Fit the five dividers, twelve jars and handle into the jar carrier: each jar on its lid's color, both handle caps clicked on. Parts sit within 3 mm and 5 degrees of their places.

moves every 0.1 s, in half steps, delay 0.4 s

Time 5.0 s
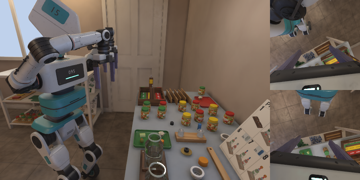C521 R456566457500600500545500589128e410512399 L453562529500600500545500589128e425509598

hold
R500494500 L500494500
R500480500e500482500 L500480500e500482500
R500464500e500464500 L500464500e500464500
R500454500e500454500 L500454500e500454500
R500452500e499454503 L500452500e499454498
R500456500e501458502 L500456500e499458498
R500468500e501464497 L500468500e501464502
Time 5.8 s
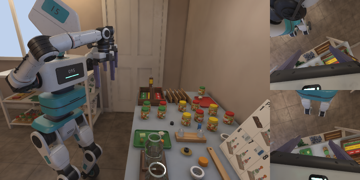C521 R456563457500600500545500589128e409511399 L453559529500600500545500589128e425508598

R500484500e501478497 L500486500e504478503
L500498500
R500502500
hold
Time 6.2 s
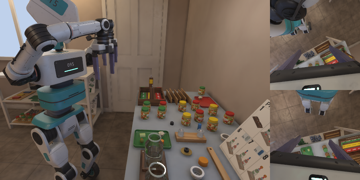C521 R456553457500600500545500589128e409501400 L453549529500600500545500589128e425498597

hold
hold
B506500507
B518500519
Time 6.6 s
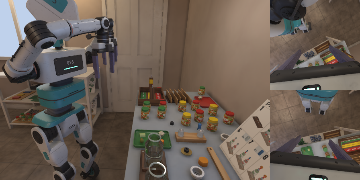C521 R456552457500600500545500589128e410498399 L453548529500600500545500589128e426495598

B532501533
R506502499 L506502499 B543502545
R505502502 B552503555
B558503561
L501500502 B561503564
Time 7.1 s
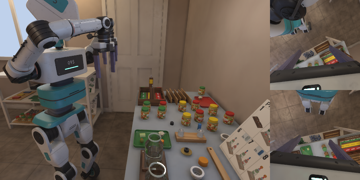C521 R459552458500600500542500591128e415498399 L454548530501600500542500591128e426495598

B560503563
B556503559
B548503552
B538502542
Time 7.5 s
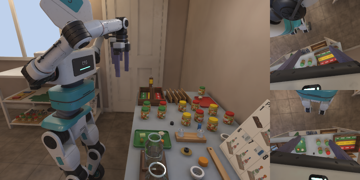C521 R487552466500600500525500597128e460498401 L469548536500600500525500597128e429495597

B527501529
B514500514
R498498496 L498498496 B503500505
R496498497 B498500507
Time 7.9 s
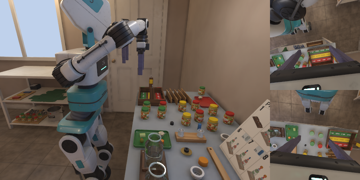C521 R510552477500600500510500600128e487498407 L481548543500600500510500600128e431495597

B499500516
B500500525
L502502504 B501500532
B501500539
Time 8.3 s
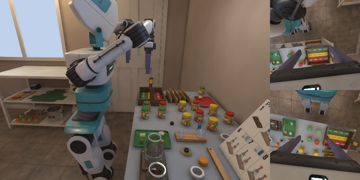C521 R517552482500600500504500600128e499498410 L485548546500600500504500600128e431495597

R498498501 B500500546
B500500553
R499500503 B500500559
B500500564
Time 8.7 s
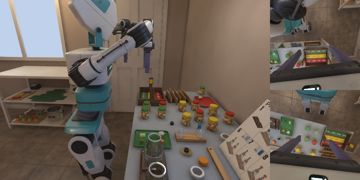C521 R516552490500600500495500600128e505498418 L478548551500600500495500600128e419495598

B500500569
L497500499 B500500573
B500500576
B500500579
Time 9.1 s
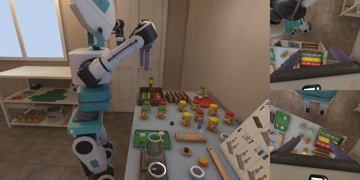C521 R513552503500600500481500598128e511498429 L466548558500600500481500598128e403495596

B500500581
B500500582
B500500582
B500500581
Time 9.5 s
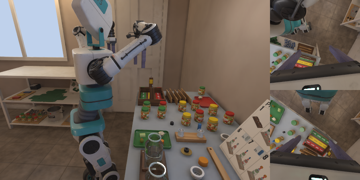C521 R504552522500600500460500592128e519498450 L447548566500600500460500592128e377495589

B500500580
B500500577
B500500574
B500500571
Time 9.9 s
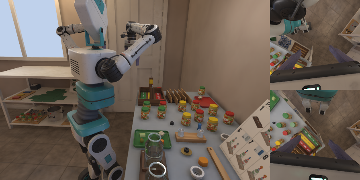C521 R490552541500600500438500579128e523498474 L424548569500600500438500579128e350495574

B500500567
B500500561
B500500555
B500500549
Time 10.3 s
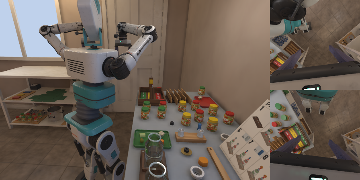C521 R473552555500600500421500562128e520498498 L402548566500600500421500562128e329495553

L501500502 B500500543
B500500536
R502500499 B500500528
B500500520
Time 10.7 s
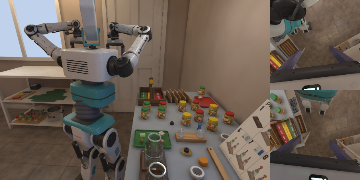C521 R455552563500600500410500544128e512498519 L383548560500600500410500544128e314495530

L502500499 B500500512
L503500501
hold
hold
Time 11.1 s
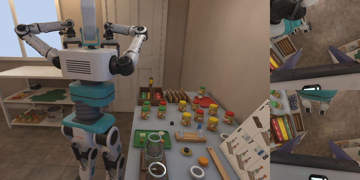C521 R447552566500600500406500535128e509498526 L375548556500600500406500535128e310495521

hold
R502500499500500500460
R516506497500502500460
R535514495500506500460
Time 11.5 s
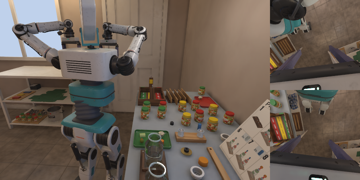C521 R445552566500600500406500533128e508498528 L374548555500600500406500533128e309495519

R558524491500516500460
R571530487500526500460
R571528487500532500460
R563524488500536500460
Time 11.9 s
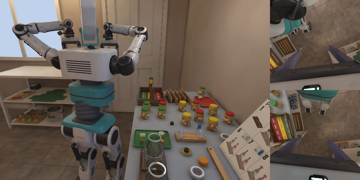C521 R447553566500600500406500534109e510499527 L374548555500600500406500533128e309495519

R557522489498538501475e543502469
R555522490497538499500
R553522491499536498500
R553522491500536500500
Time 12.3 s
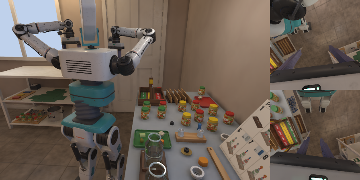C521 R464560563500600501417499556026e525502521 L374548555500600500406500533128e309495519

R555522490500538500500
R555522490500538500500
R553522491500536500500
R553522491499536498500
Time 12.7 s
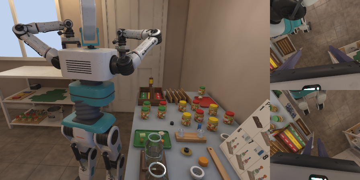C521 R474564561500600500433500575022e532503516 L374548555500600500406500533128e309495519

R555522490499536498500e526508466
R555520490500536500500e527508463
R555520490500538500500e528512465
R555522490500538500500e524514467
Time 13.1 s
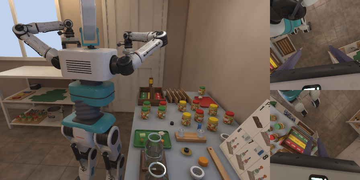C521 R486569559499600500457500590022e540506508 L374548555500600500406500533128e309495519

R553522491499536498500
R553520491499536498500
R555522490500538500500
R555522490500538500500
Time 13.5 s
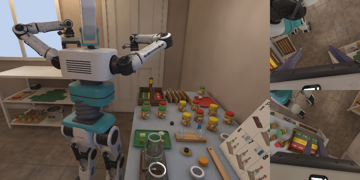C521 R498574557500600500485500599022e546508501 L374548555500600500406500533128e309495519

R555522490500536500500
R555522490499536498500
R555522490499538498500
R553522491500538500500e512512470
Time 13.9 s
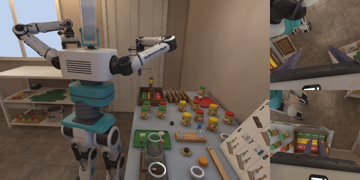C521 R510579555499600500514500599022e552512493 L374548555500600500406500533128e309495519

R553522491500536500500
R554522493502536499500
R553522491500536500500
R555522490499538498500
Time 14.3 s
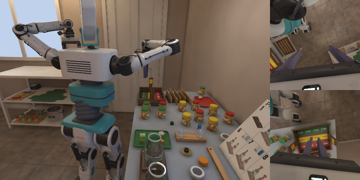C521 R523584552499600500544501590022e556517485 L374548555500600500406500533128e309495519

R555522490499538498500
R553522491500536500500
R555522490500536500500
R555522490501536497500
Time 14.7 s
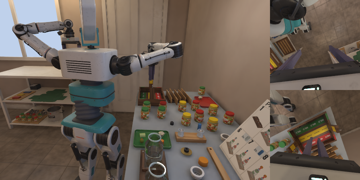C521 R534588551499600500565500576022e558520480 L374548555500600500406500533128e309495519

R553522491501538497500e503508483
R553522491500538500500e502506486
R555522490500536500500
R557522489500536500500
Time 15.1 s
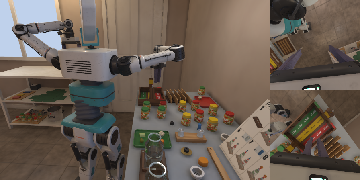C521 R546593548500600500584500555022e560524475 L374548555500600500406500533128e309495519

R563524488500538500500
R569528488499536498500
R574530488501528497500
R569528488502520499500
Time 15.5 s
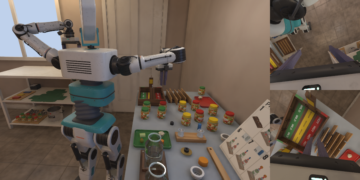C521 R558598546500600500596500529022e561526472 L374548555500600500406500533128e309495519

R553522491500512500500
R533514496
R514504498
R504500498
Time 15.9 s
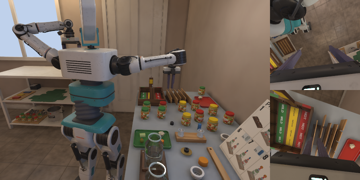C521 R573605544500600500600500505022e561530470 L374548555500600500406500533128e309495519

hold
hold
R499516503
R497534504
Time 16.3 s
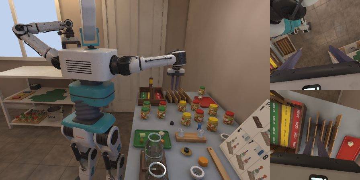C521 R579607542499600500600501502022e561531470 L374548555500600500406500533128e309495519

R497554504
R499566503
R501558502
R500538500
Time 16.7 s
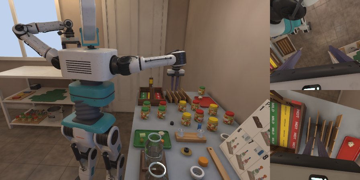C521 R579611543500600500600500502022e561532471 L374548555500600500406500533128e309495519

R499518498
hold
R500500500
R500500500500500500478
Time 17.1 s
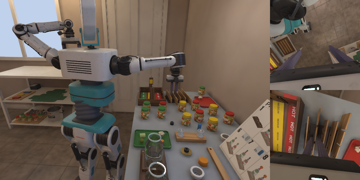C521 R579622543500600499600500502022e562534473 L374548555500600500406500533128e309495519

hold
hold
hold
hold
hold
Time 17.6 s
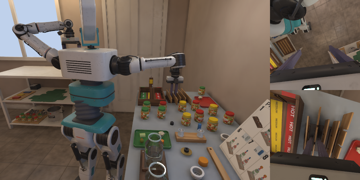C521 R579623543500600500600500502022e562535473 L374548555500600500406500533128e309495519

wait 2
R500478500
R498454501
R486434502500502500500
R468424502500504500500
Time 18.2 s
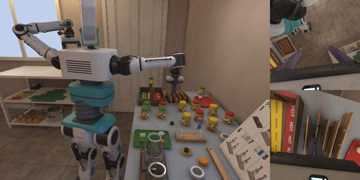C521 R579623543500600500600500502004e562535473 L374548555500600500406500533128e309495519

R444428504500504500500
R425440504498506501500
R410460506498506501500
R402478508498506501500
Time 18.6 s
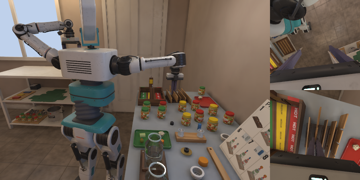C521 R578615543500600500600500501004e562533471 L374548555500600500406500533128e309495519

R402492508498506501500e498484514
R409504507501504502500e497484517
R432522505501504502500
R460538503
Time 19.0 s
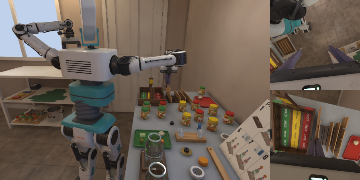C521 R563601544501600500600500497004e561530469 L374548555500600500406500533128e309495519

R483538501
R496530500
R498516501
hold
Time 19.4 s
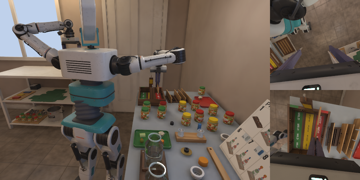C521 R543603546501600500600499493004e561528474 L374548555500600500406500533128e309495519

hold
hold
hold
R502504499
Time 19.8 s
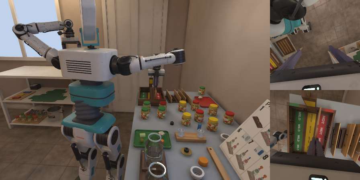C521 R541609546500600500600500493004e561529474 L374548555500600500406500533128e309495519

R504510500
R504512500
R500510500
R497506499
R496504500
R494502501
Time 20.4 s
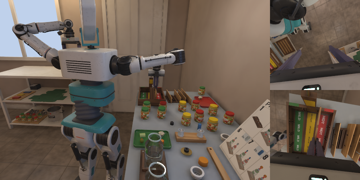C521 R542610546500600500600500493004e561530474 L374548555500600500406500533128e309495519

R489502501
hold
hold
R500502500
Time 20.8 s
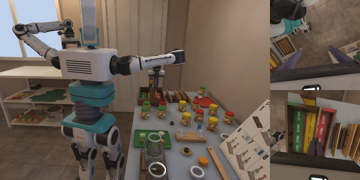C521 R542611546500600500600500493004e561530475 L374548555500600500406500533128e309495519

R504504498
R504504498
R503504501
hold
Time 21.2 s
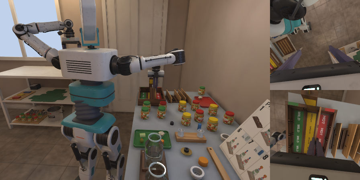C521 R541611546501600500600499493004e561530475 L374548555500600500406500533128e309495519

R500500500
hold
hold
R500512500
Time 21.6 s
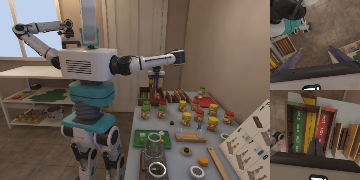C521 R541612546500600500600500493004e561531475 L374548555500600500406500533128e309495519

R500524500
R500530500
R500530500
R500526500
R500522500
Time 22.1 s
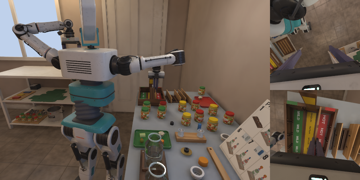C521 R541614546500600500600500493004e561531475 L374548555500600500406500533128e309495519

R500516500
R500510500
hold
hold
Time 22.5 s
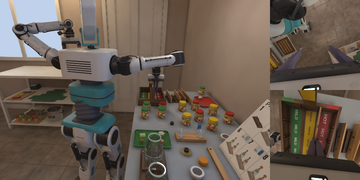C521 R541621546500600500600500493004e561533476 L374548555500600500406500533128e309495519

hold
R500500500500500500512
hold
hold
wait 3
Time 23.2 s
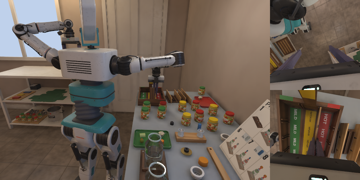C521 R541622546500600500600500493004e561533476 L374548555500600500406500533128e309495519

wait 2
R500486500
R500474500
R500464500
R504458498e498482492
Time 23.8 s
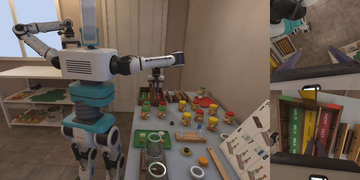C521 R541622546500600500600500493016e561533476 L374548555500600500406500533128e309495519

R522450499
R546448499500498500506
R574458499500496500500
R596472497498496501500
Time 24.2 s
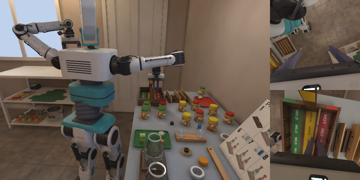C521 R541617546500600500600500493016e561532475 L374548555500600500406500533128e309495519

R606484495498496501500
R608494496499494498500
R608500496
R608504496501496497500e499496518
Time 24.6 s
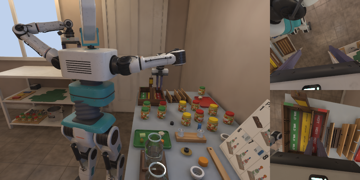C521 R551607545500600501600500494016e561530471 L374548555500600500406500533128e309495519

R608508496501494497500
R607508497501494497500
R596508497
R583506499499498498500
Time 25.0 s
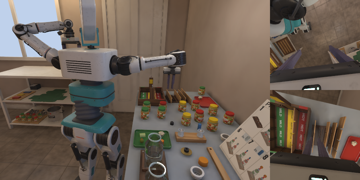C521 R575605544499600500600501497022e561531471 L374548555500600500406500533128e309495519

R557504500
R534504502
R518502501
R504500500501500497500
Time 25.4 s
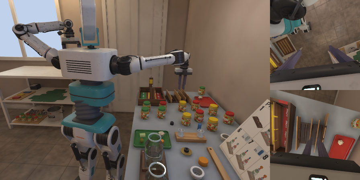C521 R597606543499600500600501501022e561531478 L374548555500600500406500533128e309495519

R500500500
hold
hold
R501516502
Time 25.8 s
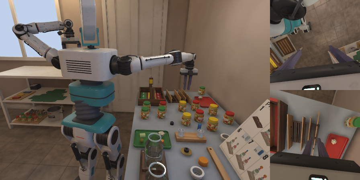C521 R606607543499600500600501502022e560533485 L374548555500600500406500533128e309495519

R501536502
R501556502
R501566502
R501558502
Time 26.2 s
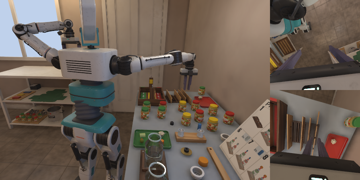C521 R606607543500600500600500502022e560533484 L374548555500600500406500533128e309495519

R501538502
R500518500
hold
hold
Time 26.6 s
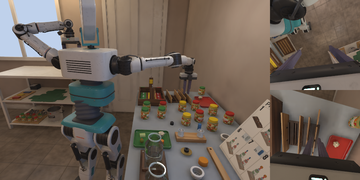C521 R606618544500600500600500502022e560537486 L374548555500600500406500533128e309495519

R501500502500500500478
hold
hold
hold
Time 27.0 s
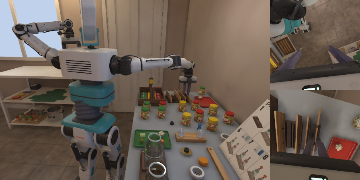C521 R606623544500600500600500502022e560539487 L374548555500600500406500533128e309495519

hold
hold
hold
hold
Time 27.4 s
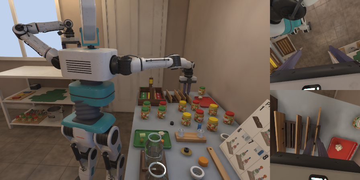C521 R606623544500600500600500502010e559539487 L374548555500600500406500533128e309495519

R500478500
R497454499
R481430498
R463418497e504458461
R442418494500502500500
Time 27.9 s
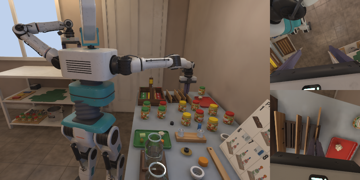C521 R606623544500600500600500502004e559539487 L374548555500600500406500533128e309495519

R423426492
R413436492499504503500
R405446496
R401452495
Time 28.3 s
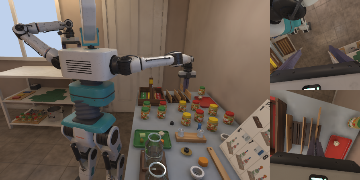C521 R602609544501600500600499502004e560533481 L374548555500600500406500533128e309495519

R398456494499502503500
R398458494499504503500
R396460495e496482497
R395462496497502504500
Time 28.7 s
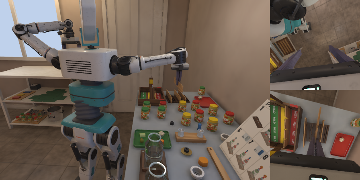C521 R584595542501600501600499499004e561529470 L374548555500600500406500533128e309495519

R395464496
R394468499498504501500
R393474501
R393486503499502503500
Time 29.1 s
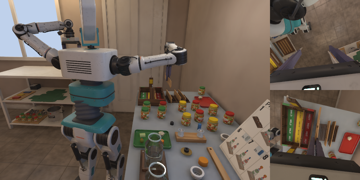C521 R562585541501600501600499498004e561527466 L374548555500600500406500533128e309495519

R402504508e492474535
R432534514499502503500e494484534
R461562520e497502532
R487588524499502503500e502518528
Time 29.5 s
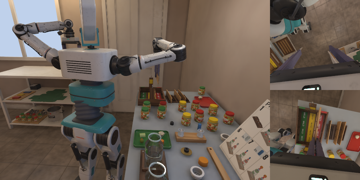C521 R539578541502600500600498495004e560522469 L374548555500600500406500533128e309495519

R504598522501502502500e504526522
R508590518e505528515
R505576511e503522512
R503554505
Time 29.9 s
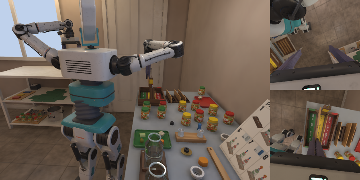C521 R523587544501600500600499494004e558520479 L374548555500600500406500533128e309495519

R501532502
R500516500
hold
hold
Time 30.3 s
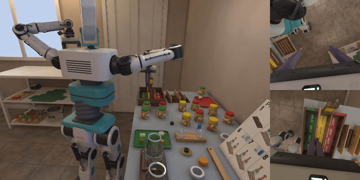C521 R525604547500600500600500493004e559524482 L374548555500600500406500533128e309495519

hold
hold
R498506501500502500500
R498512501
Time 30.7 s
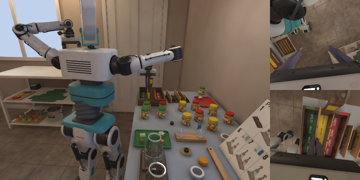C521 R525609547500600500600500493004e559526482 L374548555500600500406500533128e309495519

R498512501499502498500
R500510500
R502506499
R504504498
R506502499
R511500499
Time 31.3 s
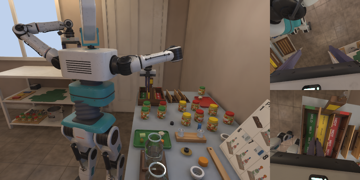C521 R524611547501600500600499492004e559526483 L374548555500600500406500533128e309495519

hold
R506502499
R498504501
R494504501
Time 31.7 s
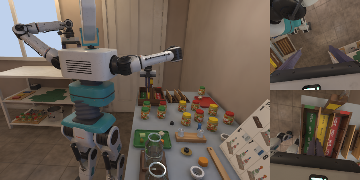C521 R525611547501600499600499492004e559527483 L374548555500600500406500533128e309495519

R494506501
R498506501
hold
hold
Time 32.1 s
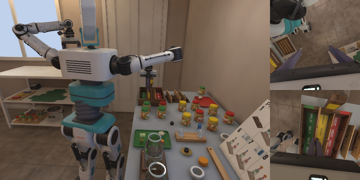C521 R525612547501600499600499492004e559527483 L374548555500600500406500533128e309495519

hold
R500512500
R500524500
R500530500
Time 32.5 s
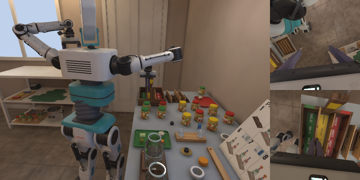C521 R525613547501600500600499492004e559527483 L374548555500600500406500533128e309495519

R500530500
R498526501
R497522499
R498514501
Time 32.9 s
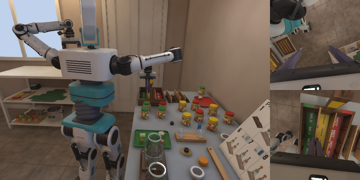C521 R525616547501600500600499492004e559528484 L374548555500600500406500533128e309495519

R498508501
R498504501
hold
hold
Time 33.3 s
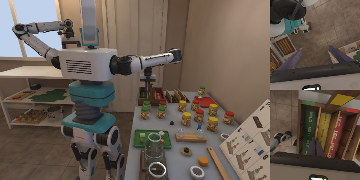C521 R525622547501600500600499492004e559530485 L374548555500600500406500533128e309495519

R500500500500500500512
hold
hold
hold
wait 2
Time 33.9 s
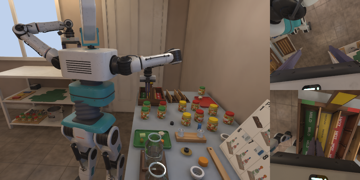C521 R525622547501600500600499492004e559531486 L374548555500600500406500533128e309495519

R500486500
R500474500e498486496
R500464500e500484491
R502458499e499484489
R514452498
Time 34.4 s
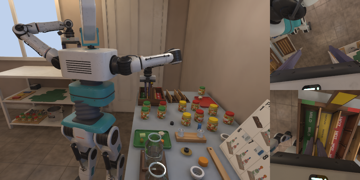C521 R525622547501600500600499492016e559530485 L374548555500600500406500533128e309495519

R533450496500498500506
R561460494501496502500
R584474492498494501500
R594486489498492501500
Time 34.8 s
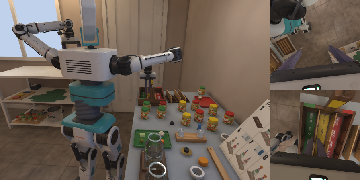C521 R525615547501600500600499492016e559528484 L374548555500600500406500533128e309495519

R597494490500492500500
R597502490500494500500e503506472
R595506491499494498500
R583506494
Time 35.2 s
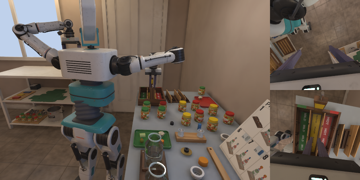C521 R537606546500600500600500495022e560528475 L374548555500600500406500533128e309495519

R567506493499496498500
R547504496
R530504497
R513502499
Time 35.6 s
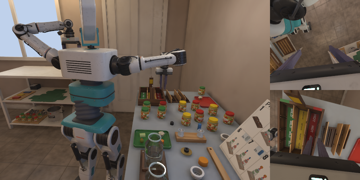C521 R559606544499600500600501500022e561530469 L374548555500600500406500533128e309495519

hold
hold
R501516502
R501534502
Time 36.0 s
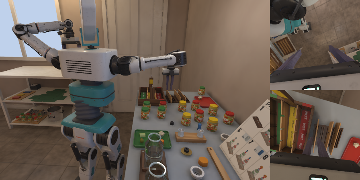C521 R570607543500600500600500502022e561531469 L374548555500600500406500533128e309495519

R500554500
R500566500
R500556500
R501538502
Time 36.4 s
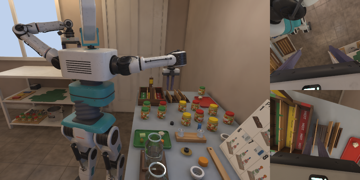C521 R570608543500600500600500502022e561532469 L374548555500600500406500533128e309495519

R501518502
hold
hold
R500500500503502501478
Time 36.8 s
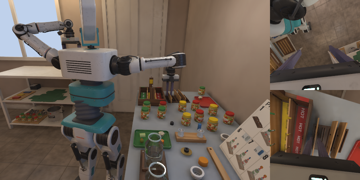C521 R570621543500600499600500502022e562535472 L374548555500600500406500533128e309495519

hold
R500500500500500500500
hold
hold
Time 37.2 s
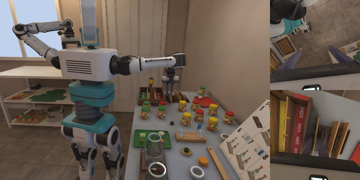C521 R570623543500600499600500502022e562535472 L374548555500600500406500533128e309495519

hold
hold
hold
R500478500
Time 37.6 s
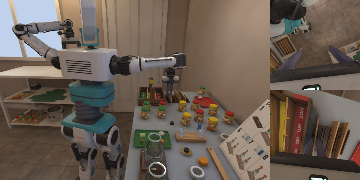C521 R570623543500600500600500501005e562535471 L374548555500600500406500533128e309495519

R499456498500498500500e499486494
R498440501500488500500e498480492
R496436500500476500500
R491442500498468501500
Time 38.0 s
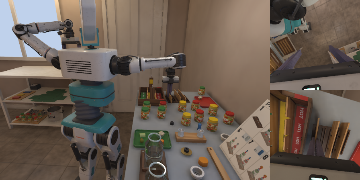C521 R570623543500600500600500501004e562535471 L374548555500600500406500533128e309495519

R487450501498464501500
R482456504500464500500
R479460503500464500500
R473462504500462500500
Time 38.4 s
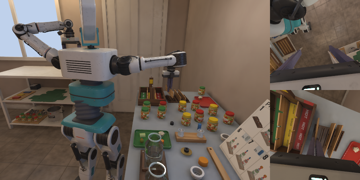C521 R570610543500600501599500514004e562532469 L374548555500600500406500533128e309495519

R467466504500462500500
R464472503500464500500
R462476504498464501500
R458478504498462501500
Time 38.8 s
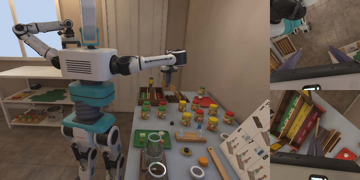C521 R566600543500600500591500541004e561530468 L374548555500600500406500533128e309495519

R456482505500462500500
R455488503500464500500e497486508
R453494504500464500500
R453498504501462502500
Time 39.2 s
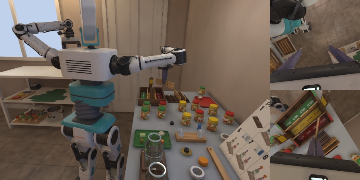C521 R557594544500600500576500565004e561528469 L374548555500600500406500533128e309495519

R453504504499462503500
R455514503498464501500
R459520502500464500500
R463528502501464502500
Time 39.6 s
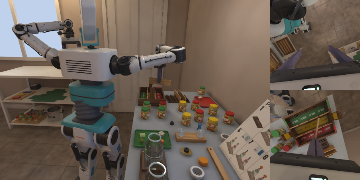C521 R547592545501600500554499584004e561526471 L374548555500600500406500533128e309495519

R467536500501464502500
R473548499500470500500
R481554502500478500500e500508513
R489546501501488502500e500508509
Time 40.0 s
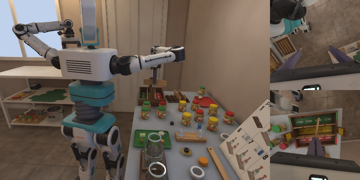C521 R538595546500600500528500596004e560526474 L374548555500600500406500533128e309495519

R498532501e501506502
R502516499
hold
hold
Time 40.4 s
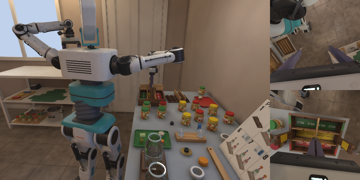C521 R533605546500600499508501600004e560528477 L374548555500600500406500533128e309495519

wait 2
R499506498501500497500
R499512498
R499514498
R500510500
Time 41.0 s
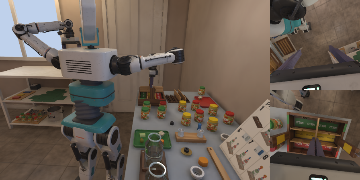C521 R533608546499600500508500600004e560529477 L374548555500600500406500533128e309495519

R501506502
R502504504
R501504506
R501504511502500499500
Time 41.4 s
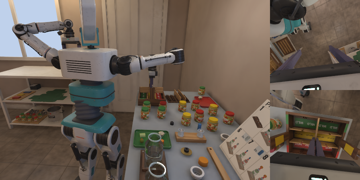C521 R532611546500600501508499600004e561529477 L374548555500600500406500533128e309495519

hold
hold
R501500502
R499502498
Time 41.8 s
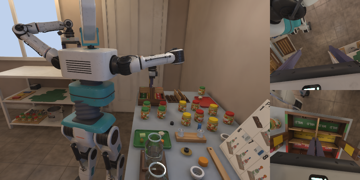C521 R533612546500600500508500600004e560529478 L374548555500600500406500533128e309495519

R499504498
R500504500
hold
hold
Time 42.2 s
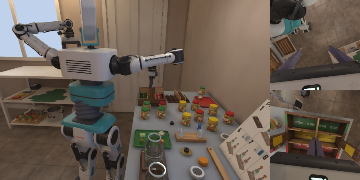C521 R533612546500600500508500600004e560529478 L374548555500600500406500533128e309495519

hold
R500512500
R500524500
R500530500
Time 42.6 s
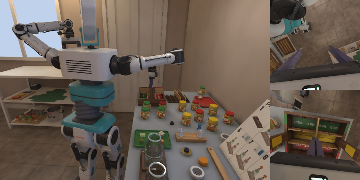C521 R532612546500600501508499600004e561530477 L374548555500600500406500533128e309495519

R500530500
R500526500
R500522500
R500516500
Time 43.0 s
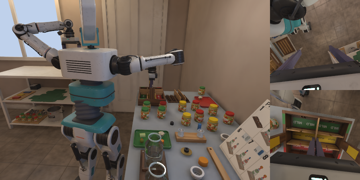C521 R532616546500600501508499600004e561531478 L374548555500600500406500533128e309495519

R500508500
hold
hold
R500500500500500500512
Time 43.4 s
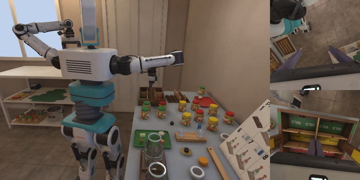C521 R533621546500600501507499600004e561533479 L374548555500600500406500533128e309495519

hold
hold
hold
hold
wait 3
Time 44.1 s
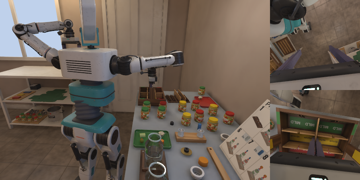C521 R533622546500600501508499600012e561533479 L374548555500600500406500533128e309495519

R500488500
R500474500
R500464500
R502460499500502500500
R513454499499512498500e498484492
R526450499497522495506e498480492
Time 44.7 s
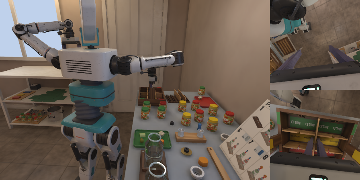C521 R533621546500600501508499600016e561533479 L374548555500600500406500533128e309495519

R537460498497530495500e498486492
R541474498497534493500
R543484498497536493500
R544488499497536493500
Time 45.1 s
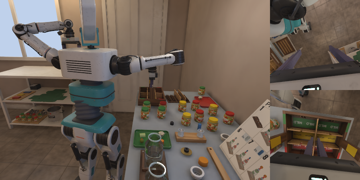C521 R534612546501600501511499599016e561530477 L374548555500600500406500533128e309495519

R546492499497536493500
R545494497497536493500
R545496497497536493500
R547498496495536494500
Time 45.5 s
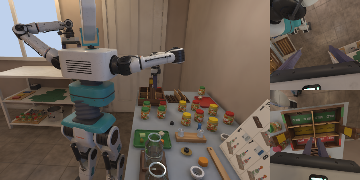C521 R542605546506600498535500593022e561528476 L374548555500600500406500533128e309495519

R547502496495534494500
R545502497495534494500
R543502498493536494500e496492520
R543504498493536494500e495492522
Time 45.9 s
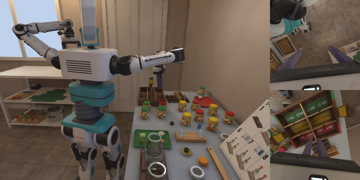C521 R552604545509599494560499580022e560528476 L374548555500600500406500533128e309495519

R543504498493534494500e495496522
R542504496493534494500
R542502496494536496500
R542504496494536496500
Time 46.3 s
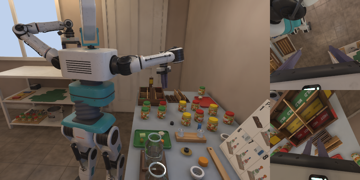C521 R562604544510598486579500561022e560527479 L374548555500600500406500533128e309495519

R543504498492534497500
R543504498493534499500
R547504496493534499500
R549504497495530498500
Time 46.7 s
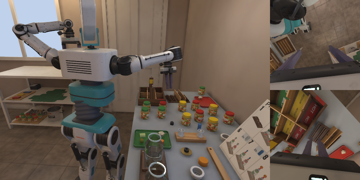C521 R572605544509597478593500537022e559527484 L374548555500600500406500533128e309495519

R543502498496518497500
R530502499499508498500
hold
R504500500
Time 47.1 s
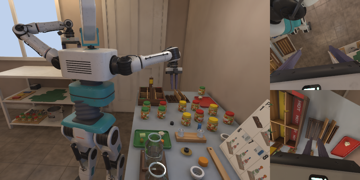C521 R581606543502596471599501511022e557529492 L374548555500600500406500533128e309495519

hold
hold
hold
R500516500
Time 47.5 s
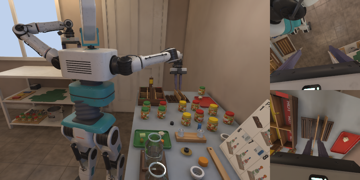C521 R588606543500595469600500502022e556530496 L374548555500600500406500533128e309495519

R501534502
R501556502
R501566502
R500558500
R500538500
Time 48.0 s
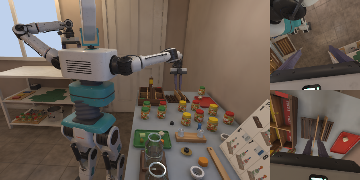C521 R588607543501595470600500502022e556531496 L374548555500600500406500533128e309495519

R500518500
hold
hold
R500500500500500500478
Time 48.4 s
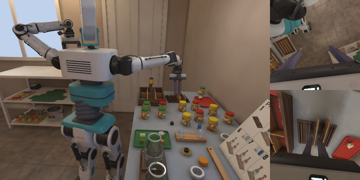C521 R588620543500595469600500502022e555537498 L374548555500600500406500533128e309495519

hold
hold
hold
hold
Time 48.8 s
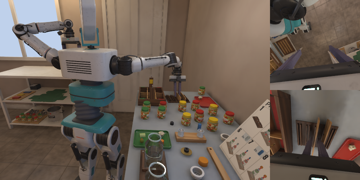C521 R588623543501595469600500502022e555538499 L374548555500600500406500533128e309495519

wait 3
R501478502
R498456501
R488444503500490500500e502464490
R477444508500480500500
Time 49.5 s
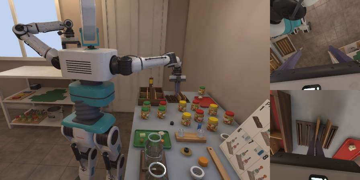C521 R588623543501595469600500502004e555538499 L374548555500600500406500533128e309495519

R469454510498472501500
R466468512498468501500
R464476512500466500500
R462478513500466500500
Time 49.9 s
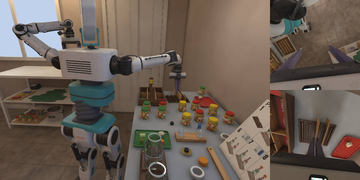C521 R587615543502595470600500505004e556533497 L374548555500600500406500533128e309495519

R460480514498466501500
R460480514498466501500
R461482516500466500500
R459484517501466502500
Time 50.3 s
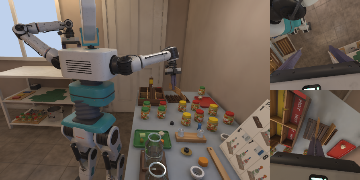C521 R579606546510595471595499532004e556527493 L374548555500600500406500533128e309495519

R458486515501466502500
R458488515500466500500
R457490516500466500500
R457492516498466501500
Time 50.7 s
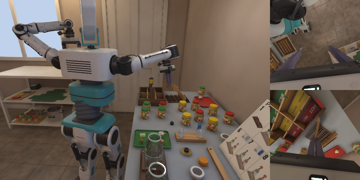C521 R571602549517595474585499553004e556525493 L374548555500600500406500533128e309495519

R457496516499466503500
R455498517501466502500e494490507
R455498517500466500500e492486511
R457498516500466500500
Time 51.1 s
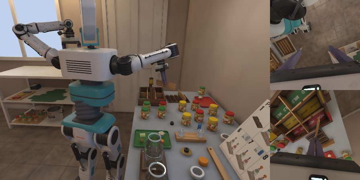C521 R562600552523595479568499573004e556523493 L374548555500600500406500533128e309495519

R457500516498466501500
R456500518501466502500
R454504519501466502500
R453512517500468500500
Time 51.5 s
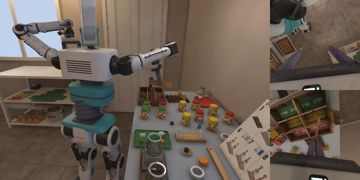C521 R552599556528595486547500589004e554521494 L374548555500600500406500533128e309495519

R457526516500474500500
R464536512500482500500
R481536507
R494528501501498502500
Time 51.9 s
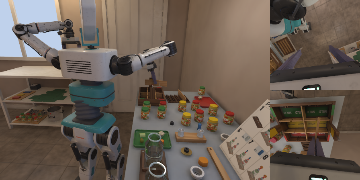C521 R542599560530595494522500598004e553520497 L374548555500600500406500533128e309495519

R499516498
hold
hold
hold
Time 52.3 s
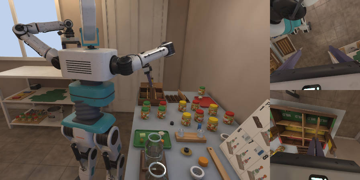C521 R535606562531595497508500600004e551522502 L374548555500600500406500533128e309495519

hold
R500506500
R499512498501500497500
R499514498
R498510501
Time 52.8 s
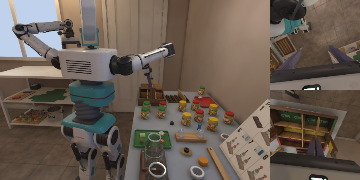C521 R535608562530595498508500600004e552523502 L374548555500600500406500533128e309495519

R499506503
R500504504
R502502508
R502502510
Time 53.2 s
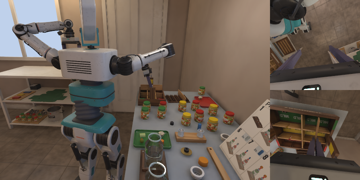C521 R535610562531595498508499600004e552524502 L374548555500600500406500533128e309495519

hold
hold
R499502503
R499504498
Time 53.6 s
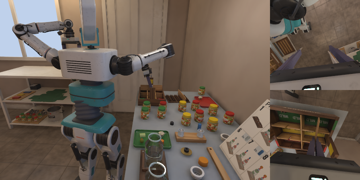C521 R535611563531595497508500600004e551524503 L374548555500600500406500533128e309495519

hold
R502502499
R501502502
hold
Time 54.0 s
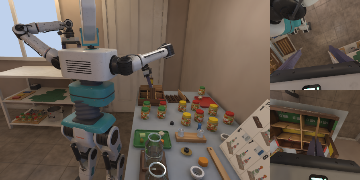C521 R535611563531595498508500600004e551524504 L374548555500600500406500533128e309495519

hold
R500512500
R500524500e498502505
R500530500
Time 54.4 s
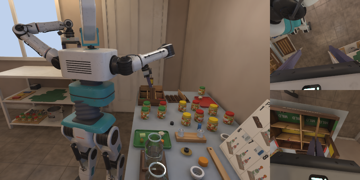C521 R535612563531595498508499600004e551524503 L374548555500600500406500533128e309495519

R500528500
R500528500
R500522500
R500516500
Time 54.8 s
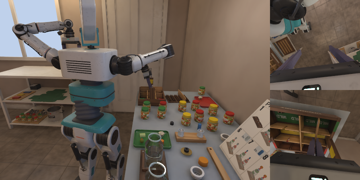C521 R535615562531595498508499600004e551525504 L374548555500600500406500533128e309495519

R500510500
hold
hold
hold
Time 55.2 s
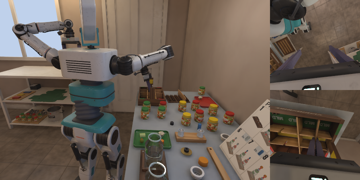C521 R535621562531595498508499600004e551527505 L374548555500600500406500533128e309495519

R500500500500500500512
hold
hold
hold
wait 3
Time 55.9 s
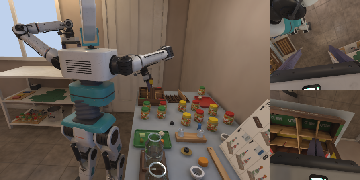C521 R535622562531595498508499600004e551528505 L374548555500600500406500533128e309495519

hold
R500486500
R500474500
R500464500
R502460499501502502500
R515452493500508504500
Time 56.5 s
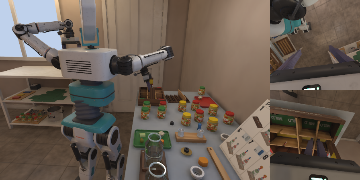C521 R535621563531595498508499600016e551527505 L374548555500600500406500533128e309495519

R529452487500518509506
R537464485501526511500
R540480486503532512500
R542490485504534514500
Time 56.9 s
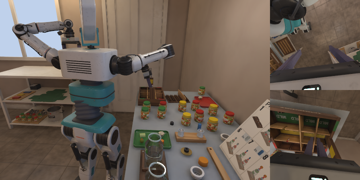C521 R536612562530595498510499599016e552524502 L374548555500600500406500533128e309495519

R543492484504534514500
R543494484506532513500
R542496485506532513500
R542496485506534513500e510504464
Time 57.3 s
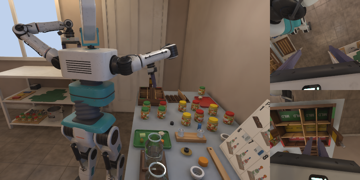C521 R545606559519598494532499595022e556525493 L374548555500600500406500533128e309495519

R542498485507534510500
R544498486509532509500
R545498488510532511500
R543500489510534511500
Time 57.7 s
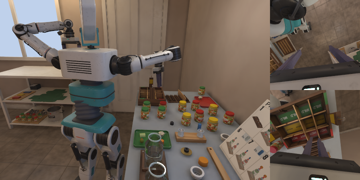C521 R554605555508600495555500583022e559527485 L374548555500600500406500533128e309495519

R543504489511534508500
R545504488511532506500
R545504488512532508500
R545502488512534508500
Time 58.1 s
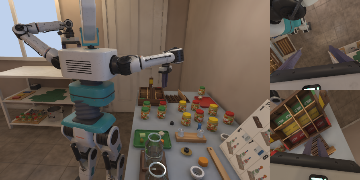C521 R564604552499600501575500566022e561529477 L374548555500600500406500533128e309495519

R546502490511534506500
R546502490513534505500
R548504489513534505500
R548502489514532502500
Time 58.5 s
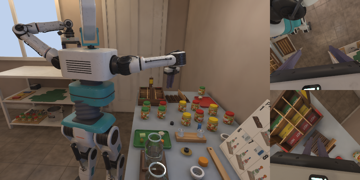C521 R572605550495599510588500548022e561532471 L374548555500600500406500533128e309495519

R548502489514532502500
R555502485512530503500
R559502484512526501500
R547502487506516499500
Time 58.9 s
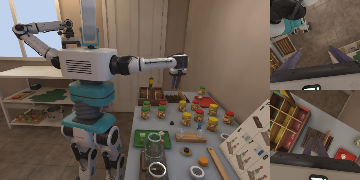C521 R583606548495598521597500524022e562535464 L374548555500600500406500533128e309495519

R530502493502506499500
R514500498
hold
hold
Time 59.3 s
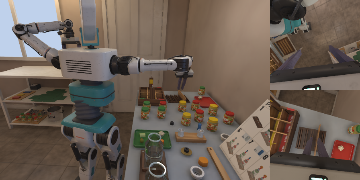C521 R594606544499595530600501503022e561537458 L374548555500600500406500533128e309495519

R500516500
R501534502
R500554500
R500566500
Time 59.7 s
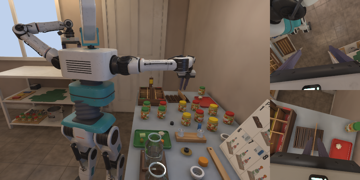C521 R597606544499595531600500502022e561537458 L374548555500600500406500533128e309495519

R500558500
R500538500502502499500e501498506 Le499500498
R500518500
hold
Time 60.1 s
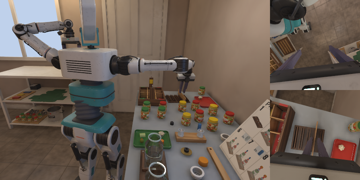C521 R597615544499595530600500502022e562538459 L374548555500600500406500533128e309495519

hold
R500500500500500500478
hold
hold
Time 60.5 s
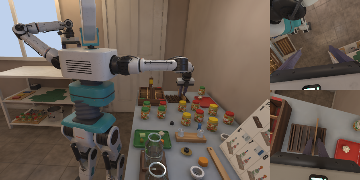C521 R597622544500595531600500501022e562539460 L374548555500600500406500533128e309495519

hold
hold
hold
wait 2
R502478499
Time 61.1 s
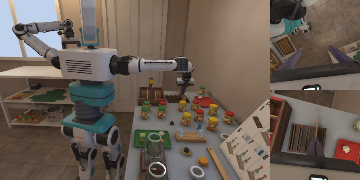C521 R597622544500595531600500502004e562539460 L374548555500600500406500533128e309495519

R497456499500498500500
R483444497500490500500
R469444495500480500500
R460454494500472500500
R455466492498468501500
R451476490498466501500
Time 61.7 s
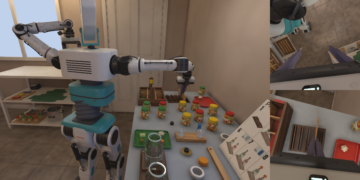C521 R597616544499595531600500503004e561538457 L374548555500600500406500533128e309495519

R449480491500464500500
R449482491501464502500
R447482491499466503500
R447484490498466501500
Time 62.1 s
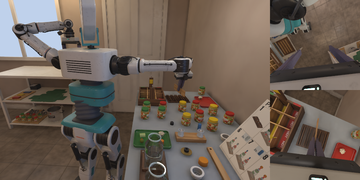C521 R589608543494595530598499521004e561538454 L374548555500600500406500533128e309495519

R448484489500464500500
R448486489501464502500
R447490490499466503500
R447494490498466501500
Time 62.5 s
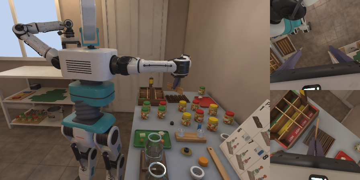C521 R576603540485595527587500549004e560539451 L374548555500600500406500533128e309495519

R446496488500464500500
R445496486500464500500
R448496487500466500500
R448498489498466501500
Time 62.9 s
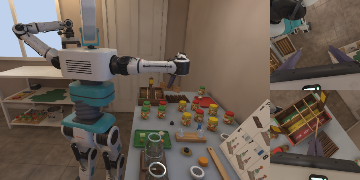C521 R566600538479595523573500568004e560539450 L374548555500600500406500533128e309495519

R448498487499466503500
R446498488499466503500
R448500487500466500500
R446504488500464500500
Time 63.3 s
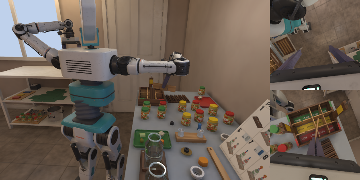C521 R554599535474595517552499585004e560539450 L374548555500600500406500533128e309495519

R443510487500466500500
R448522489500476500500
R461532492501484502500
R478534495
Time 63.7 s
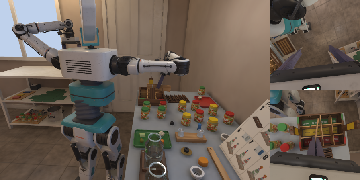C521 R543599532471595509528500596004e560539451 L374548555500600500406500533128e309495519

R493528499
R500516500500500500500
hold
hold
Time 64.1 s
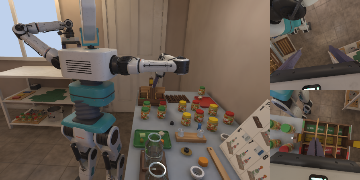C521 R532604530470595503508500600004e561539453 L374548555500600500406500533128e309495519

hold
hold
R501506502498500501500
R499512503
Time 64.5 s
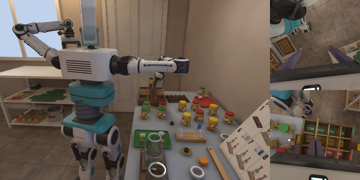C521 R531608530469595503507500600004e561539453 L374548555500600500406500533128e309495519

R499514503
R500510500
R501506497
R500504496
R500502491
R499502489
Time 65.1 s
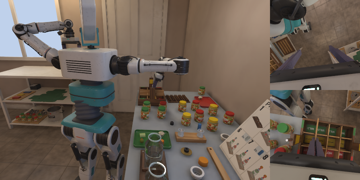C521 R531610530469595502507501600004e561539455 L374548555500600500406500533128e309495519

R500502491
R499504494
R499504498
R501506502
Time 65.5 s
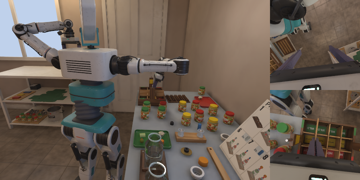C521 R531610529469595502508500600004e561540453 L374548555500600500406500533128e309495519

R501506502
R501504502
R500502500
hold
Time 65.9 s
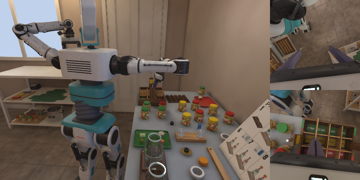C521 R531611529469595503508500600004e561540453 L374548555500600500406500533128e309495519

hold
R500512500
R500524500
R500528500
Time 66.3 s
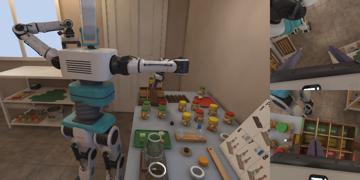C521 R531612529469595502507501600004e561540454 L374548555500600500406500533128e309495519

R500528500
R500526500
R500522500
R500516500
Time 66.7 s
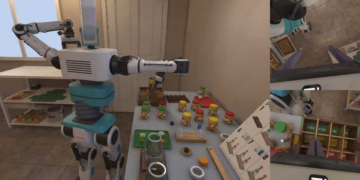C521 R531616529469595502507501600004e561540455 L374548555500600500406500533128e309495519

R500510500
R500504500
hold
hold
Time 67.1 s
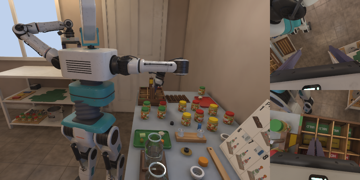C521 R531621529469595502507501600004e561541455 L374548555500600500406500533128e309495519

R500500500500500500512
hold
hold
hold
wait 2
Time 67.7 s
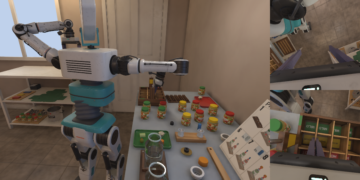C521 R531622529469595502507500600004e561541455 L374548555500600500406500533128e309495519

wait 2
R500488500
R500474500
R500464500
R502456499
R516444497498500496500
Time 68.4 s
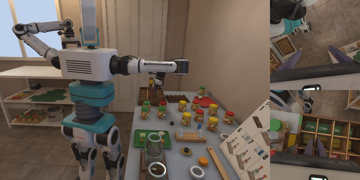C521 R531621529469595502507501600016e561541456 L374548555500600500406500533128e309495519

R534438493498500490540
R559446479498500486540
R574460461499500483540
R565476432500500480540
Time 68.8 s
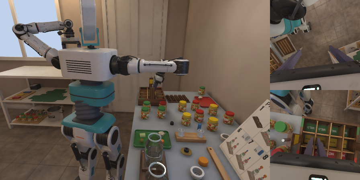C521 R532613529469595502507500600016e561540454 L374548555500600500406500533128e309495519

R546488410499500478500
R523500399497500479500e462536409
R506508398497500479500e453546409
R497510409497500484500
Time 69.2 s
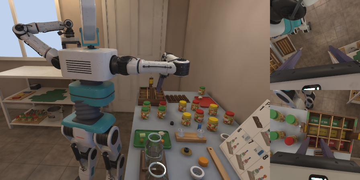C521 R545602523480598502508500600056e560540449 L374548555500600500406500533128e309495519

R495508423497498488500
R497508446498498492500e463506453
R496506469e476494467
R497502484
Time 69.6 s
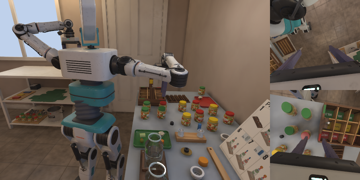C521 R549602501496600501508499600066e552548429 L374548555500600500406500533128e309495519

hold
hold
hold
R501512502
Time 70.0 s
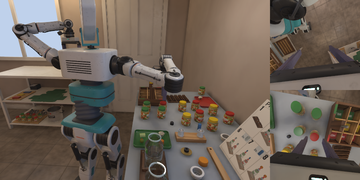C521 R548603491500600501507499600066e543551417 L374548555500600500406500533128e309495519

R501524502
R501538502
R501546502
R500540500
R500528500e496502497
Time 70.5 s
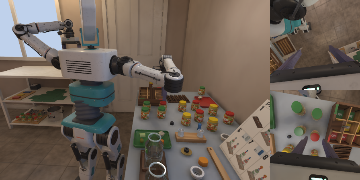C521 R548604491500600500507500600066e543550417 L374548555500600500406500533128e310495519

R500514500e497506499
hold
hold
R500500500500500500460
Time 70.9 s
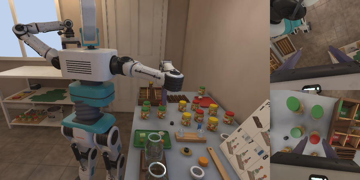C521 R548613491500600500507500600066e542549416 L374548555500600500406500533128e310495519

R500500500500500500460
R500500500500500500460
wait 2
R500500500500500500460
R500500500500500500490
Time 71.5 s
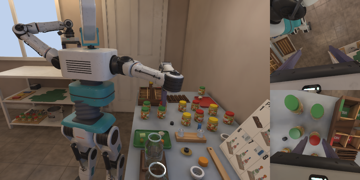C521 R548615491500600500507500600066e542550416 L374548555500600500406500533128e309495519

R500500500500500500490
R500500500500500500490
hold
hold
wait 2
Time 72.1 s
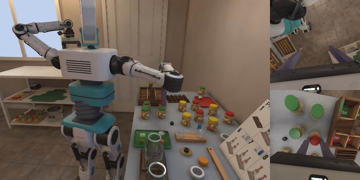C521 R548614491500600500507500600046e542550416 L374548555500600500406500533128e309495519

R500480500
R502456504
R500434515
R501424530
R504432556e550486569
R506448579
R505466592
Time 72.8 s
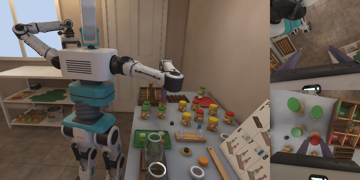C521 R549608492500600500507500600046e542550416 L374548555500600500406500533128e309495519

R502482598
R500490599
R501494597
R500496586
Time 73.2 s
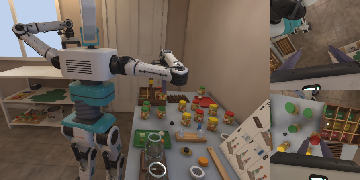C521 R550595505500600500507500600046e552546430 L374548555500600500406500533128e309495519

R501496572
R501496550
R500498529
R501498513
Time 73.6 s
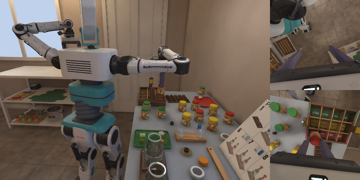C521 R549593527500600499507501600046e560538451 L374548555500600500406500533128e309495519

hold
R500498500
hold
hold
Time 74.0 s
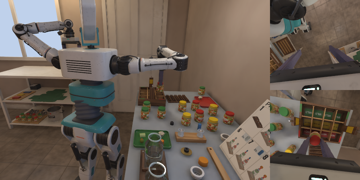C521 R549593536500600500507500600046e562536463 L374548555500600500406500533128e309495519

R499512498
R497528499
R497544499
R500554500
R500560500
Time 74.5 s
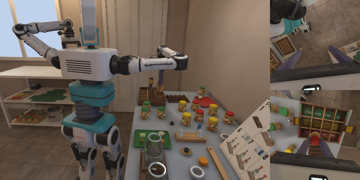C521 R550593537500600500507499600046e562536463 L374548555500600500406500533128e309495519

R500558500
R499544498
R500530500500500500510
R500514500500500500509
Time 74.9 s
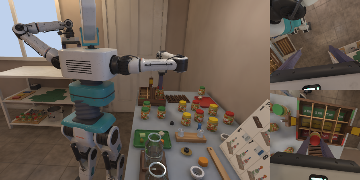C521 R549605536500600500507500600046e562538462 L374548555500600500406500533128e309495519

hold
hold
hold
hold
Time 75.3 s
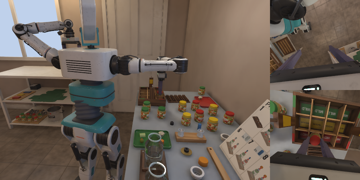C521 R549612536500600500507500600046e562540462 L374548555500600500406500533128e309495519

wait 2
R500486500
R504472498
R516460488500506500500
R537456474500512500511
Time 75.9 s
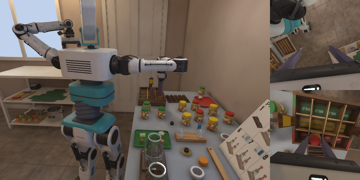C521 R549612536500600500507500600055e562540462 L374548555500600500406500533128e309495519

R560464459500522500500
R576478449500530500500
R582488444500534500500
R583492442500536500500
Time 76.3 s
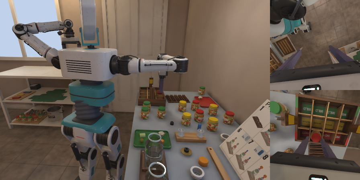C521 R552606534500600500510500599055e562539461 L374548555500600500406500533128e309495519

R583496442500536500500
R583498442499534498500
R584502443497534499500
R584506443497536499500e494508483
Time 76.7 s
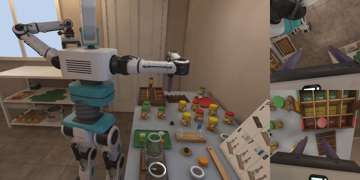C521 R571601522500600501536499593066e559540447 L374548555500600500406500533128e309495519

R584508443499536498500e495508485
R580506445499534498500e496504491
R572504451499526498500e498500496
R562506458499516498500e500500500
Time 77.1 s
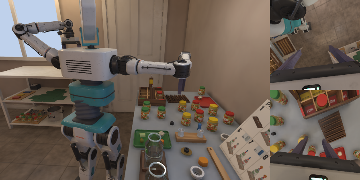C521 R589601509500600500560500580066e558541441 L374548555500600500406500533128e309495519

R544504471499508498500e501500502
R525502482499504498500e501500502
R512500492e500500500
R504500498e500500500
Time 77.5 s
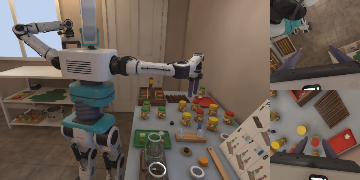C521 R604602499500600500574500568066e557542440 L374548555500600500406500533128e310495519

Re499500498
hold
hold
R500512500
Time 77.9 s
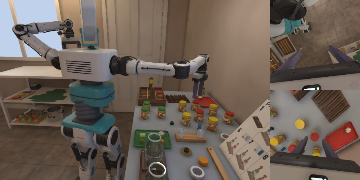C521 R609603495500600500576500565066e557542441 L374548555500600500406500533128e310495519

R501524502
R501538502
R499548503
R499540503
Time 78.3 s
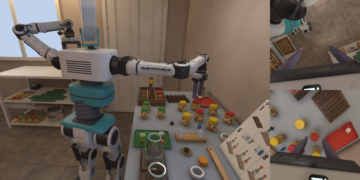C521 R609604496500600500576500566066e557542441 L374548555500600500406500533128e310495519

R500528500
R500514500
hold
hold
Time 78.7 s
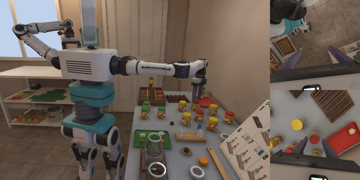C521 R609612496500600499576500565066e557542441 L374548555500600500406500533128e310495519

R500500500500500500460
R500500500500500500460
R500500500500500500460
hold
R500500500500500500460
R500500500500500500490
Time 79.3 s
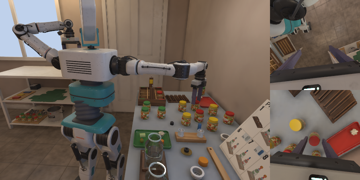C521 R609615496500600500576500565066e557542441 L374548555500600500406500533128e310495519

R500500500501500502490
R500500500501500502490
R500500500500500500490
hold
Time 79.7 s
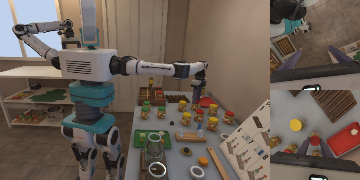C521 R609614496500600500576500565046e557542441 L374548555500600500406500533128e310495519

hold
hold
hold
hold
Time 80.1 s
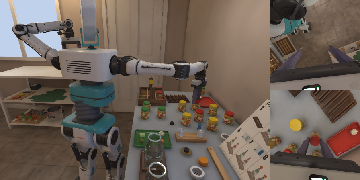C521 R609614496500600500576500565046e557542441 L374548555500600500406500533128e310495519

R500480500
R498456501
R488434508
R472424515
R453428526
R435442535
R421460539
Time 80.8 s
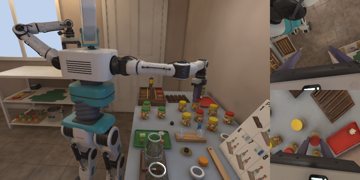C521 R608608496500600500576500565046e557542441 L374548555500600500406500533128e310495519

R412474539
R409486536
R406496535
R406500535
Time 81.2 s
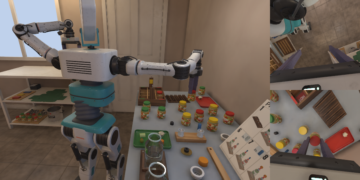C521 R599595501501600500576500565046e557541440 L374548555500600500406500533128e310495519

R406500535
R406500535
R408502534
R419502531
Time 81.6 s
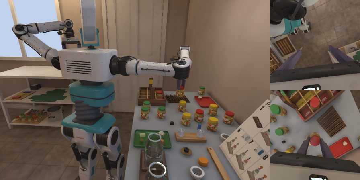C521 R579592509501600500576499565046e557541439 L374548555500600500406500533128e310495519

R434502524
R455502517
R472500511
R486498504
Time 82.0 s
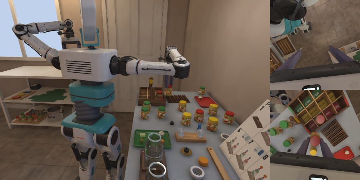C521 R559592516501600500576499565046e558541443 L374548555500600500406500533128e310495519

hold
hold
hold
R498512501
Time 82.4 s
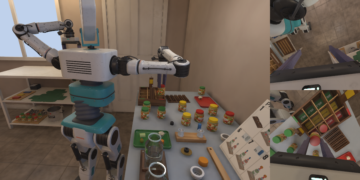C521 R548592520500600500576500565046e560540448 L374548555500600500406500533128e310495519

R497528499
R499544498
R500556500
R500560500
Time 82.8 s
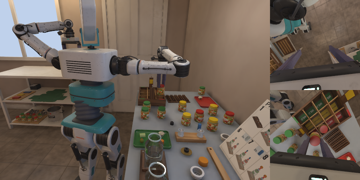C521 R548593521500600500576500565046e560540448 L374548555500600500406500533128e310495519

R500556500
R500544500
R500530500500500500510
R499514498500500500509
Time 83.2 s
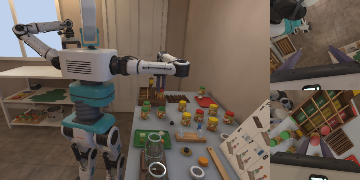C521 R547604520500600500576500565046e559541447 L374548555500600500406500533128e310495519

hold
hold
hold
hold
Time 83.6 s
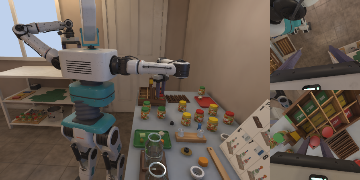C521 R548612520500600500576500565046e559542446 L374548555500600500406500533128e310495519

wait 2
R500488500
R502472499
R512458492
R528452480500500500511
R550460461
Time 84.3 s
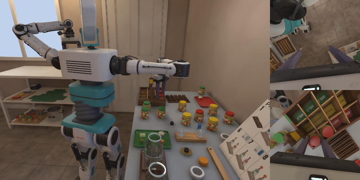C521 R548612520500600500576500565055e559542446 L374548555500600500406500533128e310495519

R567474449
R575488443
R578498440e480500452
R578506440e480502461
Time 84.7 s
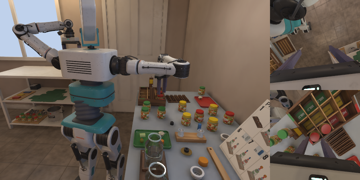C521 R551604518500600500576500565055e558541443 L374548555500600500406500533128e310495519

R575510443e484506466
R567510449e485500476
R554508459e490498483
R537506472
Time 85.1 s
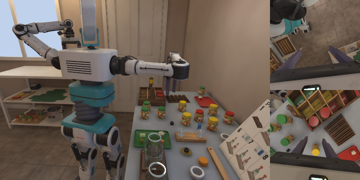C521 R569601504500600500576500565066e552540430 L374548555500600500406500533128e310495519

R523504483
R512500492
hold
hold
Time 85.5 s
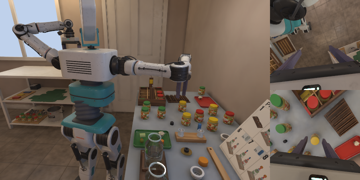C521 R582603494499600500576500565066e550541426 L374548555500600500406500533128e310495519

R498500501
hold
hold
R500512500
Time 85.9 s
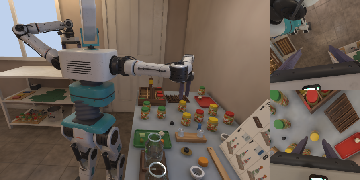C521 R584603493500600500576500565066e550540426 L374548555500600500406500533128e310495519

R501524502
R499538503
R499546503
R501540502
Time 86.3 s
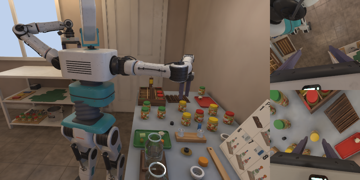C521 R584603493500600500576500565066e550540426 L374548555500600500406500533128e310495519

R500528500
R500514500
R500504500
hold
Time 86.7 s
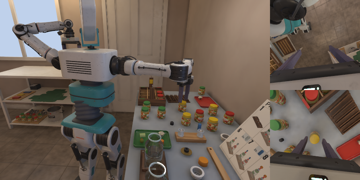C521 R584611493500600500576500565066e550540426 L374548555500600500406500533128e310495519

R500500500500500500460
R500500500500500500460
R500500500500500500460
hold
R500500500500500500460
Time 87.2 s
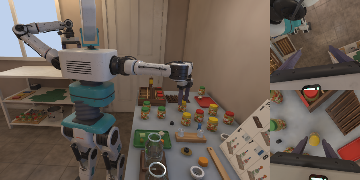C521 R584615493500600500576500565066e550540426 L374548555500600500406500533128e310495519

R500500500500500500490
R500500500500500500490
R500500500500500500490
hold
hold
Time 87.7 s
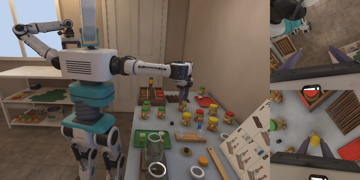C521 R584614493500600500576500565047e550540426 L374548555500600500406500533128e310495519

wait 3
R500478500
R497456504
R484438514
R471430527
R454436543e515506524
R440446556e520508535
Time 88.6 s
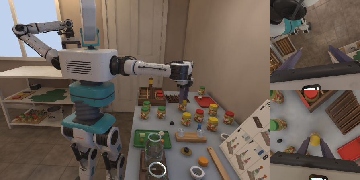C521 R584611493500600500576500565047e550540426 L374548555500600500406500533128e310495519

R434456562e522504543
R429464562
R427470565
R425478566
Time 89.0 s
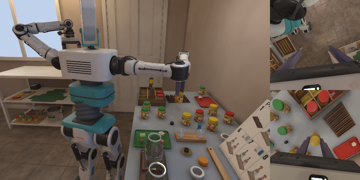C521 R576598500500600500576500565047e552540429 L374548555500600500406500533128e310495519

R422488565
R424494564
R425498566
R427502565
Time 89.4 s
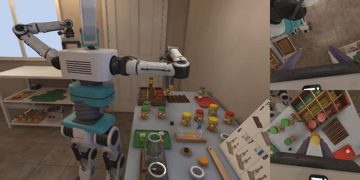C521 R560590514500600500576500565047e557541440 L374548555500600500406500533128e310495519

R434508557e504494571
R446512545
R463512530
R480510518
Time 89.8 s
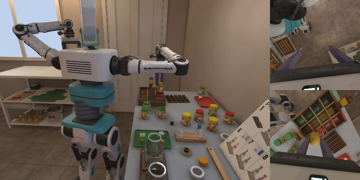C521 R544589529500600499576500565047e561540456 L374548555500600500406500533128e310495519

R493504508
hold
hold
R498512501
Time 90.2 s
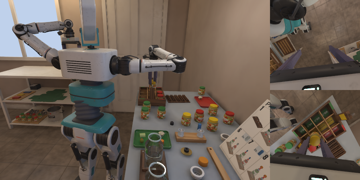C521 R533592538500600500576500565047e562540471 L374548555500600500406500533128e310495519

R497528499501500502500
R497544499
R499556498
R500560500
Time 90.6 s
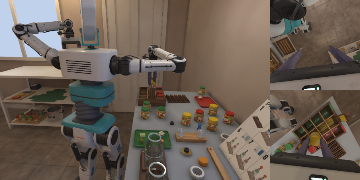C521 R532593538500600500576500565046e562541471 L374548555500600500406500533128e309495519

R500556500
R500544500
R500530500500500500510
R499514498500500500509
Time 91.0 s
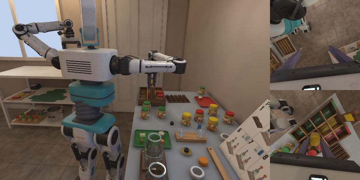C521 R532605538499600500576501565046e562544469 L374548555500600500406500533128e309495519

hold
hold
R502500499
hold
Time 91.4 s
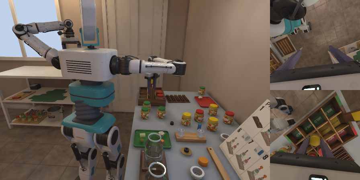C521 R532612538499600500576501565054e562545469 L374548555500600500406500533128e309495519

hold
hold
hold
hold
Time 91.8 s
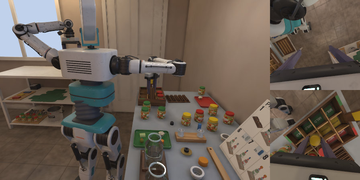C521 R532612538499600500576501565055e562545468 L374548555500600500406500533128e309495519

R500486500
R502472499
R516460486
R531454468500500500511
R551462448
R564474435
R569482430
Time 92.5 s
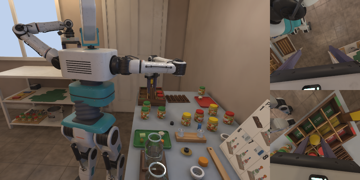C521 R532609538499600500576500565055e562545468 L374548555500600500406500533128e309495519

R569488430
R567494427
R568496424e474498426
R568498424e471500432
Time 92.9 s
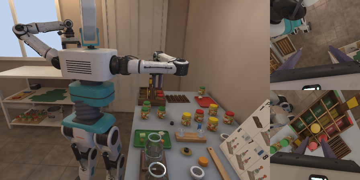C521 R543601527499600501576500565063e561542454 L374548555500600500406500533128e309495519

R566502423e469500437
R563506422e468496444
R562508420e467498449
R562508420e470502454
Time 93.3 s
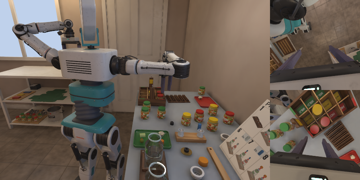C521 R560599509499600501576500565066e554540433 L374548555500600500406500533128e310495519

R563506422498500496500
R563506422
R563506422
R564506424
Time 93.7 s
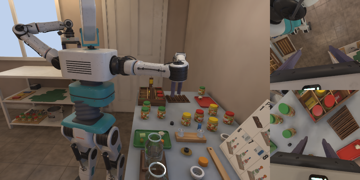C521 R572600494499600501576501565066e548540423 L374548555500600500406500533128e310495519

R563506427
R555504433e491504491
R545502446
R533502462
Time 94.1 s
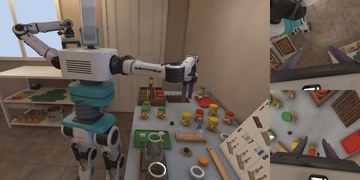C521 R586602477500600500576500565066e543539416 L374548555500600500406500533128e309495519

R520502477
R508502489
hold
hold
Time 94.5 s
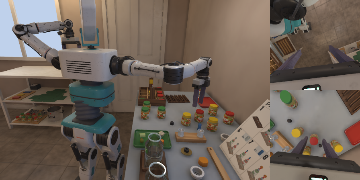C521 R598603462500600500576500566066e541539414 L374548555500600500406500533128e310495519

hold
R500510500
R501522502
R501538502
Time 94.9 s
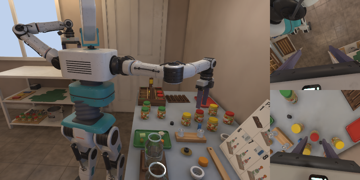C521 R601603459500600500576500566066e541539414 L374548555500600500406500533128e310495519

R501548502
R498540501
R498526501e499510498
R500514500
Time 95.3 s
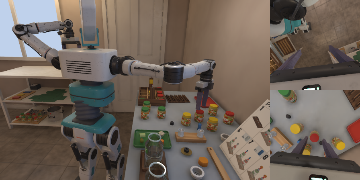C521 R601607460500600500576500565066e541539414 L374548555500600500406500533128e310495519

hold
hold
R500500500500500500460
R500500500500500500460
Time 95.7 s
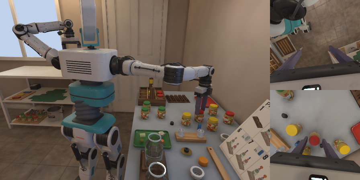C521 R601614460500600500576500565066e541540414 L374548555500600500406500533128e310495519

R500500500500500500460
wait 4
R500500500500500500460
R500502500500500500490
R500502500500500500490
R500502500500500500490
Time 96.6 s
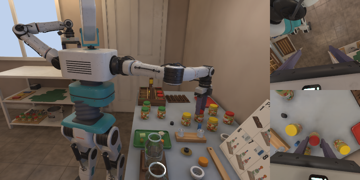C521 R601614460500600500576500565046e541540414 L374548555500600500406500533128e310495519

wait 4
R500480500
R499458503
R490442520
R477436541
R467444566
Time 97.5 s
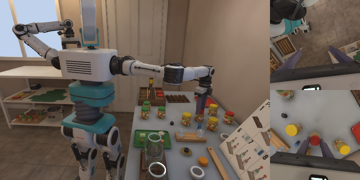C521 R601614460500600499576500565046e541540414 L374548555500600500406500533128e310495519

R460458580e523502527
R456468586e524508528
R454472592
R453478593
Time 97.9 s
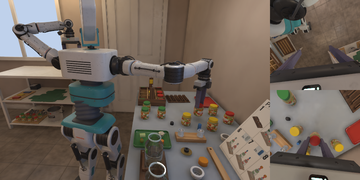C521 R598602466500600500576500565046e543538416 L374548555500600500406500533128e310495519

R452482591
R452486591
R452490591
R452492591
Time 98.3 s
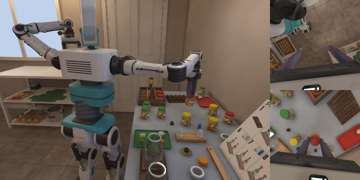C521 R589595483500600499576500565046e547539422 L374548555500600500406500533128e310495519

R453494593
R453492593
R453490593
R455490594
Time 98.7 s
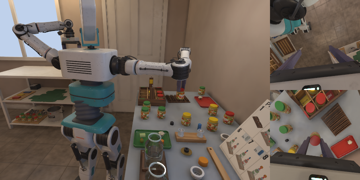C521 R579593503500600499576500565046e554540434 L374548555500600500406500533128e310495519

R455488594
R454492592e506496590 Le499500498
R453496588
R454504577
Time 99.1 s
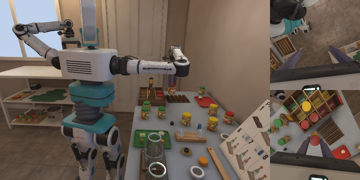C521 R567591526500600499576501565046e561541456 L374548555500600500406500533128e310495519

R457512560
R469512539
R481510522
R491506509
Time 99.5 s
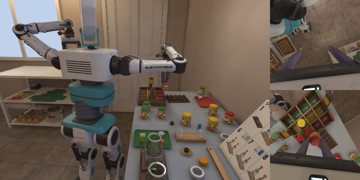C521 R557590546500600499576501565046e562541475 L374548555500600500406500533128e310495519

hold
hold
hold
R497510499
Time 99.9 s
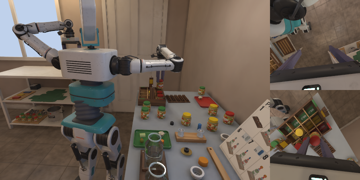C521 R551593553500600499576500565046e561542481 L374548555500600500406500533128e310495519

R496526497502500499500
R499542498
R500554500
R500558500
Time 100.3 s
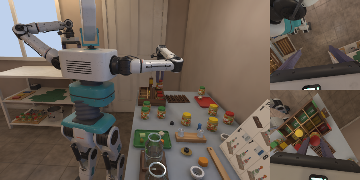C521 R550593553500600500576500565046e561542481 L374548555500600500406500533128e310495519

R499556498
R499542498
R499530498500500500510
R500514500500500500509
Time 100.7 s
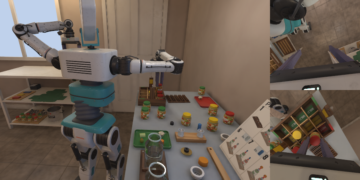C521 R550605553500600500576500565046e561545479 L374548555500600500406500533128e310495519

hold
hold
hold
hold
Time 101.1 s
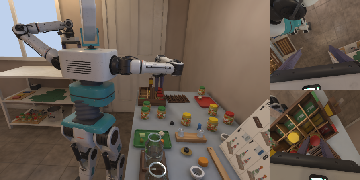C521 R550612553500600500576500565046e561547478 L374548555500600500406500533128e310495519

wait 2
R500488500
R504474498
R520462482
R540460464500500500511
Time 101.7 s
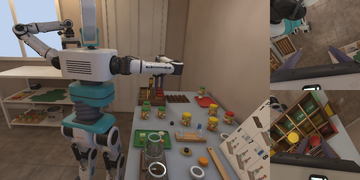C521 R550612553500600500576499565055e561547478 L374548555500600500406500533128e310495519

R560468448
R572480436
R578490431
R580494430
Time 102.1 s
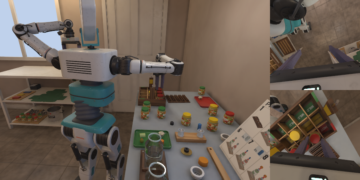C521 R552607551501600500576499565055e561546477 L374548555500600500406500533128e310495519

R580496430
R578498431
R578498431
R580498430
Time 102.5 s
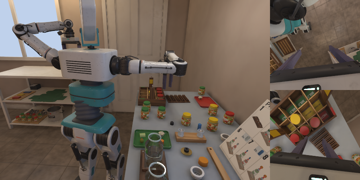C521 R569602536500600501576499566066e562543460 L374548555500600500406500533128e310495519

R580500430
R578502431
R578504431
R577504429
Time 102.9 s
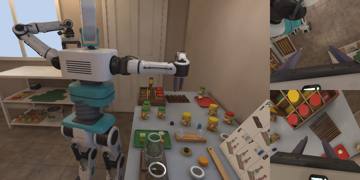C521 R584601523500600501576499566066e560542452 L374548555500600500406500533128e310495519

R577504429497500499500
R579504428
R577504429
R575502430
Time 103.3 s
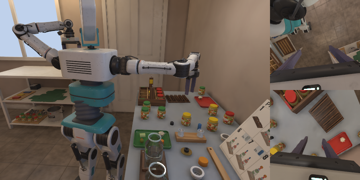C521 R602601507500600501576500566066e559541446 L374548555500600500406500533128e310495519

R568502438
R558502449
R541502465
R526502481
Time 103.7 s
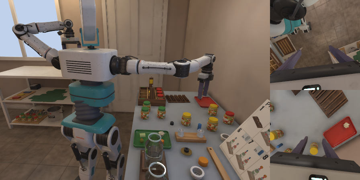C521 R619602491499600500576500566066e559541447 L374548555500600500406500533128e310495519

R512500492
hold
hold
hold
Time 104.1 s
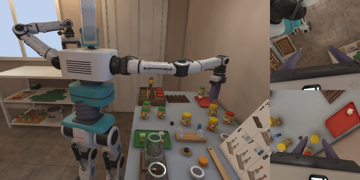C521 R631603480499600500576500566066e561542454 L374548555500600500406500533128e310495519

R501512502
R501524502
R501538502
R501546502
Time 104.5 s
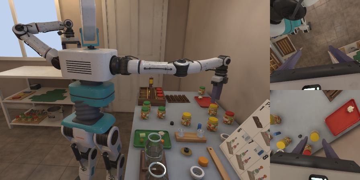C521 R632603479500600500576500566066e561542456 L374548555500600500406500533128e310495519

R501540502
R500528500
R500514500
hold
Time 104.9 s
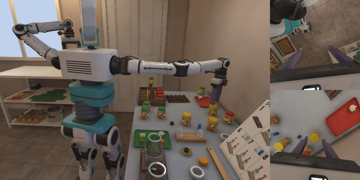C521 R633608479500600500575500566066e561543456 L374548555500600500406500533128e310495519

hold
R500500500500500500460
R500500500500500500460
R500500500500500500460
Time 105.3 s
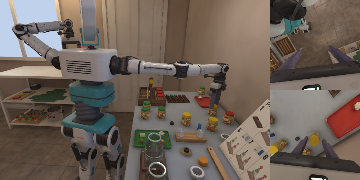C521 R633615479500600500576500566066e561545456 L374548555500600500406500533128e310495519

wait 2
R500500500500500500460
R500500500500500500490
R500500500500500500490
R500500500500500500490
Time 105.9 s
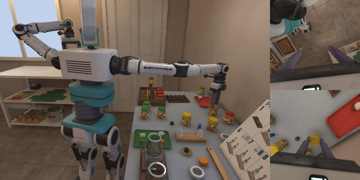C521 R633614479500600500576500566047e561545456 L374548555500600500406500533128e310495519

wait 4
R500478500
R497456504
R481440516
R461434529
R440442546
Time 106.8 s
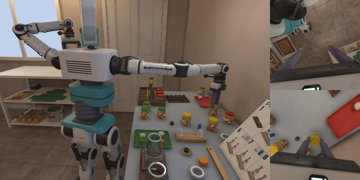C521 R633614479500600499576500566047e561545456 L374548555500600500406500533128e310495519

R423458558
R415470564
R414476566
R414480566
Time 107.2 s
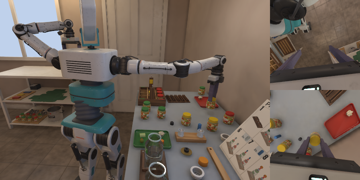C521 R627601483501600499576500565046e560542451 L374548555500600500406500533128e310495519

R412484567
R412486567
R412486567
R413488569
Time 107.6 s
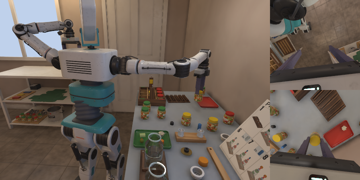C521 R609595497501600499576500566046e558540443 L374548555500600500406500533128e310495519

R413492569
R412492567
R414492566
R414492566e511508552
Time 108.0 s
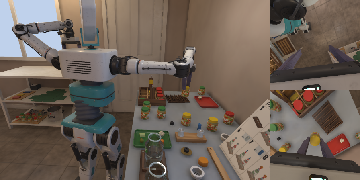C521 R587592514501600499576500565046e559541446 L374548555500600500406500533128e310495519

R414492566e510504559
R414492566e507502567
R414492566e502508572
R412496567
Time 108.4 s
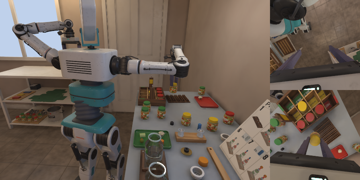C521 R571590527501600499576500565046e561542454 L374548555500600500406500533128e310495519

R415502564
R425508557
R436512547
R456514534
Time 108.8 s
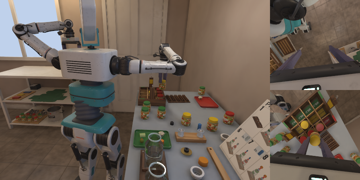C521 R552589541501600499576500565046e562544468 L374548555500600500406500533128e310495519

R474510519
R488504508
hold
hold
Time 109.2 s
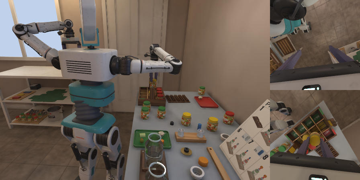C521 R536591553501600499576500566046e560546485 L374548555500600500406500533128e310495519

R502512499
R500528500
R499544498
R499556498
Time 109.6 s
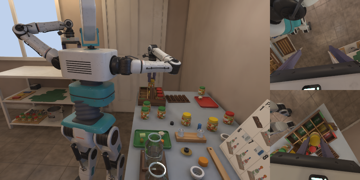C521 R534592555500600500576500566046e559547488 L374548555500600500406500533128e310495519

R500560500
R500556500
R500542500
R500530500500500500510
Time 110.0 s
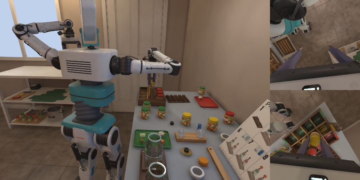C521 R534602554500600500576500566046e559550486 L374548555500600500406500533128e310495519

R500516500500500500509
hold
hold
hold
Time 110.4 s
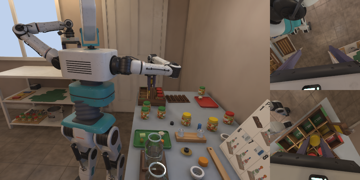C521 R534611554500600500575500566046e559553485 L374548555500600500406500533128e310495519

hold
hold
hold
R500486500
R503472496
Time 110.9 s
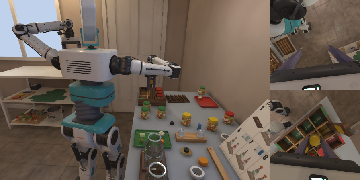C521 R534613554500600500575500566055e559553485 L374548555500600500406500533128e310495519

R514460478
R528456456500502500511
R540464435500506500500
R549476420500510500500
R553486416500512500500
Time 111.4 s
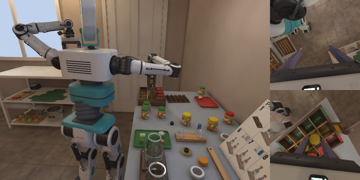C521 R534609554500600500575500566055e559552485 L374548555500600500406500533128e310495519

R555490415498512501500
R555492415498512501500
R554496413498512501500
R554498413500512500500
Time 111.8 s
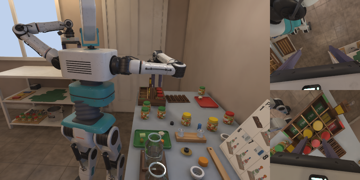C521 R544601539500600500579499561066e562548470 L374548555500600500406500533128e310495519

R556498412500512500500
R556498412498512501500e466476423
R557500414497512499500e463480431
R555504415499512498500e461482434
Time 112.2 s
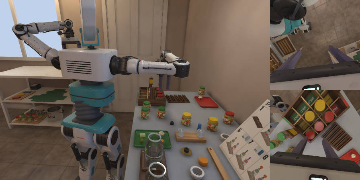C521 R556600520500600500584500554066e559541448 L374548555500600500406500533128e310495519

R554504413500512500500
R555504415500514500500
R554506413497514499500
R555504415499512498500
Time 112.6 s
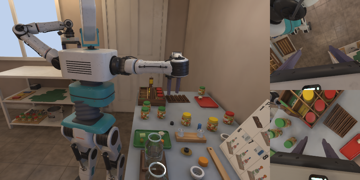C521 R570600498500600500589500545066e550534426 L374548555500600500406500533128e310495519

R556504412500512500500e473498471
R556504412500512500500
R557504414499512498500
R557504414497512499500
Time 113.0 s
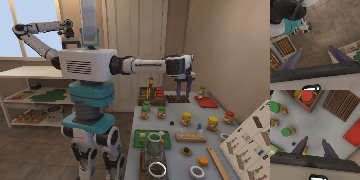C521 R581601481500600500593500537066e543531418 L374548555500600500406500533128e310495519

R555504415497512499500
R555502415499512498500
R556502417499510498500e503508501
R550502426499506498500e509514505
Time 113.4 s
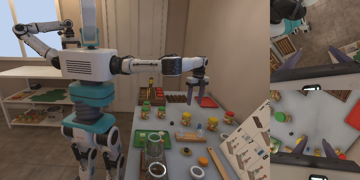C521 R593602462500600500596500528066e538530412 L374548555500600500406500533128e310495519

R540502439500504500500e511508508
R529502458
R517502475
R508500488
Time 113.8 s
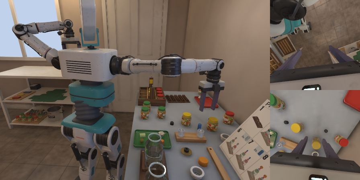C521 R606603442500600500598500520066e538531412 L374548555500600500406500533128e310495519

hold
hold
hold
R501510502
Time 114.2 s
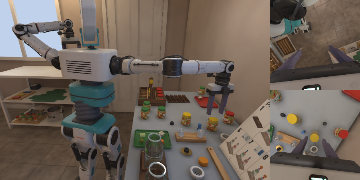C521 R611603435499600501598501519066e539532413 L374548555500600500406500533128e310495519

R501524502
R501540502
R501546502
R501540502
R500528500
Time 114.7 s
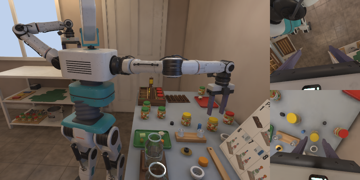C521 R611604435500600500598500519066e539532413 L374548555500600500406500533128e310495519

R500514500
hold
hold
R500500500499500498460
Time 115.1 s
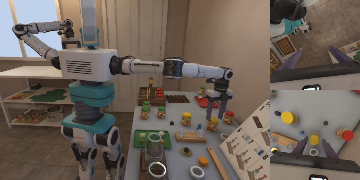C521 R611613436500600500598500519066e540534414 L374548555500600500406500533128e310495519

R499500498499500498460
R497498499500500500460
R500500500500500500460
R501500502500500500490
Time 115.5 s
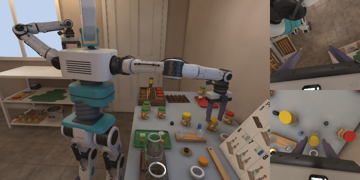C521 R611614436500600500598500519066e540534414 L374548555500600500406500533128e310495519

R500500500500500500490
R500500500500500500490
hold
hold
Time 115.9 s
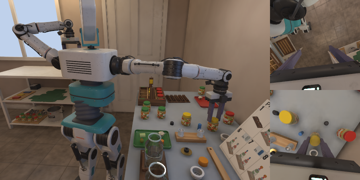C521 R611614436500600500598500519046e540534414 L374548555500600500406500533128e310495519

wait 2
R500478500
R500456504e496494497
R490442520e493490494
R476436542e489488492
R465444563
R457460579
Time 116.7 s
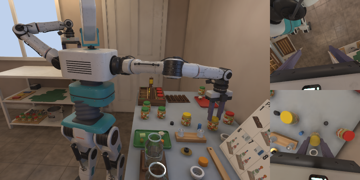C521 R611611436500600500598500519046e540533414 L374548555500600500406500533128e310495519

R452472586
R451476589
R450478592
R450482592e520506519
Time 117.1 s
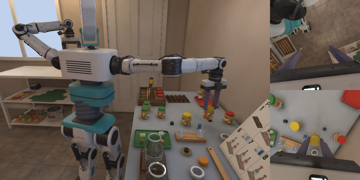C521 R604598449501600499598500519046e538530412 L374548555500600500406500533128e310495519

R450486592e524512522
R449488590
R449490590
R449492590
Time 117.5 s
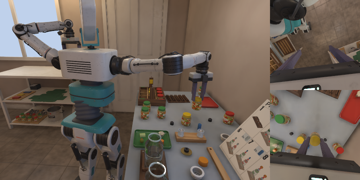C521 R594594466501600499598500519046e539529414 L374548555500600500406500533128e310495519

R450492592
R447494591
R447494591
R449494590
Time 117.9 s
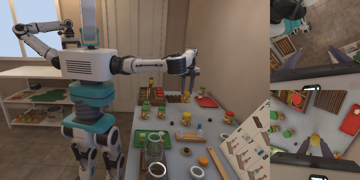C521 R583592486501600499598500519046e545531420 L374548555500600500406500533128e310495519

R449494590
R449496590
R448494592
R450494592
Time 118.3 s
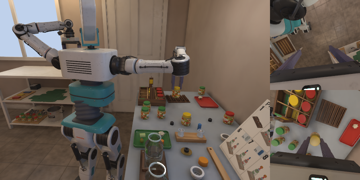C521 R571591506500600499598500519046e553535432 L374548555500600500406500533128e310495519

R449494590e513522600
R449494590e504520599
R447494591e498512600
R446498589e492496596
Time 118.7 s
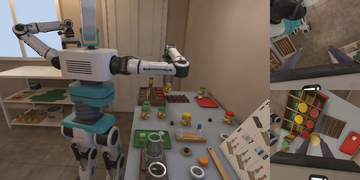C521 R560590526500600499598500519046e560542451 L374548555500600500406500533128e310495519

R447500591e488482587
R448504588e483472583
R456510576e480486571
R463512563e480500558
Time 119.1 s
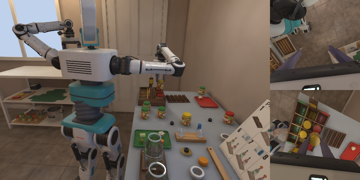C521 R549589546500600499598500519046e562547474 L374548555500600500406500533128e310495519

R474512543e485500540
R485508525
R492502511
hold
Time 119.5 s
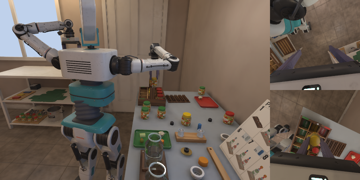C521 R537591565500600499598500519046e557543496 L374548555500600500406500533128e310495519

hold
hold
R501504506
R501510513501500502500
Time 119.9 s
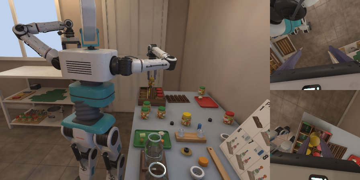C521 R535592569500600500598500519046e555543499 L374548555500600500406500533128e310495519

R501512511
R501516506
R499534503
R498554501
R500562500
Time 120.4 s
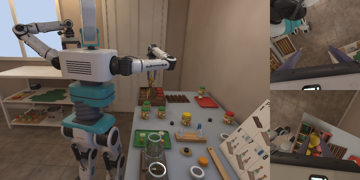C521 R535594570499600500598501519046e555544500 L374548555500600500406500533128e310495519

R500558500
R500544500
R500532500500500500510
R500516500500500500509
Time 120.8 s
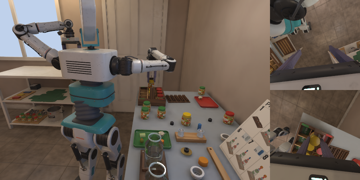C521 R535601571500600500598500519046e555547500 L374548555500600500406500533128e310495519

R500504500
R500500500
hold
hold
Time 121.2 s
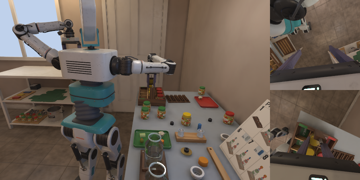C521 R535612571499600500598501519046e555551499 L374548555500600500406500533128e310495519

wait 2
R500486500
R503472496
R520462477500498500500
R539460455498494501511
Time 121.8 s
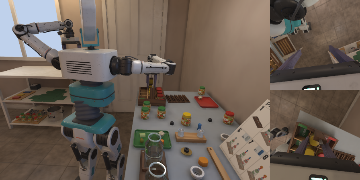C521 R535612571499600500598501519055e555551499 L374548555500600500406500533128e310495519

R557466438497490499500
R567478427495484498500
R571486421493480499500
R571490421493478499500
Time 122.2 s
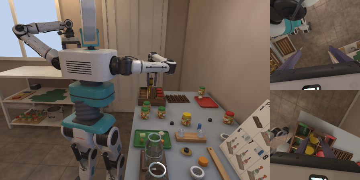C521 R537607569500600500598500520055e556549497 L374548555500600500406500533128e310495519

R573492420492478497500
R573494420492478497500
R573496420494478496500
R573496420494478496500
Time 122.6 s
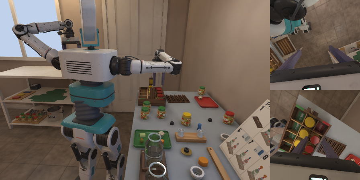C521 R551602554500600497595500531066e560546482 L374548555500600500406500533128e310495519

R574496422493476494500
R574496422493476494500
R574498422493478494500
R574500422494478496500
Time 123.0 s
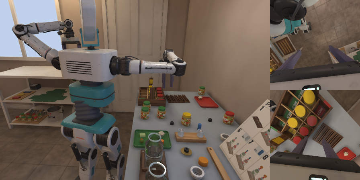C521 R569600534504600492588500548066e562544463 L374548555500600500406500533128e310495519

R574502422494478496500
R574502422493478494500
R575502423495476494500
R575504423495476494500
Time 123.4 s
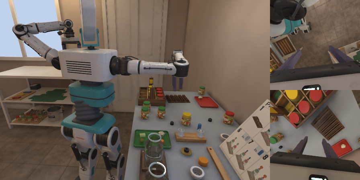C521 R583599519508599489579500561066e561543453 L374548555500600500406500533128e310495519

R574504422495478494500
R574504422497478493500
R574504422497478493500
R574504422497476493500
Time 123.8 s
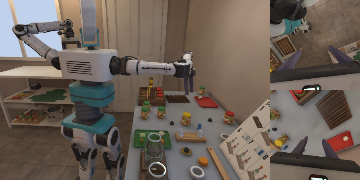C521 R602600499514598487565500576066e557540440 L374548555500600500406500533128e310495519

R574504422497476493500e489500476
R574504422497478493500e491504480
R574504422497480493500
R571504425497484495500
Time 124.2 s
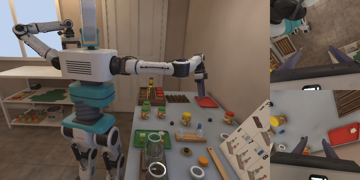C521 R616601484520597487554500584066e555538435 L374548555500600500406500533128e310495519

R564502433497488495500
R553500444498492496500
R537502461
R523502478
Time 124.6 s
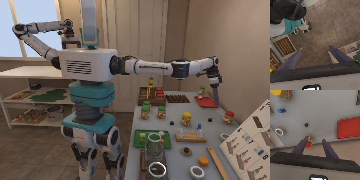C521 R632602467526596489538500592066e553538431 L374548555500600500406500533128e310495519

R511500490
hold
hold
R501510502
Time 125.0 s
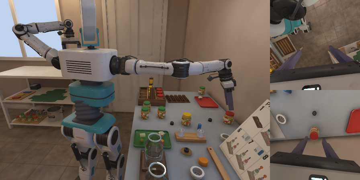C521 R644602454528595490533500595066e554539434 L374548555500600500406500533128e310495519

R501524502
R501538502
R501546502
R501542502
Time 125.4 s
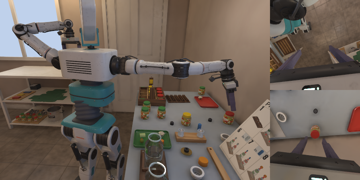C521 R645602453529595490533500595066e555539435 L374548555500600500406500533128e310495519

R499528503
R498512501
hold
hold
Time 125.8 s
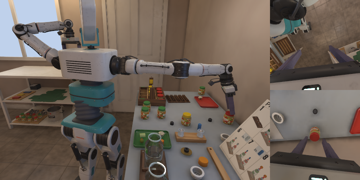C521 R646610453529595490533500595066e555539436 L374548555500600500406500533128e310495519

R500500500500500500460
R500500500500500500460
R500500500500500500460
R500500500500500500460
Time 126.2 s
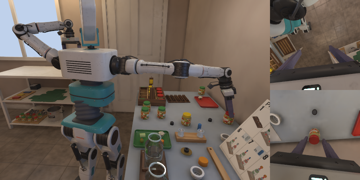C521 R645614453529595490533500595066e555539436 L374548555500600500406500533128e310495519

R500500500500500500490
R500500500500500500490
R500500500500500500490
hold
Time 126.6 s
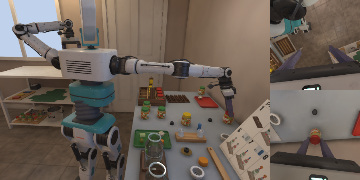C521 R645614453529595490533500594046e555539436 L374548555500600500406500533128e310495519

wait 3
R500480500
R499458503
R485440520
R468432541500498500500e491498480
R454440561500496500500
R442458575500496500500
R436472581500494500500
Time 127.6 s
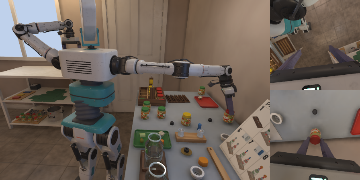C521 R645608454529595490533500594046e555539434 L374548555500600500406500533128e310495519

R433478584500494500500
R432482587501494502500
R433486588501494502500
R431488589501494502500
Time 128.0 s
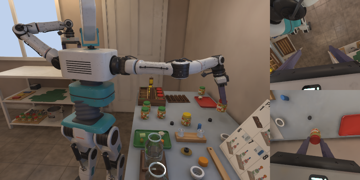C521 R636597466530595490531500595046e553538431 L374548555500600500406500533128e310495519

R430488588501494502500
R432490587501494502500
R432492587501494502500
R432494587501492502500
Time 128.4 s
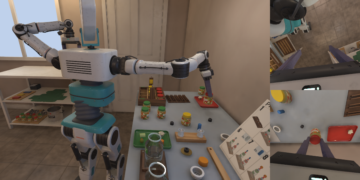C521 R622593484530595491526500596046e554538432 L374548555500600500406500533128e310495519

R431494585500492500500
R431494585500494500500
R432496587501494502500
R432496587501494502500e513506571 Le499500498
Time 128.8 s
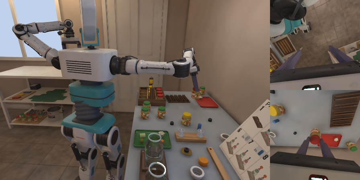C521 R607591503530595493522500598046e557539440 L374548555500600500406500533128e310495519

R432494587502494499500
R435492588502494499500
R434496586500494500500
R435496588500494500500
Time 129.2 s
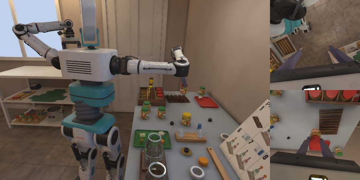C521 R590590524530595495516500599046e561542457 L374548555500600500406500533128e310495519

R432496587501494502500
R431498585501494502500e487484586
R432502582502494499500e482470579 Le499500498
R437506573e478476567
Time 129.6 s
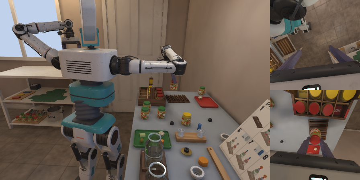C521 R577589541531595496513500599046e562543471 L374548555500600500406500533128e310495519

R446510560e479480558
R461510540501498502500e484490541
R475508523e490498522
R488506508e495498509
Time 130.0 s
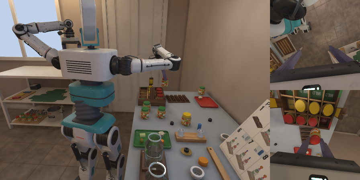C521 R562589560531595497508501600046e559541490 L374548555500600500406500533128e310495518

Re499500503
hold
hold
hold
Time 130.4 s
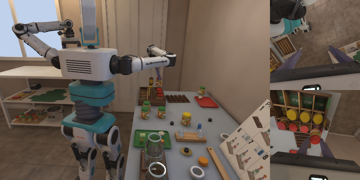C521 R552592570530595498507500600046e555538500 L374548555500600500406500533128e310495518

hold
R502512499
R501526497499502498500
R501544497
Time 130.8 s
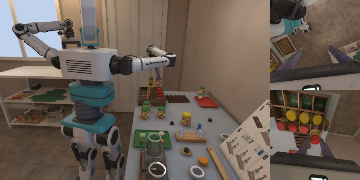C521 R552592570530595498507500600046e555538500 L374548555500600500406500533128e310494519

R500556500
R500560500
R500556500
R500544500
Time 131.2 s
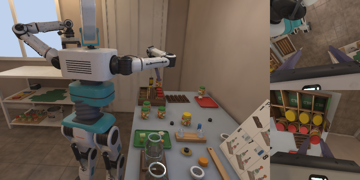C521 R553595569531595497508500600046e555540500 L374548555500600500406500533128e310494519

R500530500501500502510
R498514501501500502509
hold
hold
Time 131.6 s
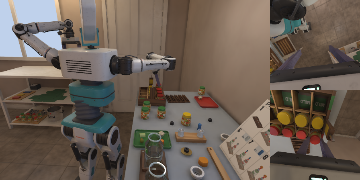C521 R553608569531595497508501600046e555545500 L374548555500600500406500533128e310494519

hold
hold
hold
hold
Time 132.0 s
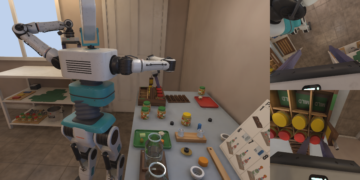C521 R553612569530595497508500600046e555546500 L374548555500600500406500533128e310494519

R500486500
R500472496
R501454479
R500442458501500502511
R499444436502500508500
R500454420501500511500
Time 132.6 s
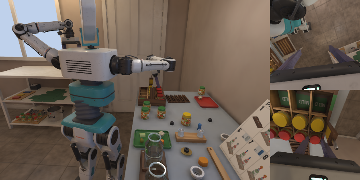C521 R553611569530595497508500600055e555546500 L374548555500600500406500533128e310494519

R501462411499500512500
R501466407499500512500
R500470405499500512500
R500472405499500512500
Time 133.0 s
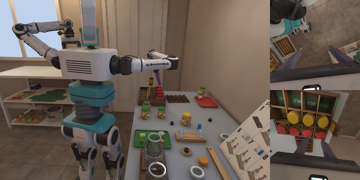C521 R553599561528596499508499600058e558542491 L374548555500600500406500533128e310494519

R500476405500502513500
R502478404500502513500
R501480402499500512500
R501480402499500512500
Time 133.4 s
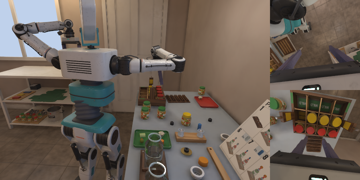C521 R553592541520598499508499600066e562540471 L374548555500600500406500533128e310494519

R500478405499500512500e472508407
R500478405499500512500e467514414
R500478405499500512500e460512419
R501480411499500512500e455498422 Le501498502
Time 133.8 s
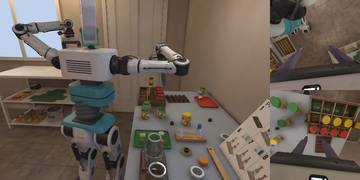C521 R553586517511599500508499600066e558539444 L374548555500600500406500533128e310494519

R501484427e454486435
R501488445e464488451
R501492469498500501500e480492476
hold
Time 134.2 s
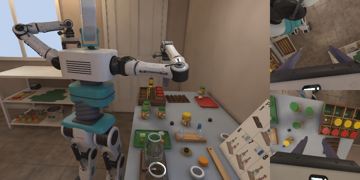C521 R553581499503600501508499600066e552542429 L374548555500600500406500533128e310495518

hold
hold
B500500501
B496500509
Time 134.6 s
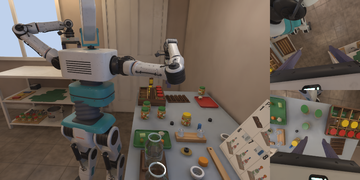C521 R553579487500600501508499600066e544540418 L374548555500600500406500533128e310495519

B489500523
B482499539
R497498499 B476499553
R498500501 L498500496 B472499562
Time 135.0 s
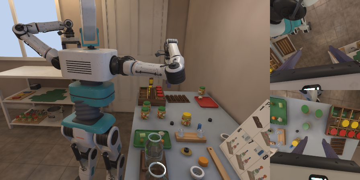C521 R553579487500600500508500600066e544539418 L374548555500600500406500533128e310495518

B470498567
B471498567
B473498562
B477499553
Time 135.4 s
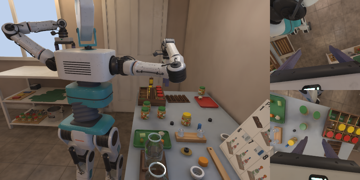C521 R549579495500600500497500600066e548539425 L364548542500600500403500523128e304495499

B482499541
B489500526
L502500504 B494500509
R503500501 B489500492
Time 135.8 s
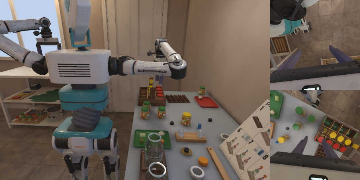C521 R539579508500600500475500597066e553539441 L347548513500600500400500501128e298495455

R502500499 B475500478
B460501468
R502498490 L501496493 B452502463
B454502464
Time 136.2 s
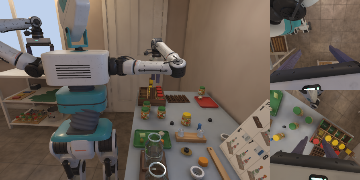C521 R535579511500600500469500595066e554539444 L344548504500600500400500494128e298495446

B465501472
B481500485
R499502507 L500502504
hold
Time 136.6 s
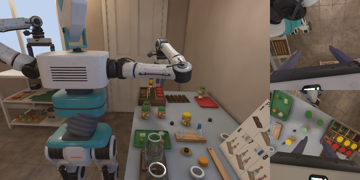C521 R541579481500600500479500598066e552539408 L350548494500600500400500504128e299494440

L499502503
hold
hold
hold
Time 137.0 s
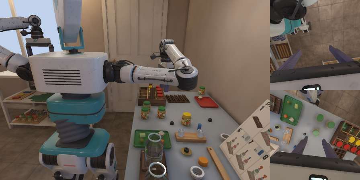C521 R543579468500600501483499598066e551539399 L352548489500600500400500509128e299495438

hold
hold
R500502500
R500516500e494490487
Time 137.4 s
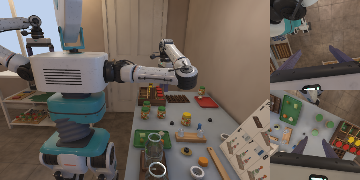C521 R542579469500600500482500598066e551539400 L352548490500600500400500508128e299495438

R500534500e489480481
R500558500e484470470
R500576500e485474476
R500584500
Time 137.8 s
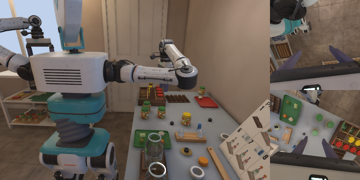C521 R542580470500600500482500598066e551538399 L352548490500600500400500508128e299495438

R500584500
R497582499
R500576500
R500558500
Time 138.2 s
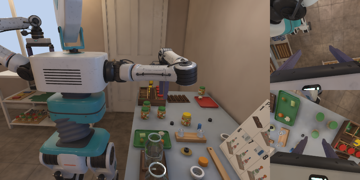C521 R542593469500600500482500598066e548534396 L352548490500600500400500508128e299495438

R500538500e503508505
R498518501e501506497
hold
hold
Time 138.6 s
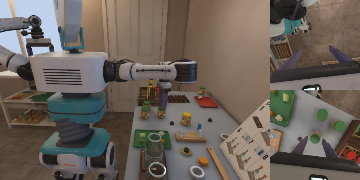C521 R542611469500600500482500598066e548532395 L352548490500600500400500508128e299495438

R500500500500500500460
R500500500500500500460
R500500500500500500460
hold
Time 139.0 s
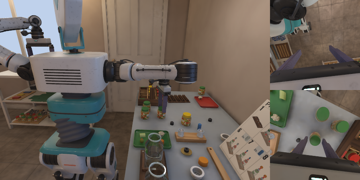C521 R542614469500600500482500598066e548533396 L352548490500600500400500508128e299495438

R500500500500500500460
R502500499500500500460
R500500500500500500490
R500500500500500500490
R500500500500500500490
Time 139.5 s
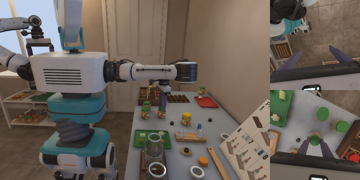C521 R542614469500600500482500598046e548533396 L352548490500600500400500508128e299495438

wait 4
R500478500
R502456504
R504438522
R507430543
R512438569
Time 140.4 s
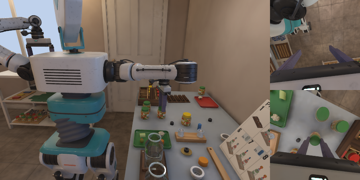C521 R542614469500600500483500598046e548533396 L352548490500600500400500508128e299495438

R516452587
R516462596
R516466601
R510470603
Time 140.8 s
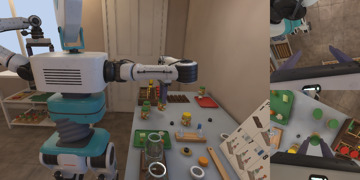C521 R543600476500600500483500598046e550534399 L352548490500600500400500508128e299495438

R503474602
R492476601
R478480600e491512608
R461484597e483504605
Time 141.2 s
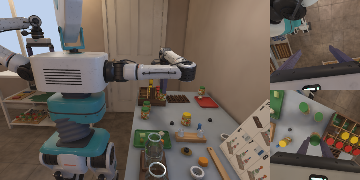C521 R547592497499600500483500598046e557538421 L352548490500600500400500508128e299495438

R447490591
R441496587
R439500586
R435504583e459494583
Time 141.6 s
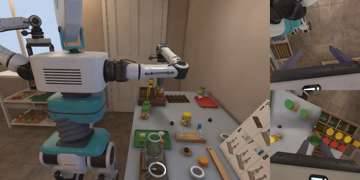C521 R544587520499600500483500598046e557543447 L352548490500600500400500508128e299495438

R433506580e458484575
R443510571
R454518559
R469520539
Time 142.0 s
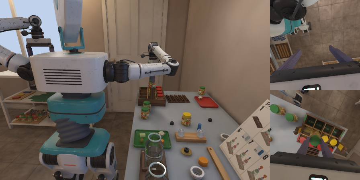C521 R530587539500600499483501598046e550544468 L352548490500600500400500508128e299495438

R483514521
R493506510
hold
hold
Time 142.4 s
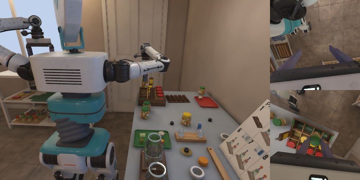C521 R519590553500600500483500598046e540542483 L352548490500600500400500508128e299495438

hold
R500512500
R501528502498500501500
R501546502
R498556501
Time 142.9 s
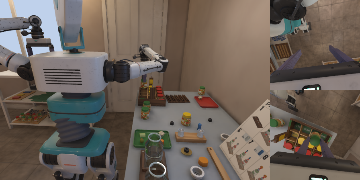C521 R517592555500600500483500598046e538543485 L352548490500600500400500508128e299495438

R499560498
R500556500
R500544500
R500532500500500500510
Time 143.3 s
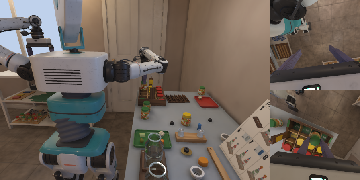C521 R517598555500600500483500598046e538545485 L352548490500600500400500508128e299495438

R500514500500500500509
hold
R500500500
hold
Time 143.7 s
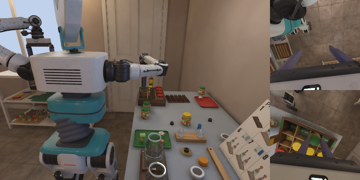C521 R517610555500600499483500598046e539550484 L352548490500600500400500508128e299495438

hold
hold
hold
hold
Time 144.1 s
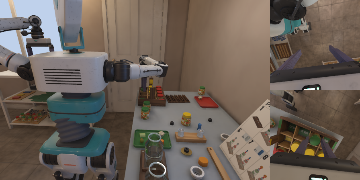C521 R517612555500600500483500598055e539551484 L352548490500600500400500508128e299495438

R500486500
R500472496
R501456478500502500500
R500450453500506500511
R501458427500510500500
R501476402500512500500
R500488392500514500500
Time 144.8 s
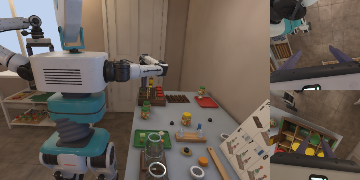C521 R517609555500600500483500598055e539550484 L352548490500600500400500508128e299495438

R500494390498514501500
R500502392496514502500
R500508392496514502500
R500510390498514501500
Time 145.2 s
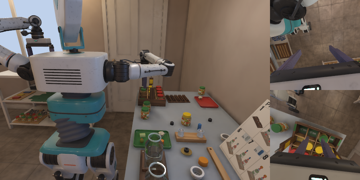C521 R517601540500600501489499599055e547547472 L352548490500600500400500508128e299495438

R500510392498512501500
R503508402498510501500
R506508418498508501500
R507506444
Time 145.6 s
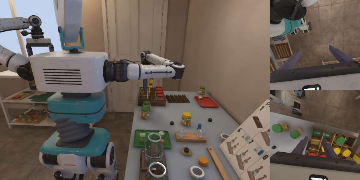C521 R518601516500600501500499600066e556546452 L352548490500600500400500508128e299495438

R505504467496502502500
R501502484
hold
R502500499500500500500
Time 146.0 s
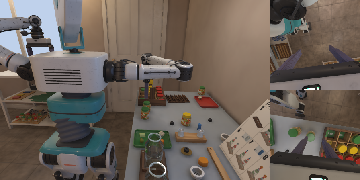C521 R519602494501600501508499600066e558540428 L352548490500600500400500508128e299495438

hold
R500500500
hold
R500502500
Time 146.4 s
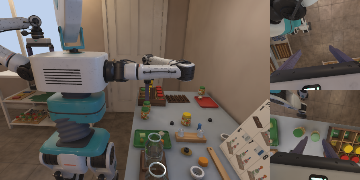C521 R519603491500600500509500600066e558539427 L352548490500600500400500508128e299495438

R500512500
R500524500
R501538502
R501546502
R500540500
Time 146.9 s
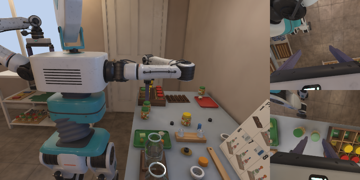C521 R519603491500600500509500600066e558539426 L352548490500600500400500508128e299495438

R500528500
hold
R500504500
hold
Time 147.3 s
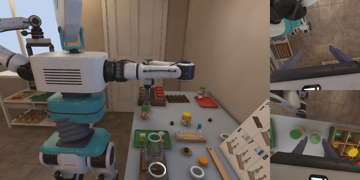C521 R519613491500600500509500600066e558540427 L352548490500600500400500508128e299495438

R500500500500500500460
R500500500500500500460
R500500500500500500460
hold
R500500500500500500460
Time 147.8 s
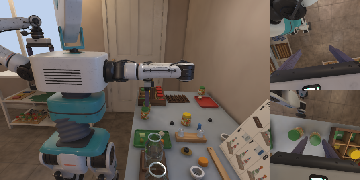C521 R519614491500600500509500600066e558540427 L352548490500600500400500508128e299495438

R500500500500500500490
R500500500500500500490
R500500500500500500490
hold
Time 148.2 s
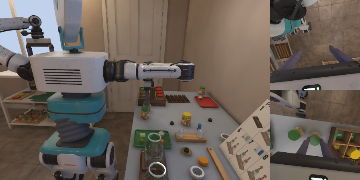C521 R519614491500600500509500600046e558540427 L352548490500600500400500508128e299495438

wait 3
R500478500
R499456503500502500500
R496436515500512500500
R492428530500522500500
R487438548500530500500
R484454560500534500500
R485466567500536500500e494510582
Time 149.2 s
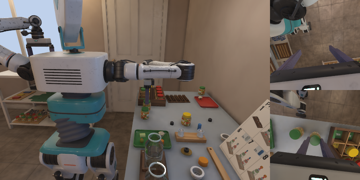C521 R519610491500600500509500600046e558540427 L352548490500600500400500508128e299495438

R487472572502538499500e489504580
R492482577502538499500e484506576
R497492579502536499500e483508568
R501496579502536499500e480506562
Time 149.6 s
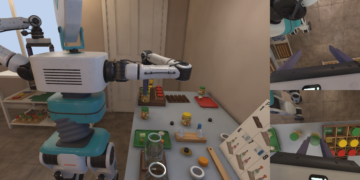C521 R517597500500600499530501595046e558543440 L352548490500600500400500508128e299495438

R506498579502536499500e479502558
R507498576502532499500
R505496573502526499500
R503496554502516499500
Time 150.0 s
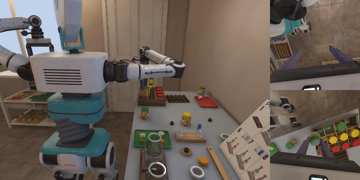C521 R515593519500600499559501581046e553544460 L352548490500600500400500508128e299495438

R503498534502508499500
R502498514
R502498504
hold
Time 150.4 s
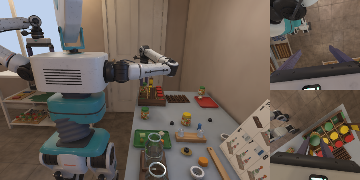C521 R516592534500600499574501567046e549545470 L352548490500600500400500508128e299495438

R500498500
hold
hold
R499512503501500502500
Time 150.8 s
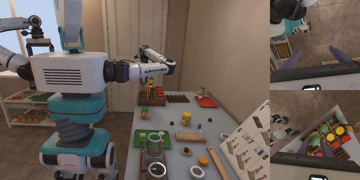C521 R516592538500600500577500564046e547545473 L352548490500600500400500508128e299495438

R498526505
R500544504
R501556502
R500560500
R500556500
R500544500
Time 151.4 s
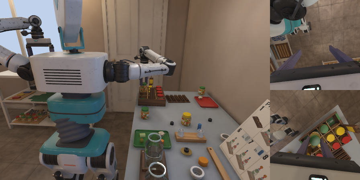C521 R516595539500600500577500564046e547546473 L352548490500600500400500508128e299495438

R500532500500500500510
R502516499500500500509
hold
hold
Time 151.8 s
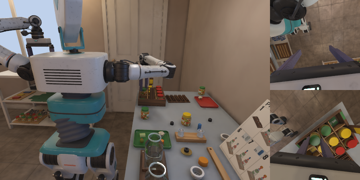C521 R516609539500600500577500564046e548551471 L352548490500600500400500508128e299495438

hold
hold
hold
hold
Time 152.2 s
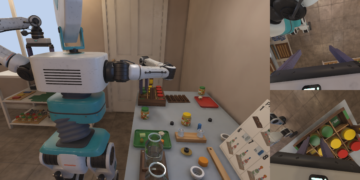C521 R516612539500600500577500564054e548551471 L352548490500600500400500508128e299495438

R500486500
R498470496501498502500
R496456478504494503500
R496450453504486503511
R494458430505476506500
R491472414507470510500
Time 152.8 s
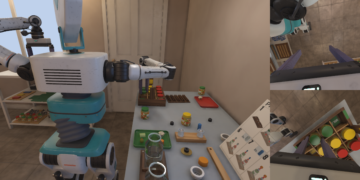C521 R516611539500600500577500564055e548551471 L352548490500600500400500508128e299495438

R490482403507466510500
R489488401507466510500
R491496400506466513500
R496502401504464514500
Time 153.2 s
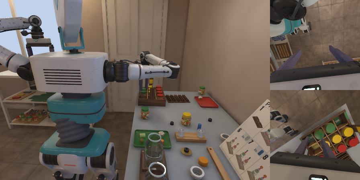C521 R515601530497600503569500572055e552548462 L352548490500600500400500508128e299495438

R497506400504464514500
R497510400504466514500
R499510399502466514500e475472379
R502510400502466514500
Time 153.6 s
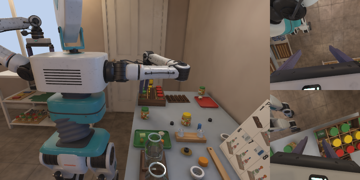C521 R513599509488599508549499587066e558543439 L352548490500600500400500508128e299495438

R502510409501472513500
R502508420499480507500
R502506444497490504500
R502504466499496503500
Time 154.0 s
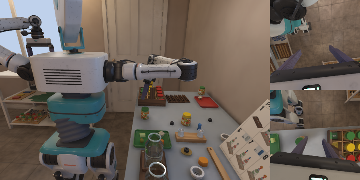C521 R513600486476597507524499597066e555535411 L352548490500600500400500508128e299495438

R501502484
hold
hold
hold
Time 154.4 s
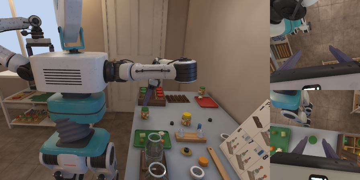C521 R514602469470595504509499600066e547531393 L352548489500600500400500508128e299495438

hold
R500510500
R501524502
R501538502
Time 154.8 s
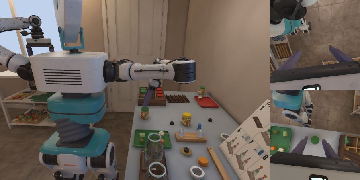C521 R514602467469595503509499600066e545531391 L352548490500600500400500508128e299495438

R501546502
R501540502
R502528499
R502514499
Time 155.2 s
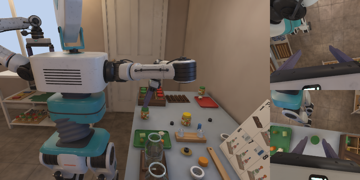C521 R514605468469595503509500600066e546530392 L352548490500600500400500508128e299495438

hold
hold
R500500500499500498460
R500500500499500498460
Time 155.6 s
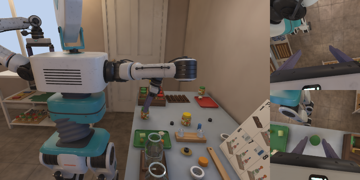C521 R514613468469595503509500600066e547530394 L352548490500600500400500508128e299495438

R500500500500500500460
R500500500500500500460
R500500500500500500460e500508496
R500500500500500500490
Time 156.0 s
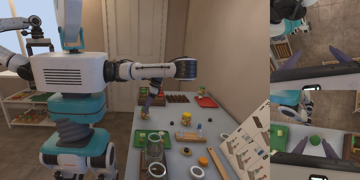C521 R514614468469595503509500600066e547530394 L352548490500600500400500508128e299495438

R500500500500500500490
R500500500500500500490
hold
hold
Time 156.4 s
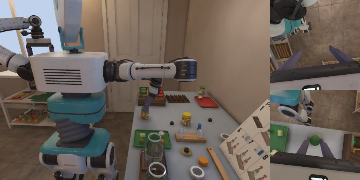C521 R514614468469595503509500600046e547531394 L352548490500600500400500508128e299495438

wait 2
R500478500
R499456503
R499440516
R500436533
R498444558
R497456579
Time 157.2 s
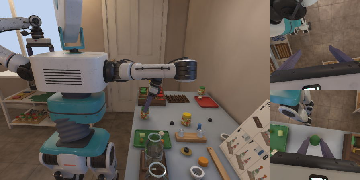C521 R514612468469595503509500600046e547531394 L352548490500600500400500508128e299495438

R497468589
R499478593
R500486595
R500490595
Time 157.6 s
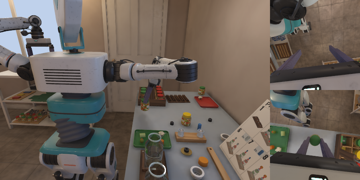C521 R514598477470595503509500600046e553534405 L352548490500600500400500508128e299495438

R500490595
R501490592
R502492581
R504494566e493508561
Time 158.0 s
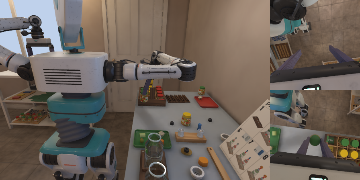C521 R514594495469595502509501600046e558538423 L352548490500600500400500508128e299495438

R503494545
R502496528
hold
R501498502
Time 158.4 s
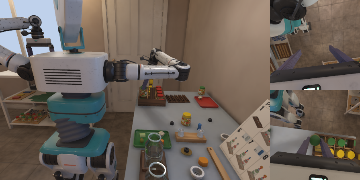C521 R514592515469595502509501600046e558544444 L352548490500600500400500508128e299495438

hold
hold
R502510504
R503526505
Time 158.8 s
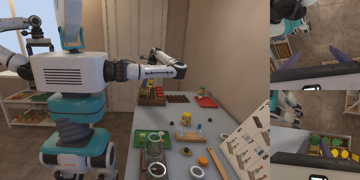C521 R514592522469595503509500600046e556545450 L352548490500600500400500508128e299495438

R502544504
R500556500
R500558500
R502556499
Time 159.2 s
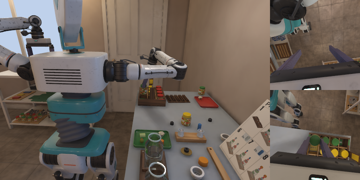C521 R514593522470595503509500600046e556545450 L352548490500600500400500508128e299495438

R502544499
R500530500500500500510
R500514500500500500509
hold
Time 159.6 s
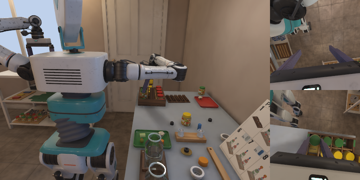C521 R514606523469595503509500600046e556547449 L352548490500600500400500508128e299495438

hold
hold
hold
hold
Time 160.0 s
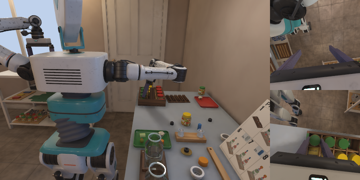C521 R514612523469595503509500600056e556548449 L352548490500600500400500508128e299495438

hold
R500488500
R500472496
R500452476499500498500
R501440451500500496511
R505444425499500494500
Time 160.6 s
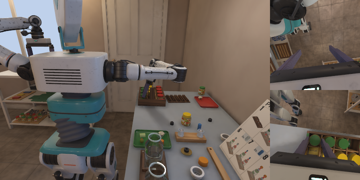C521 R515611523469595503509500600055e556548449 L352548490500600500400500508128e299495438

R509456405498500492500
R519470399498500490500
R535482400498500490500
R554494407498498490500e486476398
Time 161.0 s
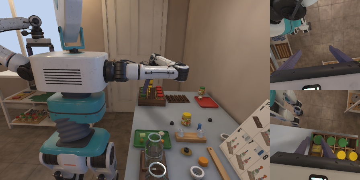C521 R515600515472596503509499600056e557545444 L352548490500600500400500508128e299495438

R571502416498498490500
R583510426496500491500
R587516431496500491500
R590518434498500490500
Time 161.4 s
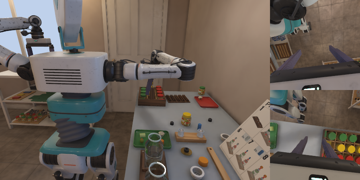C521 R521594494479598503509499600066e558538423 L352548490500600500400500508128e299495438

R590516434499500487500e468486440
R589514435499500487500e468492446
R589514435499500487500e469492453
R588514433497500488500e472492458
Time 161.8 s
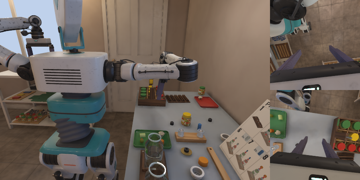C521 R539597478486599502509500600066e552533403 L352548490500600500400500508128e299495438

R585512432498500490500
R577512438498500492500
R566510447499500494500
R545506464
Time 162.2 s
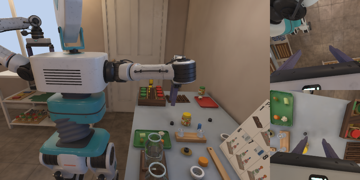C521 R561601461495600501509500600066e543530388 L352548490500600500400500508128e299495438

R527504478
R513502490
hold
hold
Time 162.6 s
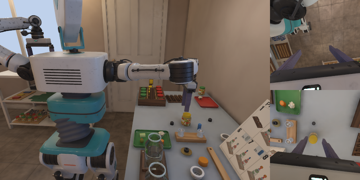C521 R574603450499600501509500600066e540529384 L352548490500600500400500508128e299495438

hold
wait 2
R499500503
hold
hold
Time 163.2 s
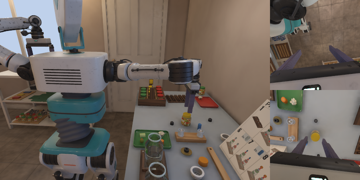C521 R577603448500600500508500600066e539529383 L352548490500600500400500508128e299495438

hold
R501510502
R501524502
R501538502e503510501
R499546503e506516504
R499540503
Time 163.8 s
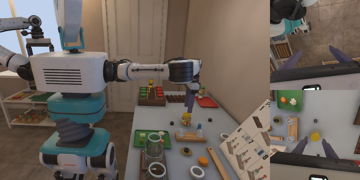C521 R577603449500600500509500600066e539529384 L352548490500600500400500508128e299495438

R500528500
R499514498
hold
R500500500
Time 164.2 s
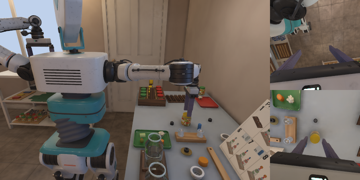C521 R577611449499600500508500600066e540531384 L352548490500600500400500508128e299495438

R500500500500500500460
R500500500500500500460
R500500500500500500460
R500500500500500500460
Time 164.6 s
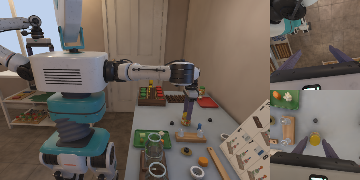C521 R577614449500600500508500600066e541532385 L352548490500600500400500508128e299495438

R500500500500500500490
R500500500500500500490
R500500500500500500490
hold
hold
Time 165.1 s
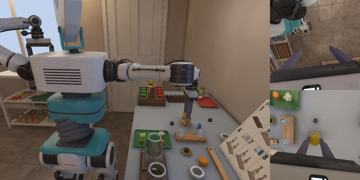C521 R577614449500600500508500600046e541532385 L352548490500600500400500508128e299495438

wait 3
R500478500
R500456504500502500500
R491440519500506500500
R482436542500512500500
R472446564500522500500e525500535
R466460580500530500500e534504548
R464468588500534500500e539506559
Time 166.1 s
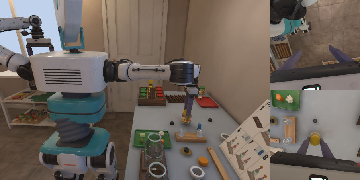C521 R576606451500600500511500599046e541530385 L352548490500600500400500508128e299495438

R460472589500536500500e540512567
R461478591500536500500
R461482591503536501500
R461486591503536501500
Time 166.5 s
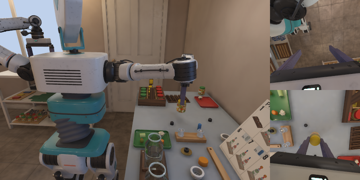C521 R570597464500600500528500596046e545530392 L352548490500600500400500508128e299495438

R463486590502534499500
R463488592500534500500
R462488593500536500500
R461488591502536499500
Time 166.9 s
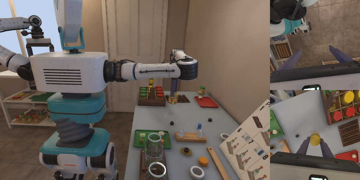C521 R561593484500600500553500585046e554533408 L352548490500600500400500508128e299495438

R458488590502536499500
R448494584502534499500
R440500574502532499500e487516581
R435506550502524499500
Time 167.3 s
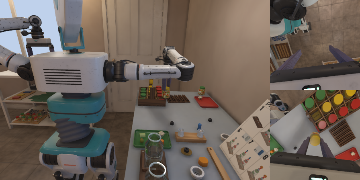C521 R553590505500600499574501568046e558540429 L352548490500600500400500508128e299495438

R435510526503516501500
R451512508501508502500
R471508500
R486504498
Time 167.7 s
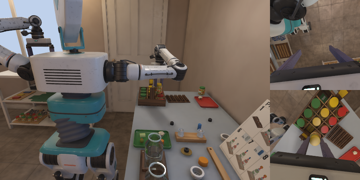C521 R541590522500600500588500547046e556545450 L352548490500600500400500508128e299495438

R495500498500500500500
hold
hold
R499504494501500502500
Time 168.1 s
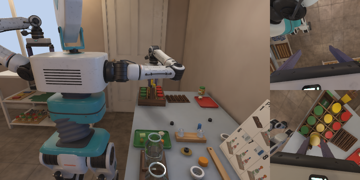C521 R532592524500600500590500543046e555547455 L352548490500600500400500508128e299495438

R499508487
R499510489503500501500
R499514494
R498534496
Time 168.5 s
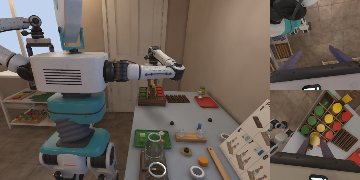C521 R531592523500600501590500543046e555547455 L352548490500600500400500508128e299495438

R501554497
R502562499
R500560500
R497546499
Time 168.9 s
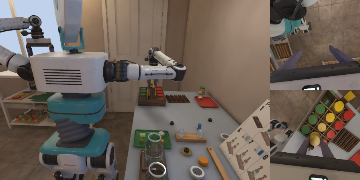C521 R531596521499600502590500543046e556547452 L352548490500600500400500508128e299495438

R500532500500500500510
R500516500500500500509
hold
hold
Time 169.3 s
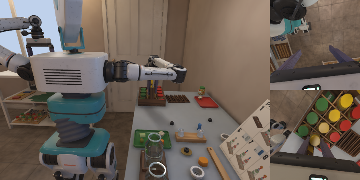C521 R531609521499600502590500543046e556549450 L352548490500600500400500508128e299495438

hold
hold
hold
hold
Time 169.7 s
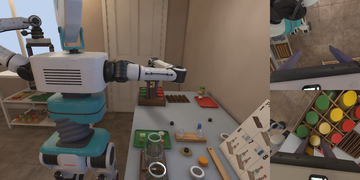C521 R531612521499600502590500543055e556550449 L352548490500600500400500508128e299495438

R502486499
R504472500
R524464509502504499500
R550462518503508501511
R576474531506518504500
R590488537511528504500
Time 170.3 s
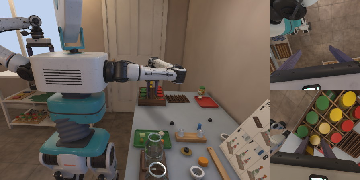C521 R531610521499600502590500543055e556550449 L352548490500600500400500508128e299495438

R596498537514532502500
R599502533516534501500
R601502523516534501500
R603502512516534501500
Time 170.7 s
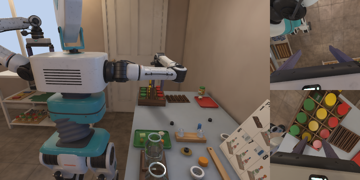C521 R544604526497600505594501533066e556548449 L352548490500600500400500508128e299495438

R602500497517536499500
R602500481516536497500
R599498467516534497500
R592496457516534497500
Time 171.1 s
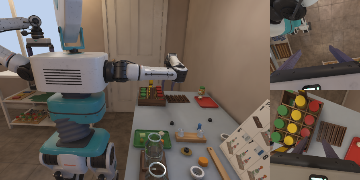C521 R565604532498599517600501508066e557548448 L352548490500600500400500508128e299495438

R589496450515534495500
R587496444515534493500
R586496442515534493500
R587496444515534493500
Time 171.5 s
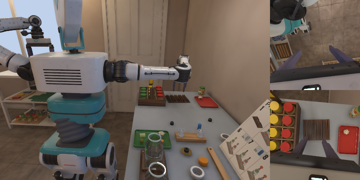C521 R587604527504596528598501482066e558545440 L352548490500600500400500508128e299495438

R588498443512534492500
R589498445512534492500e495488469
R589498445514534491500e498496477
R591500444511534490500e498496486
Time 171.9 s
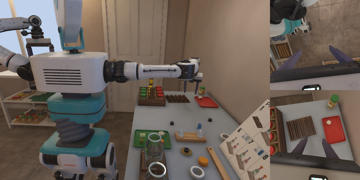C521 R607603515517592536590500457066e558539427 L352548490500600500400500508128e299495438

R593500444508530489500
R591500444507526490500
R577500453504516494500
R558500464503508496500
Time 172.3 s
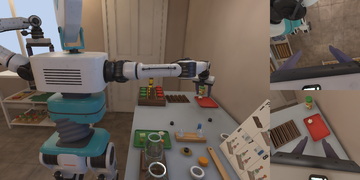C521 R626602503532587539576501435066e557536420 L352548490500600500400500508128e299495438

R531500481
hold
hold
B501500500
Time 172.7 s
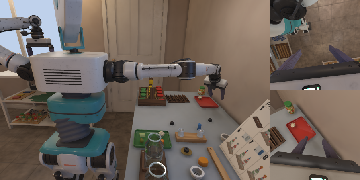C521 R646603491542583537565501424066e557537422 L352548490500600500400500508128e299495438

B506500500
R500500500 B516500500
B528500500
B538500500
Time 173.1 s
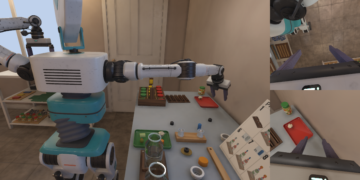C521 R647602491543583536564501423066e558537423 L352548490500600500400500508128e299495438

B547500501
B554500501
B560500500
B564500500
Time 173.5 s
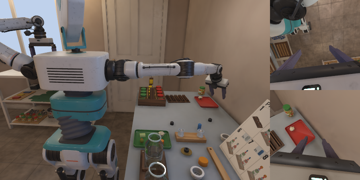C521 R648602499543583537564501423066e558537429 L352548498500600500400500508128e299495445

B565500501
B564500501
B561500500
B556500500
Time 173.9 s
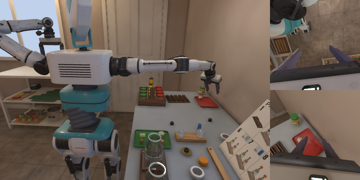C521 R650602524543583537564501424066e560537452 L354548523500600500400500508128e301495468

B550500500
B542500500
B532500500
B521500501
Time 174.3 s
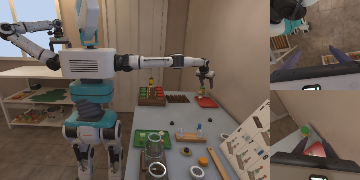C521 R652603552543583536565500424066e562537481 L357548551500600500400500508128e303495496

R501498497500500500500 B510500500
hold
hold
R499500498
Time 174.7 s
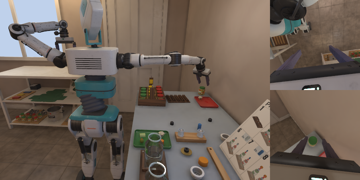C521 R653603571543583536565500424066e564537502 L358548569500600500400500508128e305495517

hold
hold
hold
R499510503
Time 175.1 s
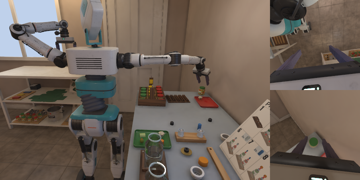C521 R653602570543583536565500424066e564537502 L358548568500600500400500508128e305495517

R500522504
R500536504
R500544504
R499538503
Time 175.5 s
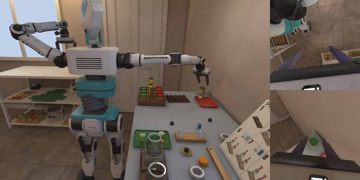C521 R653603571543583536565500424066e564537503 L358548569500600500400500508128e305495517

R500526500
R500514500
hold
hold
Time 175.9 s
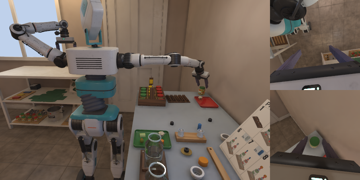C521 R653612572543583536565500424066e564539505 L358548569500600500400500508128e305495517

R500498500500500500460
R500498500500500500460
R500500500500500500460
R500500500500500500460
R500502500500500500460
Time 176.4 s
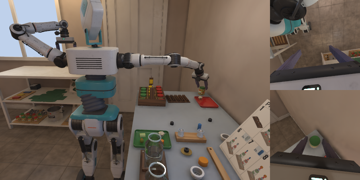C521 R653613572543583536565500424066e564540505 L358548569500600500400500508128e305495517

R500502500500500500490
R500502500497500499490
R500502500497500499490
R500502500500500500500
hold
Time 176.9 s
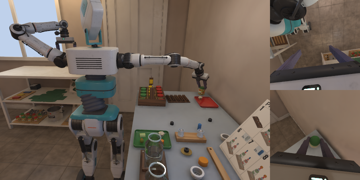C521 R653613572543583537565500424046e564539505 L358548569500600500400500508128e305495517

hold
hold
hold
R500482500
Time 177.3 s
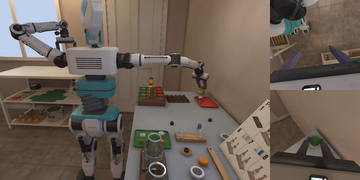C521 R653613572543583536564500424046e564539505 L358548569500600500400500508128e305495517

R496458500
R479436499500494500500
R457428498502488499500
R432440496502480499500
R412458495500472500500e477464427
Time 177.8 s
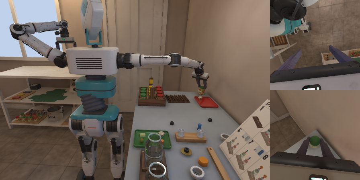C521 R653611572543583536565500424046e564539505 L358548569500600500400500508128e305495517

R403472495501466502500
R401480495501462502500
R401484495501462502500
R400484498501464502500
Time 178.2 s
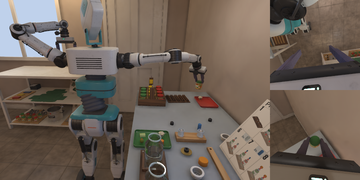C521 R641598571539583540573499431046e562532495 L358548569500600500400500508128e305495517

R399488496501464502500
R399488496501462502500
R397490497501462502500e477508460
R397490497498462501500e480510465
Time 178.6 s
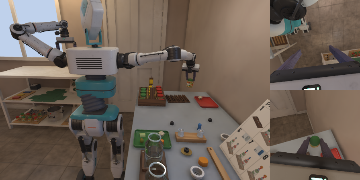C521 R620593570527583550588499453046e556526480 L358548569500600500400500508128e305495517

R399490496500464500500
R399490496501464502500
R397490497501462502500
R397490497501462502500
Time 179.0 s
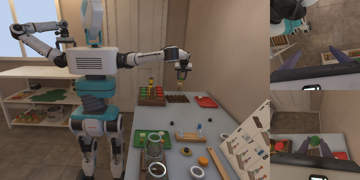C521 R598591569512583555598500479046e550525470 L358548569500600500400500508128e305495517

R397488497501464502500
R399488496501464502500e490512487
R399486496501462502500e494514492
R400486498501462502500e498510496
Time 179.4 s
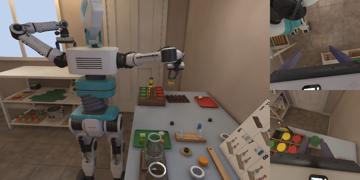C521 R573589568495583556600499510046e545526463 L358548569500600500400500508128e305495517

R399486501501464502500e503508501
R399488501501464502500e507510506
R398496503500466500500e512508512
R399504511500468500500e522506523
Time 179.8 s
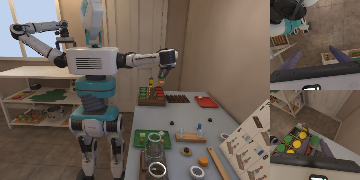C521 R554586567481583553594500534046e543528460 L358548569500600500400500508128e305495517

R414514518501476502500
R433524522501486502500
R456524518501494502500
R477518513
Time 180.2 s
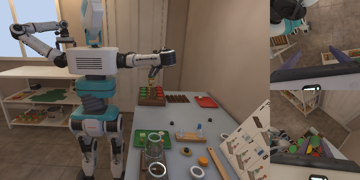C521 R529585568467583545581500559046e545529463 L358548569500600500400500508128e305495517

R492508506
hold
hold
hold
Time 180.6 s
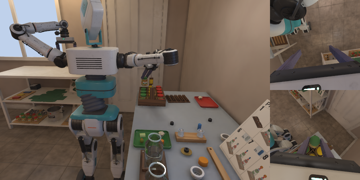C521 R518590572464583543576500565046e549529468 L358548569500600500400500508128e305495517

hold
R502498499
hold
R502500499
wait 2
R500498500
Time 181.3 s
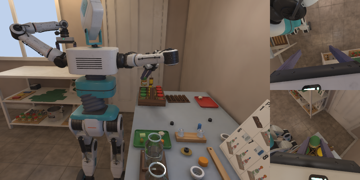C521 R518591572464583543576500564046e550529469 L358548569500600500400500508128e305495517

R498504501
R497518504
R498534505500502500500
R499550503
R500558500
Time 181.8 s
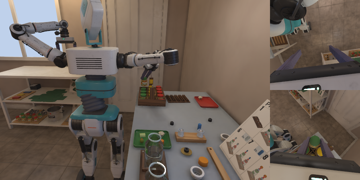C521 R518591572464583543577500564046e550529469 L358548569500600500400500508128e305495517

R500558500
R499550498e509506515
R501536497
R502522499500500500510
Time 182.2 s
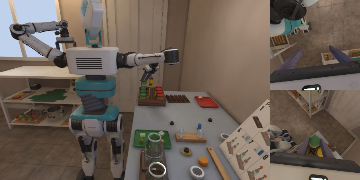C521 R518598573464583543577500564046e551528470 L358548569500600500400500508128e305495517

R500510500500500500509
hold
hold
hold
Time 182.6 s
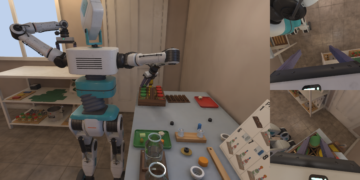C521 R518610573464583543577500564046e553529474 L358548569500600500400500508128e305495517

hold
hold
hold
R500486500
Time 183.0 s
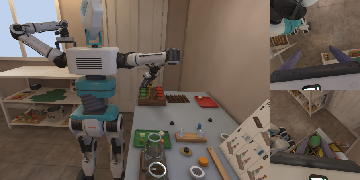C521 R518611573464583543577500564055e553529474 L358548569500600500400500508128e305495517

R505472497
R522458481497500499500
R542452463496502497485
R562460445493502494500
R574470432489504492500e456492452
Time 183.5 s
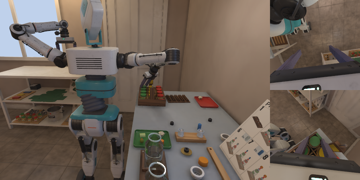C521 R518609573464583543577500564055e553529474 L358548569500600500400500508128e305495517

R582478429486506489500e459490459
R583484428483506488500e467484471
R583486426483504488500e472484478
R584488425484504490500e476486482
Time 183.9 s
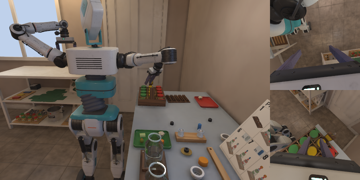C521 R529599563467585541578500563040e546527464 L358548569500600500400500508128e305495517

R586490425484506490500
R586490425483506488500
R584492425482506489500
R584494425482506489500
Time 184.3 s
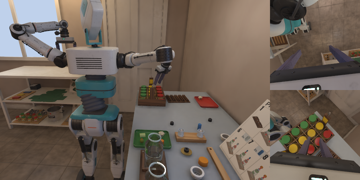C521 R549595545477592531581500559040e536524455 L358548569500600500400500508128e305495517

R586496425483506488500
R586496425483506488500
R586496425482506489500
R585496427482506489500e513494514
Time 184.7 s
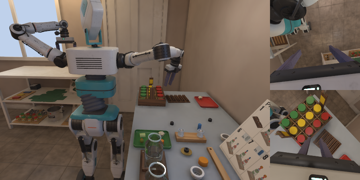C521 R565593531485596522583501555040e534520454 L358548569500600500400500508128e305495517

R585496427482506491500
R584494425484506490500
R584492425483506488500
R584492425482506489500
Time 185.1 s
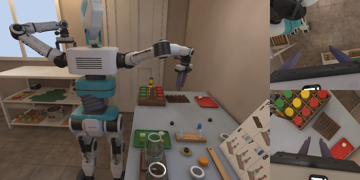C521 R586592512494599509586500551040e535517457 L358548569500600500400500508128e305495517

R584492425482506489500
R584492425482504491500
R583492428485504492500
R581494432488504492500
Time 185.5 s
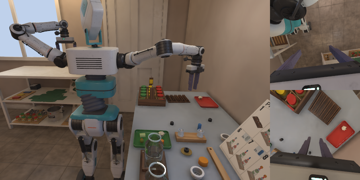C521 R603590498501600498588500548040e538516460 L358548569500600500400500508128e305495517

R568496442
R550498457
R528500476498500496500
R510500493
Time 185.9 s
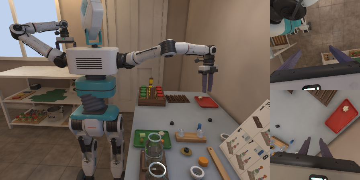C521 R621588482506599487590501544040e545516467 L358548569500600500400500508128e305495517

hold
hold
B498500500
B490500500
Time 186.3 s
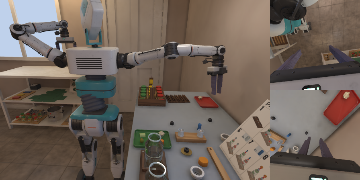C521 R630588474507599485590500544040e550520473 L358548569500600500400500508128e305495517

B475500499
B462500499
B457500499
B462500499
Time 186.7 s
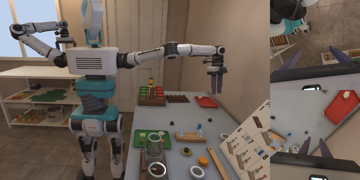C521 R630588474508598484590500544040e550520473 L358548568500600500400500508128e305495517

B477500499
B493500497
B501500488
B502500474
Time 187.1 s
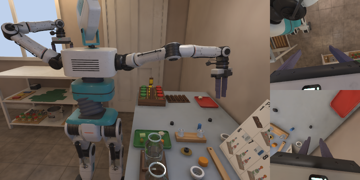C521 R628588456508599485590500543040e549520458 L357548552500600500400500508128e304495503

R500500496 B501500459
L501498497 B500500447
R500500496 B500500438
B500500431
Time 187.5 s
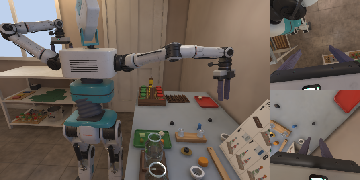C521 R627588448507598484591500541040e548520450 L358548551500600500401500511128e304495499

B500500428
B499500429
B499500433
B500500439
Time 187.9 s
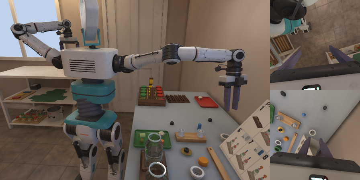C521 R616588408504598483597500522040e538520426 L373548563500600500405500530128e310495524

B500500449
B500500461
R501500502 B500500475
R502500504 B500500489
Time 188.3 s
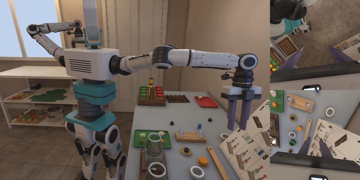C521 R596588370501599483600500502040e523520403 L390548571500600500413500549128e320494547

hold
hold
R500500500
L499500498
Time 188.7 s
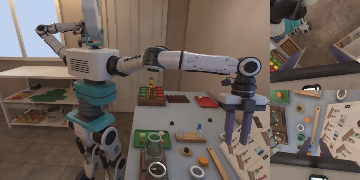C521 R586588356499599483600500493040e516520395 L397548574500600500417500556128e326494555

hold
hold
hold
R500514500
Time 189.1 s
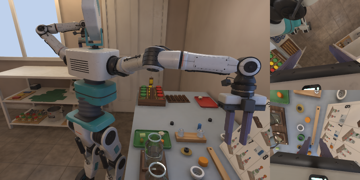C521 R586588357499599483600500493040e516520395 L397548574500600500417500556128e325495555

R498530501
R498552501
R497568499
R498576501500502500500
R498578501
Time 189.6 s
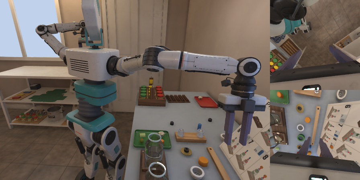C521 R586590357499599483600500493040e516521395 L397548574500600500417500556128e325495555

R499578503
R498578501
R498574501
R498566501
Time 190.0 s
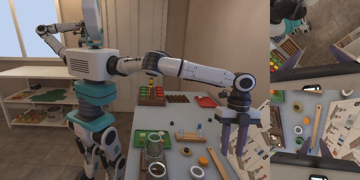C521 R585605357499599483600500492040e517527394 L397548574500600500417500556128e325495555

R498550501e506528499
R500532500
R500516500
hold
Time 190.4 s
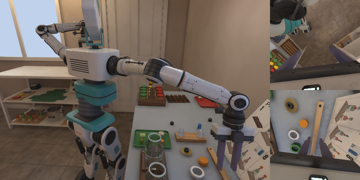C521 R585622357499599483600500492040e519533394 L397548574500600500417500556128e325495555

hold
R499500498500500500460
hold
hold
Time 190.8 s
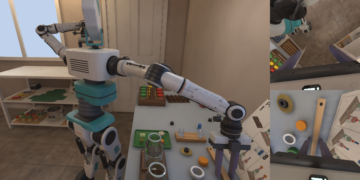C521 R585628357499599483600500492040e520536394 L397548574500600500417500556128e325495555

hold
R500500500
hold
hold
hold
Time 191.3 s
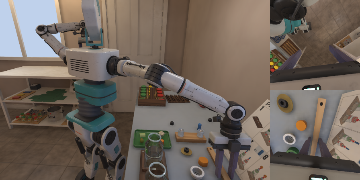C521 R585628357499598483600500493024e520536394 L397548574500600500417500556128e325495555

hold
R500478500
R500456504
R491440524
R485434549
R479438569
R476450586e462456494
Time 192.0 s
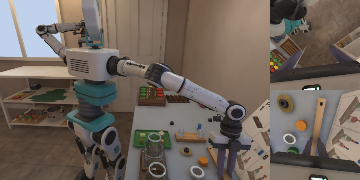C521 R585627357499598483600500493023e519535394 L397548574500600500417500556128e325495555

R473462594e465464496
R470468598e473468499
R469470600
R471472599
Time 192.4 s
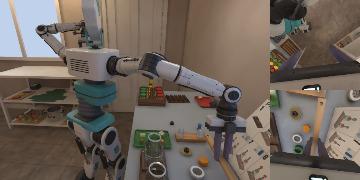C521 R582613367499598482600499493023e512524392 L397548574500600500417500556128e325495555

R471476599
R472478601
R470480602e503490505
R469480600
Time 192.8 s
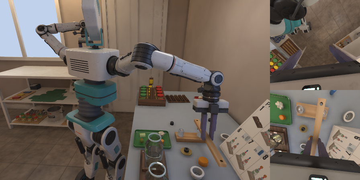C521 R576605388500598482600499493023e505516392 L397548574500600500417500556128e325495555

R472480601
R472480601
R472478601
R472478601
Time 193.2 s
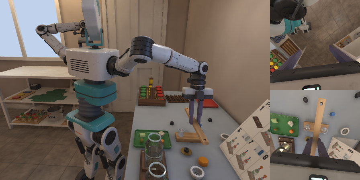C521 R570600409499598482600499493023e504511393 L397548574500600500417500556128e325495555

R469480600e545510516
R471480599
R473480599
R474480600
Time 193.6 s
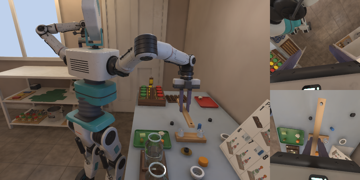C521 R563595431499598482600499493023e509509396 L397548574500600500417500556128e325495555

R472482601
R474484596
R483490568
R493494536
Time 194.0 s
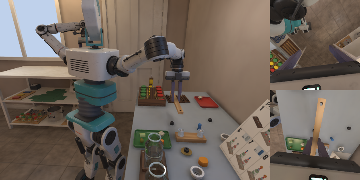C521 R557590453499598482600499493023e520511401 L397548574500600500417500556128e325495555

R495496522
R494496520
R495496522
R495496522
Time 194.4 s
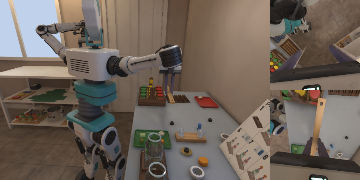C521 R552587473499598482600500493023e537521411 L397548574500600500417500556128e325495555

R496496520
R496496511501502502500e502484510
R495496513e479402507
R491492537500500500500e479370532
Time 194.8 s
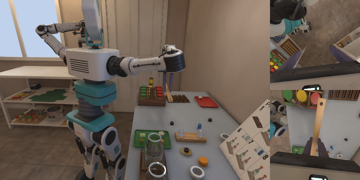C521 R550586478499598483600500493023e543529416 L397548574500600500417500556128e325495555

R485488562e490384564
R482488575502498499500e500416575
R480486584
R476482595
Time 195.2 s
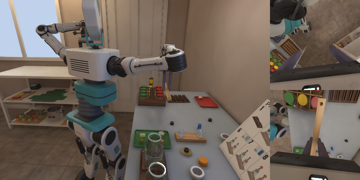C521 R550585481498598483600501491023e543522418 L397548573500600500417500556128e325495555

R473482603
R474482605e494464602
R473484603e504492595
R473486603e515514590
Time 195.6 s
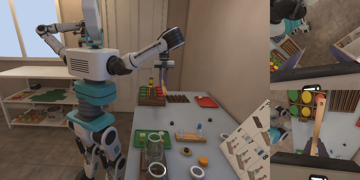C521 R546583496499598482600500492023e542501435 L397548574500600500417500556128e325494555

R475490602e516526592
R475494602e512532592
R477504588e503528582
R484516569e497522565
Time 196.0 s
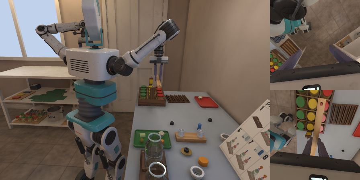C521 R540579518499598482600500493023e542493458 L397548574500600500417500556128e325495555

R491522542e501520539
R499524516
R501516502
hold
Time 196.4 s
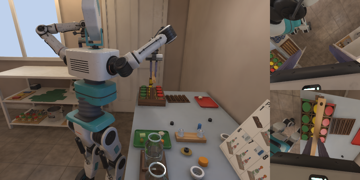C521 R533579541499598482600500493023e543500482 L397548574500600500417500556128e325495555

R500500500
hold
hold
R503500501498500501500
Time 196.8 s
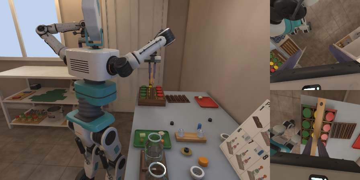C521 R533583545499598483600500492023e544502484 L397548574500600500417500556128e325495555

R506502504
hold
R503504501
R500506500
R500506500
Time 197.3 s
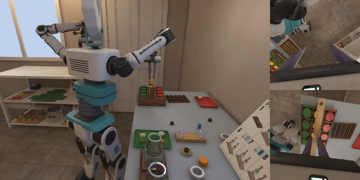C521 R533584545498598482600500492023e544503484 L397548574500600500417500556128e325495555

R500508500
R500508500e505510502
R500508500
R500506500
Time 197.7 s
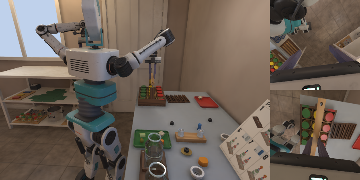C521 R533584546498598482600500492023e544503485 L397548574500600500417500556128e325495555

hold
hold
R500500500
hold
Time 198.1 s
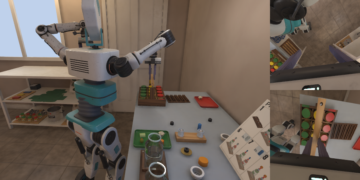C521 R533586546498598482600500492023e545504485 L397548574500600500417500556128e325495555

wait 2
R500502500
R500506500
R500510500
R500512500
R500512500
R500510500
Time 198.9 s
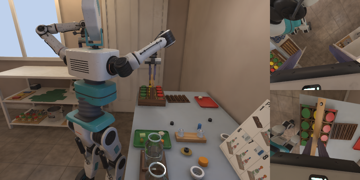C521 R533587545498598482600500492023e545504485 L397548574500600500417500556128e325495555

R500510500
hold
R500502500
hold
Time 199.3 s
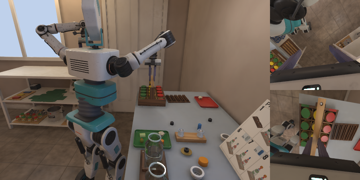C521 R533589545498598482600500493023e545505485 L397548574500600500417500556128e325495555

hold
R500500500498500501500
R500500500498500501513
hold
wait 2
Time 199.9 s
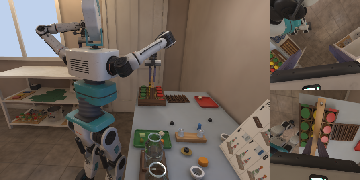C521 R533591546499598483600500492023e545506485 L397548574500600500417500556128e325495555

hold
hold
R500486500
R500472496
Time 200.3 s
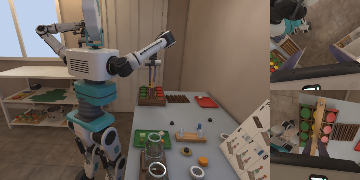C521 R533591546498598482600500492035e545506485 L397548574500600500417500556128e325495555

R506464480
R513464457502500499508
R523474430504500500500
R529490410504500500500e527512397
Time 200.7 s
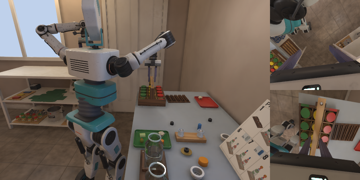C521 R533589545498598482600500492036e545504485 L397548574500600500417500556128e325495555

R530504402504500500500e526528389
R530512402504500500500e518538388
R527518401502500499500e512550388
R525522402502500499500
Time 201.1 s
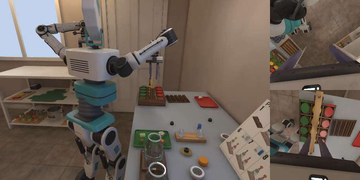C521 R537582534498599484600500492044e549504468 L397548574500600500417500556128e325495555

R524530405504500498500
R522536406504500498500
R521540407504500500500
R520544409
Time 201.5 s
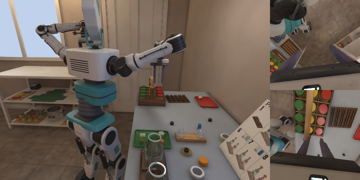C521 R543585512499599488600500493044e552515443 L397548574500600500417500556128e325495555

R520546409502500499500e452650430
R519544407504500498500e432632435
R516544407504500498500e419596434
R517544404502500499500e411566436
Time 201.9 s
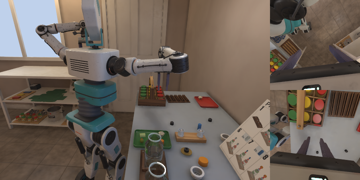C521 R547592495499600493600500493044e549534425 L397548574500600500417500556128e325495555

R517542404502500499500e406546440
R514540403e407522442
R512534413499500498500e419512454
R511528429e436512470
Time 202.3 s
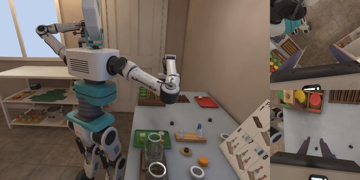C521 R551602475499600498600501493044e535563409 L397548574500600500417500556128e325495555

R506522451e457510483
R504514470
R501506484
hold
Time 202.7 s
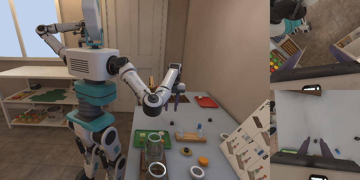C521 R554610455499600500600501493044e515571398 L397548574500600500417500556128e325495555

hold
hold
hold
hold
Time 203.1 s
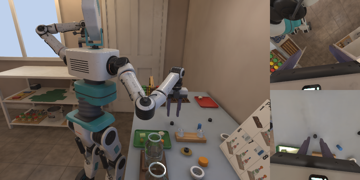C521 R555614448500600500600500493044e508572395 L397548574500600500417500556128e325495555

R499500503
hold
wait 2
R500516500
R500532500
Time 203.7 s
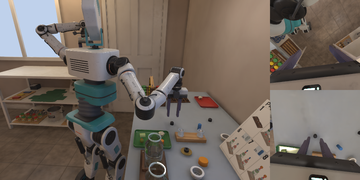C521 R555614448500600499600500493044e509572395 L397548574500600500417500556128e325495555

R498552501
R499562503
R500554500
R500536500
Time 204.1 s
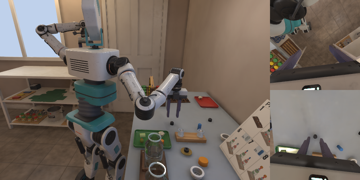C521 R555617448500600499600500493044e507573395 L397548574500600500417500556128e325495555

R500518500
hold
hold
R500502500500500500460
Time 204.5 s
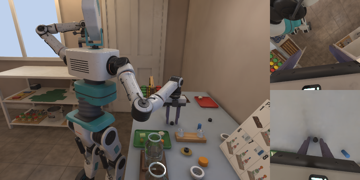C521 R555628448500600499600500493044e505574395 L397548574500600500417500556128e325495555

R500502500500500500460
R500502500500500500460
hold
R502502499500502500466
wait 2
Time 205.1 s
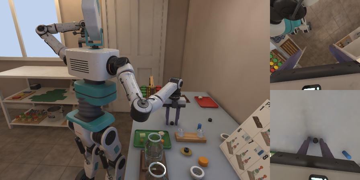C521 R554629448500600500600500493044e504574394 L397548574500600500417500556128e325495555

hold
hold
hold
R500480500
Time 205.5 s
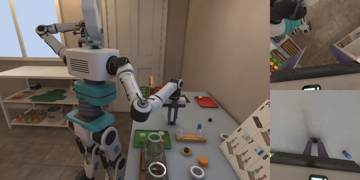C521 R554629448500600500600500492021e504574394 L397548574500600500417500556128e325495555

R501456502
R500436513
R497424528
R494422545
R493426561
R491432570
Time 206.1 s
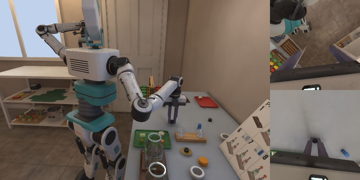C521 R555622449500600500600500492021e507573395 L397548574500600500417500556128e325495555

R489436576
R484440576
R480440575
R473442574
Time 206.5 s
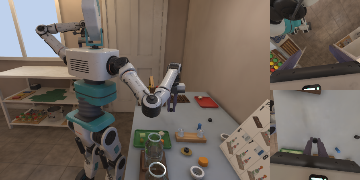C521 R554607458500600499600499492021e518570399 L397548574500600500417500556128e325495555

R466444573
R460448576
R458452577
R457456579
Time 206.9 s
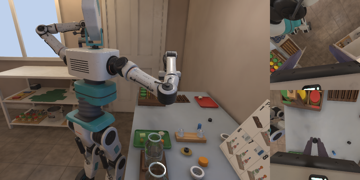C521 R550594474501600499600499492021e536558408 L397548574500600500417500556128e325495555

R456460580
R457468578e522430571
R460478571
R469502556
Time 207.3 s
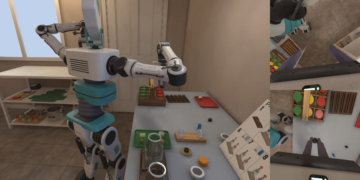C521 R542582490501600499600499492021e548540421 L397548574500600500417500556128e325495555

R479520541
R490528520
R498526505
R500514500
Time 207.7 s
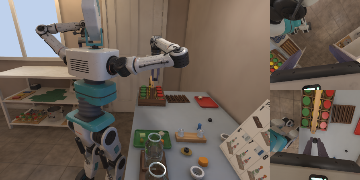C521 R532575507501600498600499492021e553523437 L397548574500600500417500556128e325495555

hold
hold
hold
hold
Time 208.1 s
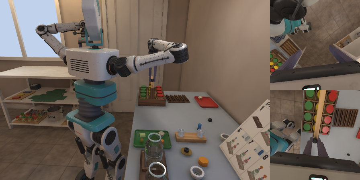C521 R530580512500600499600500492021e553521442 L397548574500600500417500556128e325495555

R502504499
R503508501
R503510501
R503512501
R503512501
R503510501
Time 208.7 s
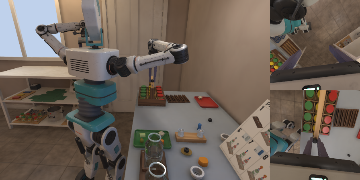C521 R530580512500600500600500492021e553521441 L397548574500600500417500556128e325495555

R503510501
hold
hold
R500504500
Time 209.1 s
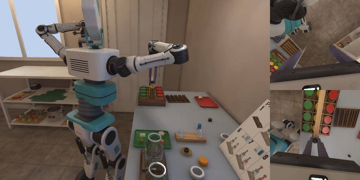C521 R530583512500600499600500492021e554522441 L397548574500600500417500556128e325495555

R500510500
R499512498
R500512500
R500510500
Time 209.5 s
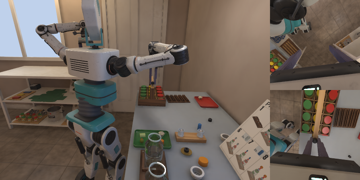C521 R531584512500600500600500492021e554522441 L397548574500600500417500556128e325495555

R500510500e499498498
R500512500e498494496
R500514500e497492499
R500518500
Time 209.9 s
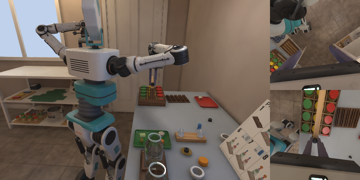C521 R531587512500600500600500492021e554523441 L397548574500600500417500556128e325495555

hold
hold
R502512499
R500508500
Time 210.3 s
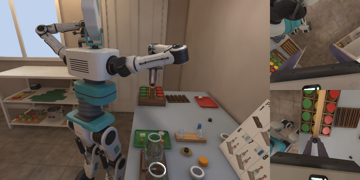C521 R531588512500600500600500492021e553521441 L397548573500600500417500556128e325495555

R500504500
R500500500
R500498500
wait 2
R501498502500500500513
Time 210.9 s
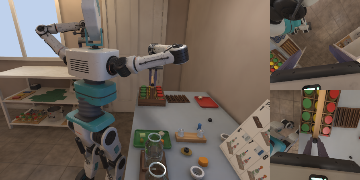C521 R531588512500600500600500492021e553521441 L397548574500600500417500556128e325495555

hold
hold
hold
hold
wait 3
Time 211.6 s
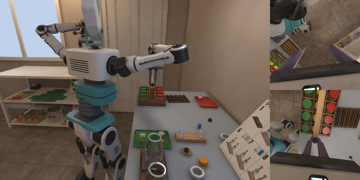C521 R531588512500600500600500492033e553521441 L397548574500600500417500556128e325495555

R499482498
R503464496
R519460489
R539466475500500500510
R563484460503500501500
R579502448504500500500
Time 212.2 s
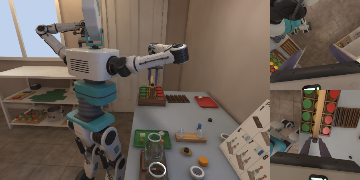C521 R531586512500600500600500492034e553521441 L397548574500600500417500556128e325495555

R588514443504500498500
R589522445504500498500
R587528446504500498500
R586532447504500498500
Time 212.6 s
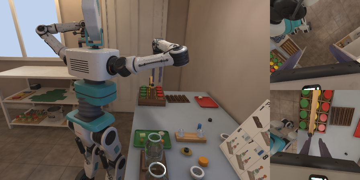C521 R539579507500600501600500492044e552525433 L397548574500600500417500556128e325495555

R586536447505500497500
R584540448e478544471
R582544449503500496500e480528476
R585544450505500496500
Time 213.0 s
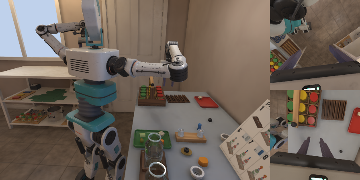C521 R558583495499600505600501492044e548540421 L397548574500600500417500556128e325495555

R585544450505500497500
R585542450505500497500
R585544450
R585542450505500496500
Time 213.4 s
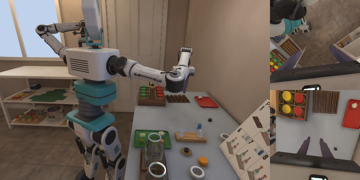C521 R576592484500600509600501492044e543550415 L397548574500600500417500556128e325495555

R585542450505500496500
R583540450505502497500
R576536456
R564530462
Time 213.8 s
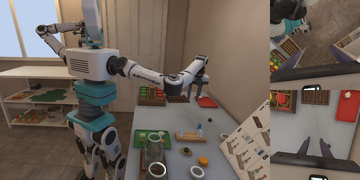C521 R594601473500599513600501493044e542552413 L397548574500600500417500556128e325495555

R546520472
R530512484
R516506492
hold
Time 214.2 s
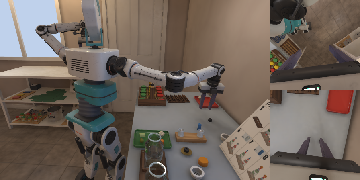C521 R611610462500598518600502492044e544548417 L397548574500600500417500556128e325495555

hold
hold
R501514502
R500532500
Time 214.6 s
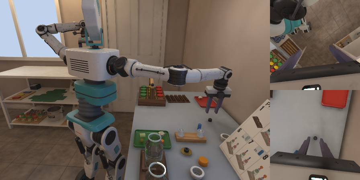C521 R618613458500599517600501492044e547543420 L397548574500600500417500556128e325495555

R500552500
R500562500
R500552500
R500536500
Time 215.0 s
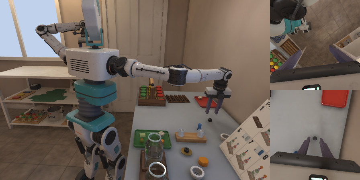C521 R618617458501599517600500492044e547543420 L397548574500600500417500556128e325495555

R500518500
hold
hold
R500500500502500499460
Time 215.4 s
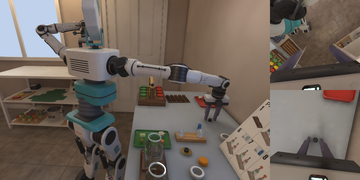C521 R618627458501599517600501492044e549542422 L397548574500600500417500556128e325495555

R500500500502500499460
R500500500500500500460
hold
R500502500500500500469
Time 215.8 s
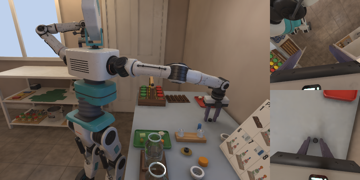C521 R618628458501599517600500492044e549542423 L397548574500600500417500556128e325495555

hold
hold
hold
hold
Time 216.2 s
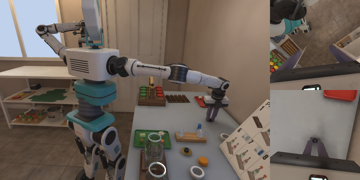C521 R618628458502598517600500492021e549542422 L397548574500600500417500556128e325495555

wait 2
R500480500
R499458503
R494440511
R483436521498502501500
R470444540498504501500
R459458559501506502500
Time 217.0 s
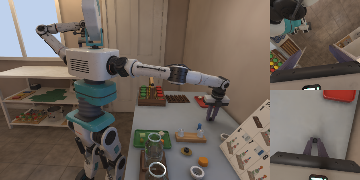C521 R618624458502598518600500492021e548544421 L397548574500600500417500556128e325495555

R452480568501506502500
R451500569501506502500
R458508561
R469510547
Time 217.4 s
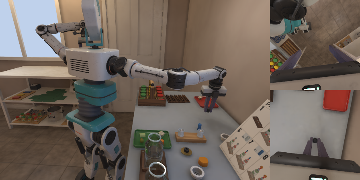C521 R614613465502599517599499490021e546547418 L397548574500600500417500556128e325495555

R483506525
R494502507500502500500
hold
R500500500
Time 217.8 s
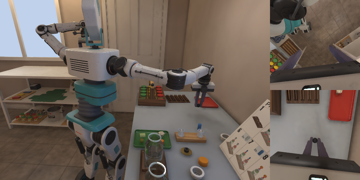C521 R603613479502599517599500486021e546547418 L397548574500600500417500556128e325495555

B500500501
B500500510
B500500527
R499500503500498500500 B500500544
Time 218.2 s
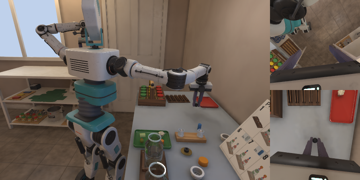C521 R602613480503599517599500485021e546547418 L397548574500600500417500556128e325495555

L498500501 B500500555
R499500503 L497500499 B500500559
B500500556
B500500545
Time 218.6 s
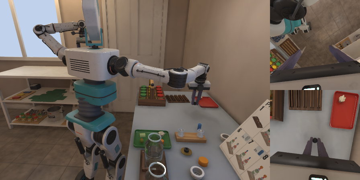C521 R602613494501598517600500493021e550547427 L390548571500600500413500550128e320495547

R502500499 B500500529
L503500501 B500500512
R503500496
R501500497
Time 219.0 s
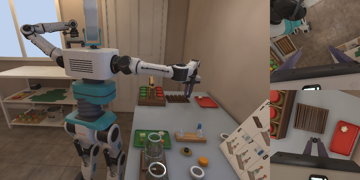C521 R598613524498599517599500510021e558546449 L376548564500600500406500535128e311495529

hold
hold
R498498501
R489490510
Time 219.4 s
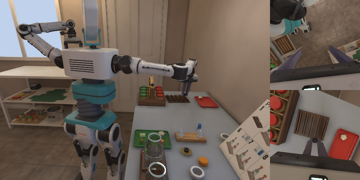C521 R598613527498599517599500512021e559547452 L375548563500600500406500533128e310495527

R477480522
R458462537500502500500
R441448549500506500500
R433442555500506500500
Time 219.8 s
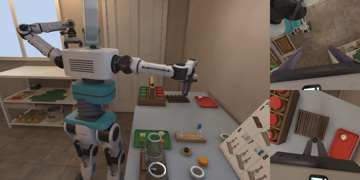C521 R597613527498599517599500512021e559547452 L375548563500600500406500533128e310495527

R430442559501506502500
R432440558501508502500
R432440558501508502500
R431440561501506502500
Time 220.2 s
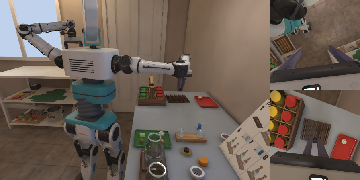C521 R587603536499599517600499509021e560544454 L375548563500600500406500533128e311495527

R431442561501506502500e497440550
R429448562501508502500e493444552
R426454563501508502500e488442561
R425458566502506499500e483442563
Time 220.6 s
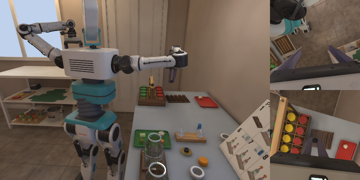C521 R572590549500599517600500504021e561532462 L375548563500600500406500533128e311495527

R423464567502506499500
R423472567501506502500
R428480562501506502500
R441502549
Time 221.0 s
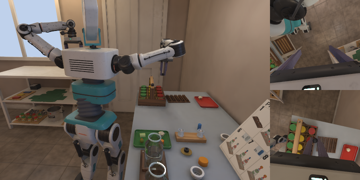C521 R556579563500599517600500498021e559518474 L375548563500600500406500533128e311495527

R461520534503502501500
R482528517
R495526504e505512506
R500516500e507512501
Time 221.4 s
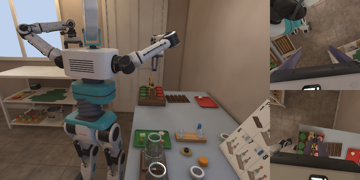C521 R538574578502599517600500493021e552505493 L375548563500600500406500533128e311495527

hold
hold
hold
hold
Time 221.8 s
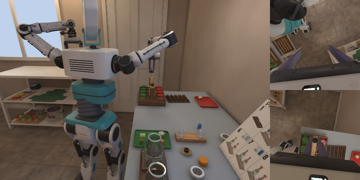C521 R535579580501598518600500493021e552506495 L375548563500600500406500533128e311495527

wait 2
R500504500
R502510499
R502512499
R501512502
R501512502
R501512502
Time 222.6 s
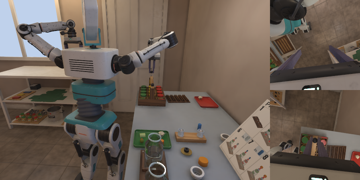C521 R535580580501598518600500493021e552506495 L375548563500600500406500533128e310495527

R502510499
R500510500
R500512500
R500512500
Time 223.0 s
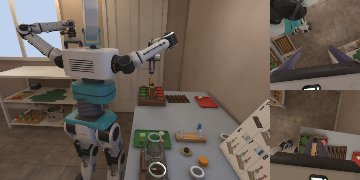C521 R536583580501598518600500493021e552507495 L375548563500600500406500533128e310495527

R500510500
R500512500
R500512500
R500512500
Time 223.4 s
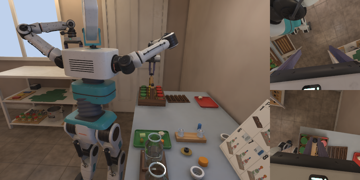C521 R536585580501598518600500493021e553508496 L375548563500600500406500533128e310495527

R500516500
hold
hold
R502512499
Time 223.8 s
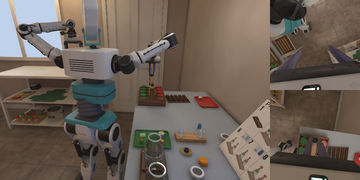C521 R536587580501598518600500493021e553508496 L375548563500600500406500533128e310495527

R502508499
R500504500
R500500500
R500496500
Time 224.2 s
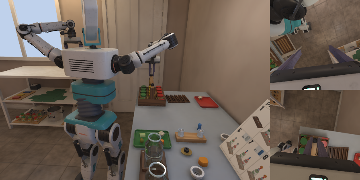C521 R536587580501598518600500493021e553508496 L375548563500600500406500533128e310495527

hold
hold
hold
R500500500
hold
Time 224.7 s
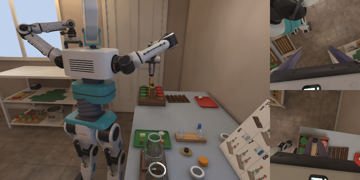C521 R536587580501598518600500493021e553508496 L375548563500600500406500533128e310495527

hold
hold
R500500500500500500513
hold
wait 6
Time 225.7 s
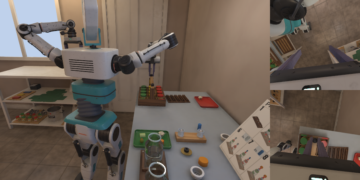C521 R536587580502598518600500493029e553508496 L375548563500600500406500533128e310495527

R500480500
R501458497
R492442484
R483436468500500500540
R471442447500500500540
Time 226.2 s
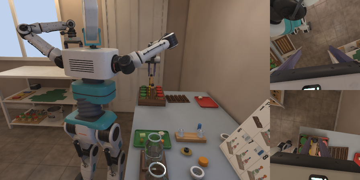C521 R536587580501598518600500493034e553508496 L375548563500600500406500533128e310495527

R461452430498500501540e508496446
R456462419498500501540e511506442
R455470417498500501540
R458480425498500501540
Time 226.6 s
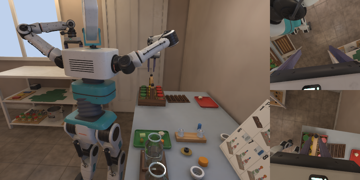C521 R532573573501598518600500493034e552504488 L375548563500600500406500533128e310495527

R466486436498500501540
R477492456498500501540
R486496474498500501540
R492498488498500501540
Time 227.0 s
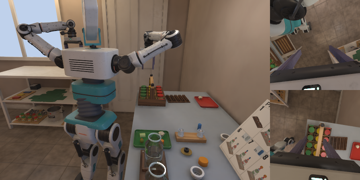C521 R523566556501598518600500493074e554505476 L375548563500600500406500533128e310495527

R496500497497500499527
R500500500
hold
hold
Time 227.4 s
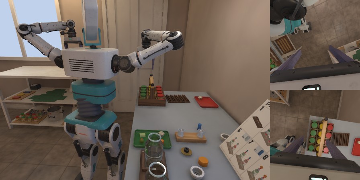C521 R519564549501598518600500493112e555506472 L375548563500600500406500533128e310495527

hold
hold
hold
hold
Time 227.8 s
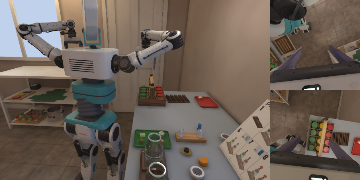C521 R519564549502598517600499493128e554506472 L375548563500600500406500533128e310495527

hold
hold
hold
hold
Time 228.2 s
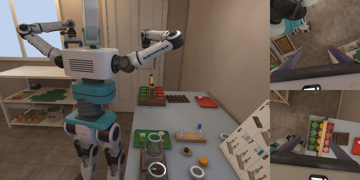C521 R519564549502598517600500493128e554506472 L375548563500600500406500533128e310495527

hold
hold
hold
hold
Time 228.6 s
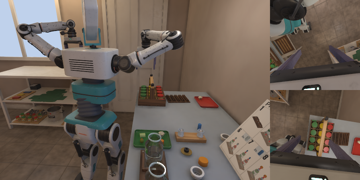C521 R519564549502598517600500493128e554506472 L375548563500600500406500533128e310495527

done
